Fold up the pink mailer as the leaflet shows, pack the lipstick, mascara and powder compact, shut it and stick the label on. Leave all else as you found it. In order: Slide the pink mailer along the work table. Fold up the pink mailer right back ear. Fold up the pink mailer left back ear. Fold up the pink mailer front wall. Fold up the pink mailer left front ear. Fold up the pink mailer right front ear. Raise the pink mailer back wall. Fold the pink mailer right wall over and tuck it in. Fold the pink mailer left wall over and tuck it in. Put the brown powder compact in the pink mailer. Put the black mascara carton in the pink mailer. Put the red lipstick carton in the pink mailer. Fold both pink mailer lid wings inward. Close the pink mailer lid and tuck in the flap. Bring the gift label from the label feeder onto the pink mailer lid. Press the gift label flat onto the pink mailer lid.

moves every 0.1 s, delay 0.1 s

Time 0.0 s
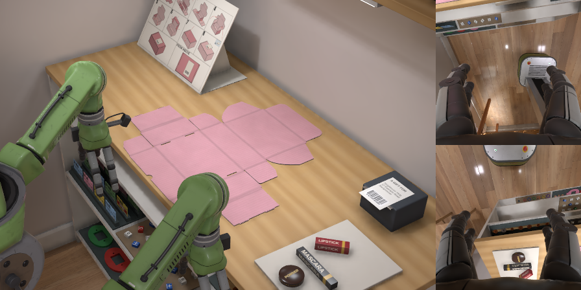C536 R492758476500600500458500591126t518426647i518574647m482574647r482426647e445723421 L427747559500600500542500409126t518574647i518426647m482426647r482574647e388706496

R499499499 L499499499
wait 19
Le501506502
hold
R500500499e501499500 Le501506502
hold
hold
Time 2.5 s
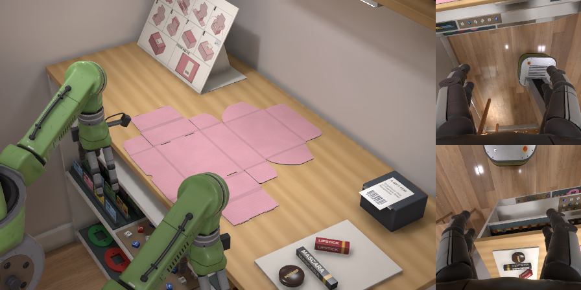C536 R492758476500600500458500591126t518426647i518574647m482574647r482426647e445723421 L427747559500600500542500409126t518574647i518426647m482426647r482574647e389708496

hold
B500501500
B501506501
B503513503
B505520504
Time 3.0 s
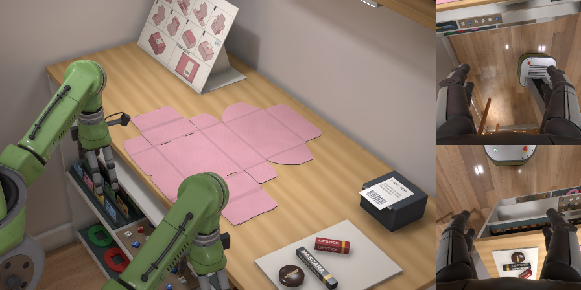C536 R491758477500600500458500591126t518426647i518574647m482574647r482426647e445723422 L427747560500600500542500409126t518574647i518426647m482426647r482574647e388708498

B507528506
B509535508
B510541509
B511546509
B512551510
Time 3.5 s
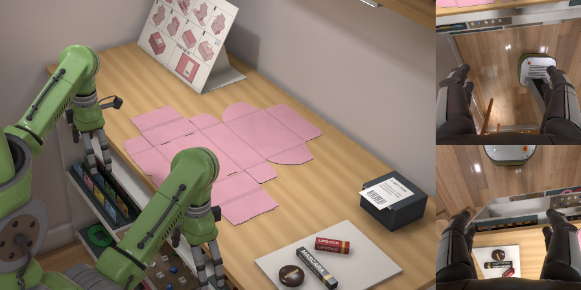C536 R487759499500600500456500590126t518426647i518574647m482574647r482426647e442723440 L420747580500600500544500410126t518574647i518426647m482426647r482574647e384708514

B512555512
L499500500 B513558513
B514559512
B514560512
B514561513
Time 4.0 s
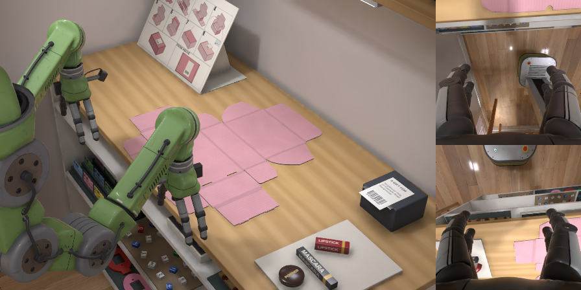C536 R476758535500600500452500588126t518426647i518574647m482574647r482426647e435723473 L406747613500600500548500412126t518574647i518426647m482426647r482574647e374708544

B514560513
B514558512
B513554511
B512551511
B510546510
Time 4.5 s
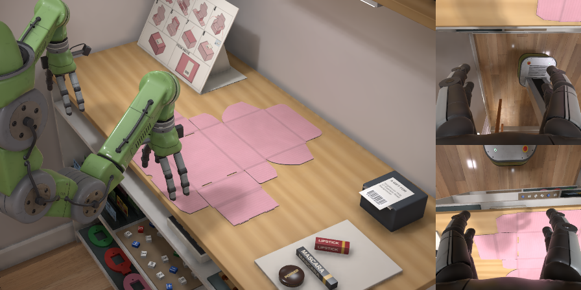C536 R466758568500600500448500585126t518426647i518574647m482574647r482426647e426723508 L392747643500600500552500415126t518574647i518426647m482426647r482574647e361708576

B509540509
B508534507
B507528506
B505521504
B503513503
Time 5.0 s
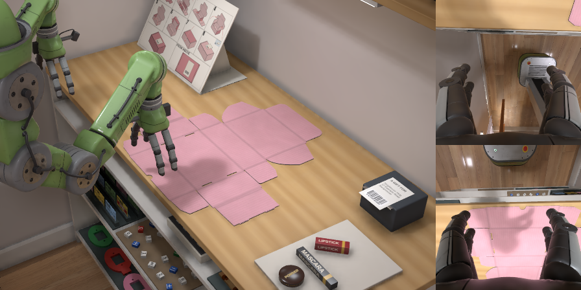C536 R457758592500600500445500584126t518426647i518574647m482574647r482426647e419723530 L381747664500600500555500416126t518574647i518426647m482426647r482574647e352708596

R500499497
hold
hold
hold
hold
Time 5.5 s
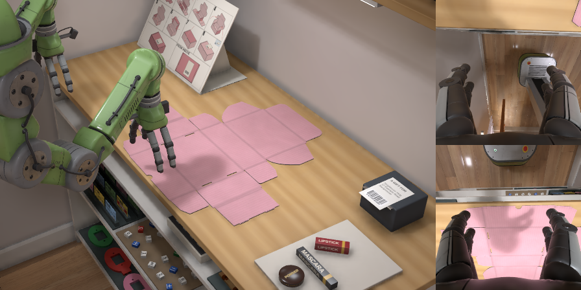C536 R456758595500600500445500584126t518426647i518574647m482574647r482426647e418723534 L379747667500600500555500416126t518574647i518426647m482426647r482574647e351708599

hold
R499501500 L499502500
R499507499e500508500 L499507499e500508500
R500515498e500516500 L500514498e500516500
R500519498e501520500 L500518498e500519500
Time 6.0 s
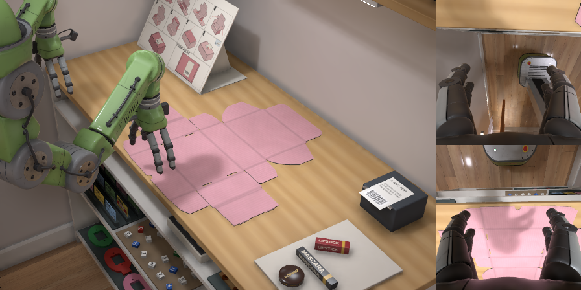C536 R455761595500600500445500584126t518426647i518574647m482574647r482426647e418725534 L379750667500600500555500417126t518574647i518426647m482426647r482574647e351710600

R501516498e501518501 L500516498e500517500
R500510499 L500510499e500512500
hold
hold
L499499498
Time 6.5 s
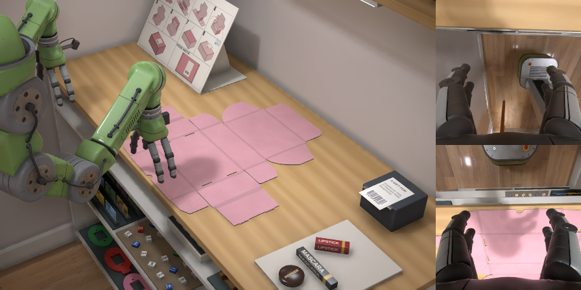C536 R456767595500600500445500584126t518426647i518574647m482574647r482426647e418732534 L379756667500600500555500416126t518574647i518426647m482426647r482574647e351717600

hold
hold
R508495508501501499500t500505500i500495500m500495500r500505500e505494507 L506500510501513499500t500494500i500506500m500506500r500494500
R516492518502503497500t500511500i500489500m500489500r500511500e510490514 L512500521501526498500t500489500i500511500m500511500r500489500e509502520
R521492521503503497500t500511500i500489500m500489500r500511500e512491516 L516500524502530498500t500489500i500512500m500512500r500488500e509497521
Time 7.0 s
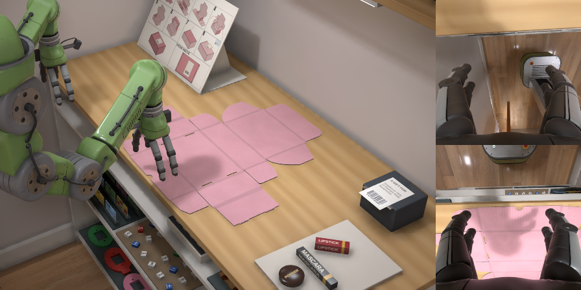C536 R458766598501600501446500584125t518430647i518570647m482570647r482430647e419731535 L381756670501600501543500410124t518570647i518430647m482430647r482570647e352718601

R523493518503503497500t500509499i500489499m500489499r500511499 L518500522503531497500t500491500i500511500m500511500r500489500e509496518
R525493514504503497500t500506500i500489500m500489500r500511500 L519500519503531497500t500494500i500511500m500511500r500489500
R526494510504503497500t500505500i500489500m500489500r500511500 L521500516503531498500t500495500i500511500m500511500r500489500
R527495507504503496500t500506500i500488500m500488500r500512500 L524500513504531498500t500495500i500511500m500511500r500489500
R529497505503502496500t500507500i500489498m500489498r500511498 L525501511504530497500t500493499i500511497m500511497r500489497
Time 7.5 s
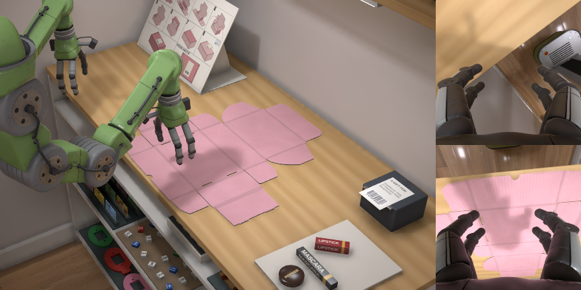C536 R472763607506600506451498587093t518443647i518552647m482552647r482448647e426728543 L392757682505600502486503401093t518557647i518448647m482448647r482552647e357717613

R529498504503502497500t500508500i500489493m500489493r500511493 L527501510504530498500t500492500i500511493m500511493r500489493
R529499502503503498500t500508500i500488487m500488487r500512487 L530502509505530498500t500491500i500512487m500512487r500488487
R530500500503502498500t500509497i500489486m500489486r500511486 L532502506505531498500t500491497i500511487m500511487r500489487
R530501498503502497500t500509493i500496493m500496493r500504493 L533502503505531498500t500491493i500504493m500504493r500496493
R530501496503502497500t500509490i500498496m500498496r500502496 L535503501505530498500t500491490i500503496m500503496r500497496
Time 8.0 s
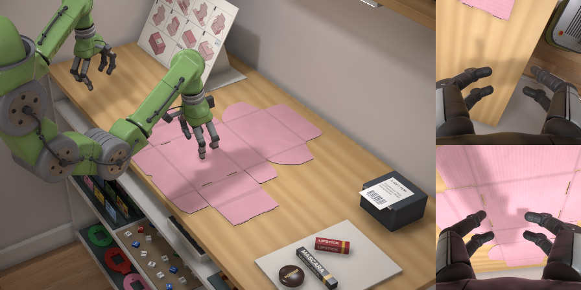C536 R488763610511599510454496589059t518457645i518532633m482532633r482468633e434725546 L409758688511599505433511426059t518543645i518468633m482468633r482532633e364720620

R530501495503502497500t500511487 L537503499506530498500t500490487
R529502494502502498500t500510496i500494498m500494498r500506498 L539503497506530499500t500490496i500506498m500506498r500494498
R529502494502502498500t500498502i500499500m500499500r500501500 L542504495506530499500t500502502i500500499m500500499r500500499
R529502493503502498500t500498499 L544505493507530499500t500501499i500499500m500499500r500501500
R529503492503502498500t500502496i500499499m500499499r500501499 L545505491507530499500t500498496i500501499m500501499r500499499
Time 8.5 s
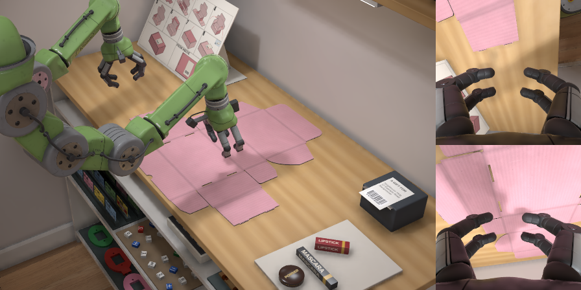C536 R505764608515598514458494590047t518467637i518529631m482529631r482471631e441722547 L431761687516599507404517476047t518533636i518471630m482471630r482529630e374721625

R528503491502501498500t500507497i500491496m500491496r500509496 L547504489507530499500t500493498i500510497m500510497r500490497
R528503491502501498500t500501498i500501500m500501500r500499500 L549505487507529499500t500499497i500499500m500499500r500501500
R528503491502502498500t500499498 L549505485508528499500t500501498
R528503490502502498500 L549506484508528499500i500494502m500494502r500506502
R527505490502501498500 L550506483507527499500
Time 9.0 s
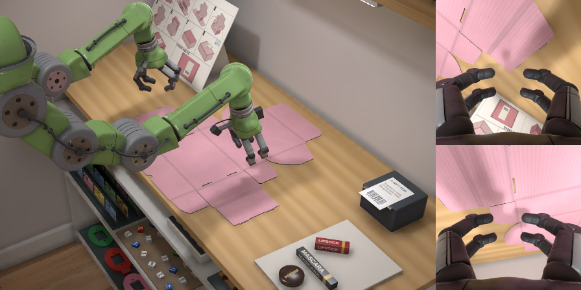C536 R520766604518597516460492591043t518470631i518528630m482528630r482472630e449718546 L455764682520598509405517527043t518530631i518472630m482472630r482528630e387720626

R523507491502501498500 L549506482507525499500
R516511493 L546507482508524499500
R508514495501501499500 L540511483507521499500
R502514498 L524518489504512499500
R499512499 L508522495502504499500
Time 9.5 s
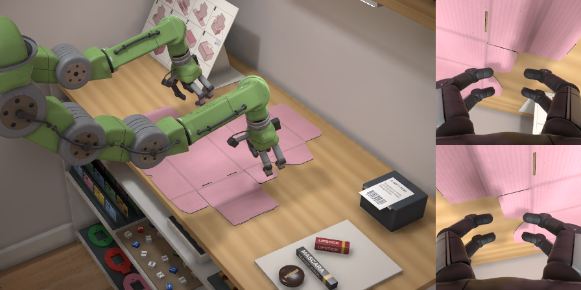C536 R532773601520596518462490592045t518469631i518530631m482530631r482470631e455715545 L483770673525596511430510571046t518531631i518469631m482469631r482531631e401713625

R498507500 L499515499
hold
hold
hold
hold
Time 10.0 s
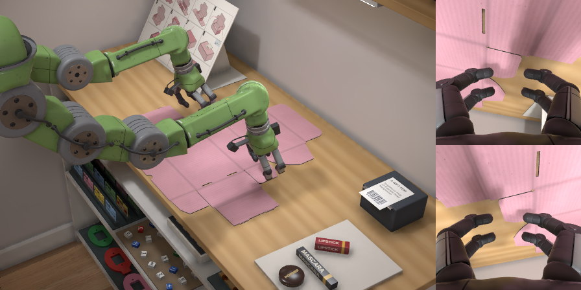C536 R531775601520596519462490592045t518469631i518530631m482530631r482470631e455715544 L484775673525596512431509572046t518531631i518469631m482469631r482531631e402713624

hold
R498498498 L499499498
L498498498
hold
hold
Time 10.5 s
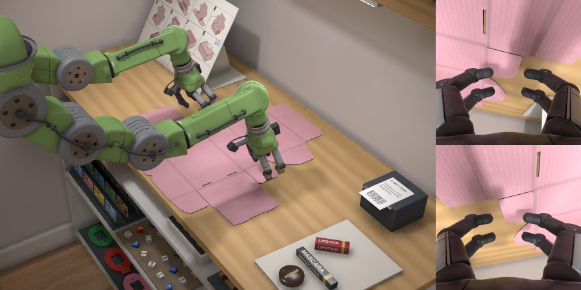C536 R531775601520596519462490592045t518469631i518530631m482530631r482470631e455716544 L484775673525596512431509572046t518531631i518469631m482469631r482531631e402714624

L499499499
hold
R499507500 L500507500
R499521502 L500521502
R499525503 L500525503
R499519502 L499519501
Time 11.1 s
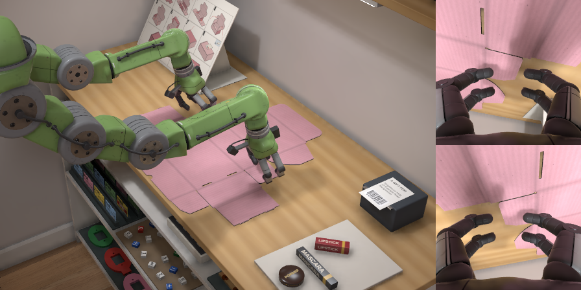C536 R531778601520596518462490592045t518469630i518530631m482530631r482470631e455715545 L484778673525596512431510572046t518531631i518469631m482469631r482531631e403713624

R494511498500499499500 L495511496500501500500
R485504493500498499500 L488505489500503500500
R476501488501496500500 L481501483500504500500
R472501484501495500500t500499501 L475501480500505500500
R470501482500494500500 L472501478500507500500
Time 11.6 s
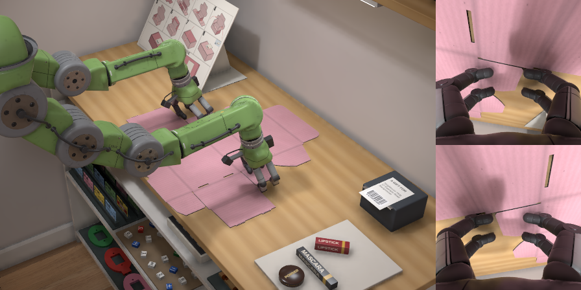C536 R527785600520596519459490591045t518470630i518530631m482530631r482470631e451721542 L481785670525596511434509574045t518530630i518469631m482469631r482531631e399719622

R469501481500493501500 L470501478499507500500t500501501
R469501480500493501500t500499501 L470501479499507500500
R471502480500493501500 L472501479499507500500
R474502483500494501500t500499501 L475501481499506500500
R478502487500495501500 L479502486499505500500
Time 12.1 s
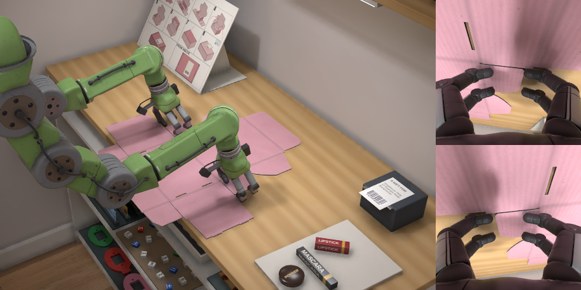C536 R511785590518596522448490585045t518469630i518530631m482530631r482470631e437734532 L466785659527596507444510582046t518531631i518469631m482469631r482531631e384731612

R485502491500497501500 L486502491
L493502496500501501500
hold
L499501499
R498501499t500499502 L499501499499500500500
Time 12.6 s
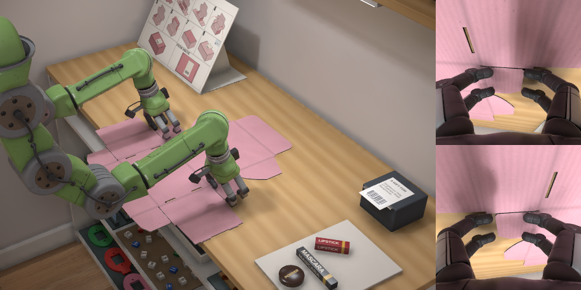C536 R505785586516596522444490582045t518469630i518530631m482530631r482470631e432737528 L460785655527596506448509585046t518531631i518469631m482469631r482531631e378734609

hold
hold
R502494497501495502500 L493492488499500502500
R504488494502491504500 L487484475499500505500
R504488493502488505500t500499500 L482486465499500506500
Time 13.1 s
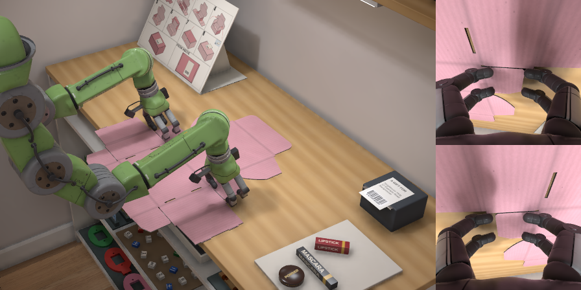C536 R505785586514596523441490580046t518469632i518530631m482530631r482470631e433737528 L459784653526596505448510585046t518531631i518469631m482469631r482531631e378734608

R501494493502486505500t500500499 L478494459499500506500
R499496494502485506500 L477498457499500506500
R498497494502485506500t500501499 L477499457498499506500
R499497494501485506500 L477500457498499506500
R499498495501485506500 L477500457498500506500
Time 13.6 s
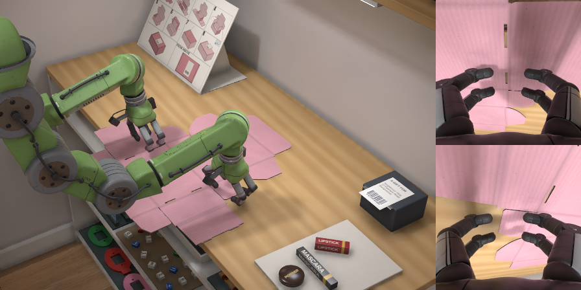C536 R506781582498596528424480562046t518469631i518530631m482530631r482470631e440733528 L448781631516599504446505584046t518531631i518469631m482469631r482531631e369736599

R499497495502485506500 L477500458498500506500
R499498494502485506500 L477500457498500506500
R499498494501485506500 L477500457498500506500
R498497495501485506500 L478501457498500506500
R498497495501485506500 L481507458498500505500
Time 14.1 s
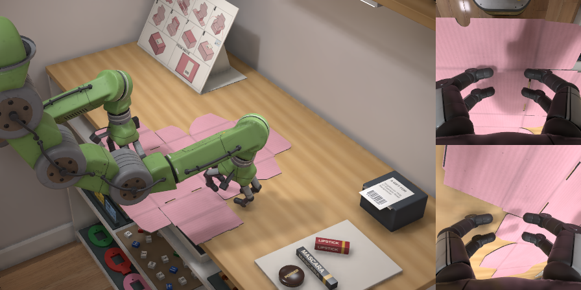C536 R505780579478594527413469537045t518469631i518530631m482530631r482470631e449727529 L436781608506600502445502584046t518531631i518469631m482469631r482531631e358735591

R499498495501486506500 L486513462499500504500
R499498497501491503500 L492516476
R499498499500497501500 L497516491499500501500
L499513498
L499512499t500500499
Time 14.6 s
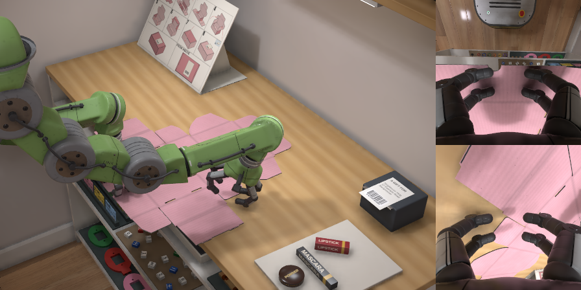C536 R505779577466591523410461519045t518469631i518530631m482530631r482470631e455721531 L430787592500600501445499584046t518531631i518469631m482470630r482531631e354736589

L499511500
R498500501 L499510499
R494500507 L499506499
R490500513
R489500516 Lm500499501
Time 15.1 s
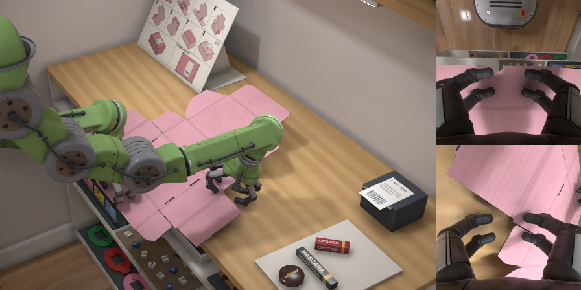C536 R504779579466591523410461520045t518469631i518530631m482530631r482470631e455721532 L430792592500600501445500584046t518531630i518469631m482470630r482531630e353737589

R489499516m500501500 L499497500
R493499510 L499480501500500499500
L502464503501500498500m500498501
L513467514502500497500m500499500
L523481527502500497500
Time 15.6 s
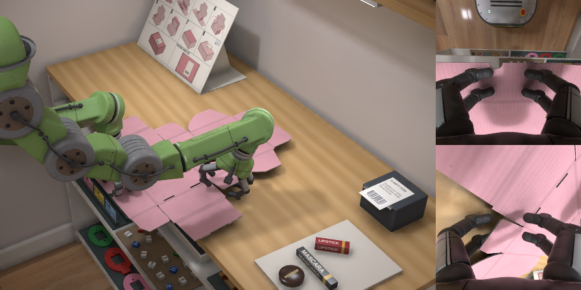C536 R500780585466591523410461520045t518469631i518530631m482531630r482469631e453722534 L431784593502600501445500584046t518531630i518469631m482469631r482531631e353735589

L529491534502500497500m500501500
L531497536503500497500
L532499537503500497500
L531499537503500496500
Rr500499500 L529501535502500496500
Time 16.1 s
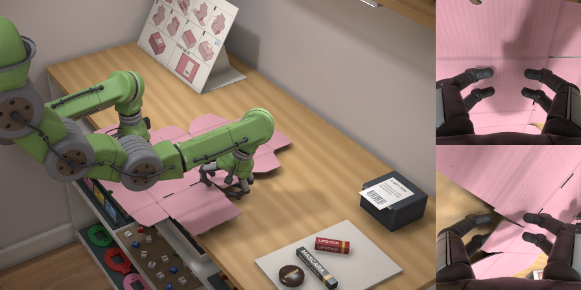C536 R500780585466591523410461520045t518469631i518530631m482531630r482469631e453722534 L446780610507600505445500584046t518531630i518469631m482469631r482531631e368733593

L527505532502500496500
L518513521502500497500
L507521510
L501520503
Rr500501499 L498516500
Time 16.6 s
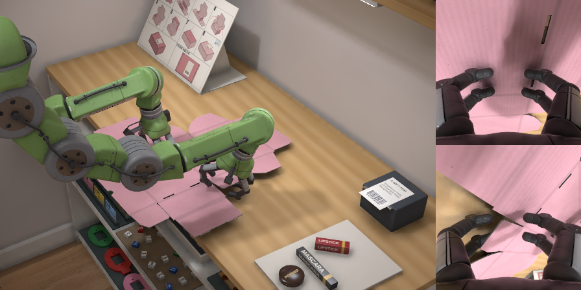C536 R500780585466591523410461520045t518469631i518530631m482531630r482468631e453722534 L458784624511599507445500584046t518531630i518469630m482469631r482531631e378733598

Rr500502499 Lt500500502
L497512499
Rr500503499 Li500498504
Lt500499504
Rr500503499 Li500498505
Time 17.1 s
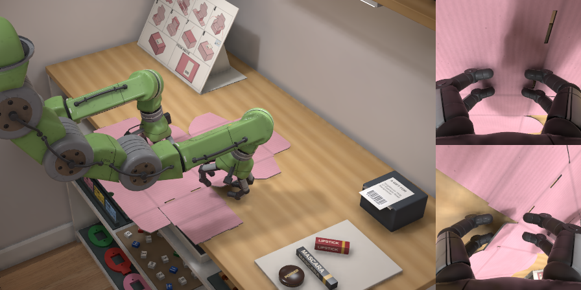C536 R500779585466591523410461520045t518469631i518530631m482531630r482468631e453721534 L459787625511599507445500584046t518531628i518470628m482469631r482531631e378733598

hold
R500500502 Lt500499505i500498506
hold
Li500497506
Rr500502500
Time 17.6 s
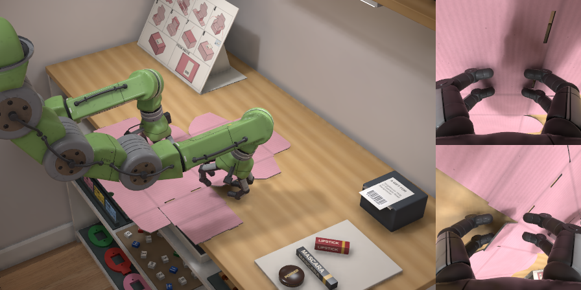C536 R500779585466591523410461520045t518469631i518530631m482531630r482469630e453721534 L458786625511599507446500584045t518531630i518470629m482469631r482531631e378733598

hold
hold
R496494508495506498500r500502500 Lt500500504i500496505
R492489515491512496500
R490488517490514495500
R490490518490515495500
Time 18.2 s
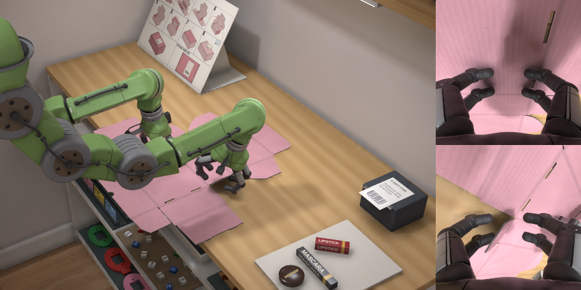C536 R498777588472594519412467533045t518469631i518530631m482531630r482469630e450722536 L458786625511599507446500584045t519531631i518470630m482469631r482531631e378733598

R491492519491515495500 L498514499i500495505
R492494519492515495500
R492497520492515495500
R492499521492516495500
R492501521493516494500r500501500
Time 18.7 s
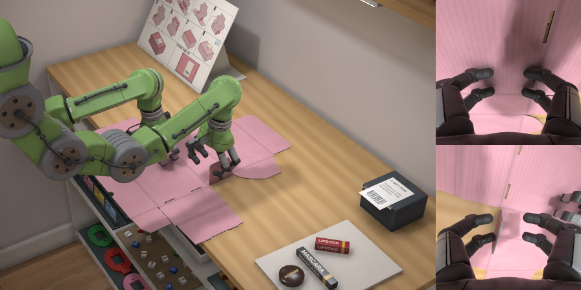C536 R493773598486599509423484562045t518469631i518530631m482531630r482470631e444723542 L458786625511599507446500584045t519530631i518469630m482469631r482531631e379733598

R493504521494516493500 Lt500501504
R493507521495516493500 Li500494506
R493510520495514494500 Lt499501503
R491516520497509496500r500501499
R491521519 Lt500502503
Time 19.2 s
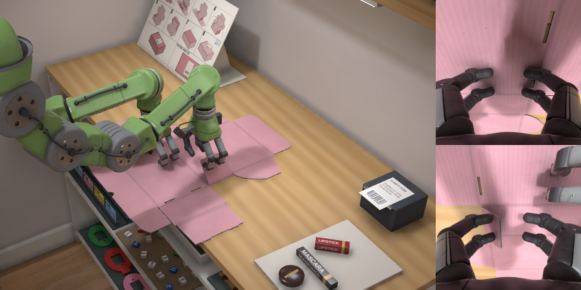C536 R489777609499600500443500582045t518469631i518530631m482531630r482470631e440722550 L458786625511599507446500584045t518530631i518470630m482469631r482531631e379733598

R493520514 Lt500502503
R496515508
R498509504 Li500493505
R500500500r500499500
R506481493
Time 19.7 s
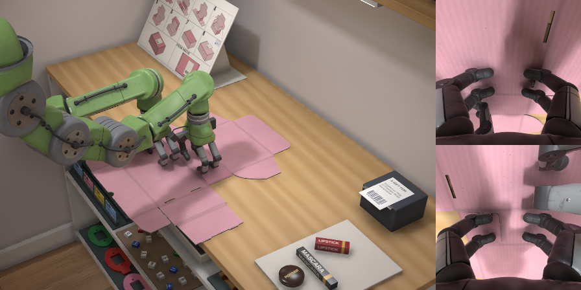C536 R485784614500600500444500583045t518469631i518530631m482531630r482470630e438722554 L459786625511599507446500584045t518530631i518470630m482469631r482531631e379733598

R510464484
R513461476 Lt500503504i500493506
R511467469r500500501 L498511499500499501500i500492506
R497480464 L499499503497498506500
R481493462 L499486508493499510500i500492505
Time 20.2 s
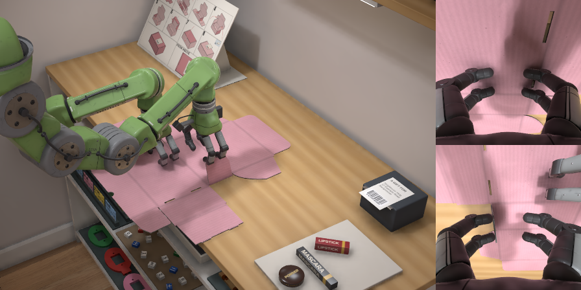C536 R490767603501600501444499583045t518469631i518530631m482531630r482469630e439723548 L458786625509599505445501584045t518530632i518469631m482469631r482531631e379732599

R468503466 L498483514493506505500t500502500
R458508472 L495487518493513499500t500499497i500503497
R452511480e468512476 L492493520492516496500t500498497i500506496e501498508
R450513487e469510479 L492496523492516494500i500506496
R451515490e471508479 L493499524492516494500e500501510
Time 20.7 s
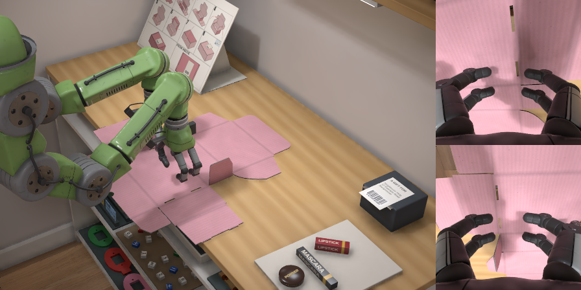C536 R470770588501600501444500583045t518469631i518530631m482531630r482469631e424732533 L456780634505599490462511592049t518531631i518467632m482469631r482531631e384727606

R452516491 L494500524492516495500e503497519
R452516491 L495499525492516496500
R453517491 L494499524493515496500
R454519495 L493498523493515495500
R458522498 L493498523493516494500
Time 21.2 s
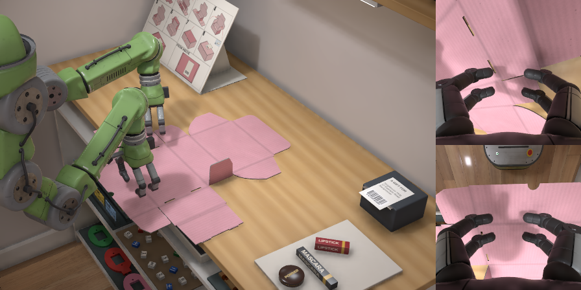C536 R444779583501600500444500583045t518469631i518530631m482531630r482469631e409739519 L453780647508596473493528596046t518531631i518469631m482469631r482531631e386725617

R475521500 L494499524493516495500
R492518501 L495499523493515496500
R499514501 L497499514496509497500
R500512499
R499511498
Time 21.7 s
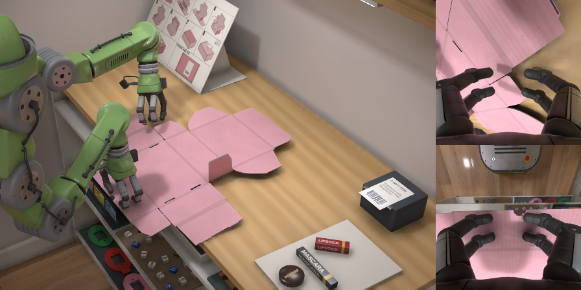C536 R435789584500600500444500583045t518469631i518530631m482531630r482469631e404743514 L451780657508591460518539591046t518531631i518469631m482469631r482531631e390718629

R499509499 L500498496
R499506499r500499500 L504499491
L508500486
L510500483
R500497499 L510499484
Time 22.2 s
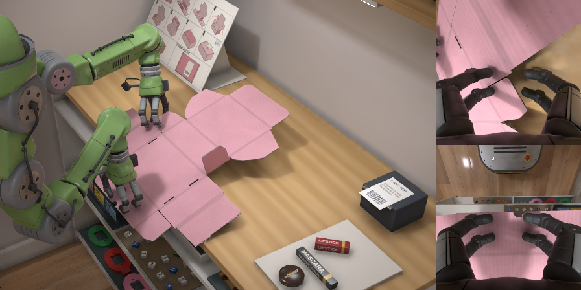C536 R435792583500600500444500583045t518469631i518530631m482531630r482469630e404743514 L453779653508592460517538591046t518531631i518469631m482469631r482531631e390719627

R501480499501500499500m500500501 L506500489
R504463500502500498500r500499501
R518467505502500497500
R534481510501500497500r500501500
R543492513501500497500r500501500
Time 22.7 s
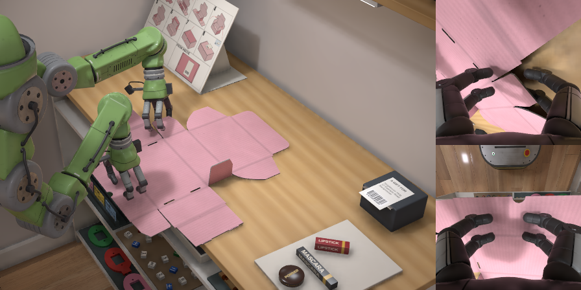C536 R441780585504600503444500583045t518469631i518530631m482531631r482468631e405741516 L455780649508591460517538591046t518531631i518469631m482469631r482531631e391719625

R546497513502500496500
R546499513502500496500
R546500513502500496500
R544502512503500496500
R540505511503500496500
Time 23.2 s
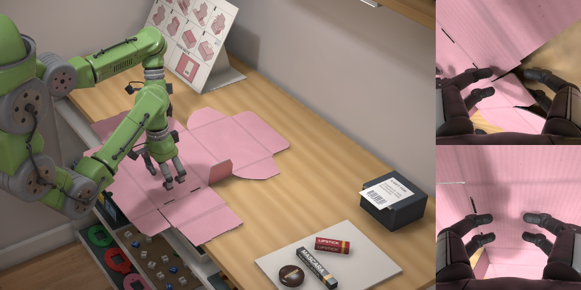C536 R464780593508600505444500583045t518469631i518530631m482531631r482469631e416738528 L456780650508591460517538591046t518531631i518469631m482469631r482531631e391719625

R526513507
R511521503
R503520500
R500516499i500501501 L499498499r500499499
R498513498i500502502 Lr500498499
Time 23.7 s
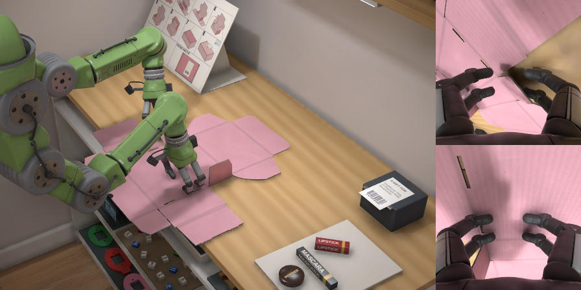C536 R476786597511599508444500583044t518470629i518530629m482531631r482469631e422738532 L456780649508591460517538591046t518531631i518469631m482469631r482532631e391719625

Ri500502504
Rt500499503 Lr500497499
Rt500500504i500503505
Lr500498499
Rt500500505i500504506
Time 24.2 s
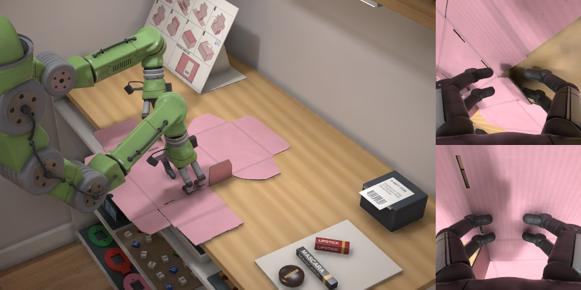C536 R476786597511599508444500583044t518469628i518530628m482531631r482469631e422737533 L455779649508591460517538591046t518531631i518469631m482469631r482531631e391719625

Ri500504506 L502500500
Rt500499505
Ri500505506
Rt500499505
hold
Ri500506507
L503497495501497502500
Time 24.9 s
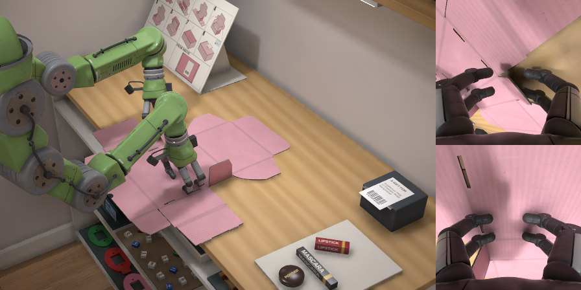C536 R476786597511599508444500583044t518470630i518530629m482531631r482469631e422737533 L456779649508591460517538591046t518531631i518469631m482469631r482531630e391719626

Rt500498505i500507507 L506493487505490505500
Ri500508506 L509490483507486507500
L511489483508485507500
Ri500509506 L513491485508485507500
L514493485508484506500
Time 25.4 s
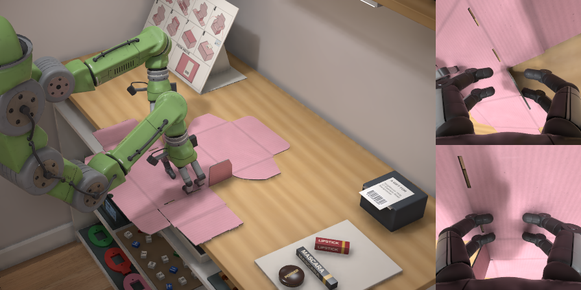C536 R476786597511599508444500583044t519470631i518530630m482531631r482469631e422737533 L459775643506596472494528596046t518531631i518469631m482469631r482531630e392720619

Ri500509506 L515495484508484505500
Rt500497504i500510506 L516497484508484505500
L516500485508484505500
L517502485509484504500
Ri500511506 L517506484509484503500
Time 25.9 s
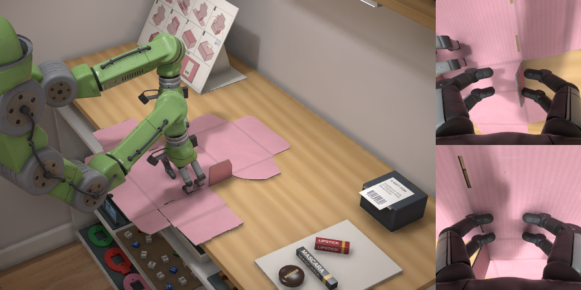C536 R476786597511599508444500583044t519470631i518530630m482531631r482469631e422737533 L467773635502599489462511592046t518531631i518469631m482469631r482531630e396718612

L517508485508484502500r500499500
Rt500496504 L516513485506488501500
Ri500512506 L515519484504494500500
L512521486
L508518490
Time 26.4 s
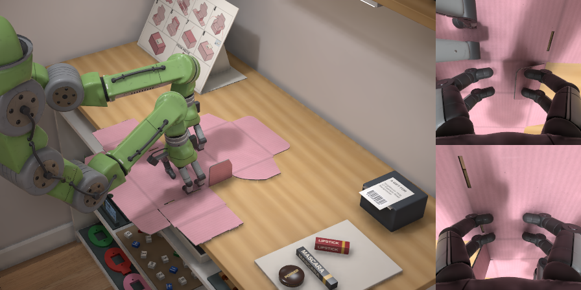C536 R476786597511599508444500583044t519470631i518530630m482531631r482469631e422737533 L476780626500600501443499582047t518531631i518469631m482469631r482530630e402717605

Ri500513506 L504512494r500501500
Rt500495504 Lt500500499
L498491505
L492471513
Ri500514506 L485460520t500496500i500505499m500505499r500495500
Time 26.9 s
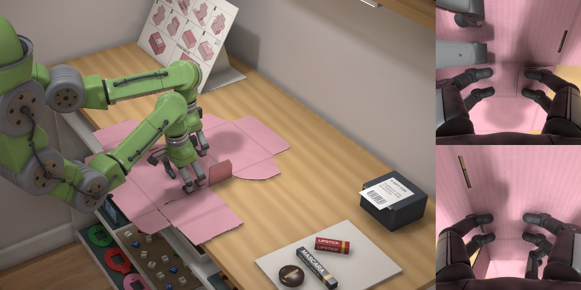C536 R476786597511599508444499583044t519470630i518530630m482531631r482469631e422737533 L476781626500600501443500582047t518531630i518469631m482469631r482531630e403717604

L478461525t500493501i500505500
Rt499494505 L468472523500500500500i500505500m500505500
Ri500515506 L457486516502500497500t500496500i500505500m500505500r500495500
R498509497 L450499506504500495500i500505500m500505500r500495500e449529488
R498499494499500500500t500493505 L449506496505500494500t500498500i500505500m500505500r500495500
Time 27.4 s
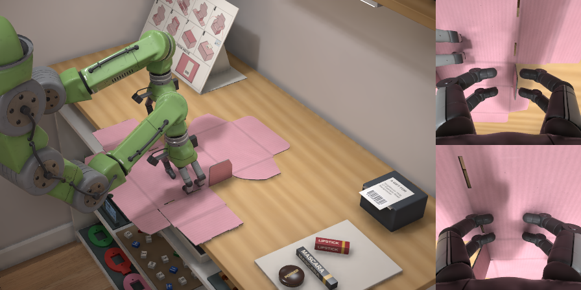C536 R476786597511599508444499583044t518470631i518530630m482531631r482469631e422737533 L459766635506600503443500582033t518524631i518475631m482476631r482525630e390720606

R498496496496500502500t500493504i500515505 L452510484506500492500t500498500i500505500m500505500r500495500
R499499503491500503500t500497500i500505502m500499499 L456512472507500490500t500497500i500505500m500505500r500495500
R499504507491500502500t500505496i500491498m500495498r500504499 L458514465508500490500t500497500i500505500m500505500r500495500
R498511504495500500500t500509495i500484496m500492497r500508497 L461516462508500490500t500496500i500505500m500505500r500495500
R499516500t500509496i500484496m500490497r500510497 L464517460507500489500t500496500i500505500m500505500r500495500
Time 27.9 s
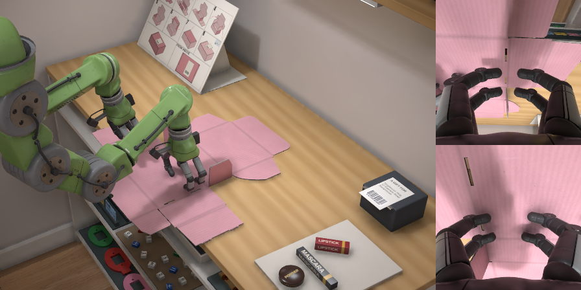C536 R476785598506600497444506582052t518468632i518536632m482528630r482471630e426734538 L436772623523596517443500582022t518520631i518483631m482483630r482517630e355735592

R500518497t500500499i500497500m500504502r500496501 L467517458506501490500t500496500i500505500m500505500r500495500
R501516496t500496501m500507502 L471517456506501491500t500496500i500505500m500505500r500495500
R500515495i500507505m500510503 L474517455506500491500t500496500i500505500m500505500r500495500
Rt501495503i500508506m500510504 L476519456506500491500t500496500i500505500m500505500r500495500
Rt501495503i500508507m500510504r500497501 L478522457506500491500t500496500i500505500m500505500r500495500
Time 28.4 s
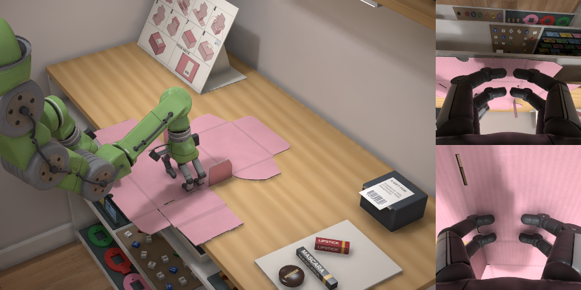C536 R476787598507600498444505583039t518472629i518527626m482525628r482471630e426734539 L419780600540587529443499582008t518514631i518490631m482491631r482510630e321735591

Rt501494503i500509507m500511504r500497501 L486529463505501491500t500495500i500505500m500505500r500495500
Rt500494503i500510508m500512505 L498539473505501491500t500495500
Rt500494503i500511508m500512505r500497501 L512538486504500492500t500495500
Ri500512509m500512505 L526527501503500495500t500497499m500502499r500499499
Rt500495503i500513509m500512505r500498501 L526507509502501497500t500498498i500505497m500505497r500495497
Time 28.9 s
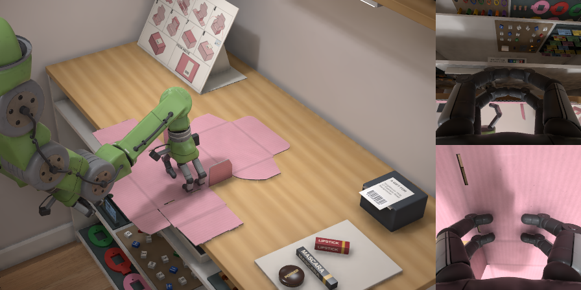C536 R476787598507600498444505583042t519469630i518527627m482528628r482468630e426734539 L418797586554575538443500582000t518507631i518494631m482494632r482507631e322736606

Ri500514509m500512505r500499501 L515484507t500498498i500505497m500506497
Rt499496503i500514510m500512506 L508471505
R499517497i500515510m500512506r500500501 L509469507
Ri500516510m500512506r500501500 L513471512499499501500
Rr500502499 L516473516498499503500t500498499m500504498
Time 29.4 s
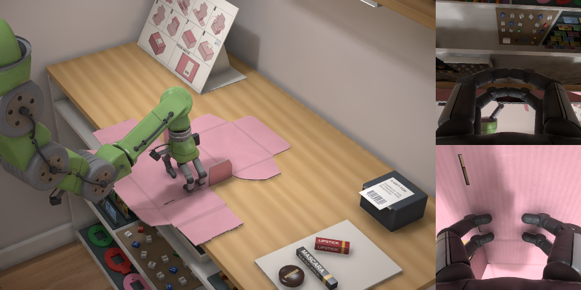C536 R476786598506600499444505583044t518468631i518528629m482531630r482467632e426734539 L425787589556574538444500583000t518508631i518495631m482494631r482506631e322737602

Ri500517509m500512505 L517476521496500507500r500496498
Rt500498502 L516479525493500511500t500499499i500503498e516503475
L516483528491499514500m500504497e527505475
Rt500499501i500517508 L517488530490499515500r500497498
Ri500517508 L518494531490500515500
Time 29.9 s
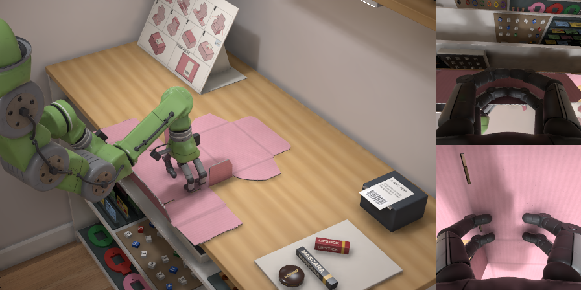C536 R477786598506600499444504583045t518468632i518529629m482531631r482469631e426734539 L431776600542586529443500582000t518508631i518495631m482494631r482506631e329738592

Rt501499501i500518508 L519501531490500514500m500504498
L517505527492500512500
L514506520494500509500
Rt500500501 L509505513496499506500r500498498
Ri500518508m500510505 L505503508m500503498
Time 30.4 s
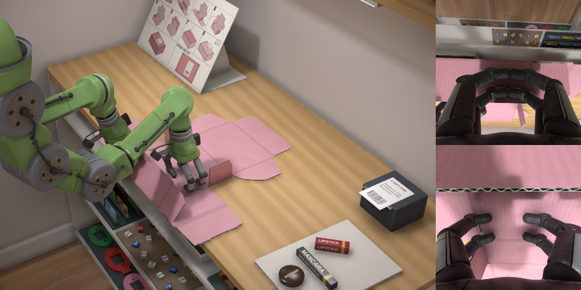C536 R477786598506600499444504582046t519468631i518530629m482532631r482469631e426734539 L437777611524596516444500583000t518508631i518495630m482494631r482506631e349737589

Rt499500500
hold
hold
Rt500501500 L483493497497504506500
Ri500519508m500509505 L465486492494508512500
L457492495493511513500r500498499
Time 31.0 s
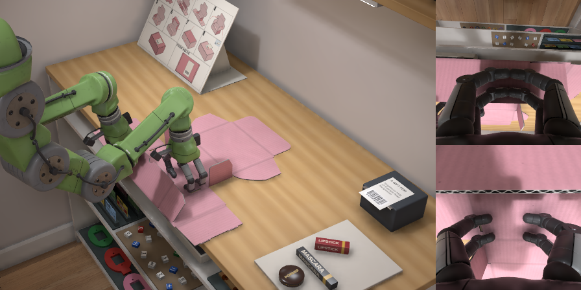C536 R477786598506600500444504582046t518468631i518530629m482532631r482469631e426734539 L435776611519597513445499584000t518508631i518495630m482494630r482506630e350736590

Rt501500500 L457501501494514511500i500502498
L460508507495515510500t500499499m500502499
L464512514496516509500
L470516527497516506500t500499499
Rt499500500m500508505 L476519539499516503500
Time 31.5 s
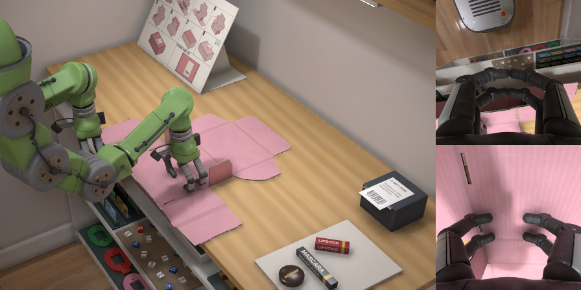C536 R477786598506600500443504582045t519469631i518530629m482532631r482469631e426734539 L413775610504600502465499594000t518508631i518495630m482494630r482507630e340733587

L483519546500516501500
Ri500520508 L489518546501515501500
L507511537501511501500
Rt500500499 L525504527501508500500
L534501522501506500500
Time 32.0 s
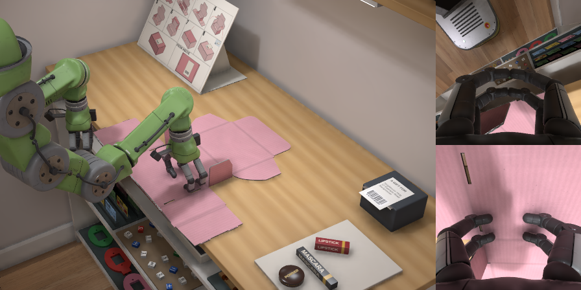C536 R477786598506600500443504582045t518469631i518530629m482532631r482469631e426734539 L404785632500600499495501600000t518508630i518495630m482494630r482507630e344737587

L535500519501506500500
Ri500520507 L535500517e530500520
Rm500507504e496505499 L536501513500498500500e529500518
Ri500521507 L534501505500493500500
L530500499501489500500
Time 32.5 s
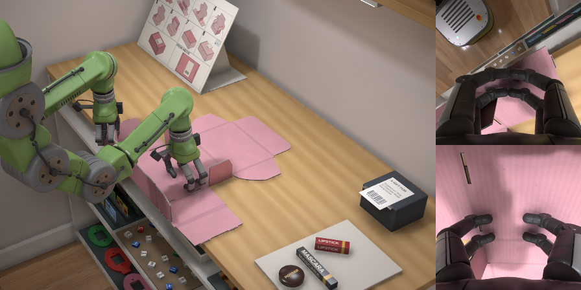C536 R477786598506600500443503582045t518469630i518530629m482532631r482469631e426735539 L421785641500600500502500600000t518508630i518495630m482494630r482507630e360737598

Rm500507505 L523500494501485500500
L517501492500483500500
L513501490500483500500
L512501489500483500500
L513502484499482500500
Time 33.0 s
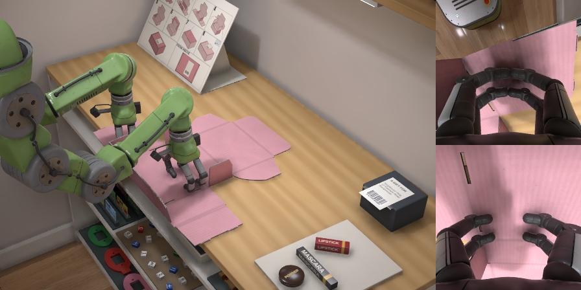C536 R477786598506600500443503582045t518469630i518530629m482532630r482469631e426735539 L433785638500600501475499597000t518508630i518495630m482494630r482507630e367735601

L514501479499483499500
L514501475500484500500
L513501472500486500500r500499499
L511501470500492500500
L508501471
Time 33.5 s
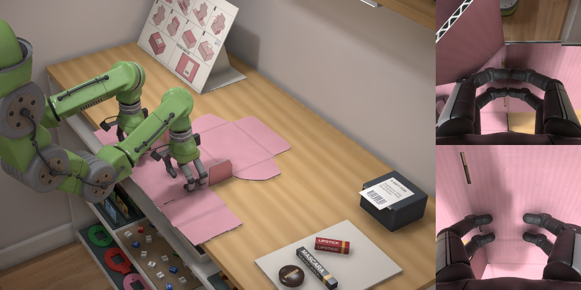C536 R477786598506600500443503582045t518469630i518530629m482532630r482469631e426735539 L440785625500600501446500584000t518508630i518495630m482494630r482507630e369733598

Rm500506506 L502501479r500498499
L496502488
L496501495
L500501501499500500500
L509499510
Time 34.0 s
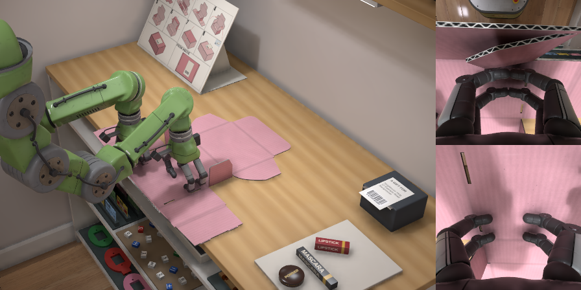C536 R477786598506600500443503582045t518469630i518530629m482532630r482469631e426735539 L440785615500600501444499583000t518508630i518495630m482494630r482507630e367733594

L517498518
L520497521
R497514497496501500500 L521497521
R497495495498502503500m500505505 L521498521
R496473491500502506500t500504500i500508505m500500502r500503500 L520498519
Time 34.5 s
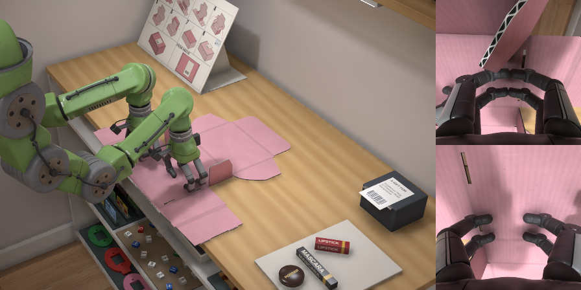C536 R477786598506600500443503582046t518469630i518531630m482532631r482469631e426735538 L448783623500600500444500583000t518508630i518495630m482494630r482507630e376731599

R496456488t500506500i500493498m500496497r500505500 L511498511
R494451481500499500500i500487495m500495496r500505500 L504498499r500497499
R488464469500496500500t500505500i500490496m500496497r500505500 L510498481502500498500m500503499
R485478460499493500500t500506500i500494498m500496499r500505500 L522500469502500497500
R485486456499491500500t500506501i500495500m500495500r500505500 L520510475502500497500
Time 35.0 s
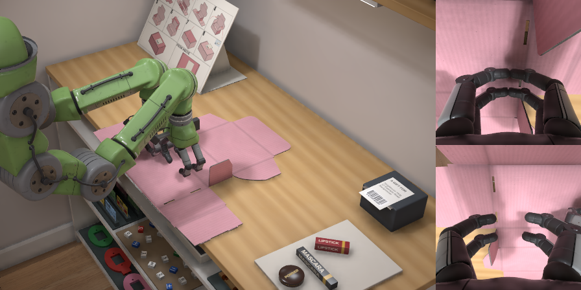C536 R474768589500600501442499581041t518475630i518532631m482531631r482474630e425731533 L456783626500600501444500583000t518508630i518495630m482494630r482507630e382729601

R486490455499490501500t500503500i500495500m500495500r500505500 L512519487
R485494456498489501500t500499500i500495500m500495500r500505500 L505520496
R482496457498488500500t500499500i500495500m500495500r500505500 L501515498
R481498457499487500500i500495500m500495500r500505500 L497515499t500494498i500509496m500510494r500490494
R482501457499487501500t500502500i500495500m500495500r500505500 L497515499t500489495i500516491m500517489r500482489
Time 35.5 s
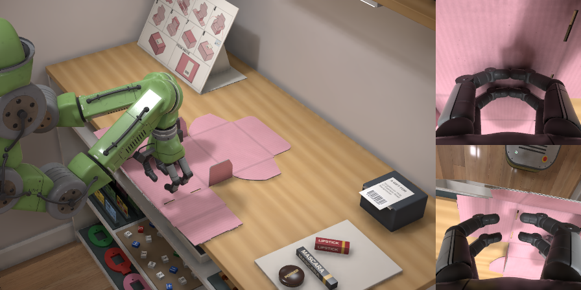C536 R466762564501600501427500569030t518479630i518525631m482523631r482482630e412728516 L463787619503600503444500583000t518508628i518496628m482495629r482507629e386729599

R485507458499487501500t500503500i500495500m500495500r500505500 Lt500487493i500519487m500521485r500479485
R486514460499487501500t500503500i500495500m500495500r500505500 Li500519488
R490526467499488501500t500503500i500495500m500495500r500505500e468486480 Lr500478486e497506499
R495537477499490500500t500503500i500495500m500495500r500505500e474489486 Lt500487494m500520486
R502543489499494500500t500504500i500495500m500495500r500505500
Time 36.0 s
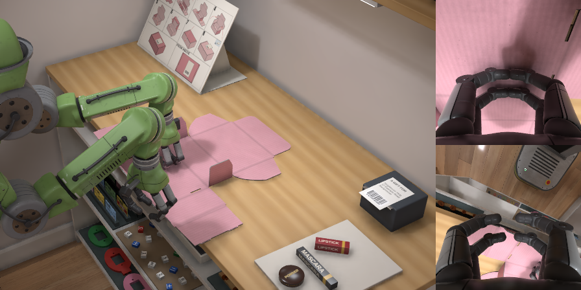C536 R458768542500600501413499549019t518483631i518517631m482516631r482489631e395726503 L463787619504600502445500583000t518507627i518497627m482496628r482506628e386729599

R507542496t500504500i500495500m500495500r500505500
R507526501500500499500t500504500i500495500m500495500r500504500 Li500520488m500521486
R503509501t500504500i500495500m500495500
R501501501t500504500i500495500m500495500 Lr500478486
Rt500505500i500495500m500495500
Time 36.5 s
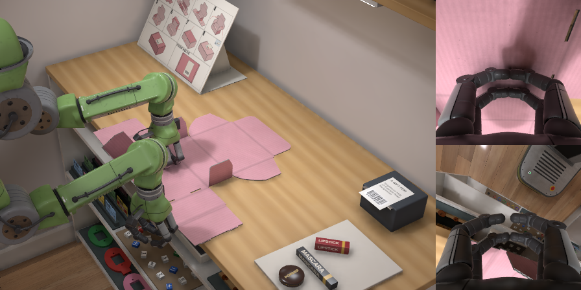C536 R459784539500600500410500544005t518489631i518510631m482509631r482495631e393730502 L463787619504600502444500583000t518507627i518497627m482496629r482506629e386730599

Rt500505500i500495500
Rt500502500i500499500m500498499
R502501501t500503497i500494496m500492495r500508496
R502502501t500502498i500496497m500494497r500505497
hold
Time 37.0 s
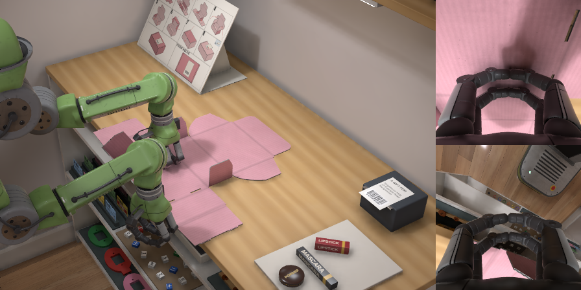C536 R460784539500600500410500545000t518493630i518506630m482506631r482495631e393730502 L463787619504600503444500583000t518507628i518497628m482496629r482506629e386730599

hold
Rm500496497
hold
R509501505500499500500t500501499r500504497
R522502514500497500500
R530502521500495501500r500503498
R533502523500494501500
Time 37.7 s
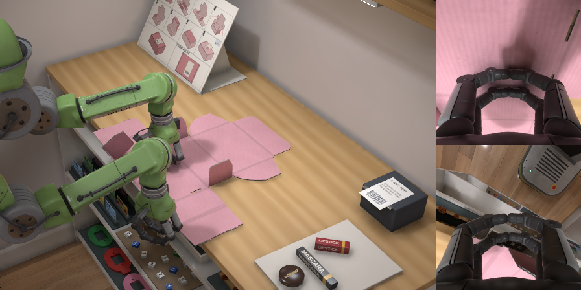C536 R462785541500600500410500543000t518493630i518506630m482507631r482495631e397731504 L463787619504600503444500583000t518507628i518497628m482496629r482506629e386730599

R532501524500495500500m500497498
R530501526500497499500
R525500528500501499500r500503498
R517500530500507500500
R510500528500513500500i500498499
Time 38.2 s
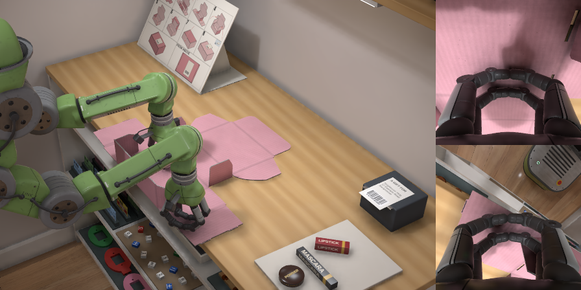C536 R479785555500600500407500537000t518493630i518506630m482507631r482494631e415730515 L463787619504600503444500583000t518507628i518497628m482496629r482506629e386730599

R503500523500516499500m500497498
R498501518500518499500
R495501516501518500500r500502498
R493500517501518500500
R489500519500517500500
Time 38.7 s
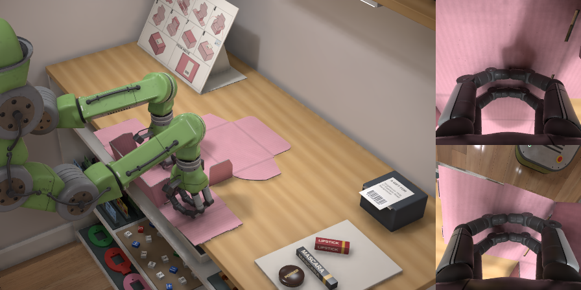C536 R480785567500600500422500562000t518493630i518506630m482507631r482494630e420731521 L463787619504600503444500583000t518507628i518497628m482496629r482506629e386730599

R484501522500517500500m500498498
R480501525500517500500
R477501524500512501500t500501499
R476500523500505501500
R478500516
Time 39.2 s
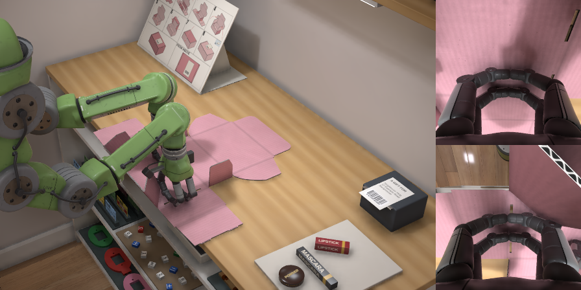C536 R470785579500600500444500583000t518493630i518506630m482507630r482494630e418733524 L463787619504600503444500583000t518507628i518497628m482496629r482506629e386730599

R483501505
R489501499
Rm500498499
R509494502501500500500
R525481506501500499500r500502499
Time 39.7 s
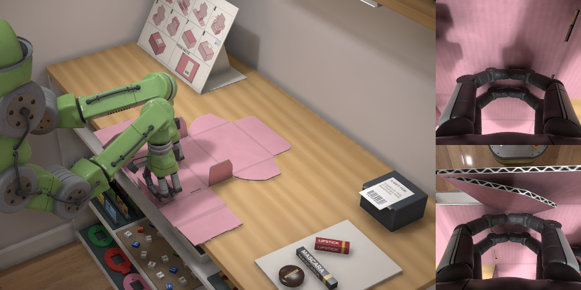C536 R462785582500600500444500583000t518493630i518506630m482507630r482494630e415733523 L463787619504600503444500583000t518507628i518497628m482496629r482506629e386730599

R535470505501500498500
R536466501502500496500
R536467500503500494500
R537470504504500494500
R539477512504500494500
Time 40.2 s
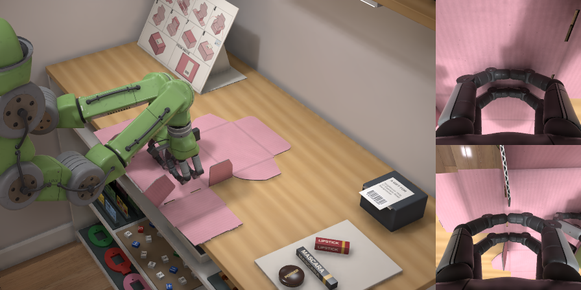C536 R479770584506600504445500583000t518493630i518506630m482507630r482494630e423727529 L463787619504600503444500583000t518507628i518497628m482496629r482506629e386730599

R541487521504500493500
R541495527504500493500e522489519
R541497529504500494500
R540499529504501494500
R540504529505500493500
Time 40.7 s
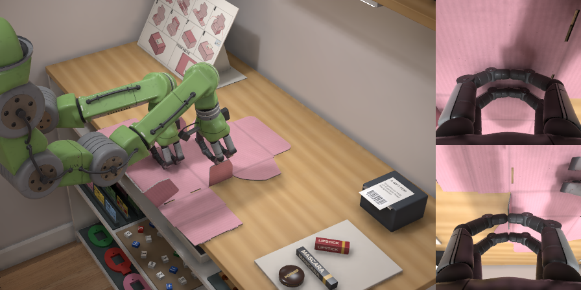C536 R501762595516598511444500583000t518493630i518506630m482507630r482494630e436720538 L463787619504600503444500583000t518507628i518497628m482496629r482506629e386730599

R535514525505500493500
R527526518504500495500
R515531509
R502527502502500498500
R495519499
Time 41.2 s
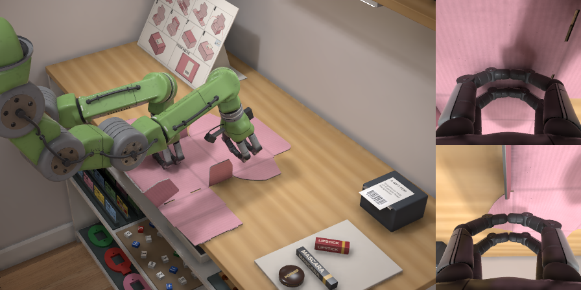C536 R517771606524596516445500583000t518493630i518506630m482507630r482494630e445718545 L463787619504600503444500583000t518507628i518497628m482496629r482506629e386730599

R496510499
hold
hold
hold
hold
R494498496500500499500
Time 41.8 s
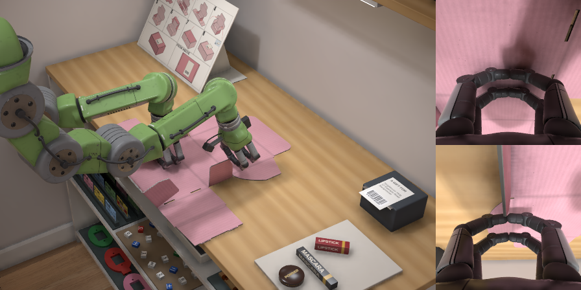C536 R516776606526595518445499583000t518493630i518506630m482507630r482494630e443721544 L463787619504600503444500583000t518507628i518497628m482496629r482506629e386730599

R488494491
R487490490501500498500
R489487492502500498500t500504498i500494497m500494497r500507497
R487489492501500498500t500509494i500487491m500486491r500515491
R486490491501500498500t500513490i500480484m500479484r500521484
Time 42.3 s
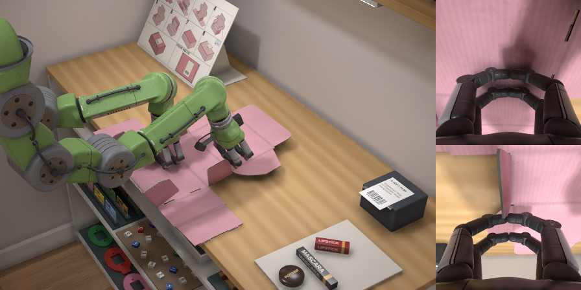C536 R511771602529594520445499583000t518493630i518505630m482507630r482494630e437725539 L463787619504600502444500583000t518507628i518497628m482496629r482506629e386730599

R484491490501500498500r500521484
R483493489501500498500m500479485r500520485
R483496489501500498500t501513491
R482498489501500498500
R482500488501500498500
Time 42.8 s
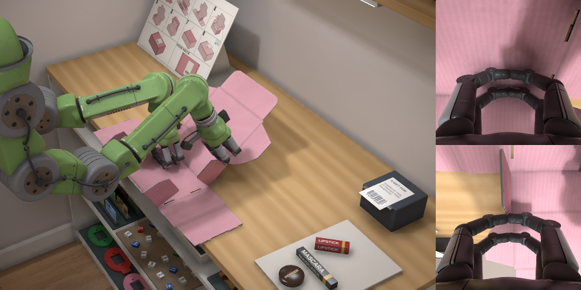C536 R503764597534591523444500583000t518494630i518505630m482506629r482496629e428729532 L463787619504600502444500583000t518507628i518497628m482496629r482506629e386730599

R482502488501500498500m500478486r500521486
R482504488502500498500m500478485
R482505489502501498500r500521485 L496512499
R485507490 L493497497499500503500
R488507492501500499500 L487480493498500504500i500519488r500479486
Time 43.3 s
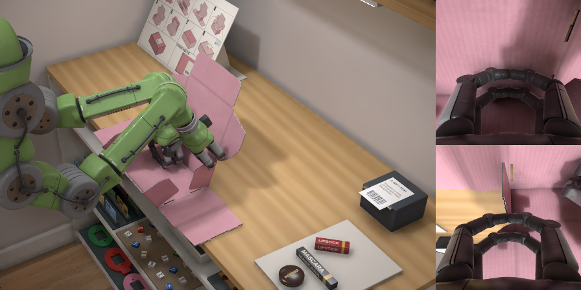C536 R494763592538589526445500583000t519494630i518505630m482505630r482496630e418734524 L463787619504600502444500583000t518507628i518497628m482496629r482506629e386730599

R489507493501500498500 L483465490t500495496i500510492m500512491r500488491
R489508493 L478461489t500508500i500492499m500493498r500506498
R490508494500500499500 L478461495t500517501i500480501m500480500r500519500
R493508496 L481462505499500501500t500518502i500479502m500479502r500520501
R496506498 L480470518i500484502m500485502r500515502
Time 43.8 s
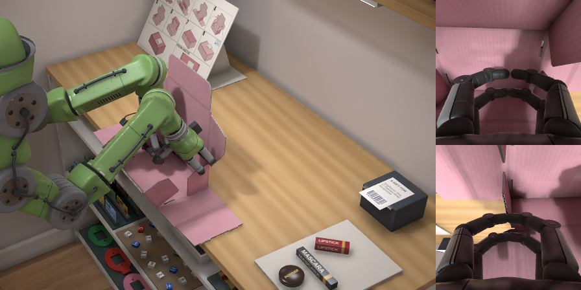C536 R489765588541587527445500583000t519494630i518505630m482505630r482496630e412736518 L454771614501600501444500583009t518515629i518490629m482489628r482511629e380726597

R499505499500500500500 L478482528
R500504500e499502499 L479497531e488492507
Re498500498 L481506528e489496506
L488506516t500499500e494501503
L496502505e499502501
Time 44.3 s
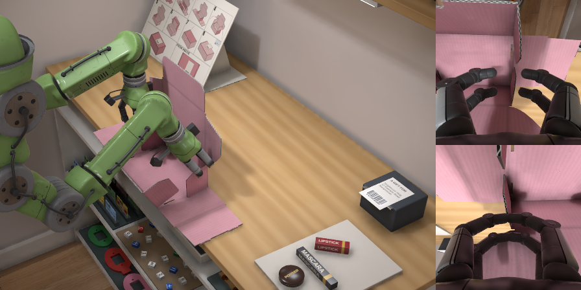C536 R488765587541587527445500583000t519494629i518505630m482505630r482496630e411737517 L443764627500600500444501583037t518527631i518474631m482474630r482526631e374722600

Le501500500
hold
hold
hold
Rt500512492i500481486m500479486r500520486 L499510500
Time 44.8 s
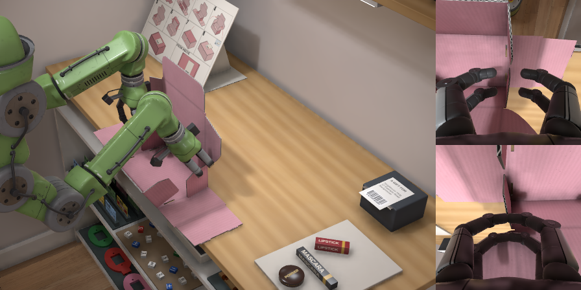C536 R488765587541587527445500583000t519494629i518505630m482505630r482496630e411737517 L442764628500600500444500583036t518526631i518474631m482474630r482526631e373722600

Rt500511493i500483488m500481488r500518488 L499520500t500497500i500503500m500503500r500497500
Rt500510494i500484489m500483489r500517489 L499523499t500495500i500505500m500505500r500495500
Rt500509494i500485490m500484489r500516489 L500521499i500505500r500495500
Rt500509495i500486491m500485490r500515490 L500519499t500501500i500501500m500501500r500499500
Rt500508495r500514491 L499516499t500499498i500504498m500504498r500496498
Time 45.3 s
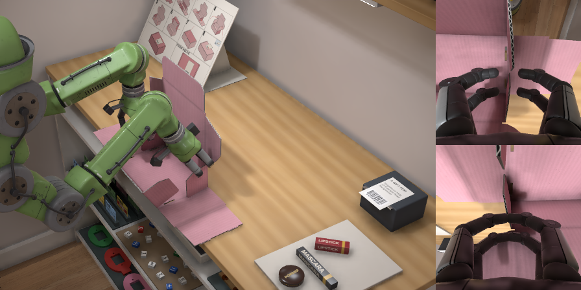C536 R488765587541587527445500583000t519494630i518505630m482505631r482496630e411737517 L442773628500600500444500583027t518521631i518478631m482478630r482522631e372726600

Ri500487492m500486491 L499509499t500500499i500501500m500502500r500499500
Li500503499m500502499r500497499
Ri500488492 Lt500496499i500507498m500506498r500493498
Rr500513492 Lt500496501i500502501m500502501r500498501
Rt500507496 Lt500496501i500503501m500503501r500497501
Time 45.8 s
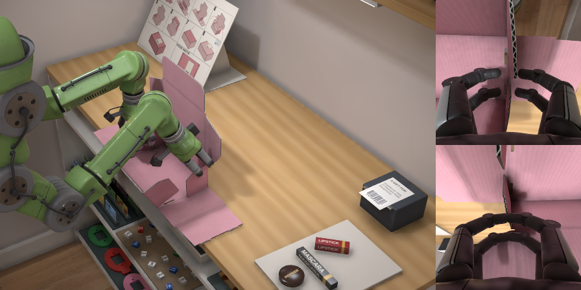C536 R488765587541587527445500583000t519494630i518505630m482506631r482496630e411737517 L442778628500600500444500583025t518521630i518481630m482481629r482519630e372728599

Ri500488493 Lt500497502i500503502m500503502r500497502
Rm500487492 Lt500496501i500504501m500504501r500496501
Lt500496500i500505500m500505500r500495500
Lt500495500i500505500m500505500r500495500
Li500505500m500505500r500495500
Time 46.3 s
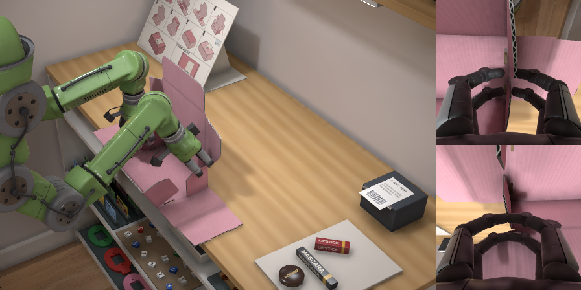C536 R488766587541587527445500583000t519494629i518505630m482506631r482495630e411737517 L442778628500600500444500583011t518514631i518487631m482487631r482512631e372728599

Lt500496500i500505500m500505500r500495500
Lt500496500i500505500m500505500r500494500
Lt500495500m500501500r500499500
Lt500499498i500504497m500504497r500496497
Lt500496496i500508494m500509494r500491494
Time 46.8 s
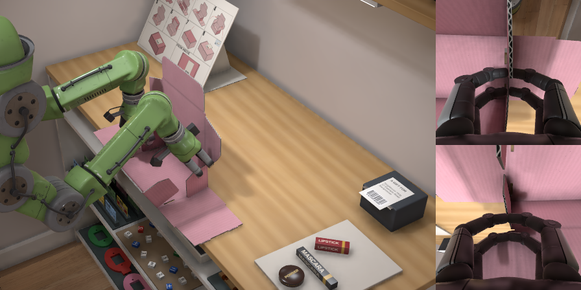C536 R488766587541587527445500583000t519494629i518505630m482506631r482495630e411737517 L442778628500600500444500583000t518509632i518493632m482492632r482508632e372728599

Lt500493494i500513491m500513491r500487491
Lt500493495i500511492
Li500511493
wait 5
L500500500
L503504498
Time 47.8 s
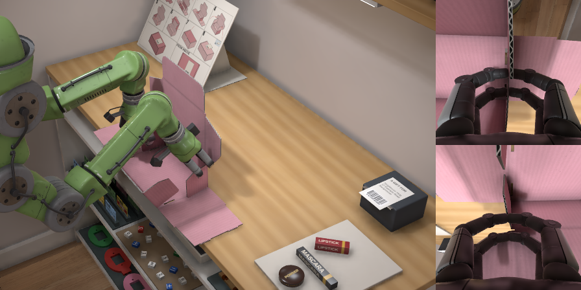C536 R488766587541587527445500583000t519494629i518505630m482506631r482495630e411737517 L442778628500600500444500583000t518508630i518494630m482492630r482507630e372728599

L505508496
L506512495
L505515494
L505518493t500494497m500511495r500487493
R501502500 L504520492
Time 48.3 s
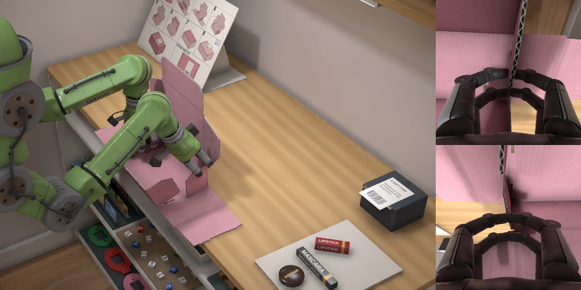C536 R487766587541587527445500583000t519494629i518505630m482506631r482495630e411737517 L445780627501600501444500583000t518509629i518494630m482493628r482509630e373729599

R500499498 L502521491
R499495497 L500522492
R498491496t500502498i500495496m500494495r500506495 L498522494t500493496i500512492m500512494
R498490494t500491501i500508499m500507498r500492499 L497520494500501500500
R498490494t500484501i500517500m500516499r500483500 L496516495503500496500
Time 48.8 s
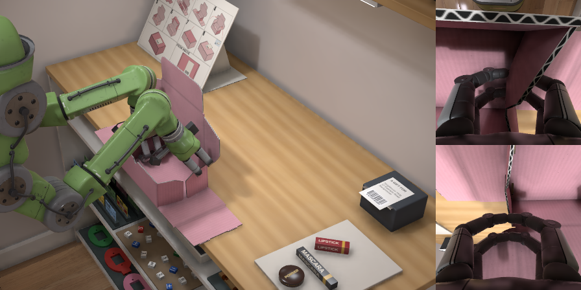C536 R487763586541587527445500583000t519493630i518505630m482506630r482495630e411736517 L447786625501600501444500583001t518510630i518493630m482492629r482510630e374730599

R499492496t500485502i500517501m500516501r500483501 L496514495505500492500
R500495498 L496512495507501489500
Ri500505501 L496511496507501489500
L496512496505500493500
Rt500500499
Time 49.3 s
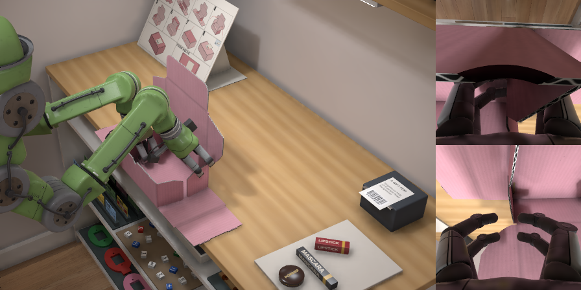C536 R486760584541587527445500583030t519477632i518522630m482522631r482477631e411736516 L447786625518598512445500583000t518510628i518494628m482494630r482511632e365735595

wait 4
R500500499
hold
R500500499
hold
hold
R497499479501507498500
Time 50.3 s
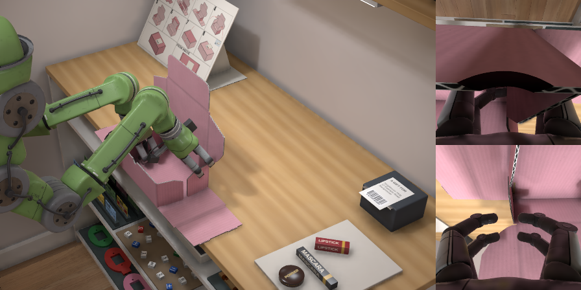C536 R486760584541587527445500583030t519477631i518523631m482523631r482477631e411736516 L447786625519597512444500583000t518510628i518494628m482494630r482511632e363735594

R493498459502515496500
R492498452502518495500
R492500452502519494500
R491505453502519494500
R489511454501518495500
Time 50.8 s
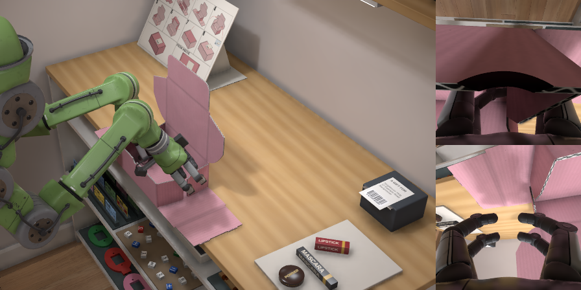C536 R483759564553583519467500594030t519477631i518523631m482523631r482477631e399738504 L447786625519597512444500583000t518510628i518494628m482494630r482511632e363735594

R486517455500517495500
R484523456500516495500
R483526457500516495500
R484528459499516495500
R486533463499515495500
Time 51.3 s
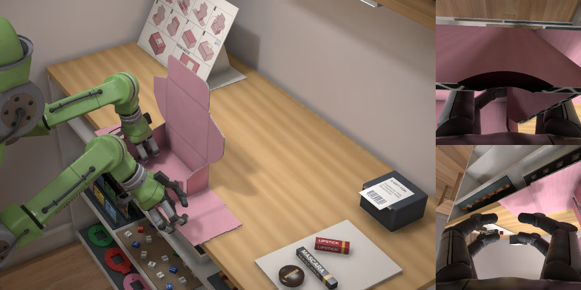C536 R476769539564577502498499600030t519477631i518523631m482523631r482477631e380736488 L447786625519597512444500583000t518510628i518494628m482494630r482511632e363735594

R489538469499513495500
R495545479499509495500
R500551488499505496500
R502553494499503496500
R505549498500502496500
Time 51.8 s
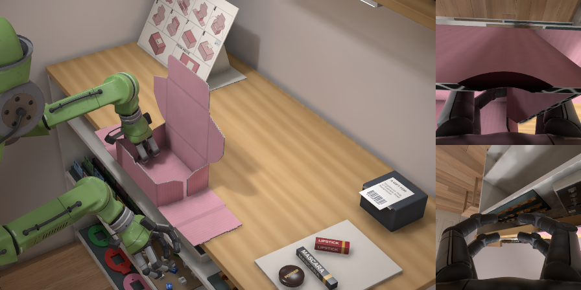C536 R472791524569571487518500598030t519477631i518523631m482523631r482477631e373736480 L447786625519597512444500583000t518510628i518494628m482494630r482511632e363735594

R517530508500500498500
R528506516500498500500
R526485514
R517471508500498501500
R508462503
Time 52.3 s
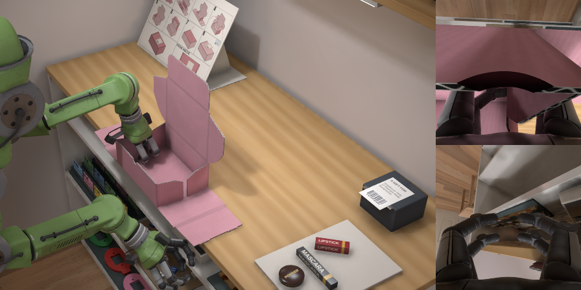C536 R481802528572568487519500598030t519477631i518523631m482523631r482477631e379741488 L447786625519597512444500583000t518510628i518494628m482494630r482511632e363735594

R503458502500499500500
R500458505500498500500
R498459510500496500500
R497461516500493501500
R497465521500490502500m500501500
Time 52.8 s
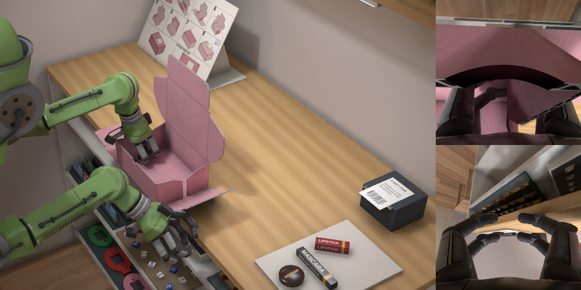C536 R482780531572568490513500599030t519477631i518523631m482522631r482477631e379739487 L448786625519597513444500583000t518510628i518494628m482494630r482511632e363735594

R500471524500487504500
R501478525500485507500
R504484523500484508500e511497516 Le494505498
R506489521499484509500t500498500i500503500m500503500r500497500
R507491521499484509500t500492501i500510500m500508500r500492500
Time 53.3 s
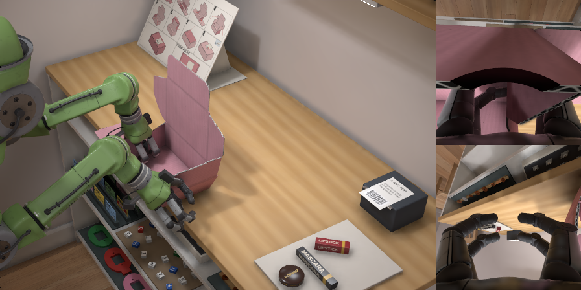C536 R482766544566575508488500599030t519477630i518522631m482523631r482477631e383737492 L448786625519597512444500583000t518510628i518494628m482494630r482511632e363736594

R507491521498484509500i500511500
R507492522497484508500i500510499
R508492523497484508500t500499500i500507499
R508493524497483508500t500500499
R508493522497485507500i500502500
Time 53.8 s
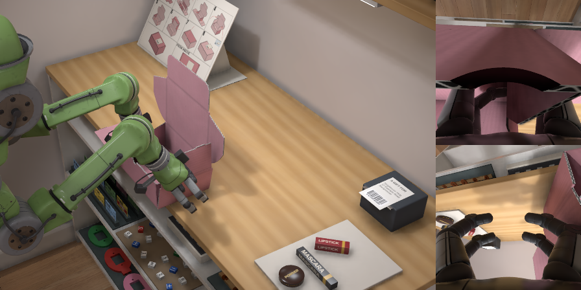C536 R484762555551584520462501592048t519469631i518533630m482531631r482470631e395737503 L448786625519597512444500583000t518510628i518494628m482494630r482511632e363736594

R505495513498491505500i500500501
R502498504500497502500i500499500
R500500501i500498500
Ri500497500
R499500502500500500500i500497500 Lt501491497i500513494m500513492r500481488
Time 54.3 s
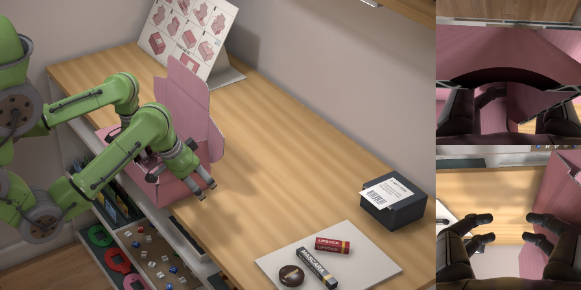C536 R487759562539588526446500584049t519469630i518535630m482531631r482469631e403736508 L448786625519597512444500583000t518510628i518494628m482494630r482511632e363736594

R496497510501499501500 Lt501487494i500518489m500518486r500476482
R492493520503498502500i500498500 Lt500486494i500519489m500519486r500475482
R489491525505497503500
R487492525507496504500i500499500
R487497524507496505500
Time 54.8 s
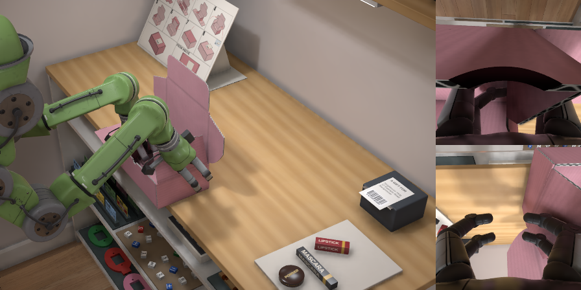C536 R483757570536588531443495582045t519469630i518531630m482531631r482469631e405735509 L448786625519597512444500583000t518510628i518494628m482494630r482511632e363736594

R486504523507496505500
R488513520506496504500i500503501
R490520516504497503500
R493525511500500501500i500504501
R495528507496502499500
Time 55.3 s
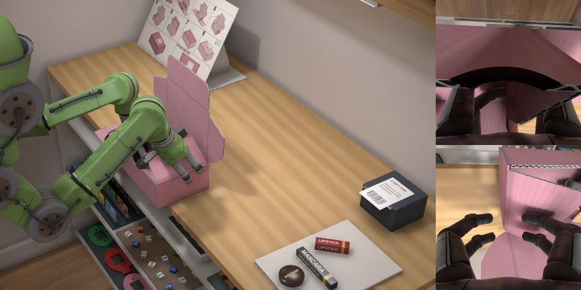C536 R476761581527587542439481577043t519469630i518528630m482531631r482469631e405737510 L447786625519597512444500583000t518509628i518494628m482494630r482511632e363736594

R497529504492504496500i500505502
R499527503490506493500t500504500i500499502m500497500r500503500 L497512497
R499523501492505494500t500506500i500501501m500495500r500505500 L497510498500501502500
R500521499496503496500m500495500r500505500 L498507499499502503500
R501519498498502497500t500503500m500495500r500505500
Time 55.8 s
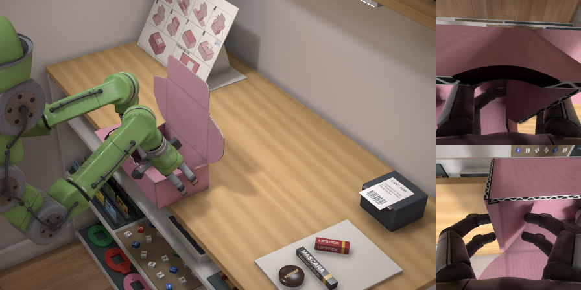C536 R474775584535589529444495583043t519473630i518531631m482529631r482471631e404739510 L447786625518598511445500583000t518509628i518493628m482494630r482510632e364735594

R501517498498502497500t500502500m500495500r500505500 L498507498i500521487r500475482
R502510498m500495500r500505500
R502503497t500497500m500498500r500505500
R503500496m500500499r500505500
R503499495m500500499r500505500
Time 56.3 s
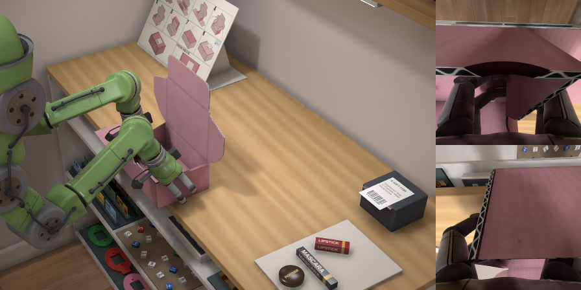C536 R475781583539588526446500584041t519475630i518532631m482524631r482479631e402740508 L447786625517598510445500584000t518509629i518493629m482494630r482510632e365735595

R502498496r500505500
R501497497m500499500r500505500
R501496498r500505500
R501497498r500505500
R501498498m500499499r500505500
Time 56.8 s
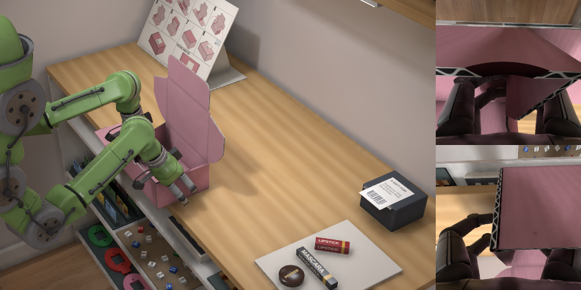C536 R476780581539588526446500584044t519473631i518533631m482527631r482486631e402740508 L447786625517598510445500584000t518509629i518493629m482494630r482510632e364735595

R501498499t500505499i500493498m500493497r500505497
Rt500510497i500485495m500485493r500511492
R501499499t500514494i500477491m500478489r500518487
R500499499t500512494i500479491m500479489r500519486
Rt500506497 L498507499
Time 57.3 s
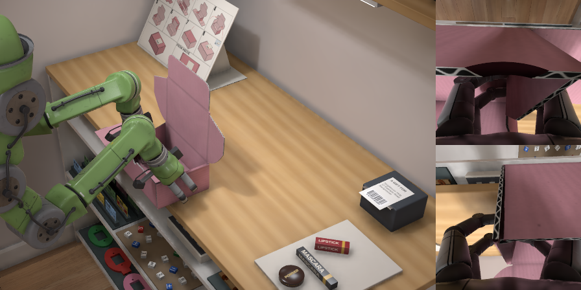C536 R476780581539588526446499584028t519482627i518526629m482522629r482489630e402740508 L447786625517598510445500584000t518509629i518493629m482494630r482510632e364735595

R500499499t500501500i500488494m500485492 Lt501487491i500521485
Rt500505500i500492498m500485494r500522487
hold
Rm500485493
Ri500491495m500485491r500522484
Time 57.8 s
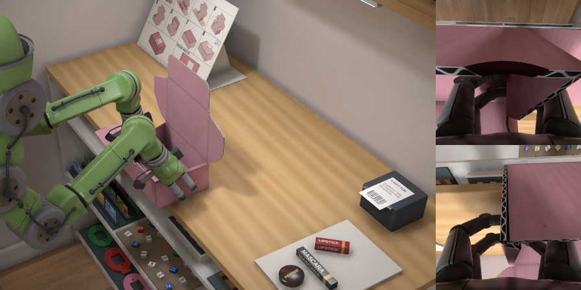C536 R477779581539588526446499584006t519490625i518513625m482513627r482492630e402740508 L447786625517598510446500584000t519509629i518493629m482494630r482510632e365735595

hold
R499499501
R499498501
hold
R499498501m500484490
R499497501
hold
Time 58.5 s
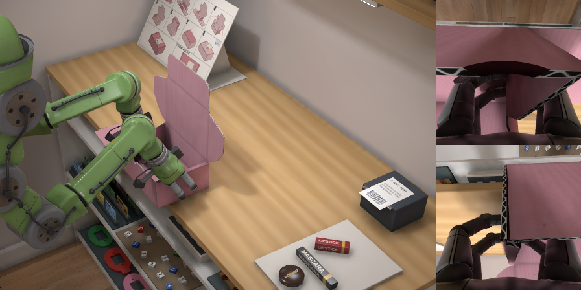C536 R477779581539588526446500584006t519491626i518513626m482513628r482492630e402740508 L447786625517598510446500584000t519509629i518493629m482494630r482510632e364735595

hold
hold
R499504500
R499509500
R498512500
R498516500
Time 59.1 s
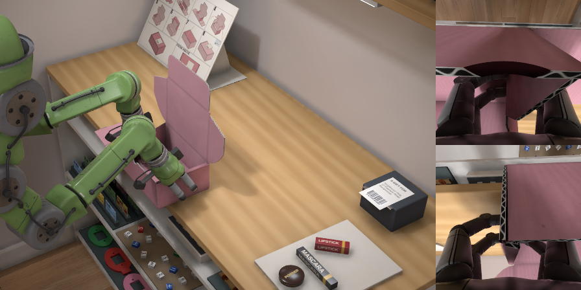C536 R477780581540588526446500584006t519491625i518513626m482513628r482492630e402740508 L447786625517598510446500584000t519509629i518493629m482494630r482510632e364735595

R498521500i500492496m500485491r500522485
R498524499m500485492 L498507499500500501500
R498528499
R498529499 Lt499487491m501519487r501476483
R497524498
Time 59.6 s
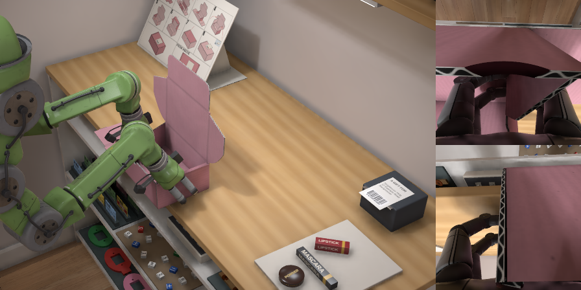C536 R477783581541587527446499584006t519490625i518513624m482513626r482491629e402741507 L447786625517598510445501584000t519509629i518493629m482494630r482510632e365735595

L499507499
hold
R498524499
hold
hold
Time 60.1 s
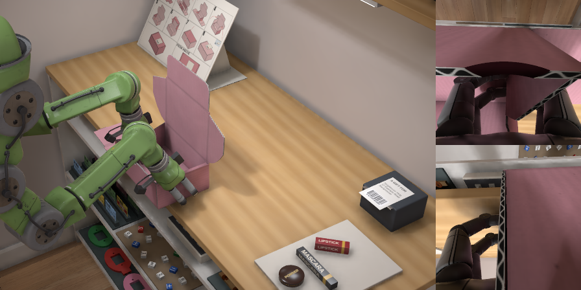C536 R477783581540588526446499584006t519490625i518512625m482513626r482491629e402741508 L447786625517598510445501584000t518509629i518493629m482494630r482510632e365735595

R498522499495502498500 L500506498499500502500
R498521498491505495500 L500506497499500504500t500490494i501517489m501515491r501481488
R498519499490506494500 L499504499t500496498i500506497m500505497r500493497
R498517499489507494500 L497503501t500501500i500499500m500499500r500500501
R498516498489507493500 L496502503r500501500
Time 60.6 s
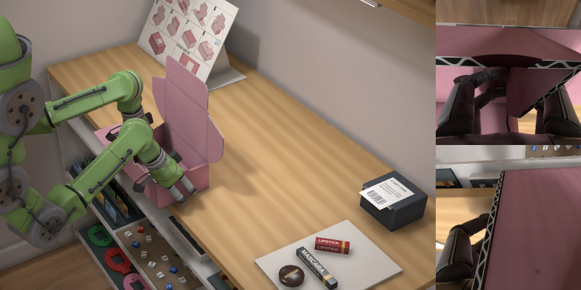C536 R477784581545588518449509586006t519490625i518513625m482513626r482491629e403741510 L447786624514599510445500583000t517509629i518493629m482494630r482510632e366734595

R498514498490506494500t500504498i500493498m500486494 L496500504t500502500i500498500m500498500r500503500
R498513497493504497500 L496495507t500503500i500498500m500497500r500503500
R499513497496502499500m500486495 L495486508500500499500t500506500i500493500m500492500r500507499
L495470505503497495500t501511501i500488501m500487501r500511499
L494457502507494490500t501510501i500488501m500487501
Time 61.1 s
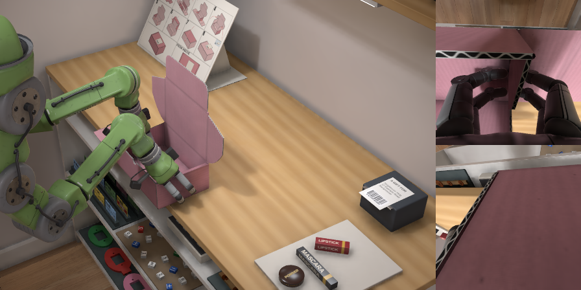C536 R477784581553585504457522588007t519489626i518512623m482512625r482491630e405740513 L444783627514599509445500583008t518513629i518490629m482490630r482514632e365734595

L490458503510492488500r500506499
L483467505510490489500m500496500r500502499
L473484509509487491500i500498500
L464501512509485493500
L458511514509483495500
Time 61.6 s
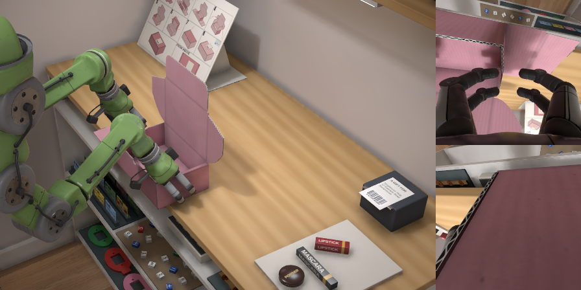C536 R477784581553585504457522588007t519489626i518512623m482512625r482491630e405740513 L436764630529591529431499573030t519523630i518478630m482477631r482523631e350734590

L456514515508483495500
L455516516508484495500
L455516515509484495500
L456516515509483495500
L457517515509483495500
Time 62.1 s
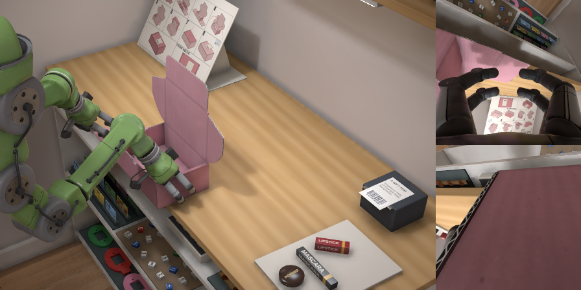C536 R477784581553585504457522588007t519489626i518512623m482512625r482491630e405740513 L411771639526582551412498548030t519523630i518477630m482477631r482523631e325734581

L462523514509485496500
L469530512508487496500
L480541510506491497500
L490550507505495499500
L496554505504497500500
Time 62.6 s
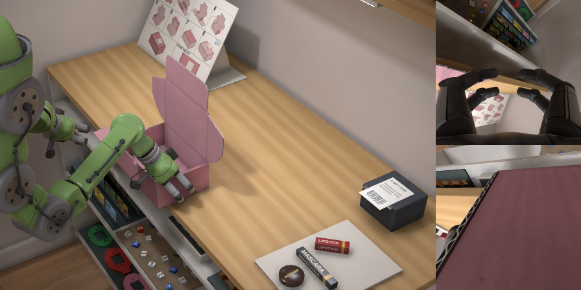C536 R477784581553585504458522588007t519489626i518512623m482512625r482491630e405740513 L392785646517572567403501524030t519523630i518477630m482477631r482523631e311732574

L501551506504498499500
L515531513
L528507518500502500500
L526486517499503501500
L516471512
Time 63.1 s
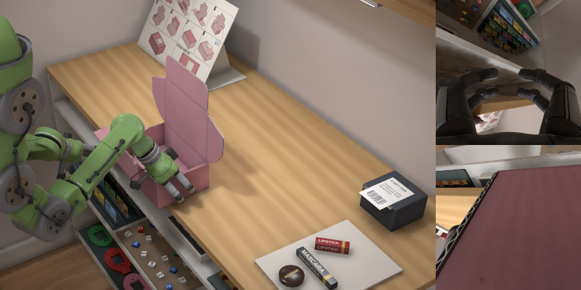C536 R477784581553585504458522588007t519489626i518512623m482512625r482491630e405740513 L396804652516568572402500522030t519523630i518477630m482477631r482523631e320738576

L507463506500501500500
L504459501500501500500e496499498
Re499501499 L506459497500502500500e496499500
Re499500499 L510459494500504500500e497496502
L514462491499507501500
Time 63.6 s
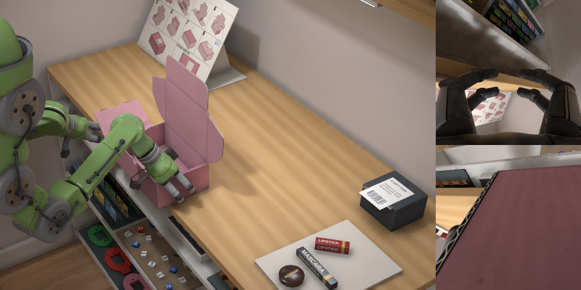C536 R477784581553585504458522588007t519489626i518512623m482512625r482491630e405741513 L401784654519568571403500525030t519523630i518477630m482477631r482523631e320737576

L518466489498510501500
L522472489496513502500
L524479490494515504500m500499499
L524485493493516504500
L523489496492516505500t500502500i500497500m500497499r500502500
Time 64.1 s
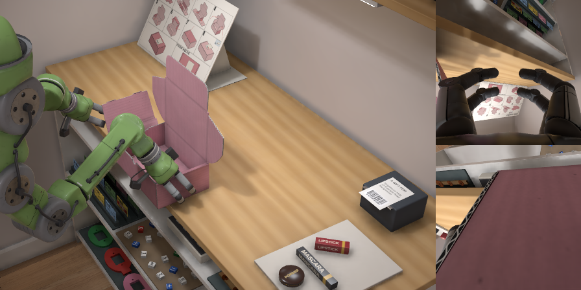C536 R477784581553585504458522588007t519489626i518512623m482512625r482491630e405740513 L410767649530572562411499545030t519523630i518477630m482477631r482523631e323736578

L523491498492516505500t500508501i500491500m500492500r500508500
L523492498492516505500i500489500
L524492498493516506500i500490500
L526492498494516506500
L526493497494516506500
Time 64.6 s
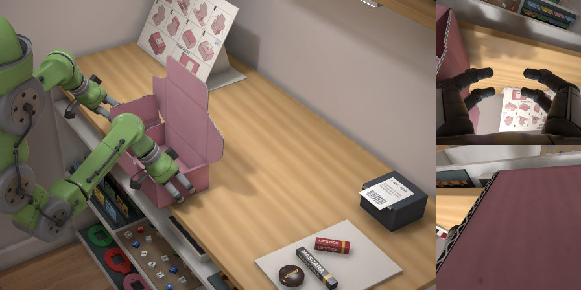C536 R477784581553585504458522588007t519489626i518512623m482512625r482491630e405740513 L423762646539583541429499570047t519531631i518468631m482470630r482530631e337736583

L524494497495515506500
L515496499497510504500
L506499500i500501500
hold
L501500500i500502500
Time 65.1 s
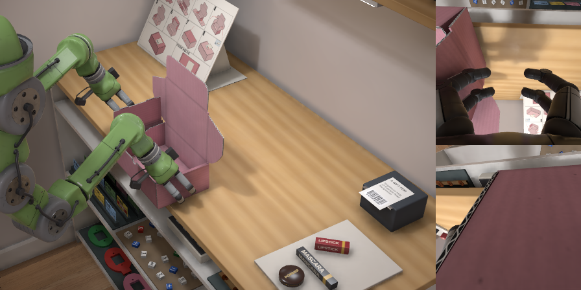C536 R477784581553585504458522588007t519489626i518512623m482512625r482491630e405740513 L432759645540588526445500584050t519531631i518465631m482469630r482531631e348735590

Li500502500
Li500502500
Li500502500
L502502501
hold
Li500501500
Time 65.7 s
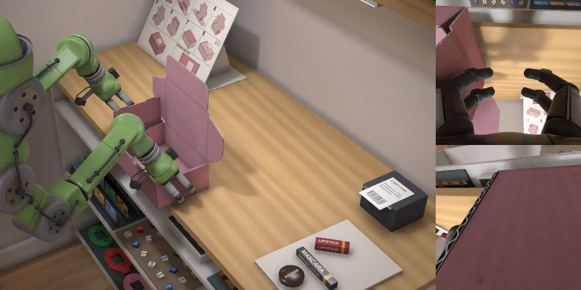C536 R477784581553585504458522588007t519489626i518512623m482512625r482491630e405740513 L432759645540588526445500584047t519531631i518469631m482469630r482531631e348735590

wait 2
L509496492498501499500
L517492485496503498500
L519491481494504497500
L517493479493504496500
L516499478493504496500i500499500
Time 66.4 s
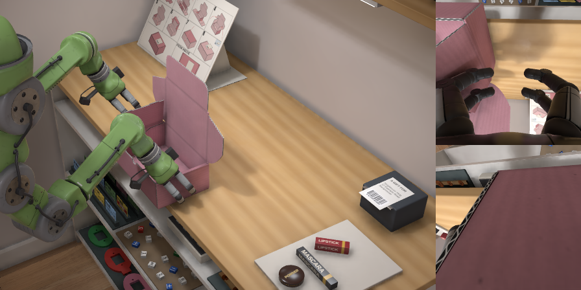C536 R477784581553585504458522588007t519489626i518512623m482512625r482491630e405740513 L437757640543588520448506585046t519531631i518470631m482469630r482531631e351733591

L515506478493505496500
L513514481494504497500t500500499i500497500
L511521485496502499500i500496501
L508526490499500501500
L505528494503498503500i500496501
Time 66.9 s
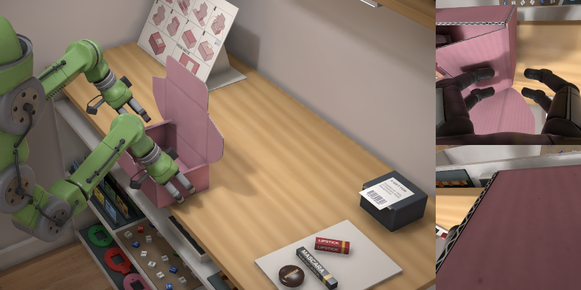C536 R477784581553585504458522588007t519489626i518512623m482512625r482491630e405740513 L445761629549587507455518587044t519531631i518471630m482469630r482531631e351734591

L504528496508495505500i500496502
R499513497498500501500 L503527497511493506500t500496501i500501502m500502501r500497500
R499512497501498503500 L501524499509495505500t500493500i500499501m500505500r500495499
R498511497505496505500 L500521501505497503500i500501500m500505500r500495500
R498509497507495506500 L500519502504498501500m500505500r500495500
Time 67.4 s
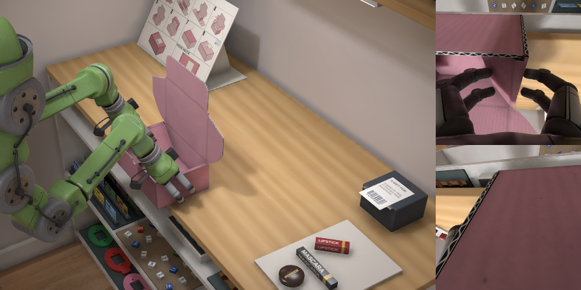C536 R477784581552585506456520588007t519489626i518512623m482512625r482491630e405740512 L446775627541589521447504585044t519528631i518468631m482471631r482529631e350737590

R497508497507495506500 L499518501504499500500t500498500i500501500m500505500r500495500
R497507498507495506500 L498511502m500505500r500495500
R497506498507495506500m500485493 L498503503m500505500r500495500
R497506498505496504500i500493496m500485492 L498500504t500498500m500499500r500495500
L497499504m500499500r500495500
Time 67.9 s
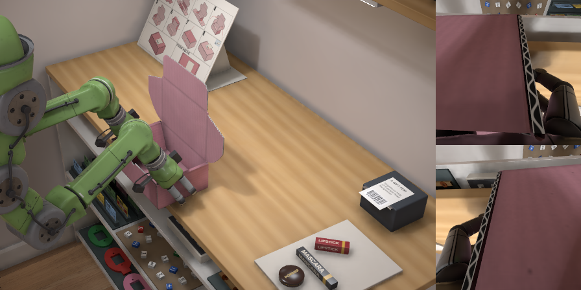C536 R477783581542588523447503585006t519489626i518512625m482513627r482492630e402741508 L446781628540588526446500584040t519523631i518468631m482477631r482521631e348738589

L498498503t500498500r500495500
L499497502t500498500r500495500
L499497502t500497500r500495500
R498506498 L498497502r500495500
R498506498501499501500i500492495 L499497502t500498500m500501500r500495500
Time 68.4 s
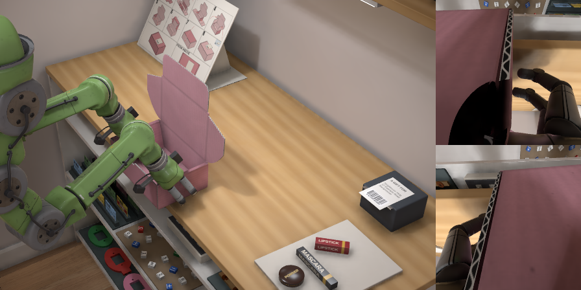C536 R477783581540588525446501584006t519490626i518512625m482513627r482492630e402741508 L445780629540588526446500584037t519520631i518467631m482474631r482514631e348738589

Lt500498500m500501499r500501500
L499498501r500501500
L499498501t500498500
Lm500501500
hold
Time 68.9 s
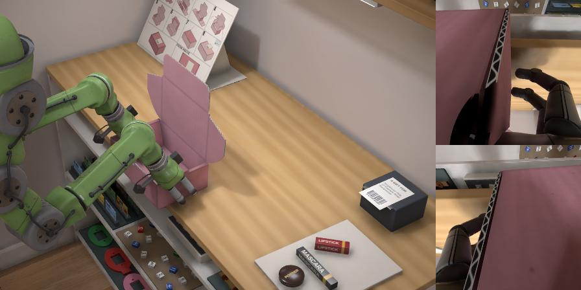C536 R477783581540588525446500584006t519490626i518512625m482513627r482492630e402741508 L444780629540588526446500584036t519517631i518466631m482472631r482513631e348738589

Lt500499500
Rm500484491 Lm500501499
Lt500502500
Lt500501499i500509498m500508497r500494497
Rt499504498r500522486 Lt500495496i500518495m500516494r500486492
Lt500489493i500525490m500523489r500480487
Lt500490494i500525489m500523488r500480486
Lt500495497i500521490m500520489
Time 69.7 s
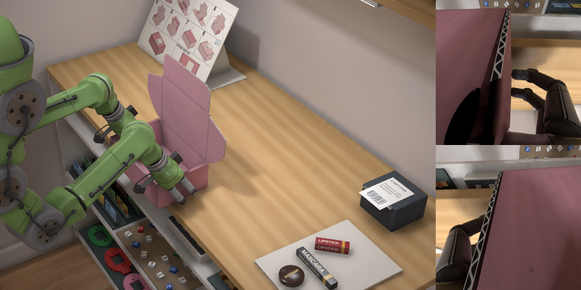C536 R477783581540588525446500584006t518490626i518512625m482513627r482492630e402741508 L445779629540588526446500584024t519511627i518472630m482477630r482511630e348738589

Li500510495m500513493r500482488
Lt500496500i500509497m500513494r500480489
hold
L501498498m500514493
L501497498t500496498i500510494r500480487
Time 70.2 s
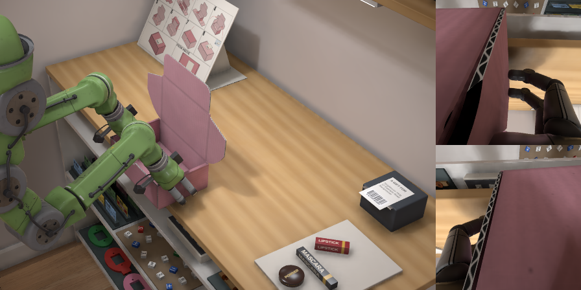C536 R477783581540588526446500584006t518490626i518512625m482513627r482492630e402741508 L444779630539588526445500583006t519506625i518484627m482485627r482506629e348738589

L501497498
Lm500515491
L501498498
Ri500491494
L501498498r500481486
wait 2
L501504498
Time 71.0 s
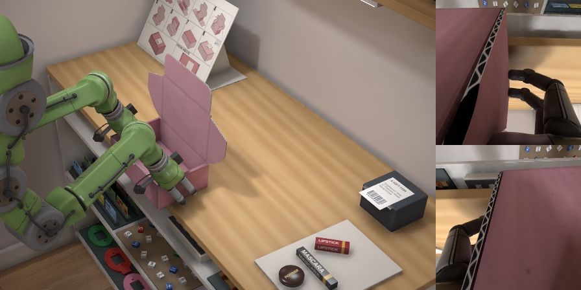C536 R477783581540588526446500584006t518490626i518512625m482512627r482492630e402741508 L444779630539588526445499584006t519506625i518484627m482485628r482506629e348738589

Rm500484490 L501509498
L501512498
L501513498r500480486
Rt501504498 L501513498
L500513497
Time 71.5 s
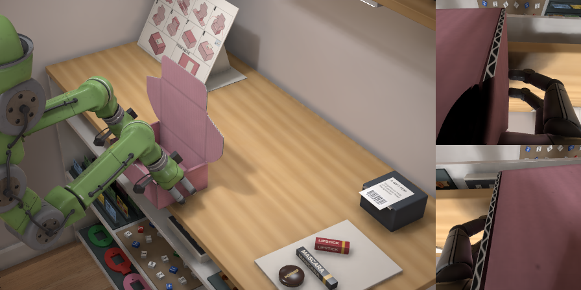C536 R476783581540588525446501584006t518490626i518511625m482513627r482492630e402741508 L444783631540588526445500583006t519506625i518484626m482486627r482507629e347738589

Ri499492494m499484489 L500517497t500497498
Ri499492494m499484489r499521486 L500521497i500510495m500514492
Ri499492494m499484489 L499522497r500480487
Ri499492494m499484489
Ri499492494m499484489
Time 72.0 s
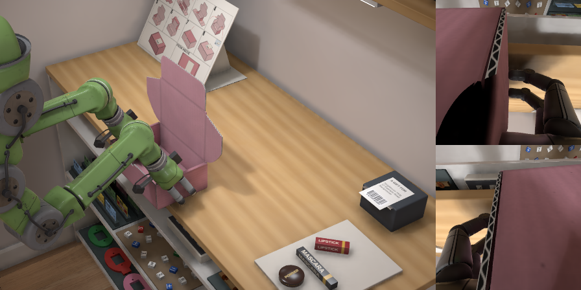C536 R476783581540588525446501584006t519490626i518512625m482513627r482492630e402741508 L444784631541588525445502584006t519506625i518484626m482485627r482507628e348738589

Ri499492494m499484489r499521486
Ri499492494m499484489r499521486
Ri499492494m499484489r499521486
Ri499492494m499484489r499521486 Lt500497500i500508497m500512494r500482489
Ri499492494m499484489r499521486 L499522497t500499500i500506498m500510495r500484491
Ri499492494m499484489 L500523497t500500501i500505499m500509496r500485492
Ri499492494 Li500503499m500507497r500486493
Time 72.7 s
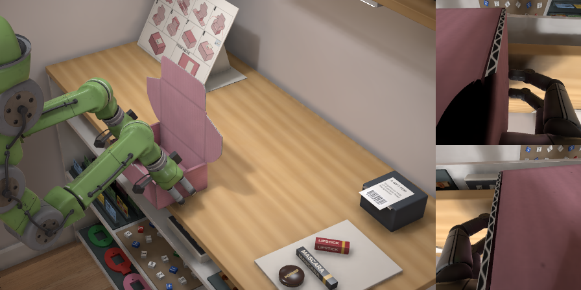C536 R476783581540588525446501584006t519490626i518512625m482513627r482492630e402741508 L444784631541588525445502584006t519506625i518484626m482485627r482507628e348739589

Ri499492494 Lt500501501i500502500m500506498r500487494
Ri499492494
Ri499492494 Lt500501501
Ri499492494 Li500501500m500505499r500488495
Ri499492494r499521487
Ri499492494r499521487
Ri499492494r499521487
Rt500504498i499492494m499483488r499521487 L500520498i500501500
R500503499i499492494r499521487 L500510498m500504499
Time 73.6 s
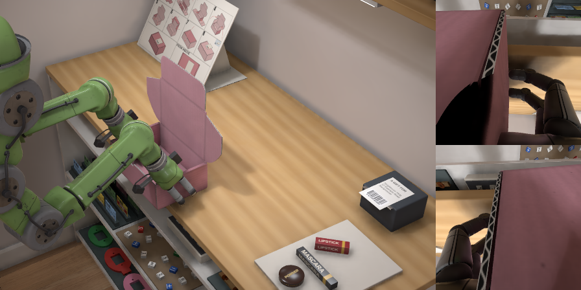C536 R476783581540588525446501584006t519490626i518512625m482513627r482492630e402741508 L444784630540589523446502584008t519508626i518484626m482485627r482507629e349739590

R502500500i499492494r499521487 L501501499503499500500t500501500r500489495
R509499504i499491494r499521487 L508500503r500489494
R512499507i499491494r499521487 L512500506m500505498
R507499504r499521487 L508500503
Rr499521487 L502501500
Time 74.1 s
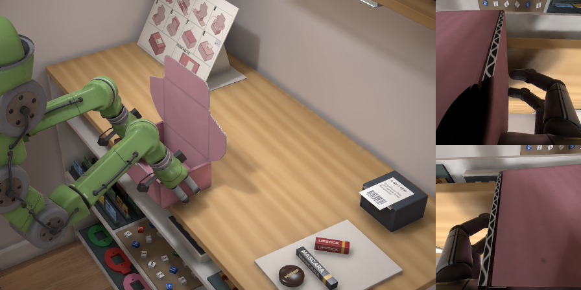C536 R479783582539588525446501584006t519490627i518512625m482513627r482492630e404741510 L447784632539589525445500584010t519508626i518483627m482485628r482506630e351738590

Rr499521487 L499501499
R499499499500500500500r499521487 L499499499500500500500
Rr499521487
Rr499521487
R499500500r499521487
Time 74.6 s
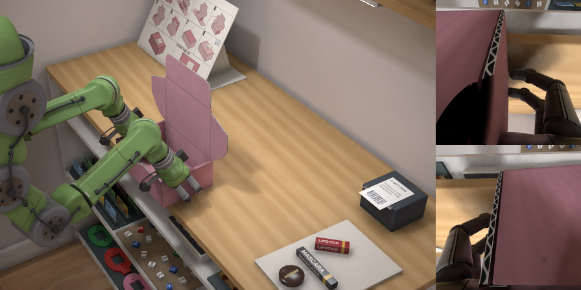C536 R480783582540588525445501584006t519490627i518512626m482513627r482492631e404741510 L448784632539589525445501584010t519508626i518483627m482485628r482506629e352738591

Rr499521487
hold
hold
hold
hold
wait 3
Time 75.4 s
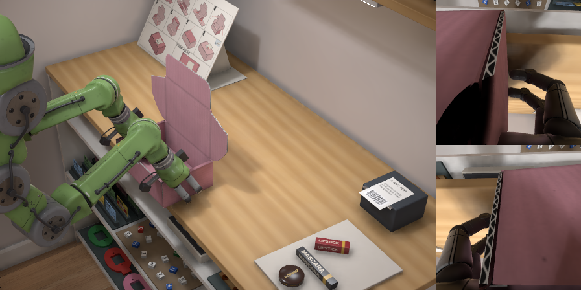C536 R480783583540588525445501584006t519490627i518512626m482513627r482492631e404741510 L448784632539589525445501584010t519508626i518483627m482485628r482506630e351738591

Rm499483487
R497499499 L497500499
R491499496501500500500 L491501495501500499500
R488499495r499520488 L488501494502501499500
R498499501 L498501499
R512500509 L512501507501500500500
R519500513 L519501512
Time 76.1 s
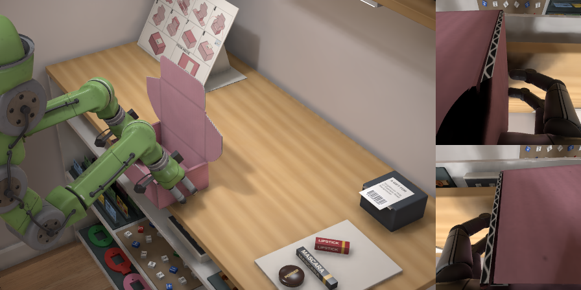C536 R477783581540588525445501584006t519490627i518512626m482513627r482492631e403741508 L445784631540588525446500584010t519508626i518483627m482485628r482506630e348738590

R520500514 L521501512
R519500513 L520501512
R518499512 L518500511
R516499511501500500500 L516500509
R513499509t500503499i500494496m500487491r500515492 L514500507
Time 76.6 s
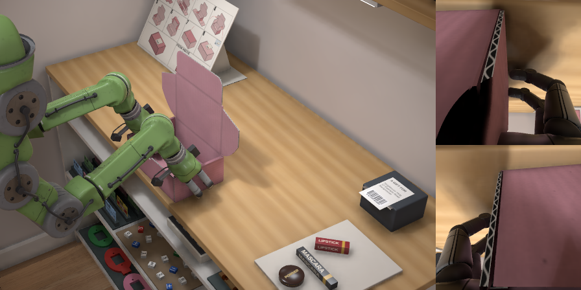C536 R488783588539589525445500584006t519490627i518512625m482513627r482492631e411740517 L455784638539588525445500584010t519508626i518483627m482485628r482506630e360738594

R507499505t500501500i500498499m500496498r500505498 L508500504t500503501i500501500m500502499r500496496
Rt500499500i500501500m500501500r500500501 Lt500509503i500498502m500498501r500507499
Rt500498500r500499500 Lt500512504i500497504m500495503r500514501
Rt500498500i500502500m500502500r500498500 Li500496503m500494503r500515501
Rt500498500i500503500m500502500r500498500 Lm500496502r500510501
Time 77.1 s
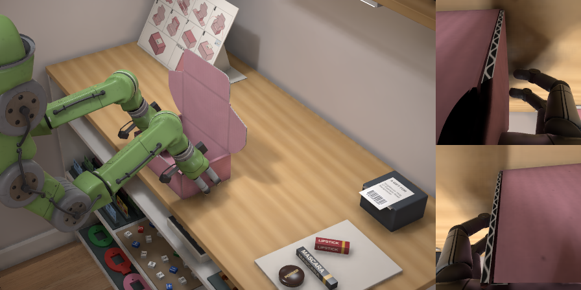C536 R492783591539588526445500584008t519488627i518513626m482514628r482491631e414739520 L459784640539588525446500584020t519517629i518481629m482483629r482512629e363737596

Rt500494500i500507501m500506500r500492499 Li500499500r500504500
Rt500494502i500507503m500506502r500487499
Rt500495502i500505503m500504502r500490499
Rt499497502i500502503r500495500
Ri500501502m500501501
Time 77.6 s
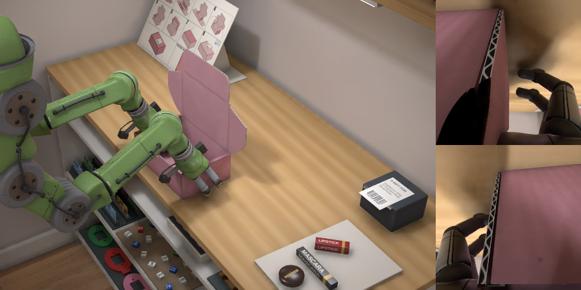C536 R491783591539588526445500584023t519481629i518520628m482520629r482479630e414739520 L459784640540588525446500584027t519521631i518479630m482479631r482521630e363737596

Rt500499501r500501500
R499495500t500499501 L500496499500499500500
R498477500498500503500 L499477497499499503500
R497458499496500506500 L499458496497500506500
R497450498495500508500 L498449497495500508500
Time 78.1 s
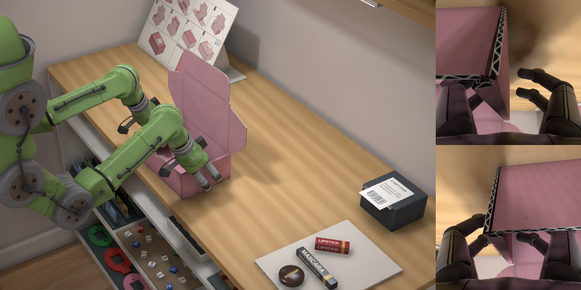C536 R491776591536590524445500584026t518479631i518521630m482521630r482479630e415738521 L459777639537590524445500584027t519521631i518479630m482479631r482521630e365736596

R496451494493500510500 L493450498494500510500
R494458482492500511500 L481457502493500511500
R491468469493500512500 L469465506493500511500
R489475462493501511500 L461473507493500511500
R490479462493501510500 L460479507494500511500
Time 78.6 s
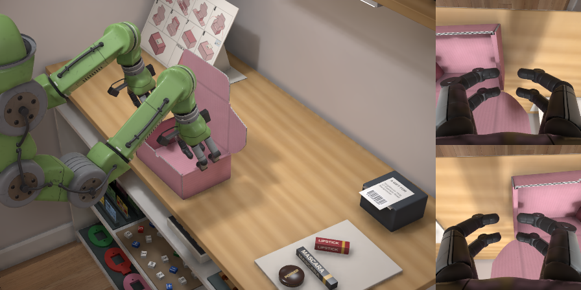C536 R487755581519597514445499584026t518479631i518521630m482521630r482479630e423728526 L449755640521597513445500584027t519521631i518479630m482479631r482521630e372725600

R492484469494500508500 L467484506495500509500
R494490478496500506500 L477489505496500507500
R497495489 L488494503
R500498496
hold
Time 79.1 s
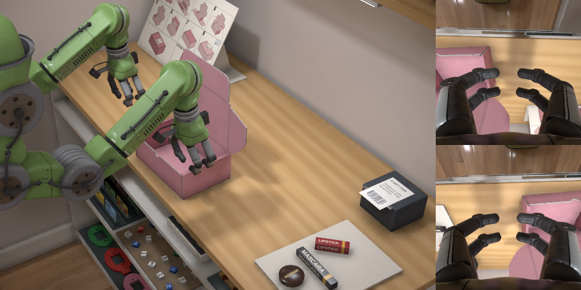C536 R484749569509599507445499584026t518479631i518521630m482521630r482479630e422720523 L436749642510599506446500584027t519521631i518479630m482479631r482521630e369717602

hold
hold
Re499492500
R498500499 L498499499
R497500498 L497499498
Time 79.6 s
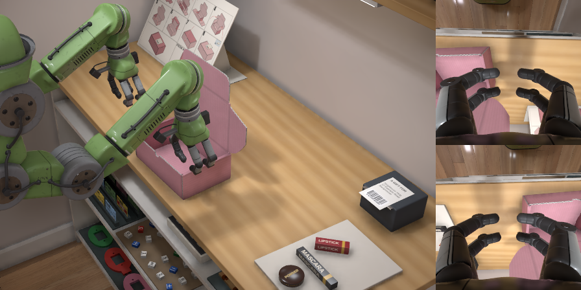C536 R484749569509599506445500584026t518479631i518521630m482521630r482479630e422719523 L436749642509599506445500584027t519521631i518479630m482479631r482521630e369717602

hold
L498499499
hold
hold
B501499500
B508497503
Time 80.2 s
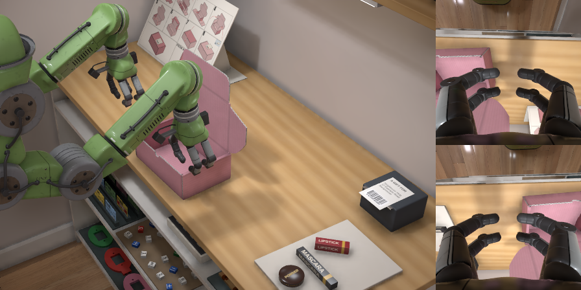C536 R484749569509599506445500584026t518479631i518521630m482521630r482479630e422719522 L436749642509599506445500584027t519521631i518479630m482479631r482521630e369717602

B520492509
B530488514
B534487515
B530489513
R501500500 B518493508
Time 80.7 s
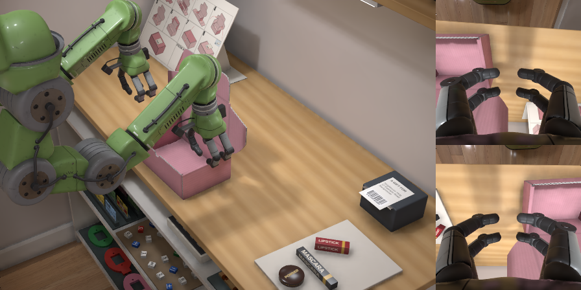C536 R494749576509599507443500582026t518479631i518521630m482521630r482479630e434719527 L443749647509599507443500582027t519521631i518479630m482479631r482521630e378717605

R494496499500500500500
hold
hold
hold
hold
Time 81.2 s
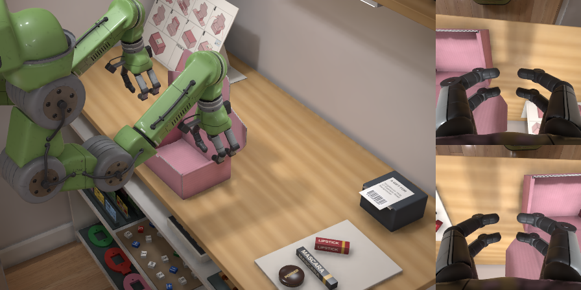C536 R497748578509599507441500581026t518479631i518521630m482521630r482479630e439718529 L445748648509599507441500581027t519521631i518479630m482479631r482521630e381717606

hold
hold
hold
hold
hold
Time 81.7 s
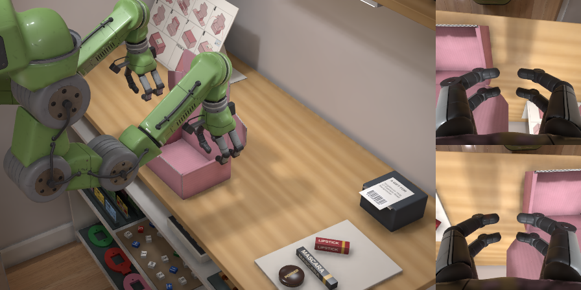C536 R499749579508599507441499581026t518479631i518521630m482521630r482479630e439718529 L447749649509599507441500581027t519521631i518479630m482479631r482521630e382717606

Lt500502502i500498502m500498502r500502502
Lt500512511i500487511m500487511r500513511
Lt500529516i500468517m500468517r500532517
Lt500543513i500460514m500460514r500540514
Lt500536505i500466505m500466505r500534505
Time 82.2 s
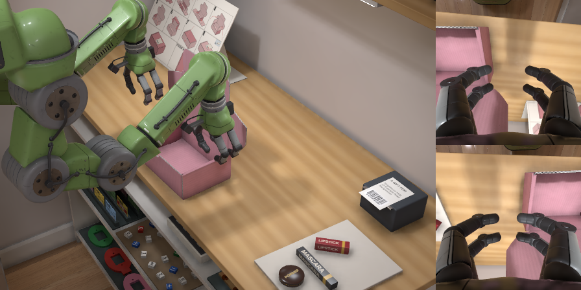C536 R499749579508599507441499581026t518479631i518521630m482521630r482479630e439718529 L447749649509599507441500581070t519543645i518457646m482457646r482544645e382717606

Lt500522499i500478499m500477498r500521499
Lt500510498i500488498m500488498r500512498
Lt500504499r500506499
L500500500
hold
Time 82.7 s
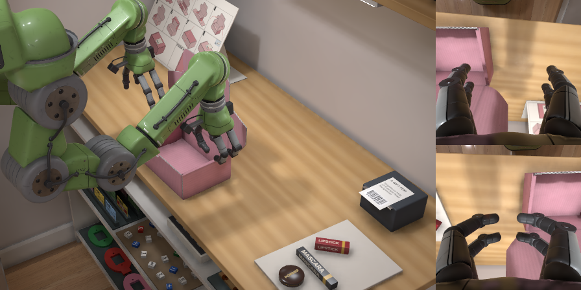C536 R498749579508599507441499581026t518479631i518521630m482521630r482479630e439718529 L447749649509599507441500581126t519574647i518426647m482426647r482574646e382717606

Rt500498503i500502503m500502503r500498503
Rt500488510i500513511m500513511r500487511
Rt500471516i500532517m500532517r500468517
Rt500457512i500540513m500540513r500460513
Rt500464505i500534505m500534505r500466505
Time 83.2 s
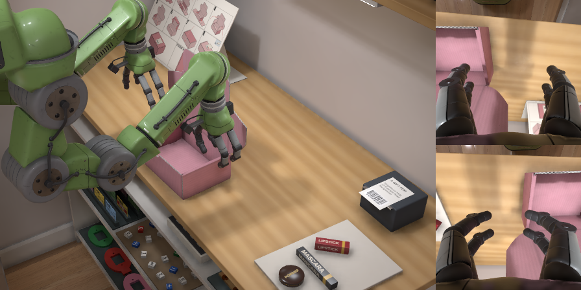C536 R499749579508599507441499581070t518457645i518543646m482543646r482457646e439718529 L447749649509599507441500581126t519574647i518426646m482426647r482574646e382717606

Rt500478499i500521499m500522499r500478499
Rt500490498i500512498m500512498r500488498
Rt500496499r500494499
Ri500503500
hold
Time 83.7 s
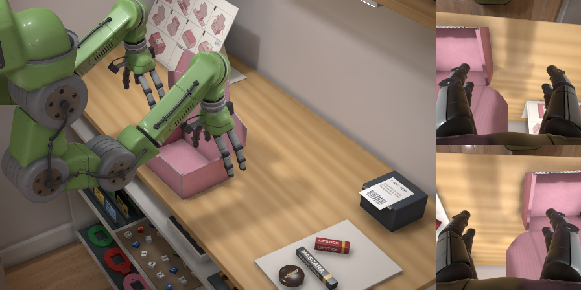C536 R499749579508599507441499581126t518426646i518573646m482573647r482426647e439718529 L447749649509599507441500581126t519574647i518426646m482426647r482574646e382717606

hold
R507502486499484500500t500508500i500493500m500494500r500506500 L488494514499500502500t500494500i500506500m500506500r500494500
R515505473498468499500t500513500i500488500m500488500r500511500 L478490526498499503500t500489500i500511500m500512500r500488500
R517506468498463499500t500512500i500489500m500488500r500511500e501499494 L484492519498499502500t500489500i500512500m500511500r500488500e498487508
R517506467498463499500t500508500i500489500m500489500r500511500 L494497506t500491500i500511500m500510500r500489500
R517505467498463499500t500506500i500489500m500489500r500511500 Lt500494500i500511500m500510500r500489500
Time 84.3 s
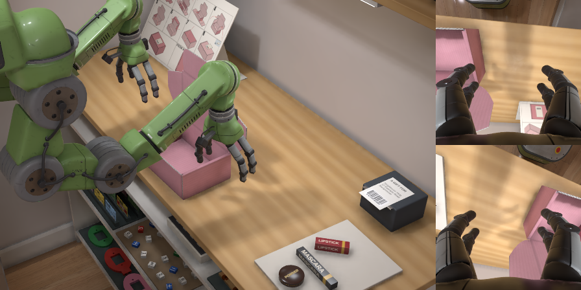C536 R504751570506600507415501553109t518438646i518563647m482562647r482436647e440717526 L441746656506600504441500581111t519564647i518437647m482437647r482563647e381713609

R517506468498462499500t500505500i500489500m500488500r500511500 Lt500495500i500511500m500510500r500489500
R517505468498462499500t500505500i500489500m500489500r500511500 Lt500495500i500511500m500510500r500489500
R517505468498463498500t500506500i500489500m500489500r500511500 Lt500493500i500511500m500510500r500489500
R517505469498463498500t500507500i500491500m500495500r500510500 Lt500492500i500511500m500511500r500488500
R517505469498462498500t500509500i500496500m500495500r500504500 Lt500491500i500512500m500511500r500488500
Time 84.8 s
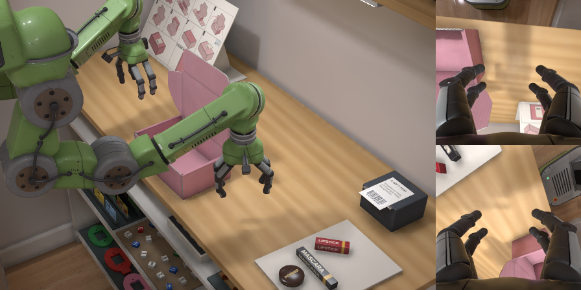C536 R514754552502600507401503485083t518447647i518546647m482546647r482453647e443713521 L441746657506600504441500581085t519554647i518453647m482451647r482546647e381712609

R517505468498462498500t500509500i500497500r500503500 Lt500491500i500512500m500511500r500488500
R516506468498463499500t500499500i500495499m500495499r500505499 Lt500491500i500512500m500512500r500488500
R516505469497463499500t500503500i500487499m500488499r500513499e514498494 Lt500492500i500512500m500512500r500488500
R517505469497463498500t500501500i500499500m500499500r500501500 Lt500490500i500512500m500513500r500487500
R517505469498462498500t500508500i500496500m500495500r500505500 Lt500488500i500506500m500512500r500494500
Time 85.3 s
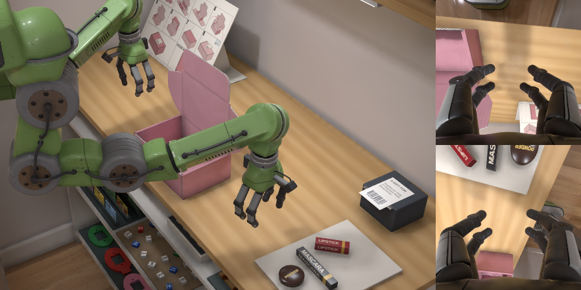C536 R524758535499600505436503423066t518455647i518537646m482537646r482463646e450710518 L441746657506600504441500581053t519540647i518471647m482469647r482528647e381712609

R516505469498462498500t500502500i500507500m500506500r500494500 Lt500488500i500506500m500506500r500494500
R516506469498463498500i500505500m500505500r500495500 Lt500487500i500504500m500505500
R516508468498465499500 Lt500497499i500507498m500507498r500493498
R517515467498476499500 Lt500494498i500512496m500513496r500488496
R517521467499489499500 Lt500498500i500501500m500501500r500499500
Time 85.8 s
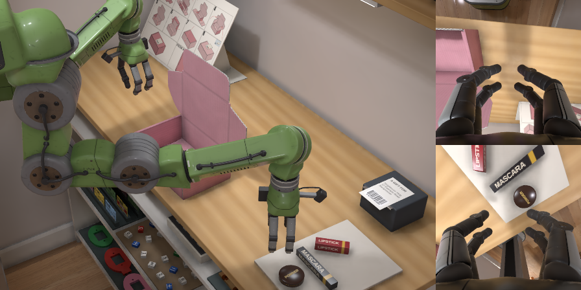C536 R534762518499600501501501400065t518459647i518540647m482540646r482460646e457706514 L441746657506600504441500581026t519522647i518481647m482481647r482518647e382712609

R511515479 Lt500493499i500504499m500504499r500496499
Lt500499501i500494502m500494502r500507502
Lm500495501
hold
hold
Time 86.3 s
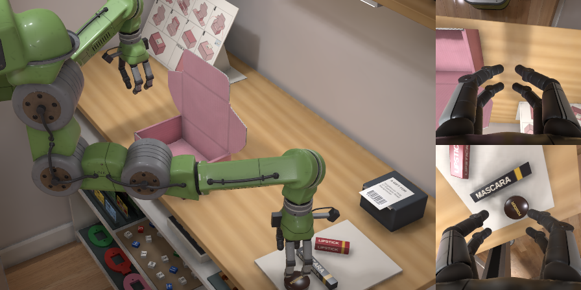C536 R539768509500600500511500401065t518459647i518540647m482541646r482459646e462707511 L441746656506600504441500581020t519519647i518483646m482483646r482517646e381712609

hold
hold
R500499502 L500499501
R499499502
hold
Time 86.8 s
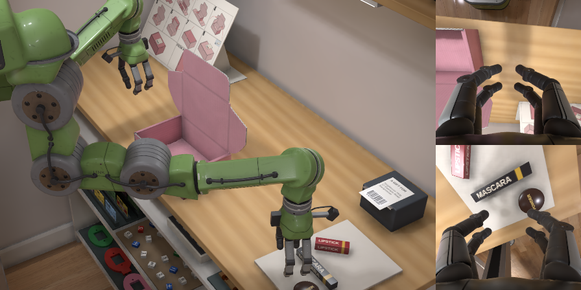C536 R539768509500600500511500401065t518459647i518540647m482541646r482459646e462707511 L441746657506600504441500581022t519519647i518481647m482481647r482519647e382712609

hold
R505499488 L498500500
R512499475
R516499471
R514499473
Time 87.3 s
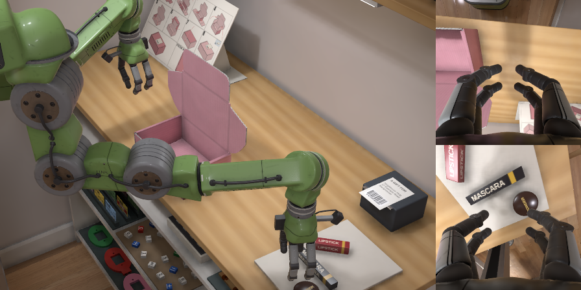C536 R541768506500600500511500401065t518459647i518540647m482541646r482459646e465706509 L441746657506600504441500581022t519519647i518481647m482481647r482519647e382712609

R508499483
hold
hold
hold
hold
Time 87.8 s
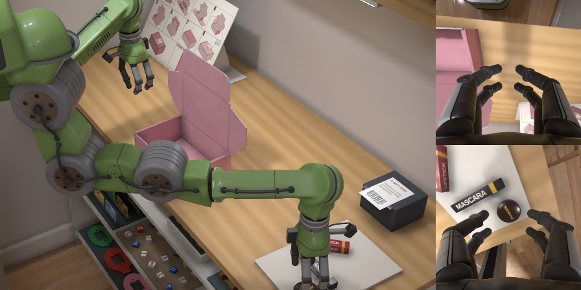C536 R546768497500600500510500401065t518459647i518540647m482541646r482459646e469705506 L441746657506600504441500581022t519519647i518481647m482481647r482519647e382712609

hold
R499502500500507500500
R498504500500514500500
R498504500500516500500
R498505500500515499500
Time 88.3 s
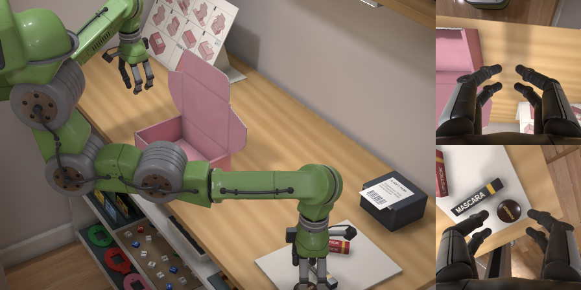C536 R546769497500600500500500400065t518459647i518540647m482541646r482459646e469706506 L441746657506600504441500581022t519519647i518481647m482481647r482519647e382712609

R498515500500510499500
R498523500500504500500
R499522500500501500500
R499516500
R499508500
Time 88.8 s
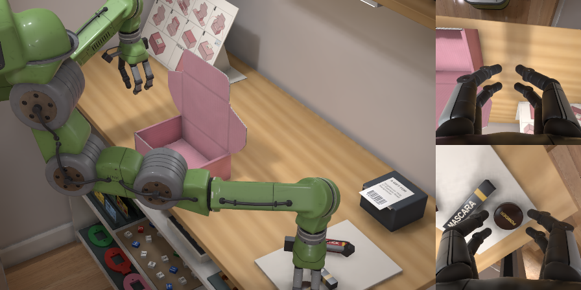C536 R546778497500600500485500401065t518459647i518540647m482541646r482459646e469710506 L441746657506600504441500581022t519519647i518481647m482481647r482519647e382712609

hold
hold
Rt500503500i500497500m500497500r500503500
Rt500505500i500495500m500495500r500505500
Rt500505500i500495500r500505500
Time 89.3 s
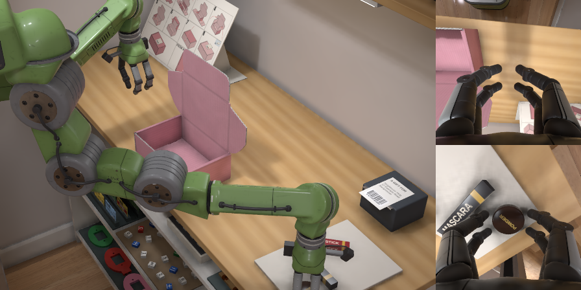C536 R546780497500600500485500401063t518461647i518539647m482540646r482461646e469711506 L441746657506600504441500581022t519519647i518481647m482481647r482519647e382712609

Rt500505500i500495500m500495500r500505500
Rt500505500i500495500m500495500r500505500
Rt500505500i500495500m500495500r500505500
Rt500505500i500495500m500495500r500505500
Rt500501500i500499500m500495500r500505500
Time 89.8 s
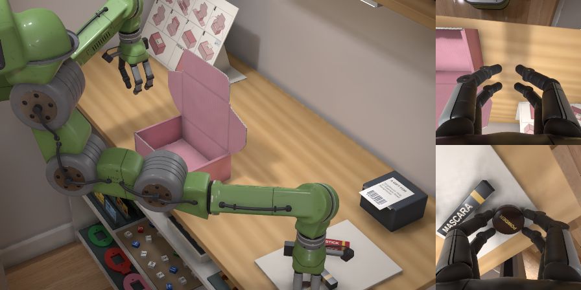C536 R546780497500600500485500401050t518467647i518533647m482533646r482467647e469711506 L441746657506600504441500581022t519519647i518481647m482481647r482519647e382712609

Rm500495500r500505500
Rt500499500m500495500r500505500
Rm500500501r500505500
Rt500506499i500492499m500494499r500506499
Rt500512497i500484496m500486496r500514496
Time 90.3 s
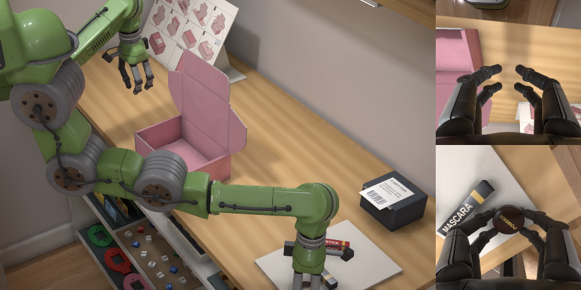C536 R546780497500600500485500401050t518467647i518533647m482529647r482473647e469711506 L441746657506600504441500581022t519519647i518481647m482481647r482519647e382712609

Rt500516496i500478494m500479493r500520493
Rr500520493
Rm500482494
hold
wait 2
R498478502
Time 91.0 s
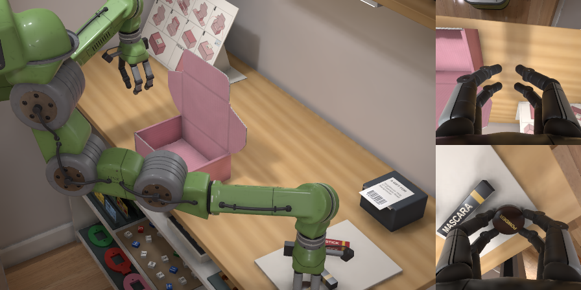C536 R546780497500600500485500401046t519470646i518531646m482526646r482475646e469711506 L441746657506600504441500581022t519519647i518481647m482481647r482519647e382712609

R495458506500501500500
R486461519500505500500
R477475532500509500500
R472485539500511501500
R471490542500511501500
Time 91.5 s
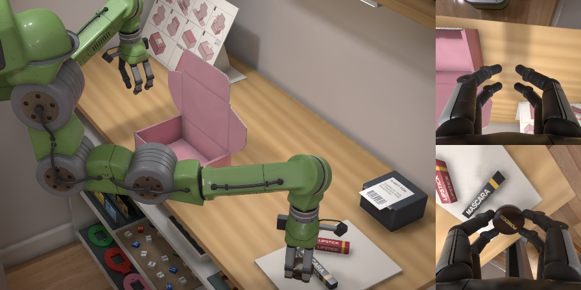C536 R541766504501600500478500402046t519470646i518531646m482526646r482475646e463709509 L441746657506600504441500581022t519519647i518481647m482481647r482519647e382712609

R471493543500512501500
R471493543501512501500
R471493543501511501500
R471493543501511501500
R470493543500512501500
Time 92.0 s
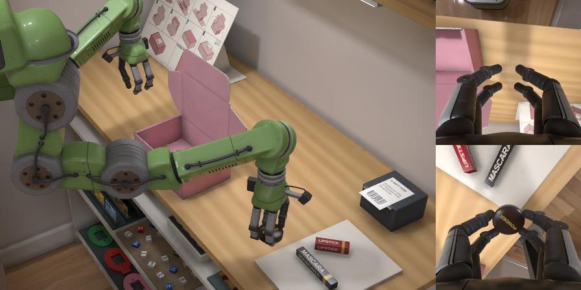C536 R526762527501600500458500409046t519470646i518531646m482526646r482475646e449712517 L441746657506600504441500581022t519519647i518481647m482481647r482519647e382712609

R470493543500512501500
R471493543501512501500
R471493543501512501500
R471493542501511501500
R471493542501511501500
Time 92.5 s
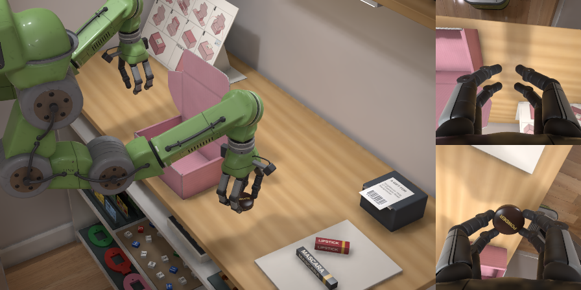C536 R510758550501600500439500421046t519470646i518531646m482526646r482475646e440713521 L441746657506600504441500581022t519519647i518481647m482481647r482519647e382712609

R471493542501512501500
R471494542501511501500
R472495543501510500500
R473497543500508500500
R473499543500505501500
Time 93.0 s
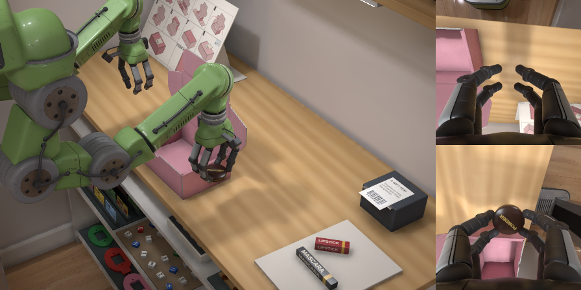C536 R496755571501600500425501434046t519470646i518531646m482526646r482475646e437714527 L441746657506600504441500581022t519519647i518481647m482481647r482519647e382712609

R475500543501503501500
R475501544
R477502541501502500500
R485501525
hold
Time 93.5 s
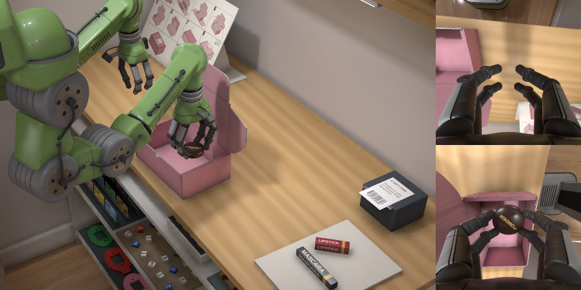C536 R481755598501600499419500441046t519470646i518531646m482526646r482475646e437715538 L441746657506600504441500581022t519519647i518481647m482481647r482519647e382712609

Ri501479494m501483495r501518494
R500499498
R501502499
R505515503
R508528506
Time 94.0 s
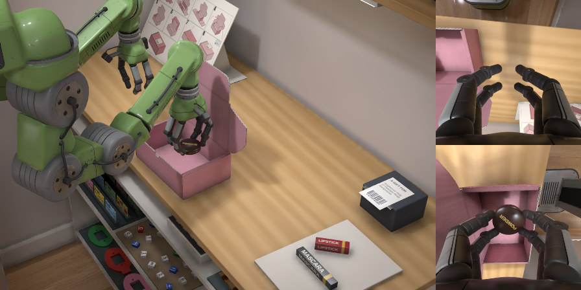C536 R480756600500600500419500441046t519470646i518531646m482526646r482475646e437716539 L441746657506600504441500581022t519519647i518481647m482481647r482519647e382712609

R506535504
R502537500
R500534498
R499529498
R499522499
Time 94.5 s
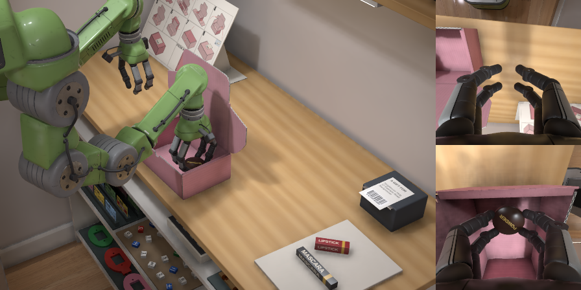C536 R482774601500600499419500441046t519470646i518531646m482526646r482475646e438725540 L441746657506600504441500581022t519519647i518481647m482481647r482519647e382712609

R499514500t500511497i501484496m501487497r501514496
R499507499t500504499i500494499m500495499r500505499
R500502499t500499500i500501500m500501500r500499500
Rt500499500i500501500m500501500r500499500
Rt500498500i500501500m500501500r500499500
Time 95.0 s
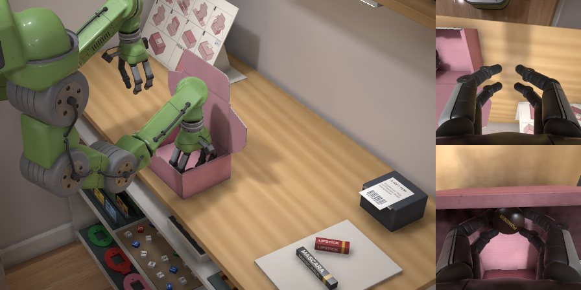C536 R482781602500600500419500441047t519469646i518532646m482527646r482474646e437728539 L441746657506600504441500581022t519519647i518481647m482481647r482519647e382712609

Rt500498500i500502500m500502500r500498500
R499499499t500496500i500504500m500504500r500496500
Rt500497500i500503500m500503500
Rt500499500i500501500m500504500r500495500
Ri500499500m500503500r500496500
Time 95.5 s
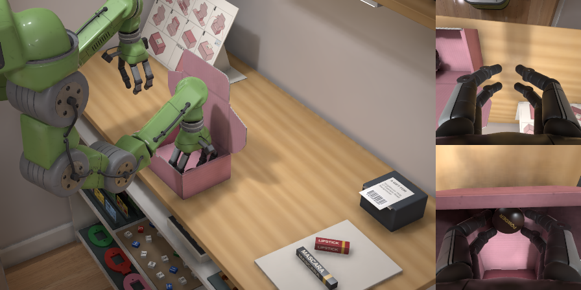C536 R482781601500600500419500441056t519464647i518536646m482531646r482470646e437728539 L441746657506600504441500581022t519519647i518481647m482481647r482519647e382712609

Rm500503500
hold
Ri500499500
hold
Rr500499500
hold
hold
R500499498
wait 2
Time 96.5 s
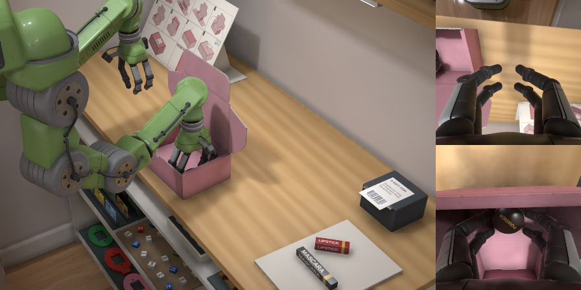C536 R482781601500600500419500441055t519465647i518535647m482534646r482465646e437728539 L441746657506600504441500581022t519519647i518481647m482481647r482519647e382712609

hold
R500477499
R499455498
R495447496
R492450491t499503500i500497500m500498500r500502500
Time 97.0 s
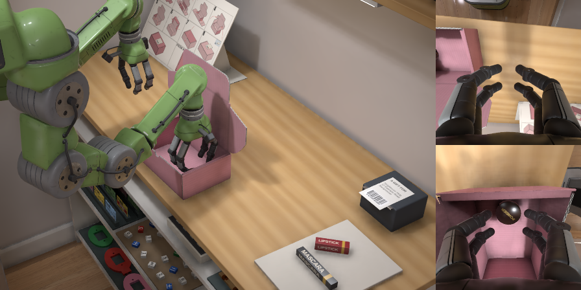C536 R482769601501600501419501441054t519465647i518535647m482535646r482465646e438725539 L441746657506600504441500581022t519519647i518481647m482481647r482519647e382712609

R500462477t499505500i500495500m500495500r500505500
R511477464499501501500t500505500i500495500
R520490457499502501500t500505500i500495500m500495500r500505500
R527497455499503500500t500505500i500495500m500496500r500504500
R530500456t500501500i500499500m500499500r500501500
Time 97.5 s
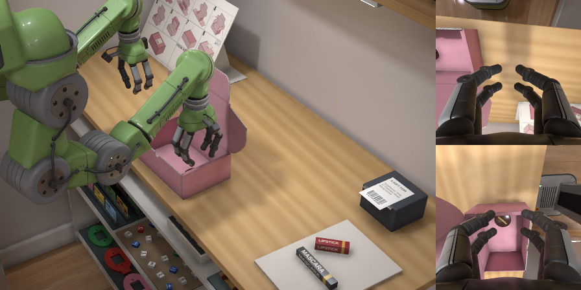C536 R485755587500600501418501442044t518470647i518530647m482530646r482470646e436717532 L441746657506600504441500581022t519519647i518481647m482481647r482519647e382712609

R532501457500502500500t500504499i500494499m500494499r500506499
R535503460500502500500t500501500i500498500m500498500r500502500
R538504464499502500500t500504499i500495499m500496499r500504499
R540505467499502500500t500508498i500489497m500489497r500511497
R541506468499502499500t500500501i500501501m500500501r500500501
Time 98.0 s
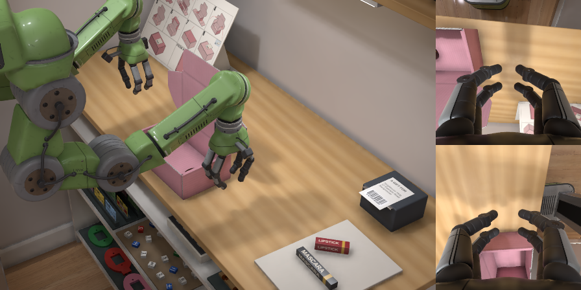C536 R507757564499600501416500446032t518476646i518524646m482524646r482475646e442716526 L441746657506600504441500581022t519519647i518481647m482481647r482519647e382712609

R540506466t500497501i500504501
R538504463500501499500m500506502
R536503461500501499500
R535502460
R534502460500501499500
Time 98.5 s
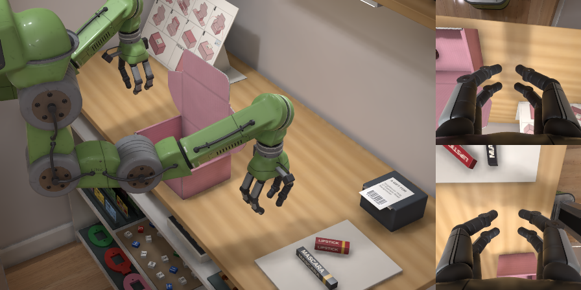C536 R529760544499600501415500448035t518475646i518525646m482525647r482475647e455714524 L441746657506600504441500581022t519519647i518481647m482481647r482519647e382712609

R534502460
R534504460e525485488 Le501501501
R533507460499501498500e526487487
R531513461
R528517465
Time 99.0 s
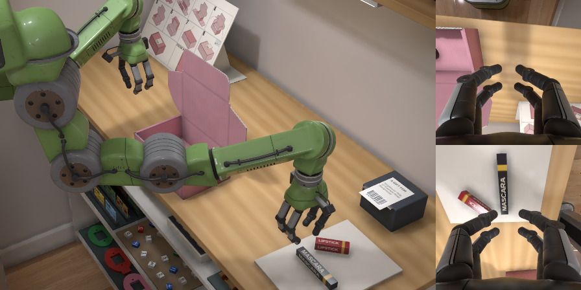C536 R546762525499600501414499449035t518475646i518526646m482526647r482475647e470709517 L441746657506600504441500581022t519519647i518481647m482481647r482519647e382713609

R517511479
hold
hold
hold
hold
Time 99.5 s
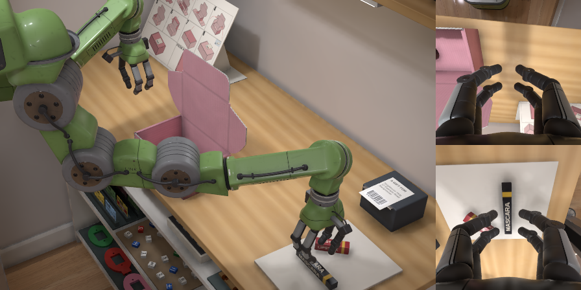C536 R554767515500600500414500450035t518475646i518526646m482526647r482475647e476708513 L441746657506600504441500581022t519519647i518481647m482481647r482519647e382713609

hold
R499499501
R499499501
hold
hold
hold
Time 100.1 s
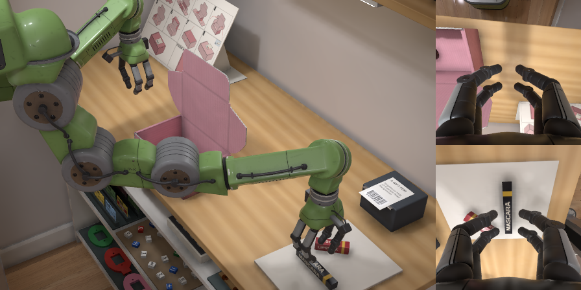C536 R554767515500600500414500450035t518475646i518526646m482526647r482475647e476708514 L441746657506600504441500581022t519519647i518481647m482481647r482519647e382713609

R499509500
R499520499
R499522499
R500520499
R499516499
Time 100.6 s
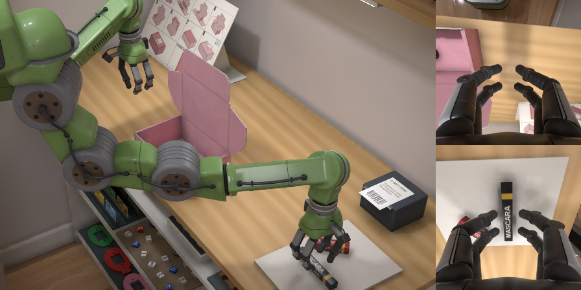C536 R554775515500600500414500449035t518475646i518526646m482526647r482475647e476711514 L441746657506600504441500581022t519519647i518481647m482481647r482519647e382713609

R498511499
hold
R499500500
hold
Rt500502500i500498500m500497500r500503500
Rt500505500i500496500m500495500r500505500
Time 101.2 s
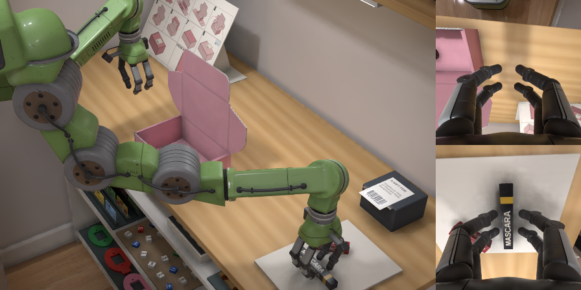C536 R554780515500600500414500450035t518475646i518526646m482526647r482475647e477713513 L441746657506600504441500581022t519519647i518481647m482481647r482519647e382713609

Ri500496500m500495500r500505500
Rt500505500i500496500m500495500r500506500
Rt500505500i500496500m500495500r500506500
Rt500504500i500496500m500495500r500506500
Rt500504500i500496500m500495500r500506500
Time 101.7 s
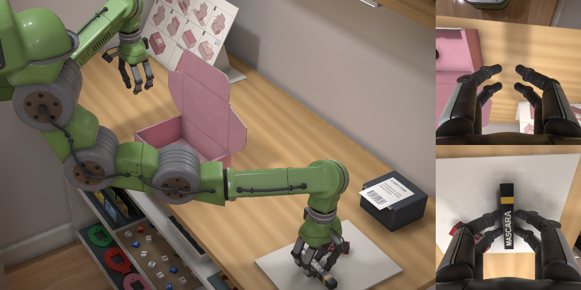C536 R554780515500600500414500450021t518482646i518520646m482518647r482483647e477713513 L441746657506600504441500581022t519519647i518481647m482481647r482519647e382713609

Rt500505500i500496500m500499500r500501500
Rt500499500i500495500
Rt500503498i500495498m500493497r500508497
Rt500508496i500488495m500485494r500516494
Rt500514494i500483492m500479491r500522490
Rt500514494i500482492m500479491
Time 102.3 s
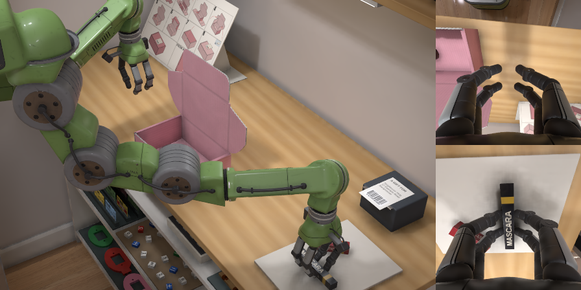C536 R554780515500600500414500450016t518484646i518516646m482517646r482485647e477713513 L441746657506600504441500581022t519519647i518481647m482481647r482519647e382713609

Rt500513495
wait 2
R497477501
R493457505500501500500
R481460516500509500500
R468474528500518501500
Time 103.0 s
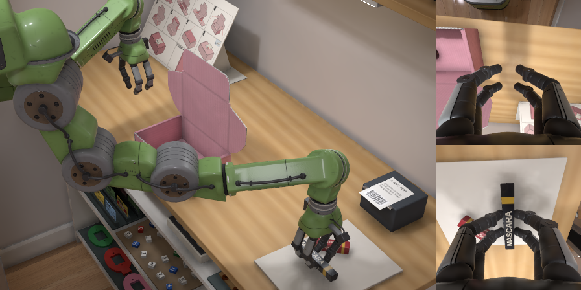C536 R553771516501600500413501450014t518485646i518516646m482516646r482486646e475710514 L441746657506600504441500581022t519519647i518481647m482481647r482519647e382713609

R462484534500522501500
R461490536500523501500
R460492536500523501500
R460492536501523501500
R460492536501523502500
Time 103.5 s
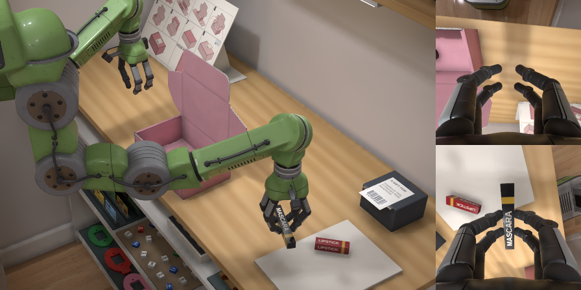C536 R536762531502600500402502483014t518486646i518516646m482516646r482486646e459715519 L441746657506600504441500581022t519519647i518481647m482481647r482519647e382713609

R460492536500523502500
R460493537500523501500
R460493537501523501500
R462493538501525501500
R464493540500527501500
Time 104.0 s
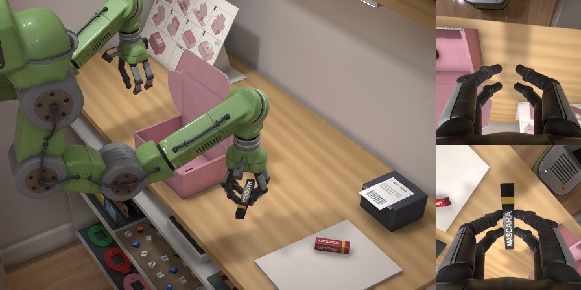C536 R513758552501600500405501530014t518486646i518516646m482516646r482486646e444719523 L441746657506600504441500581022t519519647i518481647m482481647r482519647e382713609

R465493541501528502500
R467494542501528501500
R468496543500523501500
R468497544501517501500
R470498544501510501500
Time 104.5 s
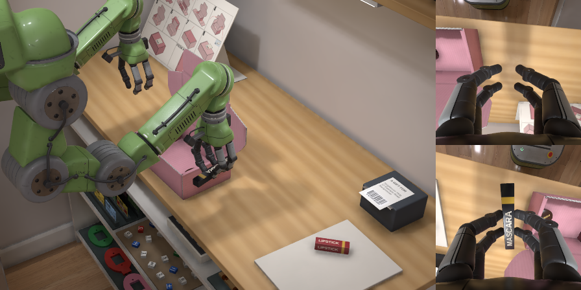C536 R496755572501600500428501569014t518486646i518516646m482516646r482486646e439720529 L441746657506600504441500581022t519519647i518481647m482481647r482519647e382713609

R471500544501505501500
R471501545501503500500
R471501545501502500500
R472501545501502501500
R474501542501503501500
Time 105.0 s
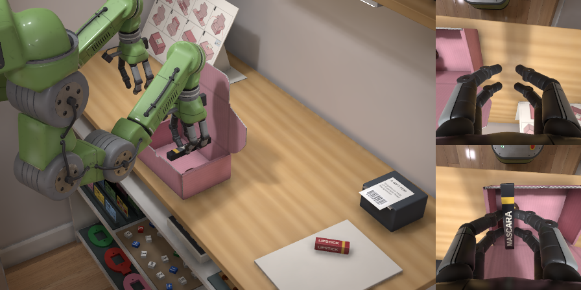C536 R478755599501600499439501579014t518486646i518516646m482516646r482486646e438720540 L441746657506600504441500581022t519519647i518481647m482481647r482519647e382713609

R483500526
hold
hold
hold
hold
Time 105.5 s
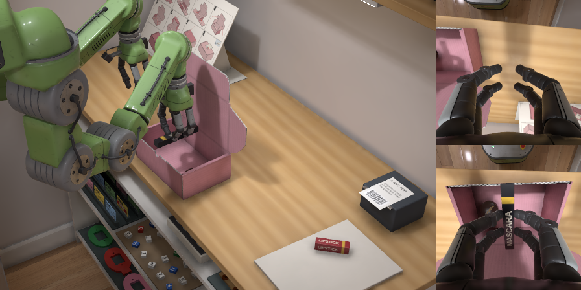C536 R471755611500600500441500581014t518486646i518516646m482516646r482486646e437721547 L441746657506600504441500581022t519519647i518481647m482481647r482519647e382713609

hold
R501500498
hold
Re496482493
hold
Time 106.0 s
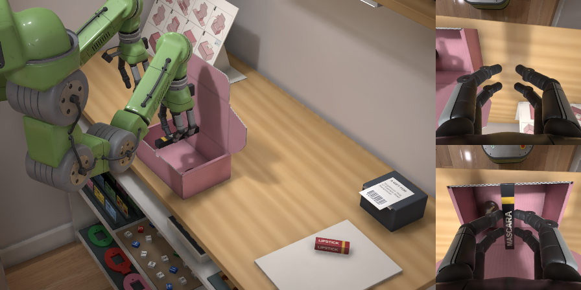C536 R472756611500600500441500581014t518486646i518516646m482516646r482486646e438721547 L441746657506600504441500581022t519519647i518481647m482481647r482519647e382713609

hold
R505514503e503507503 Le501499501
R510529506
R507536505e502513499
R502535502
R499534499
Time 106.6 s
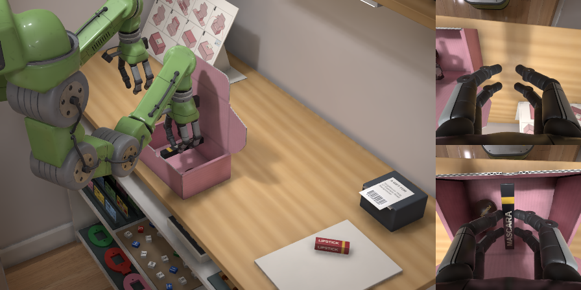C536 R475768613499600499441500581014t518486646i518516646m482516646r482486646e439725548 L441746657506600504441500581022t519519647i518481647m482481647r482519647e382713609

R499530498
R499522498
R499514499t500510497i500486495m500484495r500516494
R500507499t500503499i500495498m500495498r500505498
Rt500499500i500501500m500501500r500499500
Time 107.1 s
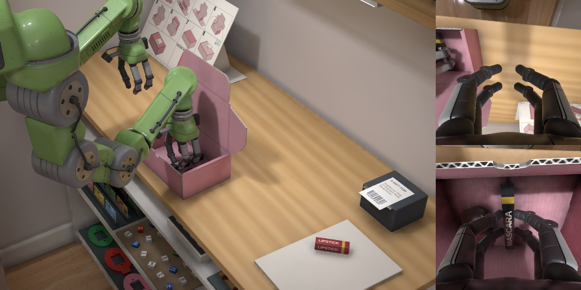C536 R474781613500600500441500581015t518485646i518516646m482516647r482486647e438731546 L441746657506600504441500581022t519519647i518481647m482481647r482519647e382713609

Ri500501500m500501500r500499500
R499499499t500498500i500501500m500501500r500499500
Rt500498500i500502500m500502500r500498500
Rt500495500i500504500m500504500r500494500
Ri500504500
Ri500502500
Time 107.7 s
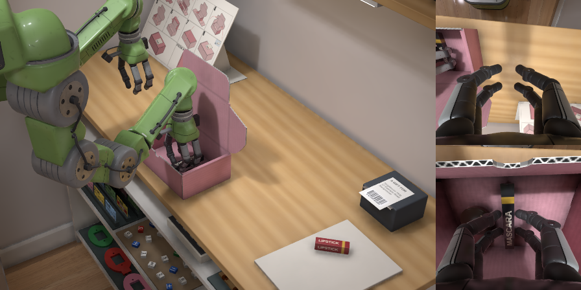C536 R475781613500600500441500581024t518480646i518520646m482521647r482481647e437731546 L441746657506600504441500581022t519519647i518481647m482481647r482519647e382712609

Ri500501500
Rt500499500
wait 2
R499477499
R498454498
R494447495
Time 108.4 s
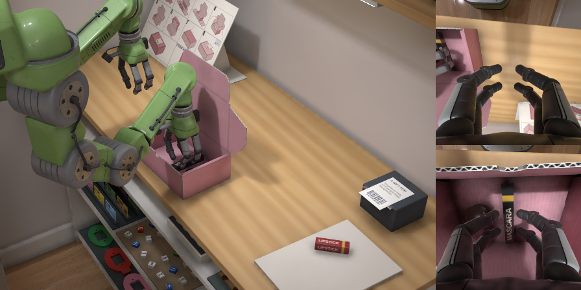C536 R474777613500600500441500581028t518478646i518522646m482522647r482478647e438730546 L441746657506600504441500581022t519519647i518481647m482481647r482519647e382713609

R492451489t500497500i500503500m500503499r500497499
R500464476499504500500t500495500i500505500m500505499r500495499
R512479463499509500500m500505500r500495500
R522490456499512500500
R528496454499514501500
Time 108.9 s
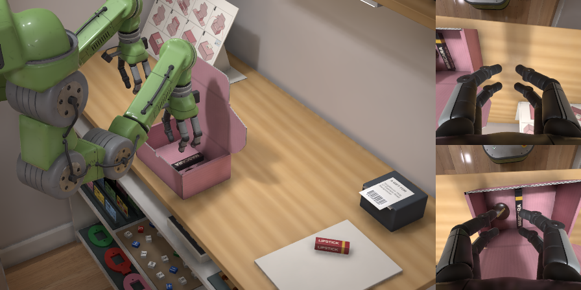C536 R476755601501600501448500586037t518473646i518526646m482527646r482473646e437721541 L441746657506600504441500581022t519519647i518481647m482481647r482519647e382712609

R530499454499514501500i500501500
R530500455500514500500
R531500455499514499500
R532501456499514500500
R534503459499514500500
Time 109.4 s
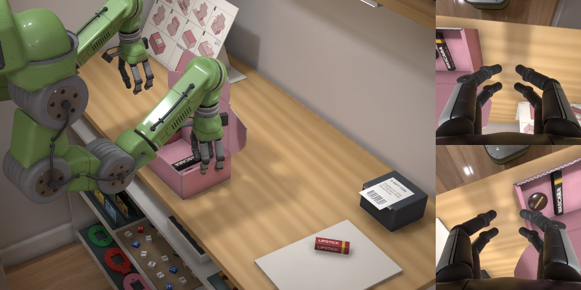C536 R493755577500600501473499596039t518473646i518527646m482527646r482473647e438721530 L441746657506600504441500581022t519519647i518481647m482481647r482519647e382712609

R538504462499515499500
R541506467499516499500
R543506470499515500500
R545505472500513499500
R546504474500511499500
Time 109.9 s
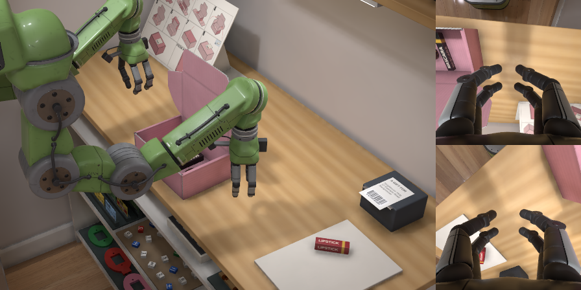C536 R513758560499600500498500600039t518473646i518527646m482527646r482473647e449722527 L441746657506600504441500581022t519519647i518481647m482481647r482519647e382713609

R547503476500508499500
R548502478500507499500
R548502479500507498500
R548502478500506498500
R547503477500505498500
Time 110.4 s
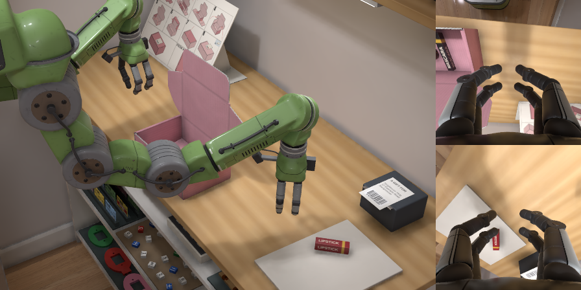C536 R540760547499600500514500599039t518473646i518527646m482527646r482473647e469720527 L441746657506600504441500581022t519519647i518481647m482481647r482519647e382713609

R545506476500505498500
R541512473
R535516472500501498500
R520511482
hold
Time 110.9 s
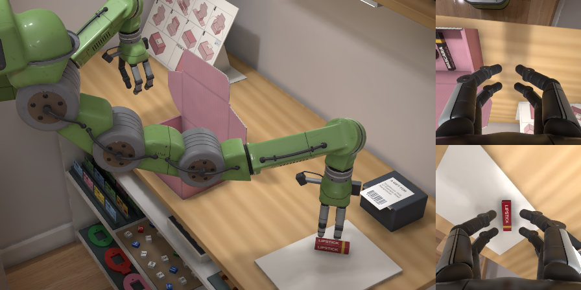C536 R564766534499600500521500598039t518473646i518527646m482528646r482473647e488709522 L441746657506600504441500581022t519519647i518481647m482481647r482519647e382713609

Re500483501
hold
R499498501
hold
R500505500
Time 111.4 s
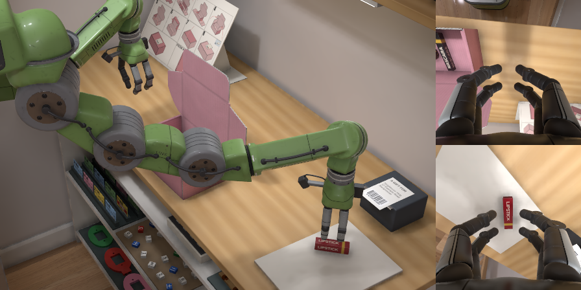C536 R565767532500600500521500598039t518473646i518527646m482527646r482473647e488708522 L441746657506600504441500581022t519519647i518481647m482481647r482519647e382712609

R499515500
R499521500
R499521500
R499517500
R498513500
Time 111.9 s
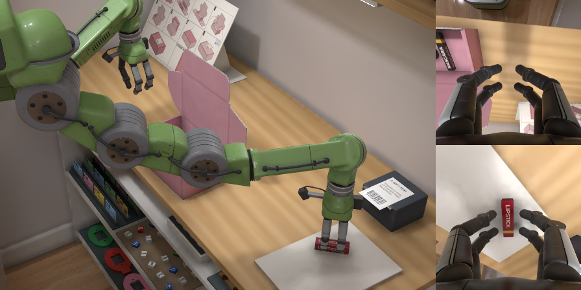C536 R566777532500600500521500598039t518473646i518527646m482528646r482473647e489709522 L441746657506600504441500581022t519519647i518481647m482481647r482519647e382712609

R498507500
R498502500
hold
hold
Rt500505500i500495500m500495500r500505500
hold
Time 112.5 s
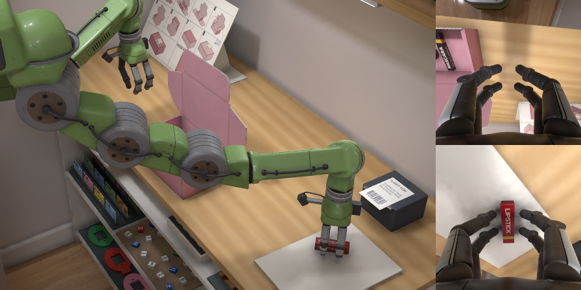C536 R566780532500600500521500598039t518473646i518527646m482527646r482473647e489709522 L441746657506600504441500581022t519519647i518481647m482481647r482519647e382712609

Rt500505500m500495500r500505500
Rt500505500i500495500m500495500r500505500
Rt500505500m500495500r500505500
Rt500505500i500496500m500495500r500505500
Rt500505500i500495500m500495500r500505500
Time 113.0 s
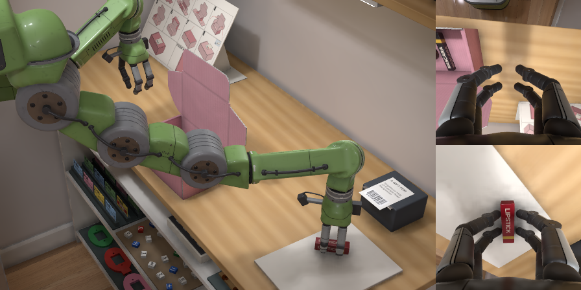C536 R566780532500600500521500598025t518480646i518521646m482521647r482479647e489709522 L441746657506600504441500581022t519519647i518481647m482481647r482519647e382712609

Rt500505500m500495500r500505500
Rt500502499i500497499m500496499r500504499
Rt500507497i500489496m500489496r500512496
Rt500512495i500482493m500482492r500519492
Rt500513494i500480492m500480491r500520491
Ri500481492
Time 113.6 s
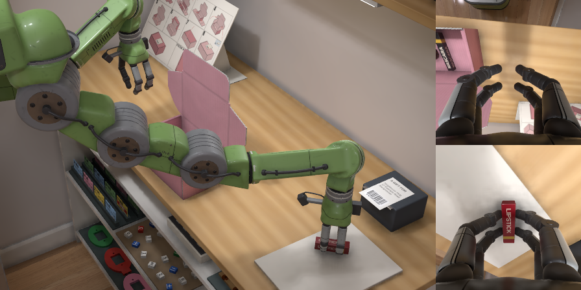C536 R566780532500600500521500598017t518484646i518517646m482517646r482484647e489709522 L441746657506600504441500581022t519519647i518481647m482481647r482519647e382713609

hold
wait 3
R497498501
hold
hold
hold
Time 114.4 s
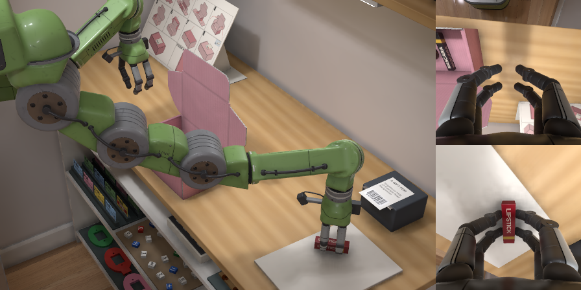C536 R566780532500600500521500598017t518485646i518517646m482517646r482484647e489710522 L441746657506600504441500581022t519519647i518481647m482481647r482519647e382712609

R496476501
R491456503500499500500
R476460509500495500500
R460475515500490501500
R452485519499487501500
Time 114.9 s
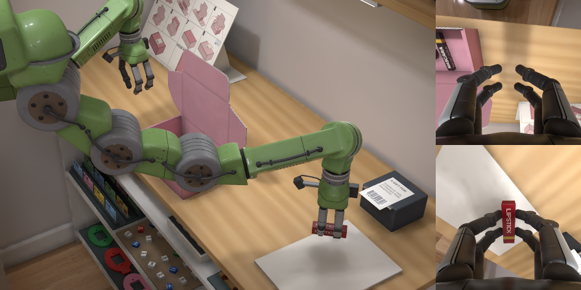C536 R561767534501600501518499598017t518485646i518517646m482517646r482484647e484713522 L441746657505600504441500581022t519519647i518481647m482481647r482519647e382712609

R450489521499487501500
R450492521500487501500
R450492520500487501500
R450492520500486502500
R450492520500486502500
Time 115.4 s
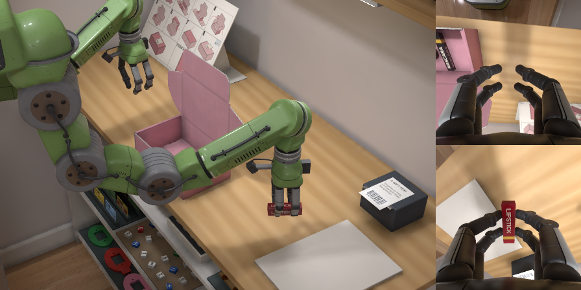C536 R538761543502600500496500600016t518485646i518517646m482517646r482484647e463724525 L441746657506600504441500581022t519519647i518481647m482481647r482519647e382712609

R450492522500487501500
R452492525499487501500
R456493530499485502500
R460493535500484502500
R463494538500484501500
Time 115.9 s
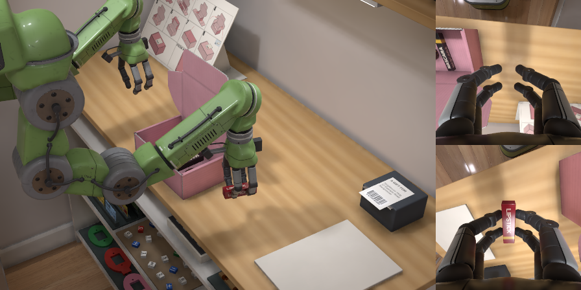C536 R509757557501600500468500595016t518485646i518517646m482517646r482484647e444723525 L441746657506600504441500581022t519519647i518481647m482481647r482519647e382712609

R466494541500484501500
R467495543500487501500
R468497543501491501500
R469499544501495501500
R471500544501497501500
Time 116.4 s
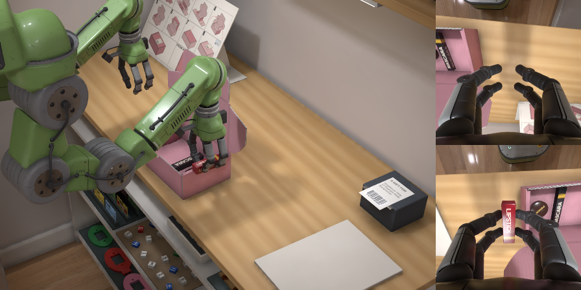C536 R490754580501600500445501584016t518485646i518517646m482517646r482484647e438720530 L441746657506600504441500581022t519519647i518481647m482481647r482519647e382712609

R471500545
R471501545501499500500
R471500545501499500500
R471500544501499500500
R471500544501499500500
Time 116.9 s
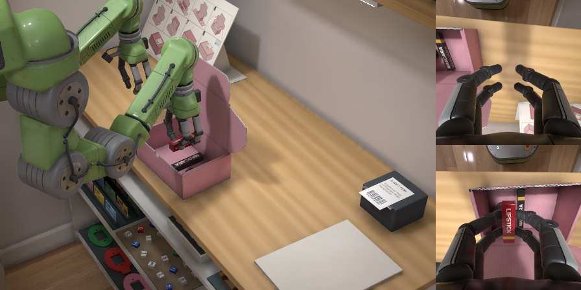C536 R474755605500600499442501582016t518485646i518517646m482517646r482484647e437720543 L441746657506600504441500581022t519519647i518481647m482481647r482519647e382713609

R473500541501499500500
R483500525
R494499507
hold
hold
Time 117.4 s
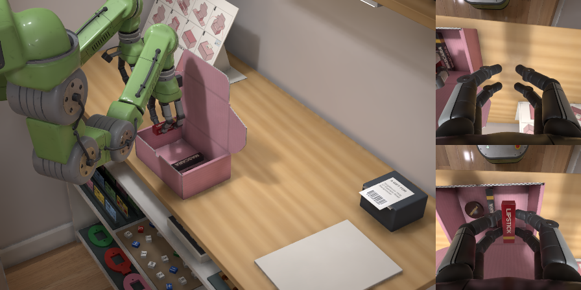C536 R464755621501600499441501581016t518485646i518517646m482517646r482484646e436720554 L441746657506600504441500581022t519519647i518481647m482481647r482519647e382713609

hold
hold
R501500499
hold
hold
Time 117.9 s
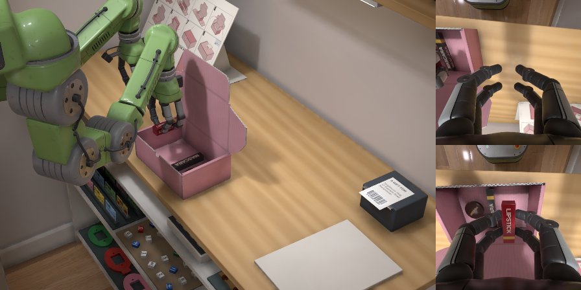C536 R464756621501600500441500581016t518485646i518517646m482517646r482484647e436721554 L441746657506600504441500581022t519519647i518481647m482481647r482519647e382712609

R500499498
hold
hold
R505514503
R509529506e504513502
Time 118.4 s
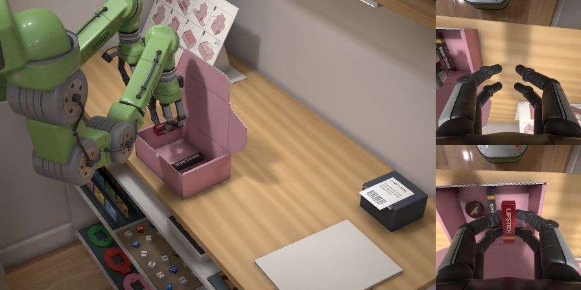C536 R464756621501600500441500581016t518485646i518517646m482517646r482484646e436721554 L441746657506600504441500581022t519519647i518481647m482481647r482519647e382712609

R506536504
R502537501
R500533499
R499528498
R499521498
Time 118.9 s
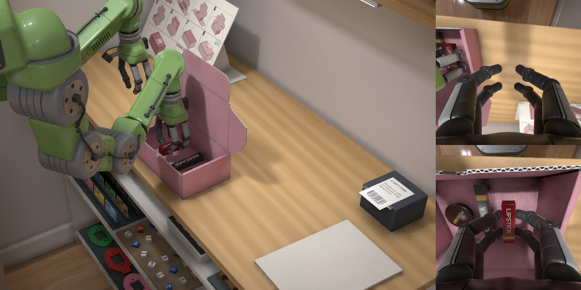C536 R467775623500600499441501581016t518485646i518517646m482517646r482484646e437728554 L441746657506600504441500581022t519519647i518481647m482481647r482519647e382713609

R499514499t500509497i500486495m500485494r500515494
R499507499t500503499i500495498m500495498r500505498
Rt500499500i500501500m500501500r500499500
Rt500499500i500501500m500501500r500499500
R500499499t500498500i500501500m500501500r500499500
Rt500498500i500502500m500502500r500498500
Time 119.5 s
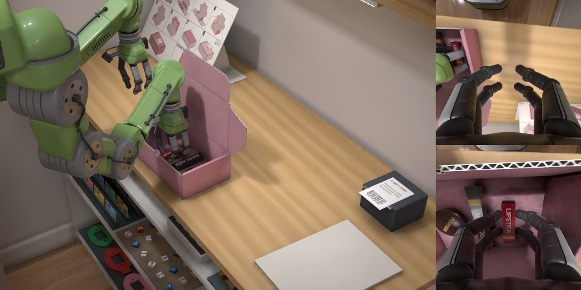C536 R467781623501600500441500581020t518483646i518519646m482518647r482483647e436731553 L441746657506600504441500581022t519519647i518481647m482481647r482519647e382713609

Rt500496500i500504500m500504500r500495500
Rt500496500
Ri500502500
hold
Rt500499500
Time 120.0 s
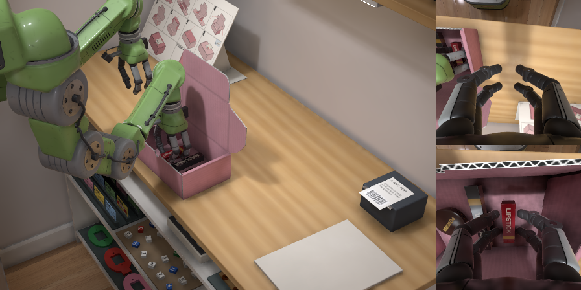C536 R467781623501600500441500581029t518478646i518523647m482522647r482477647e436731553 L441746657506600504441500581022t519519647i518481647m482481647r482519647e382713609

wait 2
R500477498 L504494497501513499500
R500456497500499500500 L508488494502525499500
R502454494500493500500 L509486493503529499500
R505462489500486500500t500503500i500497500m500497500r500504500 L509486493503530499500
R509469486500479500500t500503499i500496499m500495499r500505498 L509486493502530499500
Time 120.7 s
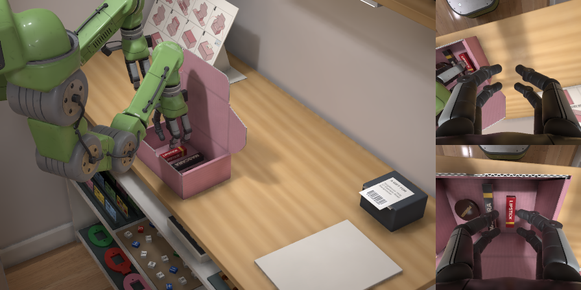C536 R467765621501600501435500576030t518477646i518523647m482523647r482477647e437727553 L444742655509600505473498596022t519519647i518481647m482481647r482519647e383712610

R510475483499473500500t500511497i500485495m500484495r500516494 L509487493502529499500
R511479481499470500500t500501500i500498500m500498500r500503500 L509487494503529498500
R512480480499470500500t500507498i500490497m500490497r500510497e502491495 L509486494503530498500e505491502
R512479480499470500500t500497502i500506503m500506503r500493503 L509486493502530499500
R515478480500471499500i500505502m500506502r500494502 L509486493502529499500
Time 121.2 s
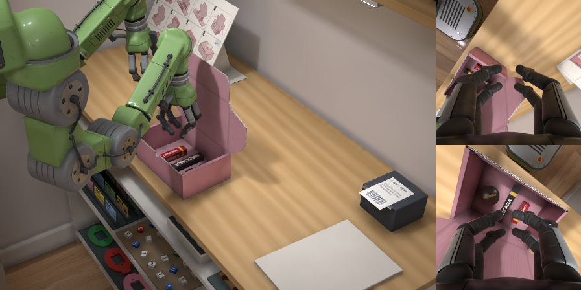C536 R473754613501600501408500539014t518484645i518514645m482513645r482487645e438719549 L449735653513599503524494597022t519519647i518481647m482481647r482519647e386709610

R521476476501471496500m500507502 L509487494503529499500
R527471473504471494500 L509487494503529499500
R530469471505472493500t500499500 L510485495502528499500
R531470471505472492500 L513485499500526500500
R531471473504473493500 L522487509497516503500
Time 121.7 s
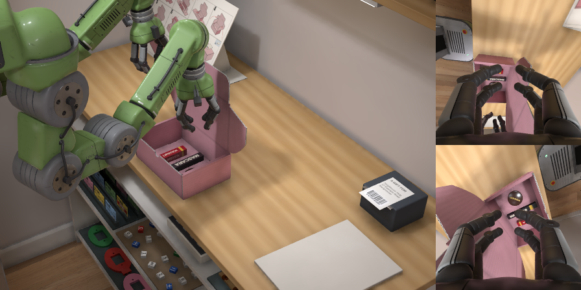C536 R488738599508599510402509480021t518481647i518519647m482519647r482481646e440711540 L456727650515599499575490566022t519519647i518481647m482481647r482519647e390703612

R530472475504474494500 L530489519495505506500
R530474481502477498500 L522493515497500505500
R529478489498481503500 L508496506
R528485502495489508500
R527493513493497510500
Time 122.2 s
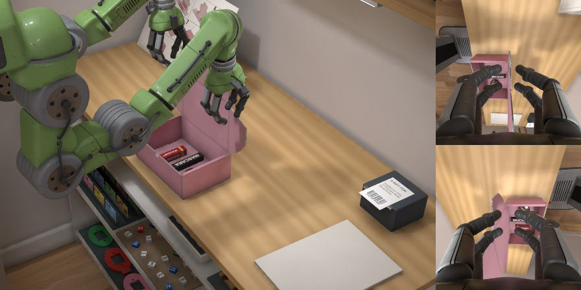C536 R505724590503599516419512442022t518481647i518519647m482519647r482481646e447700535 L466724656507599492581499559022t519519647i518481647m482481647r482519647e402691620

R517498512495500506500
R506499505 Le501495501
hold
L498499498
R498499499500500500500
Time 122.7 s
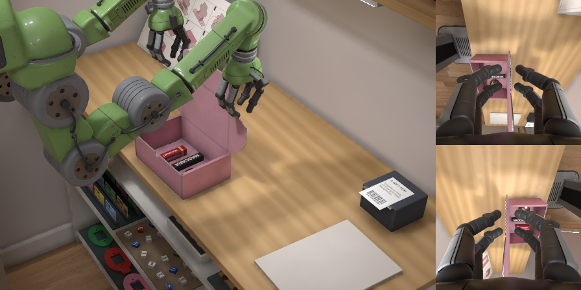C536 R511724594495599510419502441022t518481647i518519647m482519647r482481647e457690542 L465724656508599493581498559022t519519647i518481647m482481647r482519647e401690620

hold
hold
hold
hold
R498499499
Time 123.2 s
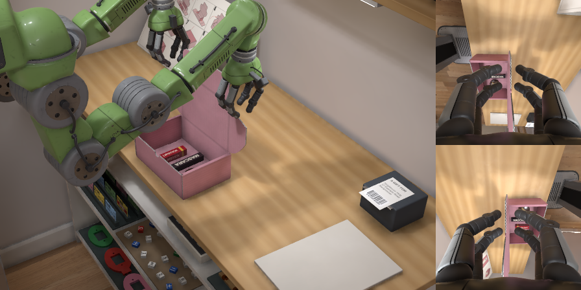C536 R511724594495599510419502441022t518481647i518519647m482519647r482481647e457690543 L465724656508599493581498559022t519519647i518481647m482481647r482519647e401691620

R497499499
hold
hold
hold
R498511501 L499511499e499504500
R497522502e501510502 L500523498e499512499
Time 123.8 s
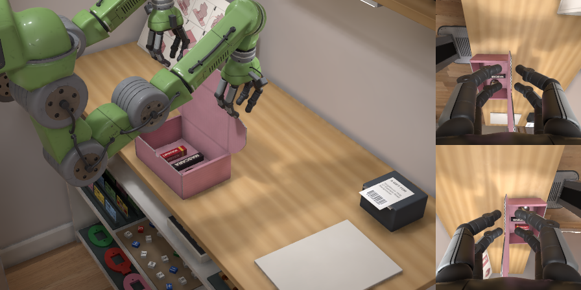C536 R510724594495599510419502441022t518481647i518519647m482519647r482481647e457690543 L465724656508599493581498559022t519519647i518481647m482481647r482519647e401691620

R497527502e499503500 L501527497e499516498
R498525503e497499499 L501524497e499514498
R497523502 L500523497
R497517501 L500517498
R498509500 L500509499
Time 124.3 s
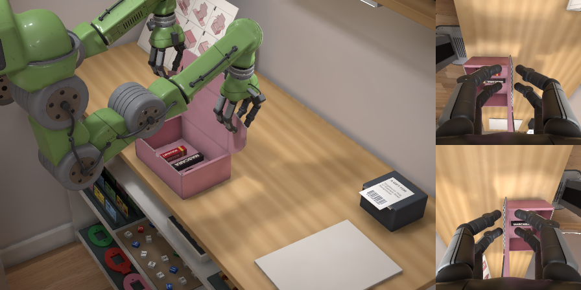C536 R510737595495599509419501441022t518481647i518519647m482519647r482481647e455693542 L466737655508599493581498559022t519519647i518481647m482481647r482519647e400698618

hold
R499500499
Rt500503500i500497500m500497500r500503500 Lt500497500i500503500m500503500r500497500
Rt500505500i500495500m500495500r500505500 Lt500494500i500505500m500505500r500495500
Rt500505500i500495500m500495500 Li500505500m500505500r500495500
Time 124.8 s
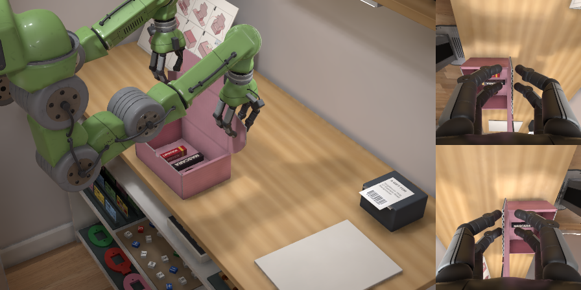C536 R509740596495599510419502441021t518482647i518518647m482518647r482482647e454695542 L466740655508599493581498559021t519519647i518481647m482482647r482519647e400700618

Rt500505500i500495500m500495500r500505500 Lt500494500i500505500m500505500r500495500
Rt500505500i500495500m500495500r500505500 Lt500494500i500505500m500505500r500495500
Rt500505500i500495500m500495500r500505500 Lt500494500i500505500m500505500r500495500
Rt500505500i500495500m500495500r500505500 Lt500494500i500505500m500505500r500495500
Rt500505500i500495500m500495500r500505500 Lt500495500i500505500m500505500r500495500
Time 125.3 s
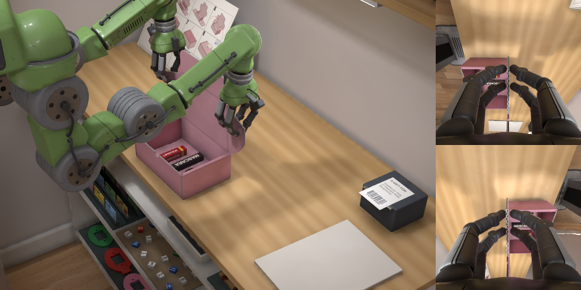C536 R510740596495599510419502441004t518490647i518510647m482510647r482489647e454695542 L466740655508599493581498559003t519508647i518490647m482490647r482510647e400700618

Rt500503500i500495500m500495500r500506500 Lt500499500i500501500m500505500r500495500
Rt500505498i500492497m500493497r500508497 Lt500494497i500508496m500508496r500493497
Rt500514492i500479489m500480489r500520489 Lt500485491i500521488m500520488r500481489
Rt500522486i500469479m500470480r500531479 Lt500477486i500532480m500531480r500470480
Rt500523485i500467477m500468478r500533477 Lt500476485i500533478m500533478r500469479
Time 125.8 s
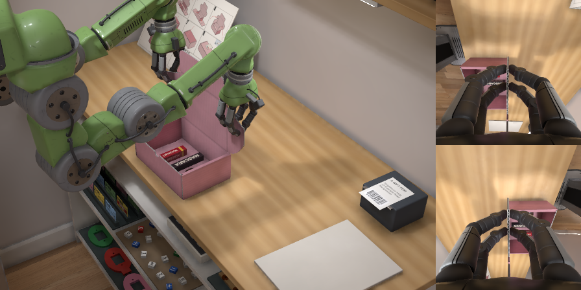C536 R509740596495599510419502441000t518493647i518507647m482506647r482492647e454695542 L466740655508599493581498559000t519506647i518492646m482493646r482507646e400700618

Li500533479
R499499498500501500500t500522487m500469479r500531479 L498499499500498500500r500470480
R496499497501508499500 L495500497500492499500
R493500495502515498500 L493500494501485498500
R491500495502518498500 L492500493501482498500
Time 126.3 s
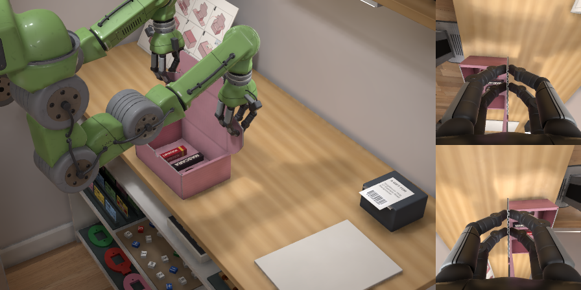C536 R509740595497599511415503448000t518494646i518506646m482506646r482493646e453696541 L465740654509599494576497566000t519505646i518492646m482493646r482506645e398700617

R490500495502518499500 L492501493500482497500
R491501496502518499500 L493501493500482497500
R491501497502519499500 L494501493500481498500
R491501497502519499500 L494501492500481497500
R491501497503518499500 L494501492500482497500
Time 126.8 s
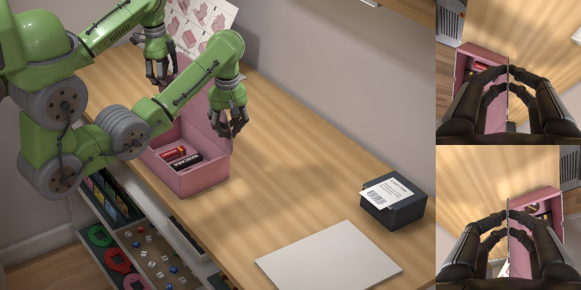C536 R504740593504599515402507480000t518494646i518506646m482506646r482494646e447703536 L462740651515599499548493587000t519505646i518493646m482493646r482506645e392703612

R490502497504518499500 L494502492500482497500
R490502497504518499500 L495502492500482496500
R490502498504518499500 L495502491500482495500
R490502499504518499500 L495502491500482495500
R490503499504518499500 L496502491500481496500
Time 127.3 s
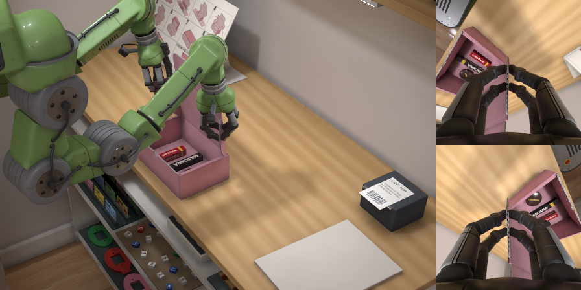C536 R500741592512597519402510515000t518494646i518506646m482506646r482494646e441710532 L460741646522597506516490598000t519505646i518493646m482493646r482506645e384706606

R490503500504518499500 L497502492499482496500
R490503500505518499500 L497502492499482495500
R490503500505518499500 L497502492499482494500
R491503501505518499500 L497502491499482494500
R492503501505518500500 L498502491499482495500
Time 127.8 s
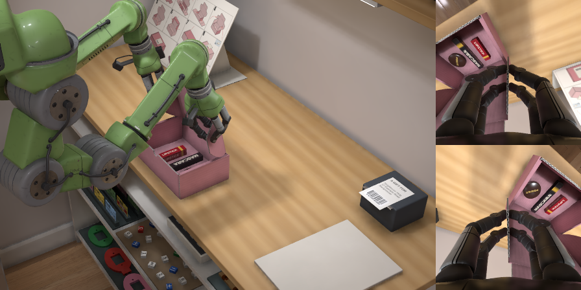C536 R495742592522595521413509548000t518494646i518506646m482506646r482494646e435717529 L458742642527595514481491598000t519505646i518493646m482493646r482505645e378709601

R491504501506517500500 L498503492499482494500
R491504501507517499500 L499503492499482493500
R491504501507517499500 L498503491499483493500
R491505501507517498500 L498503491499483493500
R490506501508516497500 L497504491500484491500
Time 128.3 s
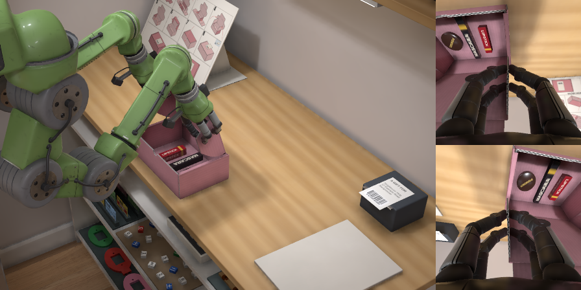C536 R491744593531592524433503575000t518494646i518506646m482506646r482494646e430723526 L458744638532592522449497586000t519505646i518493646m482493646r482505645e372712597

R490507500510514496500 L496506491501485489500
R489511497511510493500 L494509491504490487500
R489514495511505489500 L491512491507495486500r500471481
R489516493510502486500 L490513492509498485500
R490517492510499485500 L490514493511500485500
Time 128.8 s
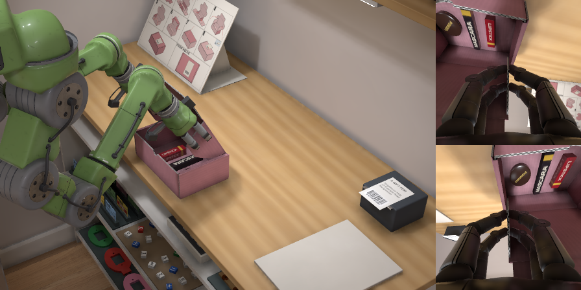C536 R486748592548581534448495585000t518494646i518506646m482506646r482494646e421732515 L455749633546581535434505575000t519505646i518493646m482493646r482505645e358718591

R491518492510497484500 L490516494513502486500
R493519493509497484500 L491517495513503487500
R494520493508497483500 L492517496513503487500
R495519494507496484500 L493516497513503488500
R497512497504497490500 L496510498508502493500
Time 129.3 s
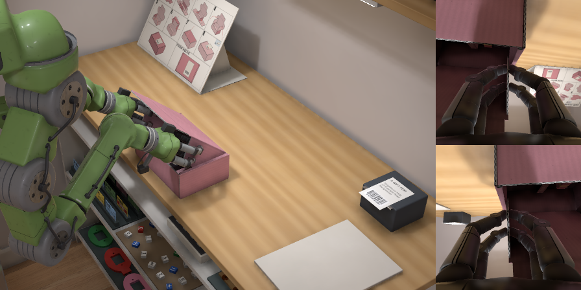C536 R482756588567556548443497582000t518494646i518506646m482506646r482494646e409737492 L451757631566557549439503579000t519505646i518493646m482493646r482505645e336724588

R499506499 L499503499503501497500
L500501500
hold
Lt500482490i500525486m500526485r500477487
Lt500494497i500509496m500509496r500492496
Lt500501500i500499500m500499500r500501500
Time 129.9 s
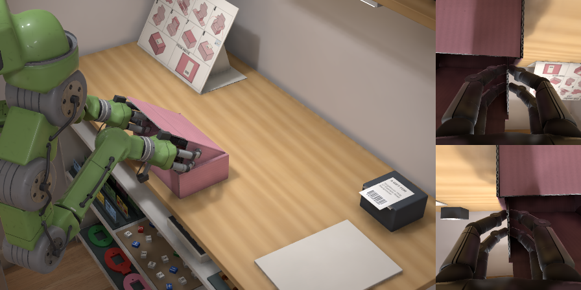C536 R482758588569551551442498581000t518494646i518506646m482506646r482494646e407737487 L450758631569551551440501580000t519505646i518492646m482493646r482506646e331725588

Lt500501500m500499500
Lt500502500i500499500m500499500r500501500
Lt500503500i500499500m500498500r500501500
Lt500508500i500495500m500495500r500505500
Lt500510501i500493500m500493500r500508500
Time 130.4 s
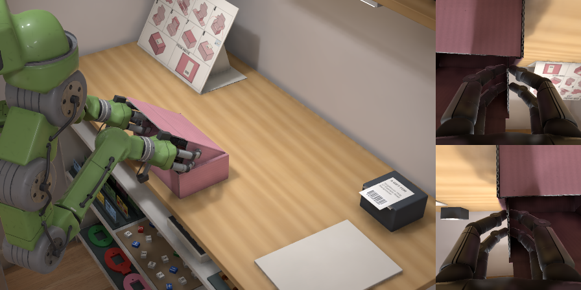C536 R482758588569551551442499581000t518494646i518506646m482506646r482494646e407737487 L450758631569551551440501580002t518507646i518489646m482491646r482509646e331725588

Lt500509500i500496500m500495500
Lt500504500i500498500r500503500
Lt500499500r500501500
Lt500498500
L498498499
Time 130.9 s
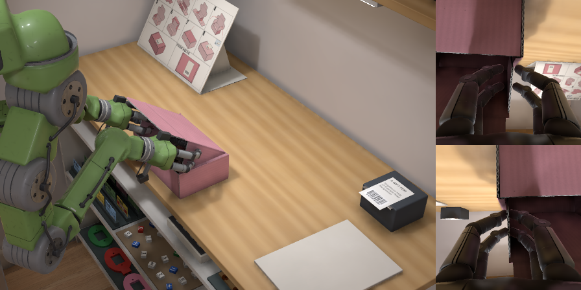C536 R482758588569551551442499581000t518494646i518506646m482506646r482494646e407737487 L450758631569551551440501580017t518517647i518484646m482484646r482516646e331725588

L489491492e488498503
L479484484
L474481481
L473481485
L471488508499500501500
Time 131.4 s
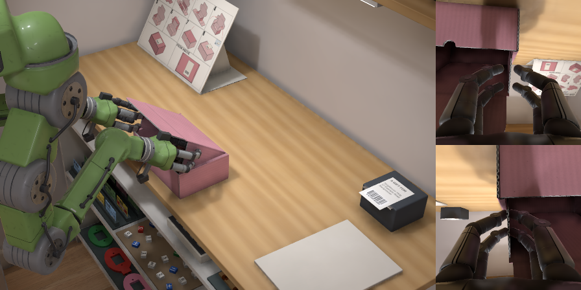C536 R482758588569551551442499581000t518494646i518506646m482506646r482494646e407738487 L441751624569551551440501580016t518516647i518484646m482484646r482516646e322723591

L470494531498500502500
Re500499501 L475491537498499504500e504505437
R501501499e500498501 L484485532496499506500t500503500i500497500m500497500r500503500e528512451
L497481522493500510500t500507500i500493500m500493500r500507500e546518485
L508477514490501514500t500506500e557521518
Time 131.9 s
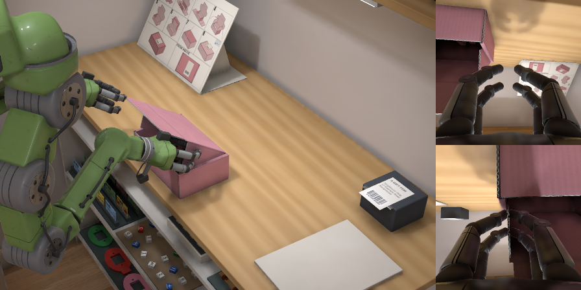C536 R482758588570551550442499581000t518494646i518506646m482506646r482494646e407737487 L428745638565559548439502579020t518518647i518483646m482483646r482517646e321725571

L512475510489501516500e563517535
Rr500530481e500502500 L513475509489501517500m500498500e564502540
L514475509489501517500
L515475507489500517500
L523481500490500515500
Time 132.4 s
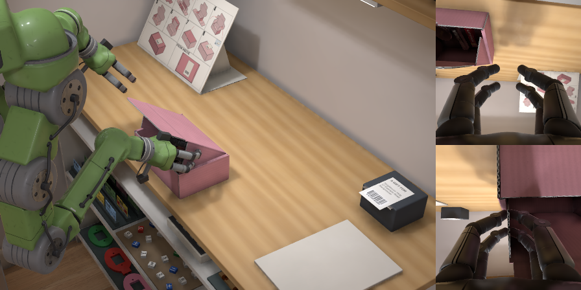C536 R482758588570551550442499581000t518494646i518506646m482506646r482494646e407737486 L434733643545583532441501581030t518523647i518477646m482477646r482523646e352729587

L532488491492500512500
L540497483493500510500e542481518
Re500501501 L546504477494500508500e543489513
Re500502501 L548507474495500507500e541489508
L544509471495500506500
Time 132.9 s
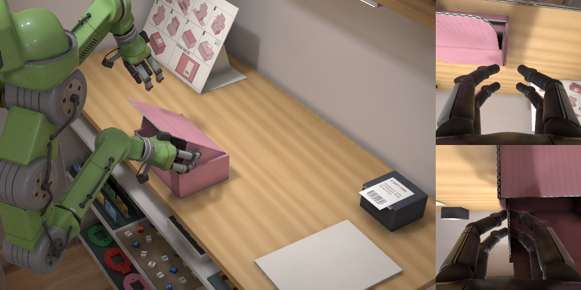C536 R482758588570551550442499581000t518494646i518506646m482506646r482494646e407737486 L454730635527594520440500580030t518523647i518477646m482477646r482523646e377716599

L533514465
Rt500517491i500475485m500475486r500523487 L520518461
Rt500506497i500491496m500491496r500508496 L506518468500501499500
Rt500499500i500501500m500501500r500499500 L496516479
Rt500499500i500501500r500499500 L495511490
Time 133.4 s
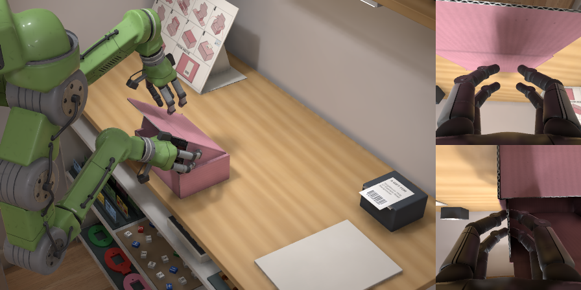C536 R482758588570551550442499581000t518493646i518507646m482507646r482493646e407737487 L467738618522596517441499581030t518523647i518477646m482477646r482523646e387714597

R498499499t500499500i500501500m500501500r500499500
R488492492t500498500i500502500m500501500r500498500
R478484485t500495500i500506500m500505500r500495500
R473479481t500494500i500507500m500507500r500493500
R476480478
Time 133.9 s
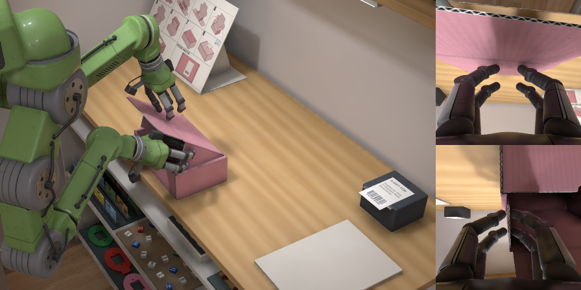C536 R476754583569552550442499581008t518488646i518512646m482511646r482489646e408735481 L466740617523596517441500581030t518523647i518477646m482477646r482523646e385716596

R496486470500500500500m500503500
R518493463499500502500
R528496465498500504500e442495520
R529495475496501505500t500497500i500503500m500503500r500497500e460508543
R527496491493500509500t500491500i500508500m500509500r500492500e499518551
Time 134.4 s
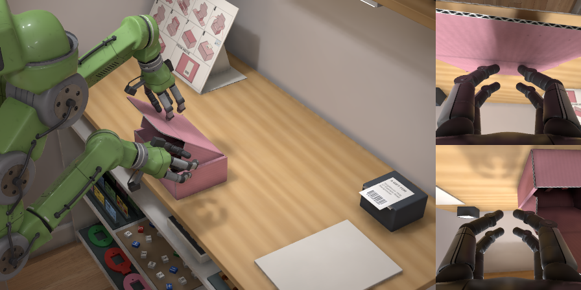C536 R481749566567556549442498581016t518484647i518516647m482516646r482484646e392729476 L466740616523596517441500581030t518523646i518477646m482477646r482523646e385716596

R525498505490499513500t500486500i500513500m500514500r500487500e532518552 L499501500e499500500
R525499511488499515500t500488500i500512500m500512500r500488500 L495509497
R525499512488500516500 L491519493
R524498512488500516500 L488523491
R522498513488500516500 L489523492t500501500
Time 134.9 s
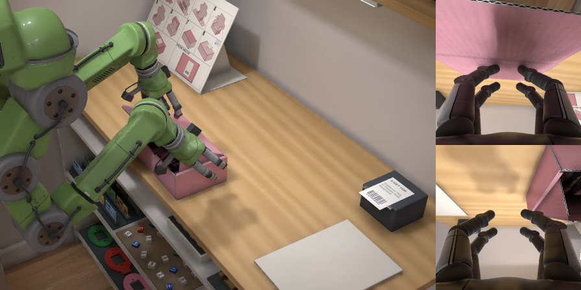C536 R495749569549579537441499581045t518469647i518530647m482530646r482470646e407736503 L463745615523596517441500581030t518523646i518477646m482477646r482523646e382719595

R521499515488500516500m500501500 L490525493
R521500517488500516500 L492525495
R521501521489500516500 L494523496
R521503525489500516500 L495519497t501500501
R521504527489500515500 L497511498
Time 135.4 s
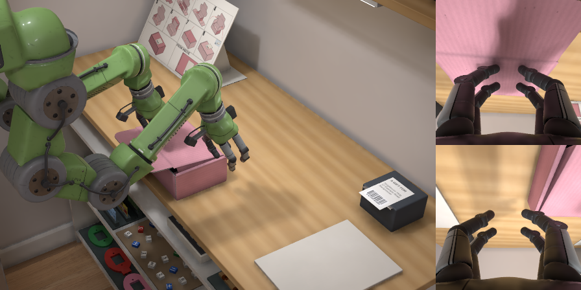C536 R507750579523596517441500581046t518469647i518531647m482531646r482469646e435727525 L460758612523596517441500581030t518524646i518477646m482477646r482523646e375725594

R519504527489500515500
R517504527489500515500
R514505528490500514500
R499506533494500509500
R483508539497500504500
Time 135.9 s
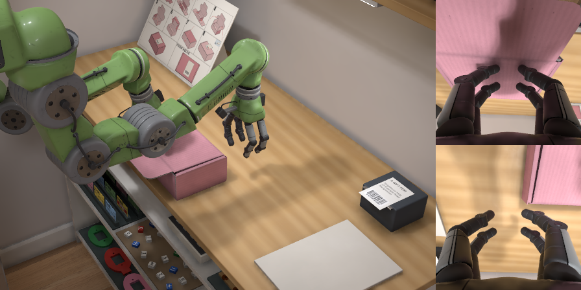C536 R515752594495600496441500581046t518469647i518531647m482531646r482469646e459709546 L459759612523596517441500581030t519523647i518477646m482477646r482523646e373726593

R472509542e494499523 Lt499499499e501501500
R470508540
R480506524
R492503507
L500500499
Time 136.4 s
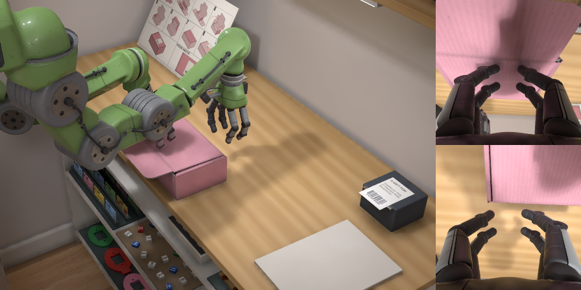C536 R504755612493600494441501581046t518469647i518531647m482531646r482469646e458706558 L459759612523596517441500581029t518522646i518477646m482477646r482523646e373726593

R500501498
Lt500501500
hold
R493503504500502500500 L493499495500500499500
R483509513500505500500 L484499487502501498500i500498501
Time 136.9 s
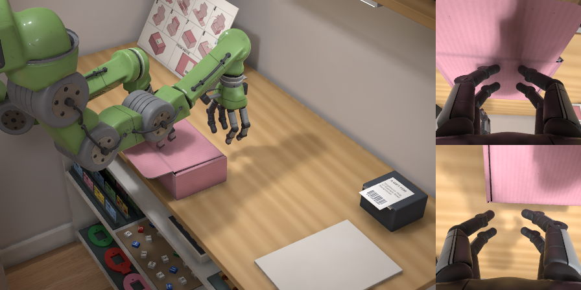C536 R504756612494600495441500581046t518469647i518531647m482531646r482469646e458707558 L459759612523596516441500581030t518523646i518478646m482477646r482523646e373726593

R480513514500506500500 L477498482503503496500
R487515508 L475498480503503496500
R495514502 L475499480503503496500
R499513500 L476501480503503496500
R500510499 L477505481503502496500i500501500
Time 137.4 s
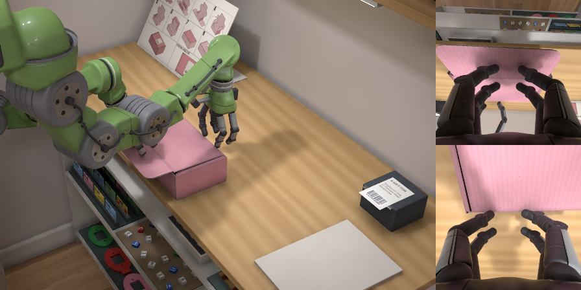C536 R498763617493600495446500584045t518469646i518530646m482531646r482469646e455711560 L447759602531593520445500583031t518523646i518476647m482477646r482523646e358728592

R500510498i500502501 L478511484503501495500
L482519488503500495500
L489525493503500495500
Ri500503502 L495528497
Rt500501501 L499530499500500499500
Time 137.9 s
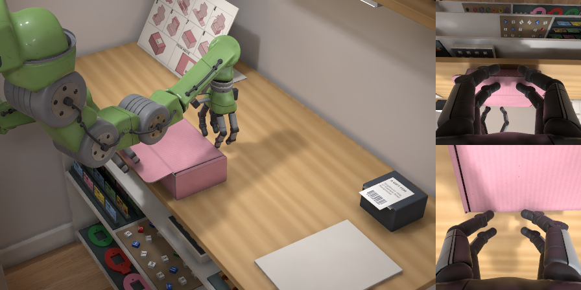C536 R498763618493600495446500584045t518468646i518529645m482531646r482469646e456711560 L438767595540588525446500584030t518523646i518477647m482478646r482523646e342729596

Ri500504502 L500530500500500500500r500501501
L501528501
Rt500501501i500504502 L504516503499500502500m500498501
Ri500504502 L510499506498500503500
Ri500505502 L514485508497500504500m500498501
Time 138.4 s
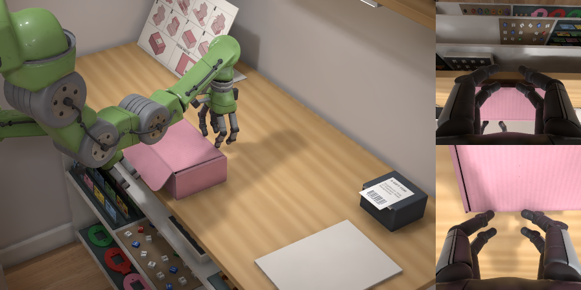C536 R498763618493600495446500584045t519469647i518530646m482531646r482469646e456711560 L438779595539589525446500584030t518523646i518477647m482478646r482522647e339732597

L515478508496500505500
L514477508496500506500
L514476507497500505500m500498501r500501500
Ri500506502 L513477507497500505500
Ri500506503 L514478508496499506500r500501500
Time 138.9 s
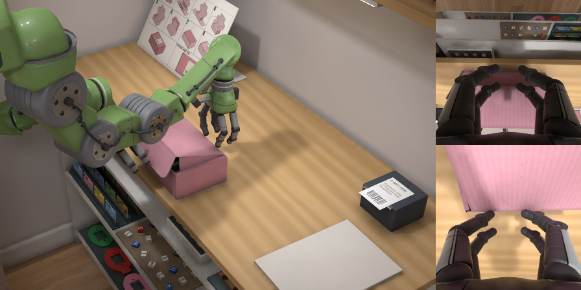C536 R498762618493600495446500584045t518469647i518530646m482531646r482469646e456711561 L443769598531593520446500584030t518523646i518477647m482478647r482523647e350731593

L514481509496499506500
L514486509496500506500m500497500
Ri500507503 L514492508497500505500r500499500
L512496507
Ri500507502 L508499505
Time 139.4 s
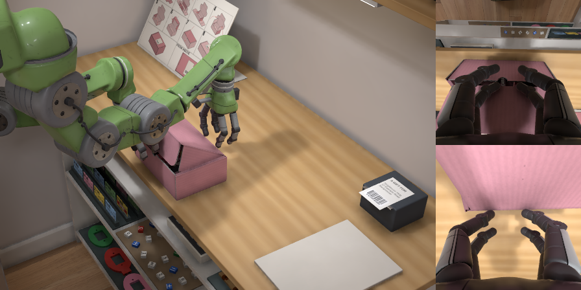C536 R498763618493600496446500584045t518470647i518531647m482531646r482469646e456711560 L450762602521597513446500584030t518523646i518477647m482477647r482524647e364726592

L504499502
Rt500500499
Lm500499501
hold
Ri500506502 L502499501
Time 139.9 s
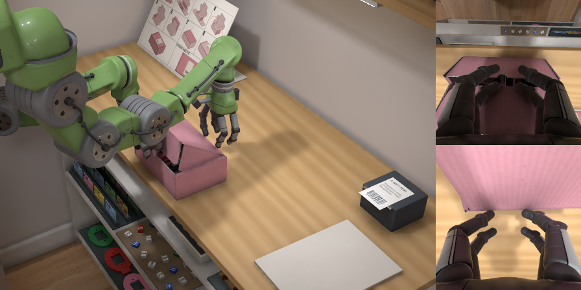C536 R498763618492600496446499584046t518469646i518531647m482531646r482469646e456711560 L452762604521597513446500584030t518523646i518477647m482476647r482523647e366726592

L504499503m500499500
L505501503
L503505501
R498501495 L500507500
R498488490i500507501 L499508499
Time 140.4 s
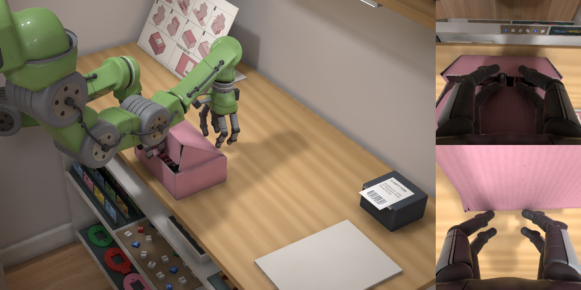C536 R498763618492600496446499584046t518469646i518531647m482531646r482469646e456711560 L453763604521597513446500584030t518523646i518477647m482477647r482523647e367727592

R494476486500500498500t500500501 L499506499m500499500
R487471482i500501499
R482474480500499498500i500495499
R481477481500499498500i500494499
R483485484500500499500 Lm500501500
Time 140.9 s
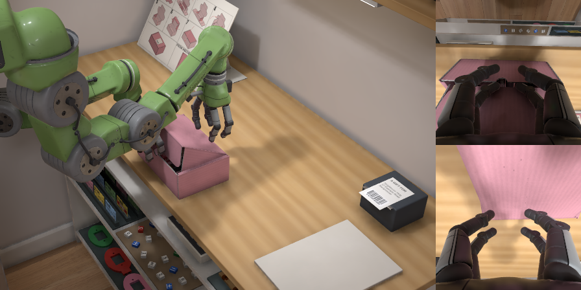C536 R493751609496600498446500584049t518469647i518535647m482531646r482469646e451710553 L453765604521597513446500584030t518523646i518477647m482476647r482523647e366727592

R486499488 Lr500500499
R489509491
R491512493 L499501499
R491512495 L498500499
R491513495 L497500499
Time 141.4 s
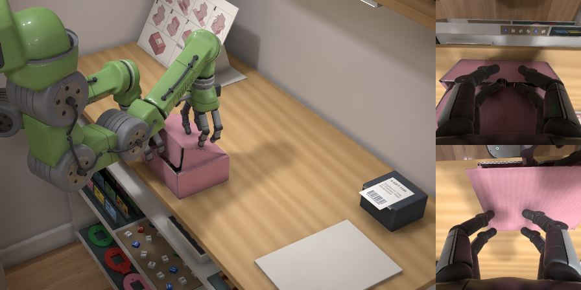C536 R487752604496600498446500584046t518469647i518532647m482531646r482469646e445712547 L453765604521597513446500584030t518523646i518477647m482477647r482523646e366727592

R493511495 L491494495
Rt500500499 L480485487r500500501
R497506497501500498500 L476480494
R495511497502500496500t500499500 L479481513501500499500
R494515497502500496500 L485484529501500499500
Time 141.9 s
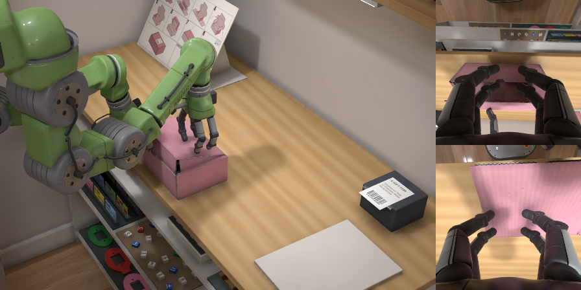C536 R484757603498600499446500584046t518469646i518531647m482531646r482469646e443716545 L445759602522597513446500584030t518523646i518477647m482477647r482523647e360725592

R496516497 L489485536
R498514498 L494487539500500501500
L500488540498500504500
R501493497 L504490541497500506500
R503477494 L506490541497500507500
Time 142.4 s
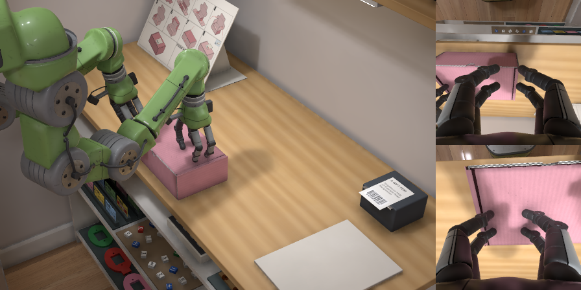C536 R483762602500600500446500584046t518469647i518531647m482531646r482469646e440722542 L441752623519598511446501584030t518523646i518477647m482477647r482523647e361723592

R508469488 L512492538497500507500
R515475477 L521494533496499507500
R521483468500500500500 L529496527496499508500
R524487466 L535497523496500508500
R519491473 L529498516497500506500
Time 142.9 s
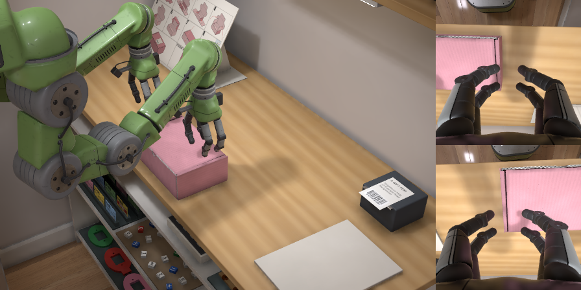C536 R491750591501600501446500584046t518469647i518531647m482531646r482469646e441715538 L451749642504600502446500584030t518523646i518477647m482477647r482523647e382713604

R508496487 L514498507
hold
hold
hold
hold
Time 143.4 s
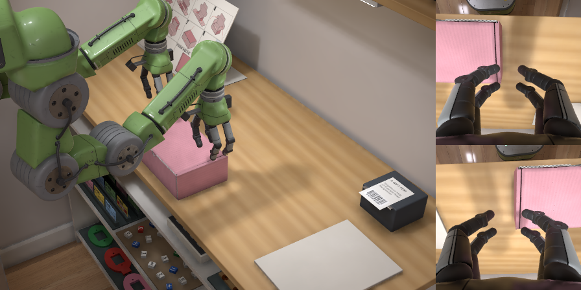C536 R495749586500600500446500584046t518469647i518531647m482531646r482469646e442713535 L457749645500600500446500584030t518523646i518477647m482477647r482523647e392708609

hold
R502501500 L502500499
L501500498
hold
hold
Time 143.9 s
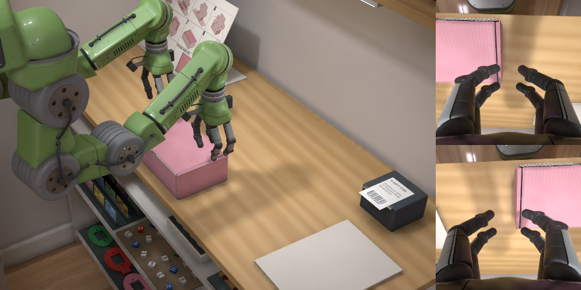C536 R495749586500600500446500584046t518469647i518531647m482531646r482469646e443713536 L458749645500600500446500584030t518523646i518477647m482477647r482523647e392708609

hold
B500499500
B500493499
B499482497
B497469495
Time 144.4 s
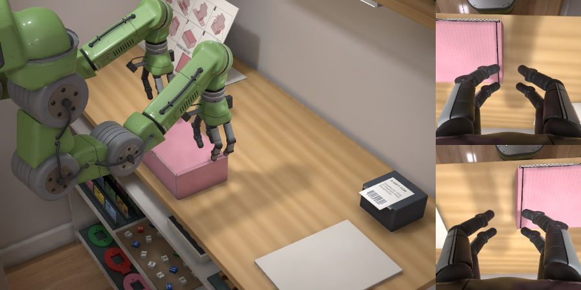C536 R496749585501600500447501585046t518469647i518531647m482531646r482469646e443713535 L458749644501600500446501584030t518523646i518477647m482477647r482523647e393708608

B496458493
B495450492
B495446491
B494445491
B495447492
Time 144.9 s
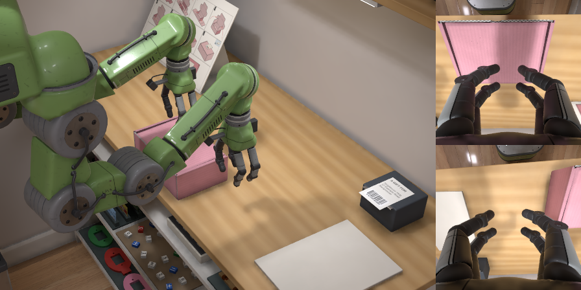C536 R509749561500600500449500586046t518469647i518531647m482531646r482469646e455713512 L473749621500600500448500586030t518523646i518477647m482477647r482523647e407708588

B496453493
B496462494
B497472495
B499485497
hold
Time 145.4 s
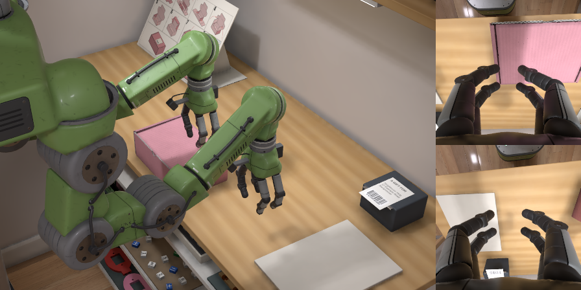C536 R522749536500600501451499587046t518469647i518531647m482531646r482469646e466713490 L488749597500600501450500587030t518523646i518477647m482477647r482523647e420708566

R497499504
hold
hold
hold
hold
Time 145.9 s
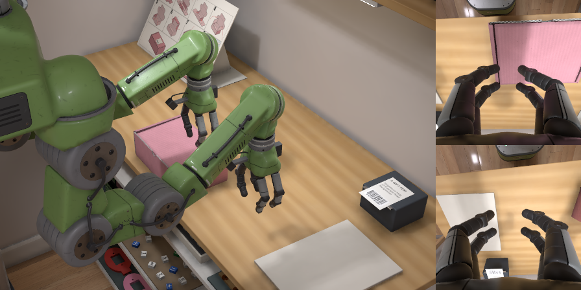C536 R521749538500600500451500587046t518469647i518531647m482531646r482469646e467713489 L487749598501600500450500587030t518523646i518477647m482477647r482523647e420708566

hold
hold
hold
R503500504497491493500t500503500i500497500m500498500r500502500e497501502 Lt500498500i500504500m500503500r500497500
R508502507495481487500t500509500i500491500m500492500r500508500e492503504 Li500505499m500504499r500496499
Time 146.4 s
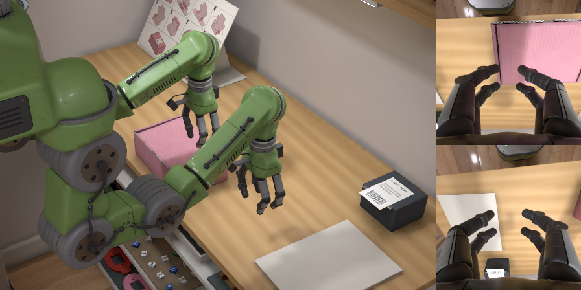C536 R522749537502600500450501586046t518469647i518531647m482531646r482469646e467713489 L487749598501600500451500587030t518523646i518477647m482477647r482523647e420708566

R510503508494478484500t500503500i500498500m500499500r500501500e491509503 Lt500490497i500516495m500515495r500485495e501499501
R510503508494478484500t500507498i500489497m500489498r500511498 Lt500497500i500501500m500502500r500498500
R510502508494478484500t500503500i500497500m500498500r500502500 Lt500494498i500509497m500509497r500491497
R511502508494478483500t500504500i500496500m500496500r500504500 Lt500503502i500493502m500494502r500506502
R510503507494478483500t500501501i500501501r500500501 Lm500495502r500505502
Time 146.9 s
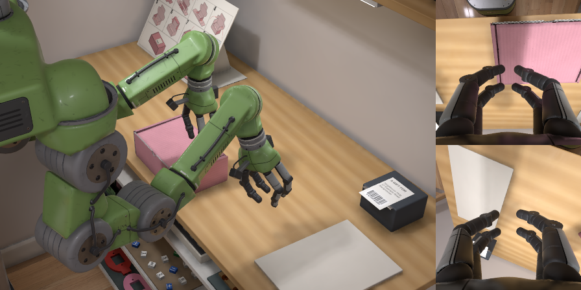C536 R529751542532595495423528558028t518478646i518522646m482523646r482477646e462717490 L487749598500600500450500587012t518516645i518488644m482487644r482513644e420708566

R509503507494477484500t500509497i500486496m500485496r500514496 Li500493502
R510503507495478484500t500501500i500499500m500499500r500501500
R510504507495478484500t500504499i500495499m500496499r500505499
R511504506494478483500t500497501i500505502m500505502r500496502
R511503506494478483500t500498501
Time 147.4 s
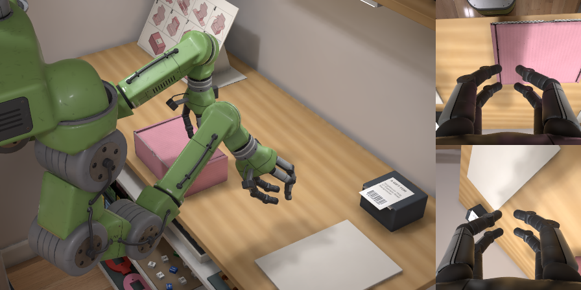C536 R536752546559581505420557519018t518483645i518516645m482517645r482483645e456725486 L487749598501600500450500587022t518519647i518481646m482481647r482519647e420708566

R511504506494477484500
R511505505495477484500
R511505504495478484500
R513505504495479484500
R524509506497484485500
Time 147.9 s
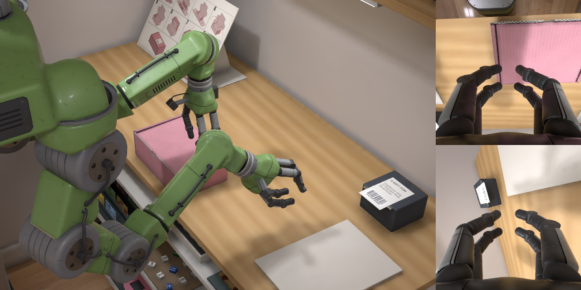C536 R543754551574562525441578481024t518480646i518520646m482520646r482481646e450732477 L487749598501600500450500587022t518519647i518481646m482481647r482519647e420708566

R535514509501490486500
R546519509504495488500
R553522507505498490500
R553519502504499493500
R549515496503500496500
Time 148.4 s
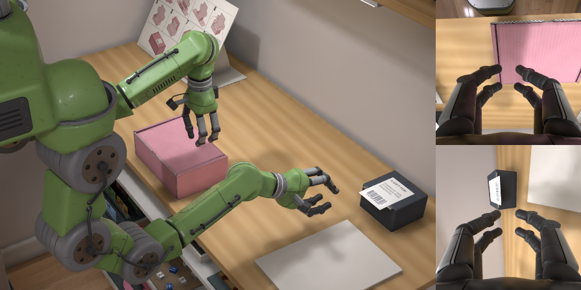C536 R567763556581544537462589476024t518480646i518520646m482520646r482481646e456736480 L487749598501600500450500587022t518519647i518481646m482481647r482519647e420708566

R540510493
R530506493
R516502495
hold
hold
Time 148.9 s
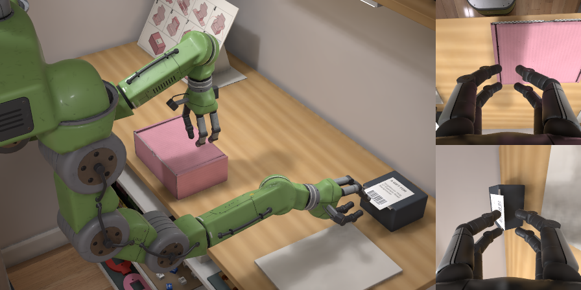C536 R583767555583542538464591478024t518480646i518520646m482520646r482481646e468734486 L487749597501600500450500587022t518519647i518481646m482481647r482519647e420708565

hold
hold
hold
L499499499
R499499499 L498499499
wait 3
R508499503 L499499500
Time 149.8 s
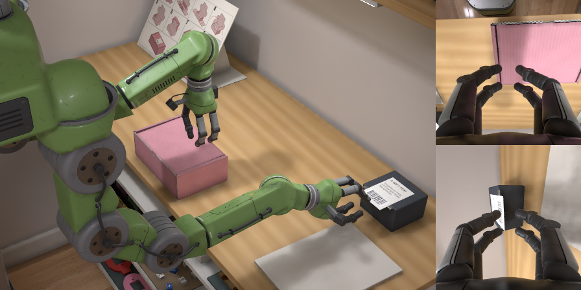C536 R583767554583542538464591478024t518480646i518520646m482520646r482481646e468734486 L487749597501600500450500587022t518519647i518481646m482481647r482519647e420708565

R518499506
R519499506
R514500505
R507499503
hold
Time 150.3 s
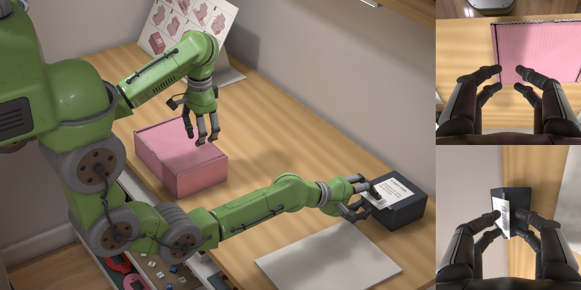C536 R591767557582542538464591478024t518480646i518520646m482520646r482481646e475731490 L487749598500600500450500587022t518519647i518481646m482481647r482519647e420708565

hold
Rt500503500i500498500m500498500r500502500
Rt500505500i500495500m500496500r500504500
Rt500505500
Rt500505500i500495500m500496500r500504500
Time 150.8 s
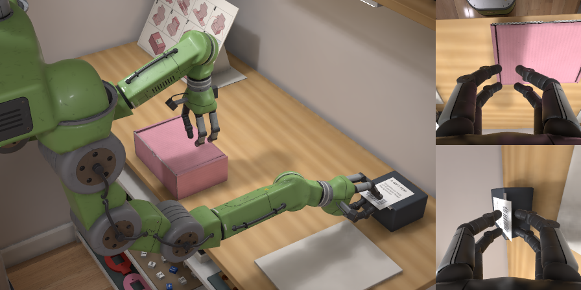C536 R591767557583542538464591478019t518483647i518518646m482518646r482482646e476731490 L487749597501600500450500587022t518519647i518481646m482481647r482519647e420708565

Rt500505500i500495500m500496500r500504500
Rt500505500i500495500m500496500r500504500
Rt500505500i500495500m500496500r500504500
Rt500505500i500495500m500496500r500504500
Rt500505500i500495500m500496500r500504500
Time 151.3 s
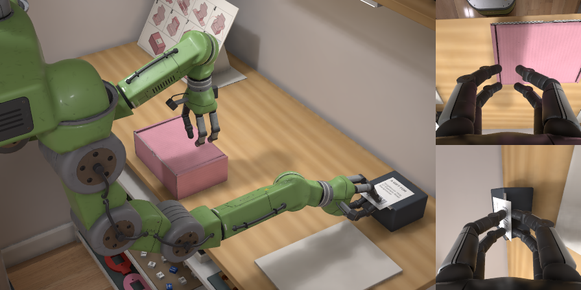C536 R591767557583542538464591478004t518491647i518511647m482513646r482488646e476731490 L487749598501600500450500587022t518519647i518481646m482481647r482519647e420708565

Ri500495500m500496500r500504500
Rt500500499m500496500r500504500
Rt500499499i500498499m500496500r500505500
Rt500505498i500493497m500496498r500505498
Rt500515494i500482491m500485492r500516492
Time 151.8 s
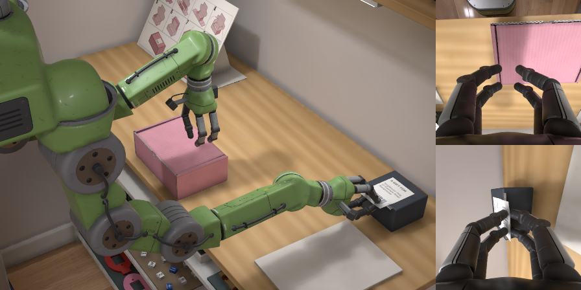C536 R591767557583542538464591478000t518492647i518508648m482508647r482492647e475731490 L487749597501600500450500587022t518519647i518481646m482481647r482519647e420708565

Rt500521489i500471483m500474484r500527483
Rt500522487i500468479m500471481r500530480
Rm500472482r500528482
hold
Ri500469480
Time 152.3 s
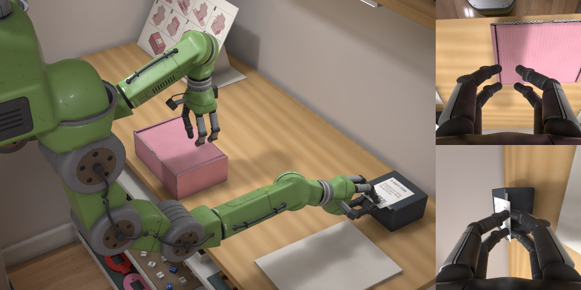C536 R591766557583541538464591478000t518496646i518506646m482506645r482495645e476731490 L487749598501600500450500587022t518519647i518481646m482481647r482519647e420708565

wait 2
R496489499
R494477499
R489471500
R486470503
R485473505
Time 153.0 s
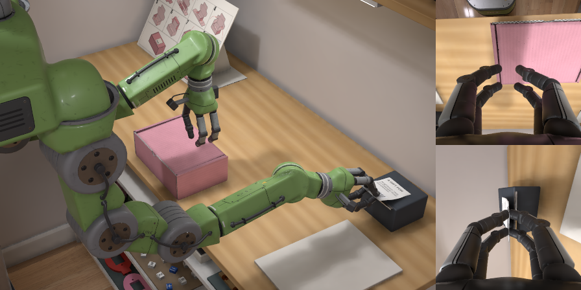C536 R589759557583542538464591478000t518496646i518506646m482505645r482495645e473730489 L487749598500600500450500587022t518519647i518481646m482481647r482519647e420708565

R485475506
R485475506
R486477506
R491485503e497494501
hold
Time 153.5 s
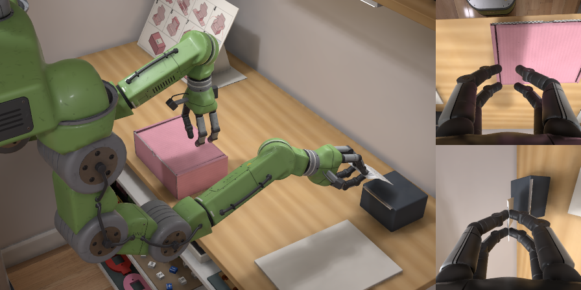C536 R581746560582542538464591478000t518496646i518506646m482505645r482495645e469729489 L487749598500600500450500587022t518519647i518481646m482481647r482519647e420708565

hold
hold
hold
B499505500
B497515500
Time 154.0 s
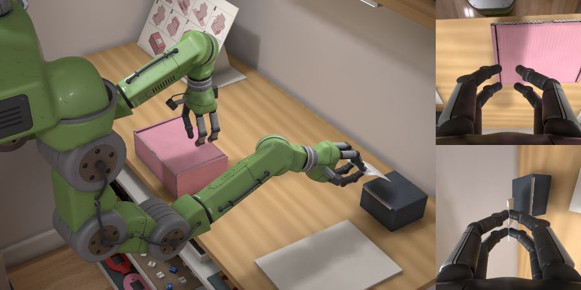C536 R580744561582542538464591478000t518496646i518506646m482505645r482495645e469728489 L487749598501600500450500587022t518519647i518481646m482481647r482519647e420708565

R497498501 B495527500
B494536500
B492545500
B491552501
Rt500520488m500474484 B490556501
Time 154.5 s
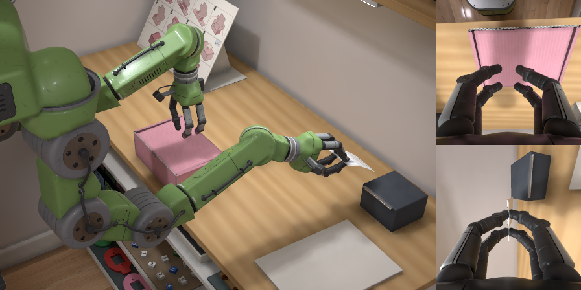C536 R570744572582542538464591478000t518496646i518506646m482505645r482495645e457728501 L476749609500600500450500587022t518519647i518481646m482481647r482519647e409708577

B490558500
B489559500
B490558500
B490555500
B491550500
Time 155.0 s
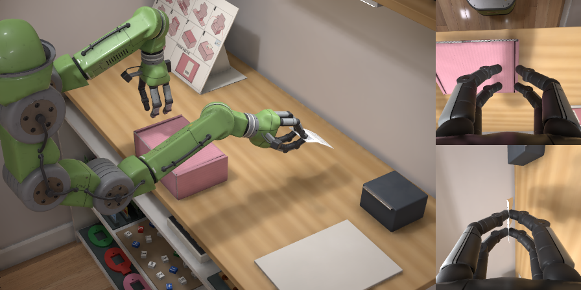C536 R549744594582542538464591478000t518496646i518506646m482505645r482495645e436728524 L456749630500600500450500587022t518519647i518481646m482481647r482519647e387708601

B492543500
B494534500
B496524500
B498513501
hold
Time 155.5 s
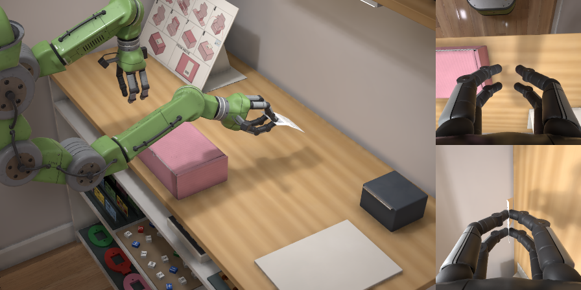C536 R532744613583542538464591478000t518496646i518506646m482505645r482495645e421728540 L438749649501600500450501587022t518519647i518481646m482481647r482519647e372708616

hold
hold
hold
hold
R474498500 Lt500499500i500501500
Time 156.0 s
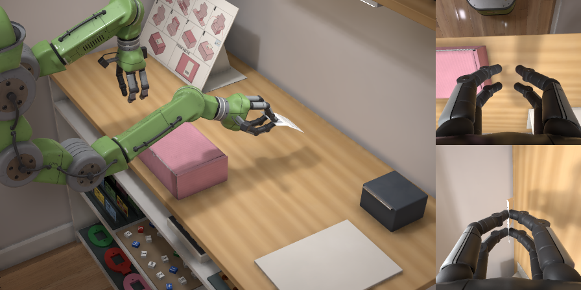C536 R532744612582542538464591478000t518496646i518506646m482505645r482495645e420728541 L439749649500600500450500587022t518519647i518481646m482481647r482519647e371708617

R453499499500499500500
R445499497
R445498496 L502499498
R446499497500499500500 L521499499500499500500
R447500499 L540500501500498500500
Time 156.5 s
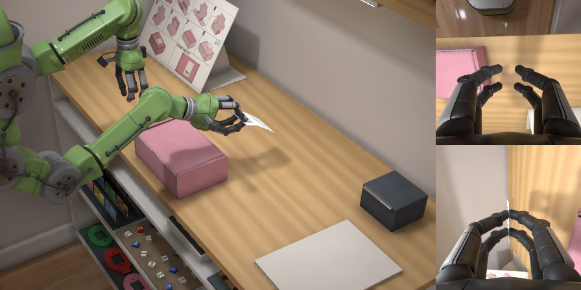C536 R509744612582542539464591478000t518496646i518506646m482505645r482495645e405732532 L438749650501600500450500587021t518518647i518482646m482481647r482519647e371708617

R447500499500499500500 L550500501500497500500
R447500498 L550500499500497499500
R448501496500499500500 L548499492501497499500
R449502493 L544498482501498499500
R459505489 L538498471
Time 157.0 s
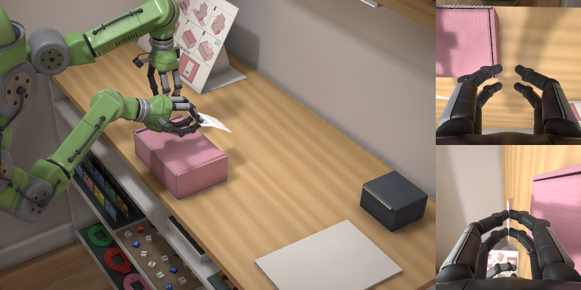C536 R481744610581542540465591477000t518496646i518506646m482505645r482495645e393734519 L463749649498600499446500584021t518518647i518482646m482481647r482519647e393700622

R471508487 L533499463
R485506491 L529499459
L527500458
L527500458
Re500499501 L525499461e519490482
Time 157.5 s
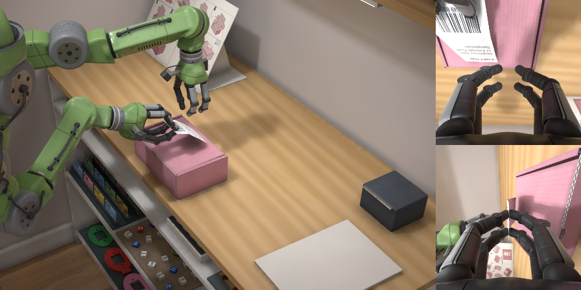C536 R468747606581542541465591477000t518496646i518506646m482505645r482495645e389734509 L480749633499600500445500584021t518518647i518482646m482481647r482519647e407692615

L514499475
L503499490
hold
hold
hold
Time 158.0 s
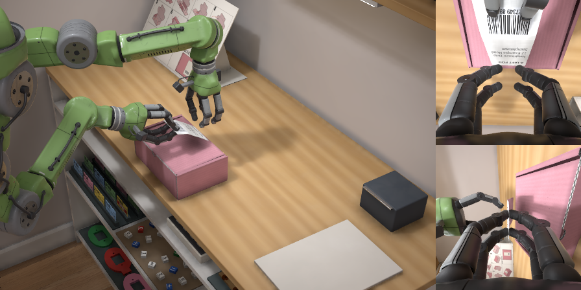C536 R468747606581542541465591477000t518496646i518506646m482505645r482495645e389733509 L489749619499600500445500584021t518518647i518482646m482481647r482519647e412689610

hold
R499500500
hold
Ri500469480m500474485r500528482
hold
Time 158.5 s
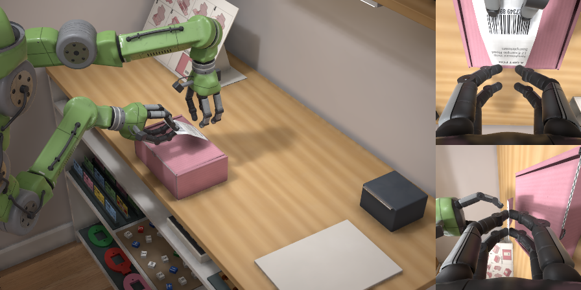C536 R468747606581542541465591477000t518496646i518506646m482505645r482495645e389733509 L489749619500600500445500584021t518518647i518482646m482481647r482519647e412690610

hold
R498506501
R498513500 L498500500
R496515498 L493506496
R495514497 L488512493
R494515497 L485515491
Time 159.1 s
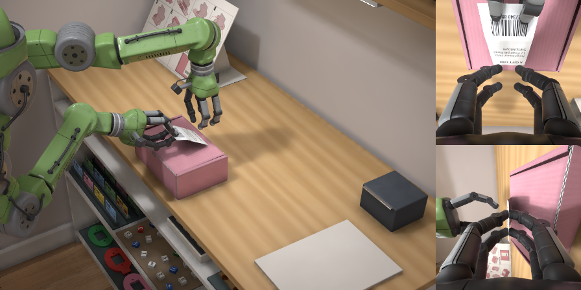C536 R467752606581542541465591477000t518496646i518506646m482505645r482495645e389734508 L487751618500600500446500584021t518518647i518482646m482481647r482519647e411691610

R495514497 L485515491t500503500i500497500m500498500r500502500
R497508499 L487517493m500497500r500503500
R498502500 L490518495i500497500m500498500r500502500
R499500500 L494516497
L497513499
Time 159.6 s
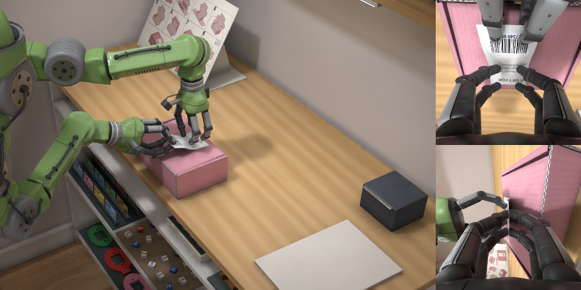C536 R466757605581542541465591477000t518496646i518506646m482505645r482495645e389735507 L481761615500600500445500584026t518521647i518479646m482479647r482521647e405700608

L497512499
L497514499
L497518499
L496521499t501501501i500498502
L496521499
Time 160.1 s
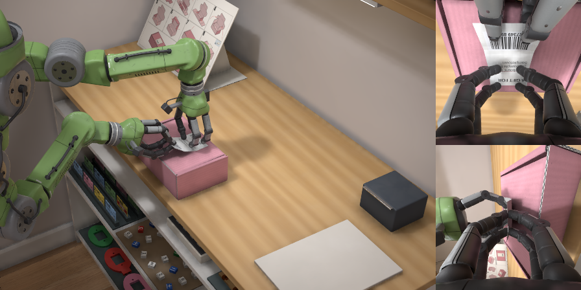C536 R465758604581542540464590476000t518495646i518506646m482505645r482495645e389735507 L482762615500600500446500584024t518521645i518480645m482479647r482521647e405701608

Lt500500501i500500501m500504499r500496499
Lt500496499i500505499m500509497r500491497
Lt500493499i500509498m500512496r500487496
R500498501500500499500t500516491i500477487m500480489r500522487 Lt500493499i500510498m500510497
R500497501t500506497i500492496m500493497r500508496 Lr500494498
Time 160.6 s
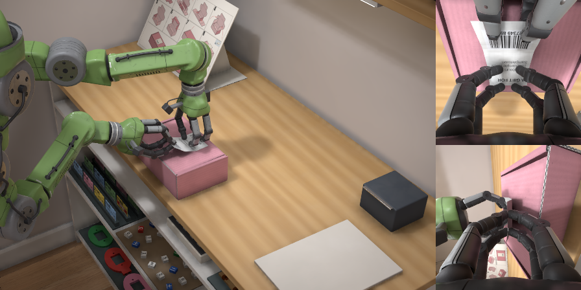C536 R465757605581542540464590476000t518495646i518506646m482505645r482495645e389735507 L482763615499600500446499584016t519518644i518486643m482488643r482511643e406700608

Rt500499500i500501500m500501500r500499500 L495518496499499499500i500502500m500500501r500501500
R500498500t500499500i500501500m500501500 Lt500501503i500497502m500495502r500505502
R500498499t500499500i500501500m500501500r500499500 Lt500503503i500494502m500493502r500507502
Rt500498499i500500499m500500499r500499499 Li500493503m500491503r500508503
R499498498t500494499i500502498m500503499r500495499 Lt500504503i500493503m500491503r500508503
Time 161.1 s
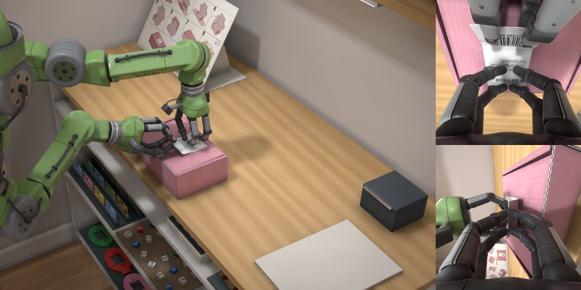C536 R466756605581542541465591476002t518493647i518511648m482510646r482492646e389735507 L482763615500600500446500584010t518515643i518489643m482491643r482510643e405701608

R497498497t500494500i500502498m500504499r500494499 Lt500505503i500493503m500491503r500508503
R494499495m500504500r500495501 Li500492503r500509503
R493500494r500498501 Lt500505503m500492503
R493500494i500493497m500501501 Lm500492503r500508503
R492499494i500491496 Li500492503
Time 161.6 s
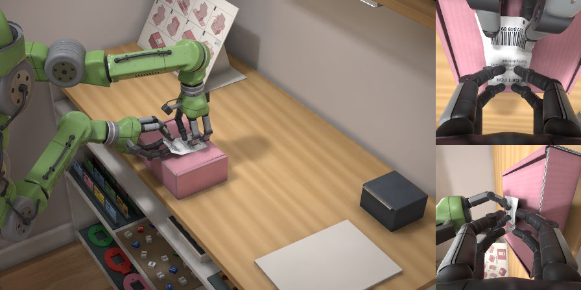C536 R464756604581541541465591477018t518487646i518521649m482515646r482486646e388735505 L482763615500600500445500584013t518516643i518488643m482487643r482513643e405701608

R491499493i500489495 L495517498
R490499492i500488495 Lm500494503r500506503
R490500492i500489495m500499500 Li500496502
R491500493i500489495m500498500 Li500496502m500496502
R490499492i500490495
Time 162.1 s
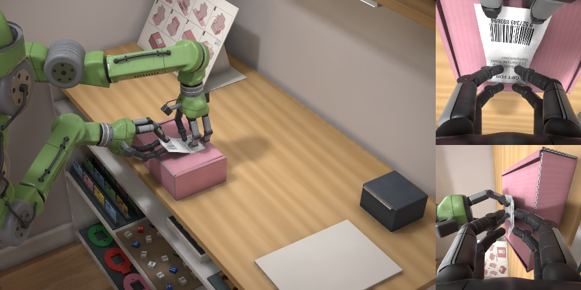C536 R461756602581541541466591477015t518487646i518517648m482515647r482487646e388734502 L482763614501600500445501584017t519517644i518484644m482485644r482515644e405702608

R492499494i500501501
R495500497i500505503 Lm500495502
R497501499
Li500495502
Lr500506502
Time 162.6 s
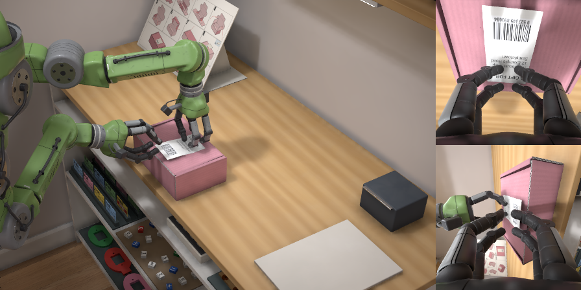C536 R456755598581542541465591477010t518487646i518513646m482513647r482487646e388733498 L482763614502600500445501583017t518517644i518484644m482484644r482515644e405702608

hold
hold
hold
R502501501
R503501501 Li500496502
hold
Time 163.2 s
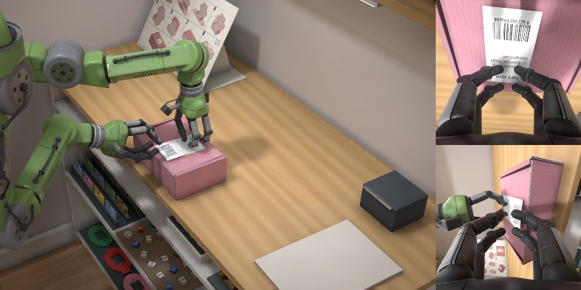C536 R456755598581542540465591477010t518487646i518513647m482513647r482487646e388733498 L482763614502600500445501584017t518517644i518484644m482484644r482515644e405702608

hold
R509499487498505499500 L496509500
R517497472496510498500 L496500500t500504502i500495502
R520496467495511498500 L496491500t500506502i500494502m500494502r500507503
R518495466495512498500t500497500i500504500m500503500r500497500 L496483498t500505501i500494501m500493502r500507502
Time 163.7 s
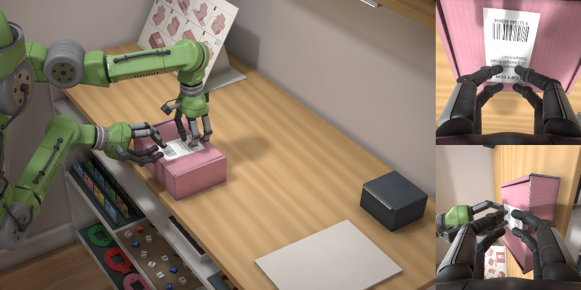C536 R461755593585542533465591476010t518487646i518513647m482513647r482487646e387733497 L482763615500600500445500584020t518519645i518482645m482483645r482517644e404701608

R517495465495512497500t500491500i500509500m500509500r500491500 L488476492
R517496465494512497500t500491500i500509500m500509500r500491500 L479477485500501500500
R518497465494513497500 L474487483
R518498466495513497500 L474500484
R519499466494512497500 L481514488
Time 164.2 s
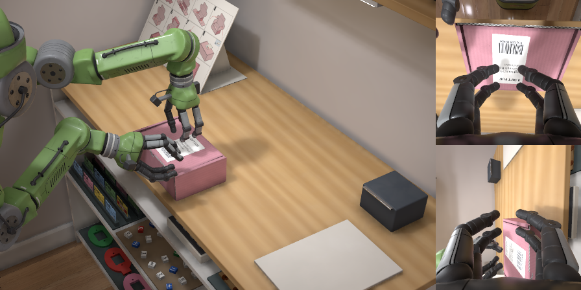C536 R472753573591540511463590475028t518478646i518522647m482522647r482478646e383731497 L474753609501600500446501584031t518523646i518477646m482476647r482524646e397701605

R518499469494511498500 L489522494
R511499481497508499500 L495521498
R503499493 L498515499
L498511499
L498509500
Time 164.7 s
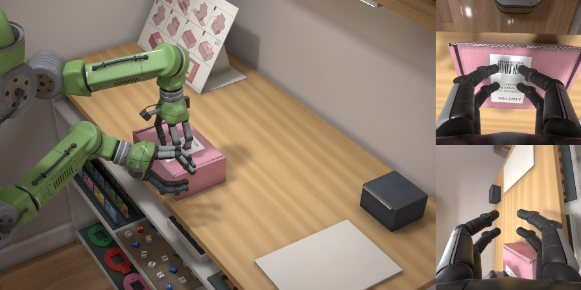C536 R480752561592538494462589475029t518477646i518523647m482523647r482477646e380732499 L469762605500600500446500584031t518523646i518476646m482476647r482524646e392707603

L498508500
L498507500
L498500501r500500501
L498493501m500499501
L498486500
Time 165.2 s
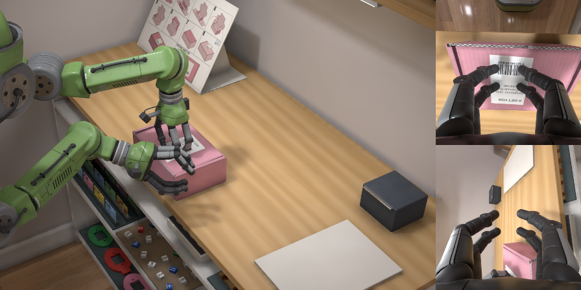C536 R479752560592538494462589475029t518477646i518523647m482523647r482477646e380732499 L469763605501600500446500584031t518523646i518476646m482476646r482524646e392707603

L497480501t500504500i500497500m500497500r500503500
L491472506501500497500t500507500i500493500m500494500r500506500e492495501
L484466513503500495500e484500503
L474473523504500495500
L466484532504500495500
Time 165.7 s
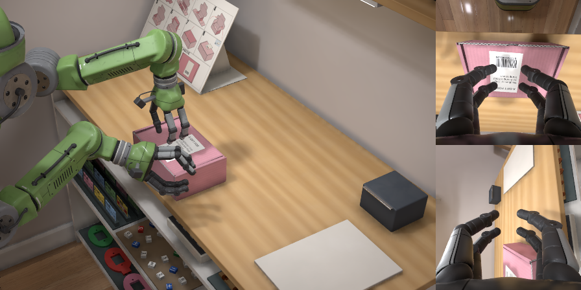C536 R480752560592538494462589475029t518477646i518523647m482523647r482477646e380731499 L466750608504600502446501584042t518529646i518471646m482471647r482529647e388705604

L463489536503500495500
L463489537503500496500
L463489536504500496500
L462489535504500496500
L462489534504500496500
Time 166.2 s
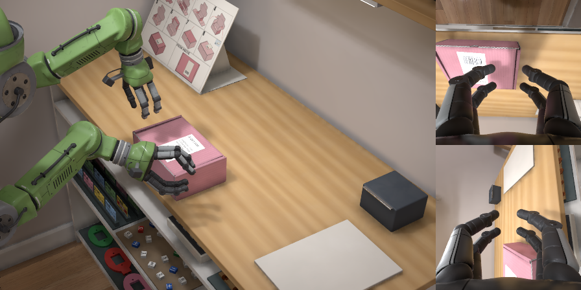C536 R479752561592538494462589475029t518477646i518523647m482523647r482477646e380731499 L447743627515599508446501584045t518530646i518470646m482470647r482530647e368711608

L465490532503500496500
L478494520502500498500
L492497508
hold
hold
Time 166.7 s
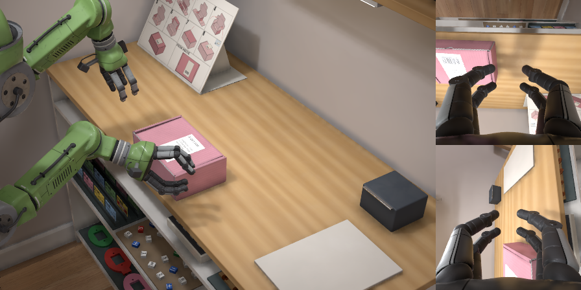C536 R479752560592538494462589475029t518477646i518523647m482523647r482477646e380731499 L433739639521597512446501584045t518530646i518470646m482470647r482530647e356713608

hold
L499500499
hold
R497498499
hold
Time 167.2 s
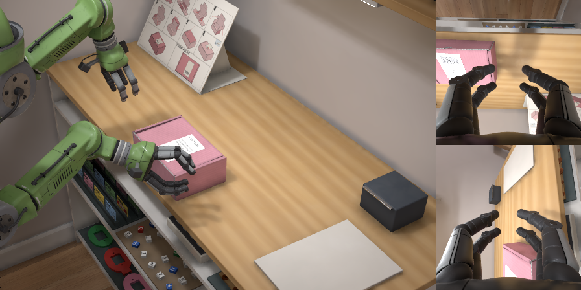C536 R479752560592538494462589475029t518477646i518523647m482523647r482477646e381731499 L434739639520597513446500584045t518530646i518470646m482470647r482530647e357713608

R499499499
hold
hold
L517503489499500502500t500498501i500502501m500504500r500497500
L535506477497500504500t500496501i500505501m500506500r500495500e533492503
L543507473496500505500t500495500i500505500r500495500e541491502
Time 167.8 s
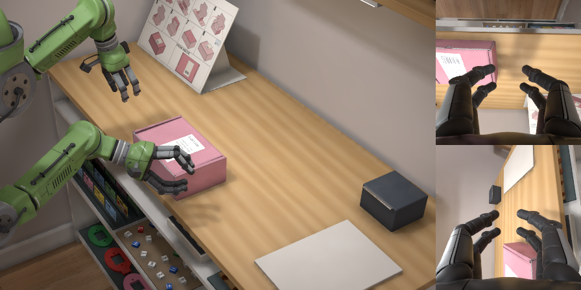C536 R479752560592538494462589475029t518477646i518523647m482523647r482477646e380731499 L437740638519597512446500584044t518530646i518470647m482470647r482530647e359712608

L543508473496500506500i500504499m500504499r500496499
L542508472497500505500t500490497i500514496m500514496r500486496
L542507472497500504500t500497499i500505499m500505499r500496499
L541506472496500504500t500501501i500499501m500497501r500502501
L540508473496501504500m500493502
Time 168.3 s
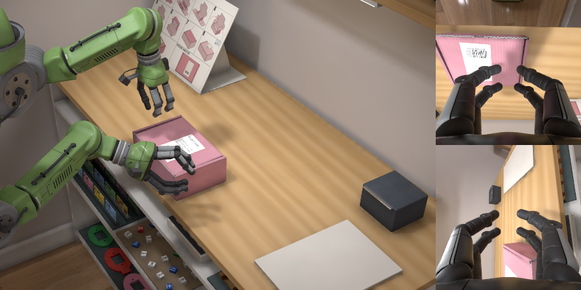C536 R479752560592538494462589475029t518477646i518523647m482523647r482477646e380731499 L460744623507600506446499584023t518520645i518482645m482483645r482518645e383705608

L537515476497501504500t500502501i500496501
L531523480497500503500
L518529489
L505530497
L499524500
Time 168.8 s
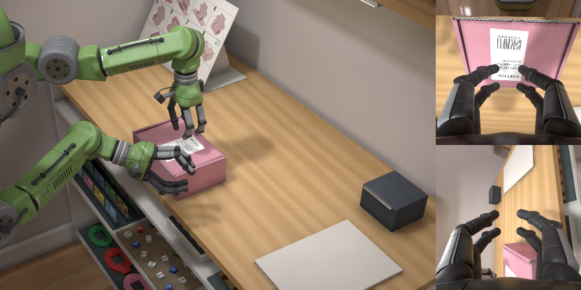C536 R479752560592538494462589475029t518477646i518523647m482523647r482477646e380731499 L478753612499600500446499584032t518524647i518476647m482476647r482523646e402699606

L498516500
L499512500
L499511500
hold
hold
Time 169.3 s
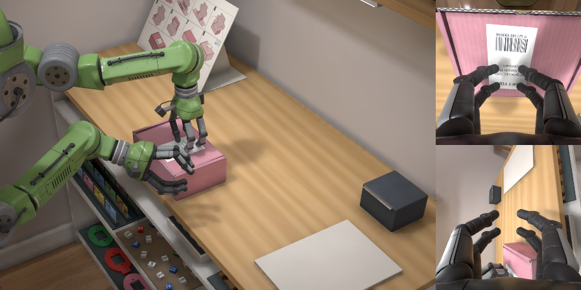C536 R479752560592538494462589475029t518477646i518523647m482523647r482477646e380731499 L478762612501600500446500584032t518524647i518476647m482477646r482524646e401703606

L498506501r500500501
L498503501
L498497501m500498501
L498491501
L499486500
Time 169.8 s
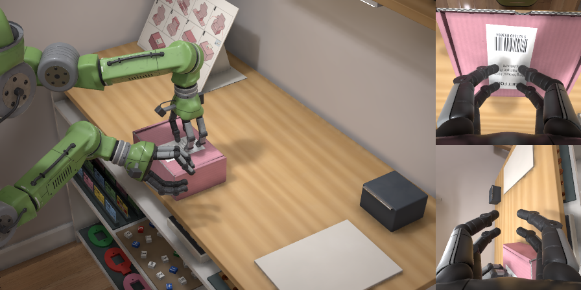C536 R479752560592538494462589475029t518477646i518523647m482523647r482477646e380731499 L478762612501600500446500584032t518524647i518476647m482476647r482524647e401703606

L497483501t500503500i500497500m500498500r500503500
L490474506501500498500t500506500i500493500m500494500r500506500e491500501
L481467513503500496500t500506500i500494500
L470473521503500495500
L461483528503500495500
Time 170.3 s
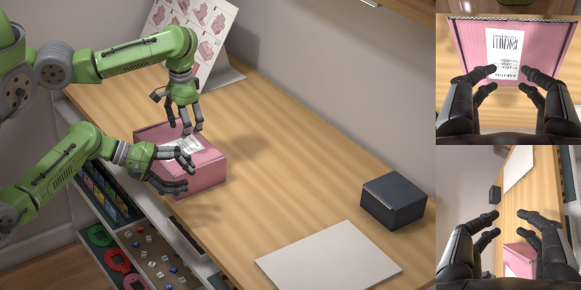C536 R479752560592538494462589475029t518477646i518523647m482523647r482477646e380731499 L475750614504600502446500584043t518529647i518471647m482471647r482529647e396702607

L457489532503500495500
L457489533504500495500
L457489532504500496500
L457489531503500496500
L457489532503500496500
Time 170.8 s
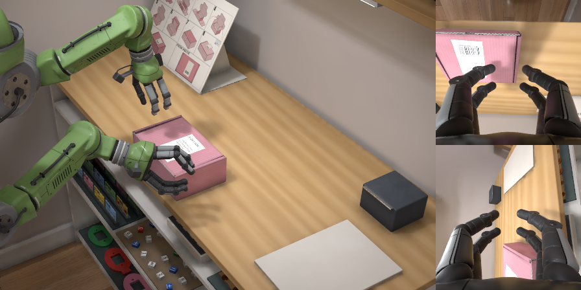C536 R479752560592538494462589475029t518477646i518523647m482523647r482477646e380731499 L453743631515598508446501584045t518531647i518470647m482469647r482530647e374710610

L460490530504500497500
L475494518503500498500
L491498506
hold
hold
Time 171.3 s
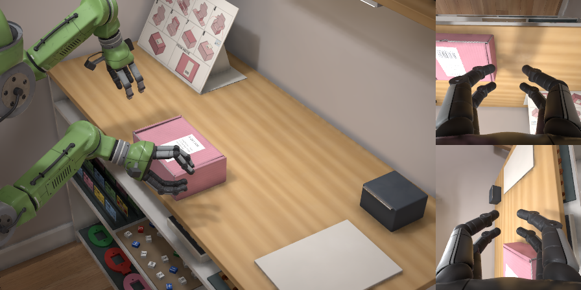C536 R479752560592538494462589475029t518477646i518523647m482523647r482477646e380731499 L438739642522597513447501585045t518531647i518470647m482469647r482530647e360713610

hold
hold
hold
hold
hold
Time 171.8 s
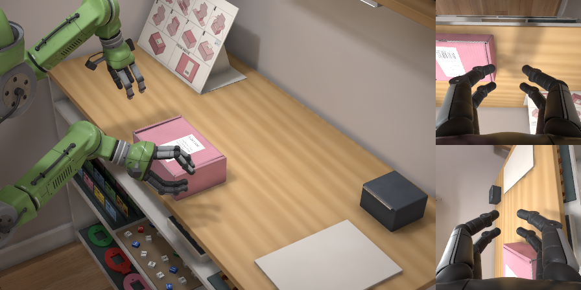C536 R479752560592538494462589475029t518477646i518523647m482523647r482477646e380731499 L438739642521597513447500585045t518531647i518470647m482469647r482530647e360713610

hold
hold
hold
hold
hold
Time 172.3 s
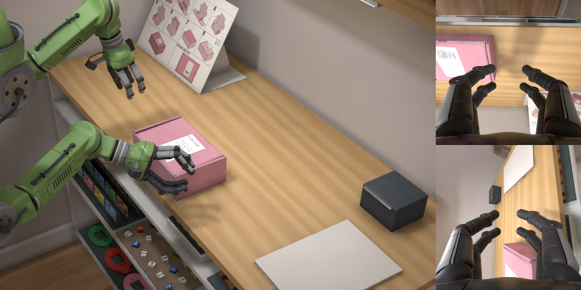C536 R479752560592538494462589475029t518477646i518523647m482523647r482477646e380731499 L438739642521597513447500585045t518531647i518470647m482469647r482530647e360713610

hold
hold
hold
hold
hold
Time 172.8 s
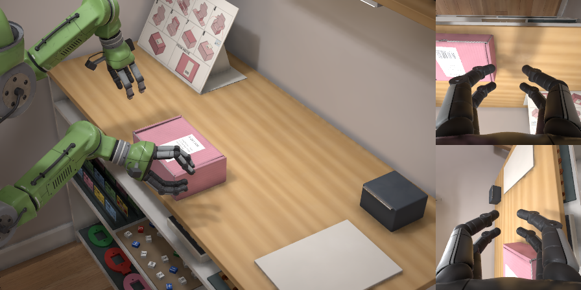C536 R479752560592538494462589475029t518477646i518523647m482523647r482477646e380731499 L438739642521597513447500585045t518531647i518470647m482469647r482530647e360713610

done
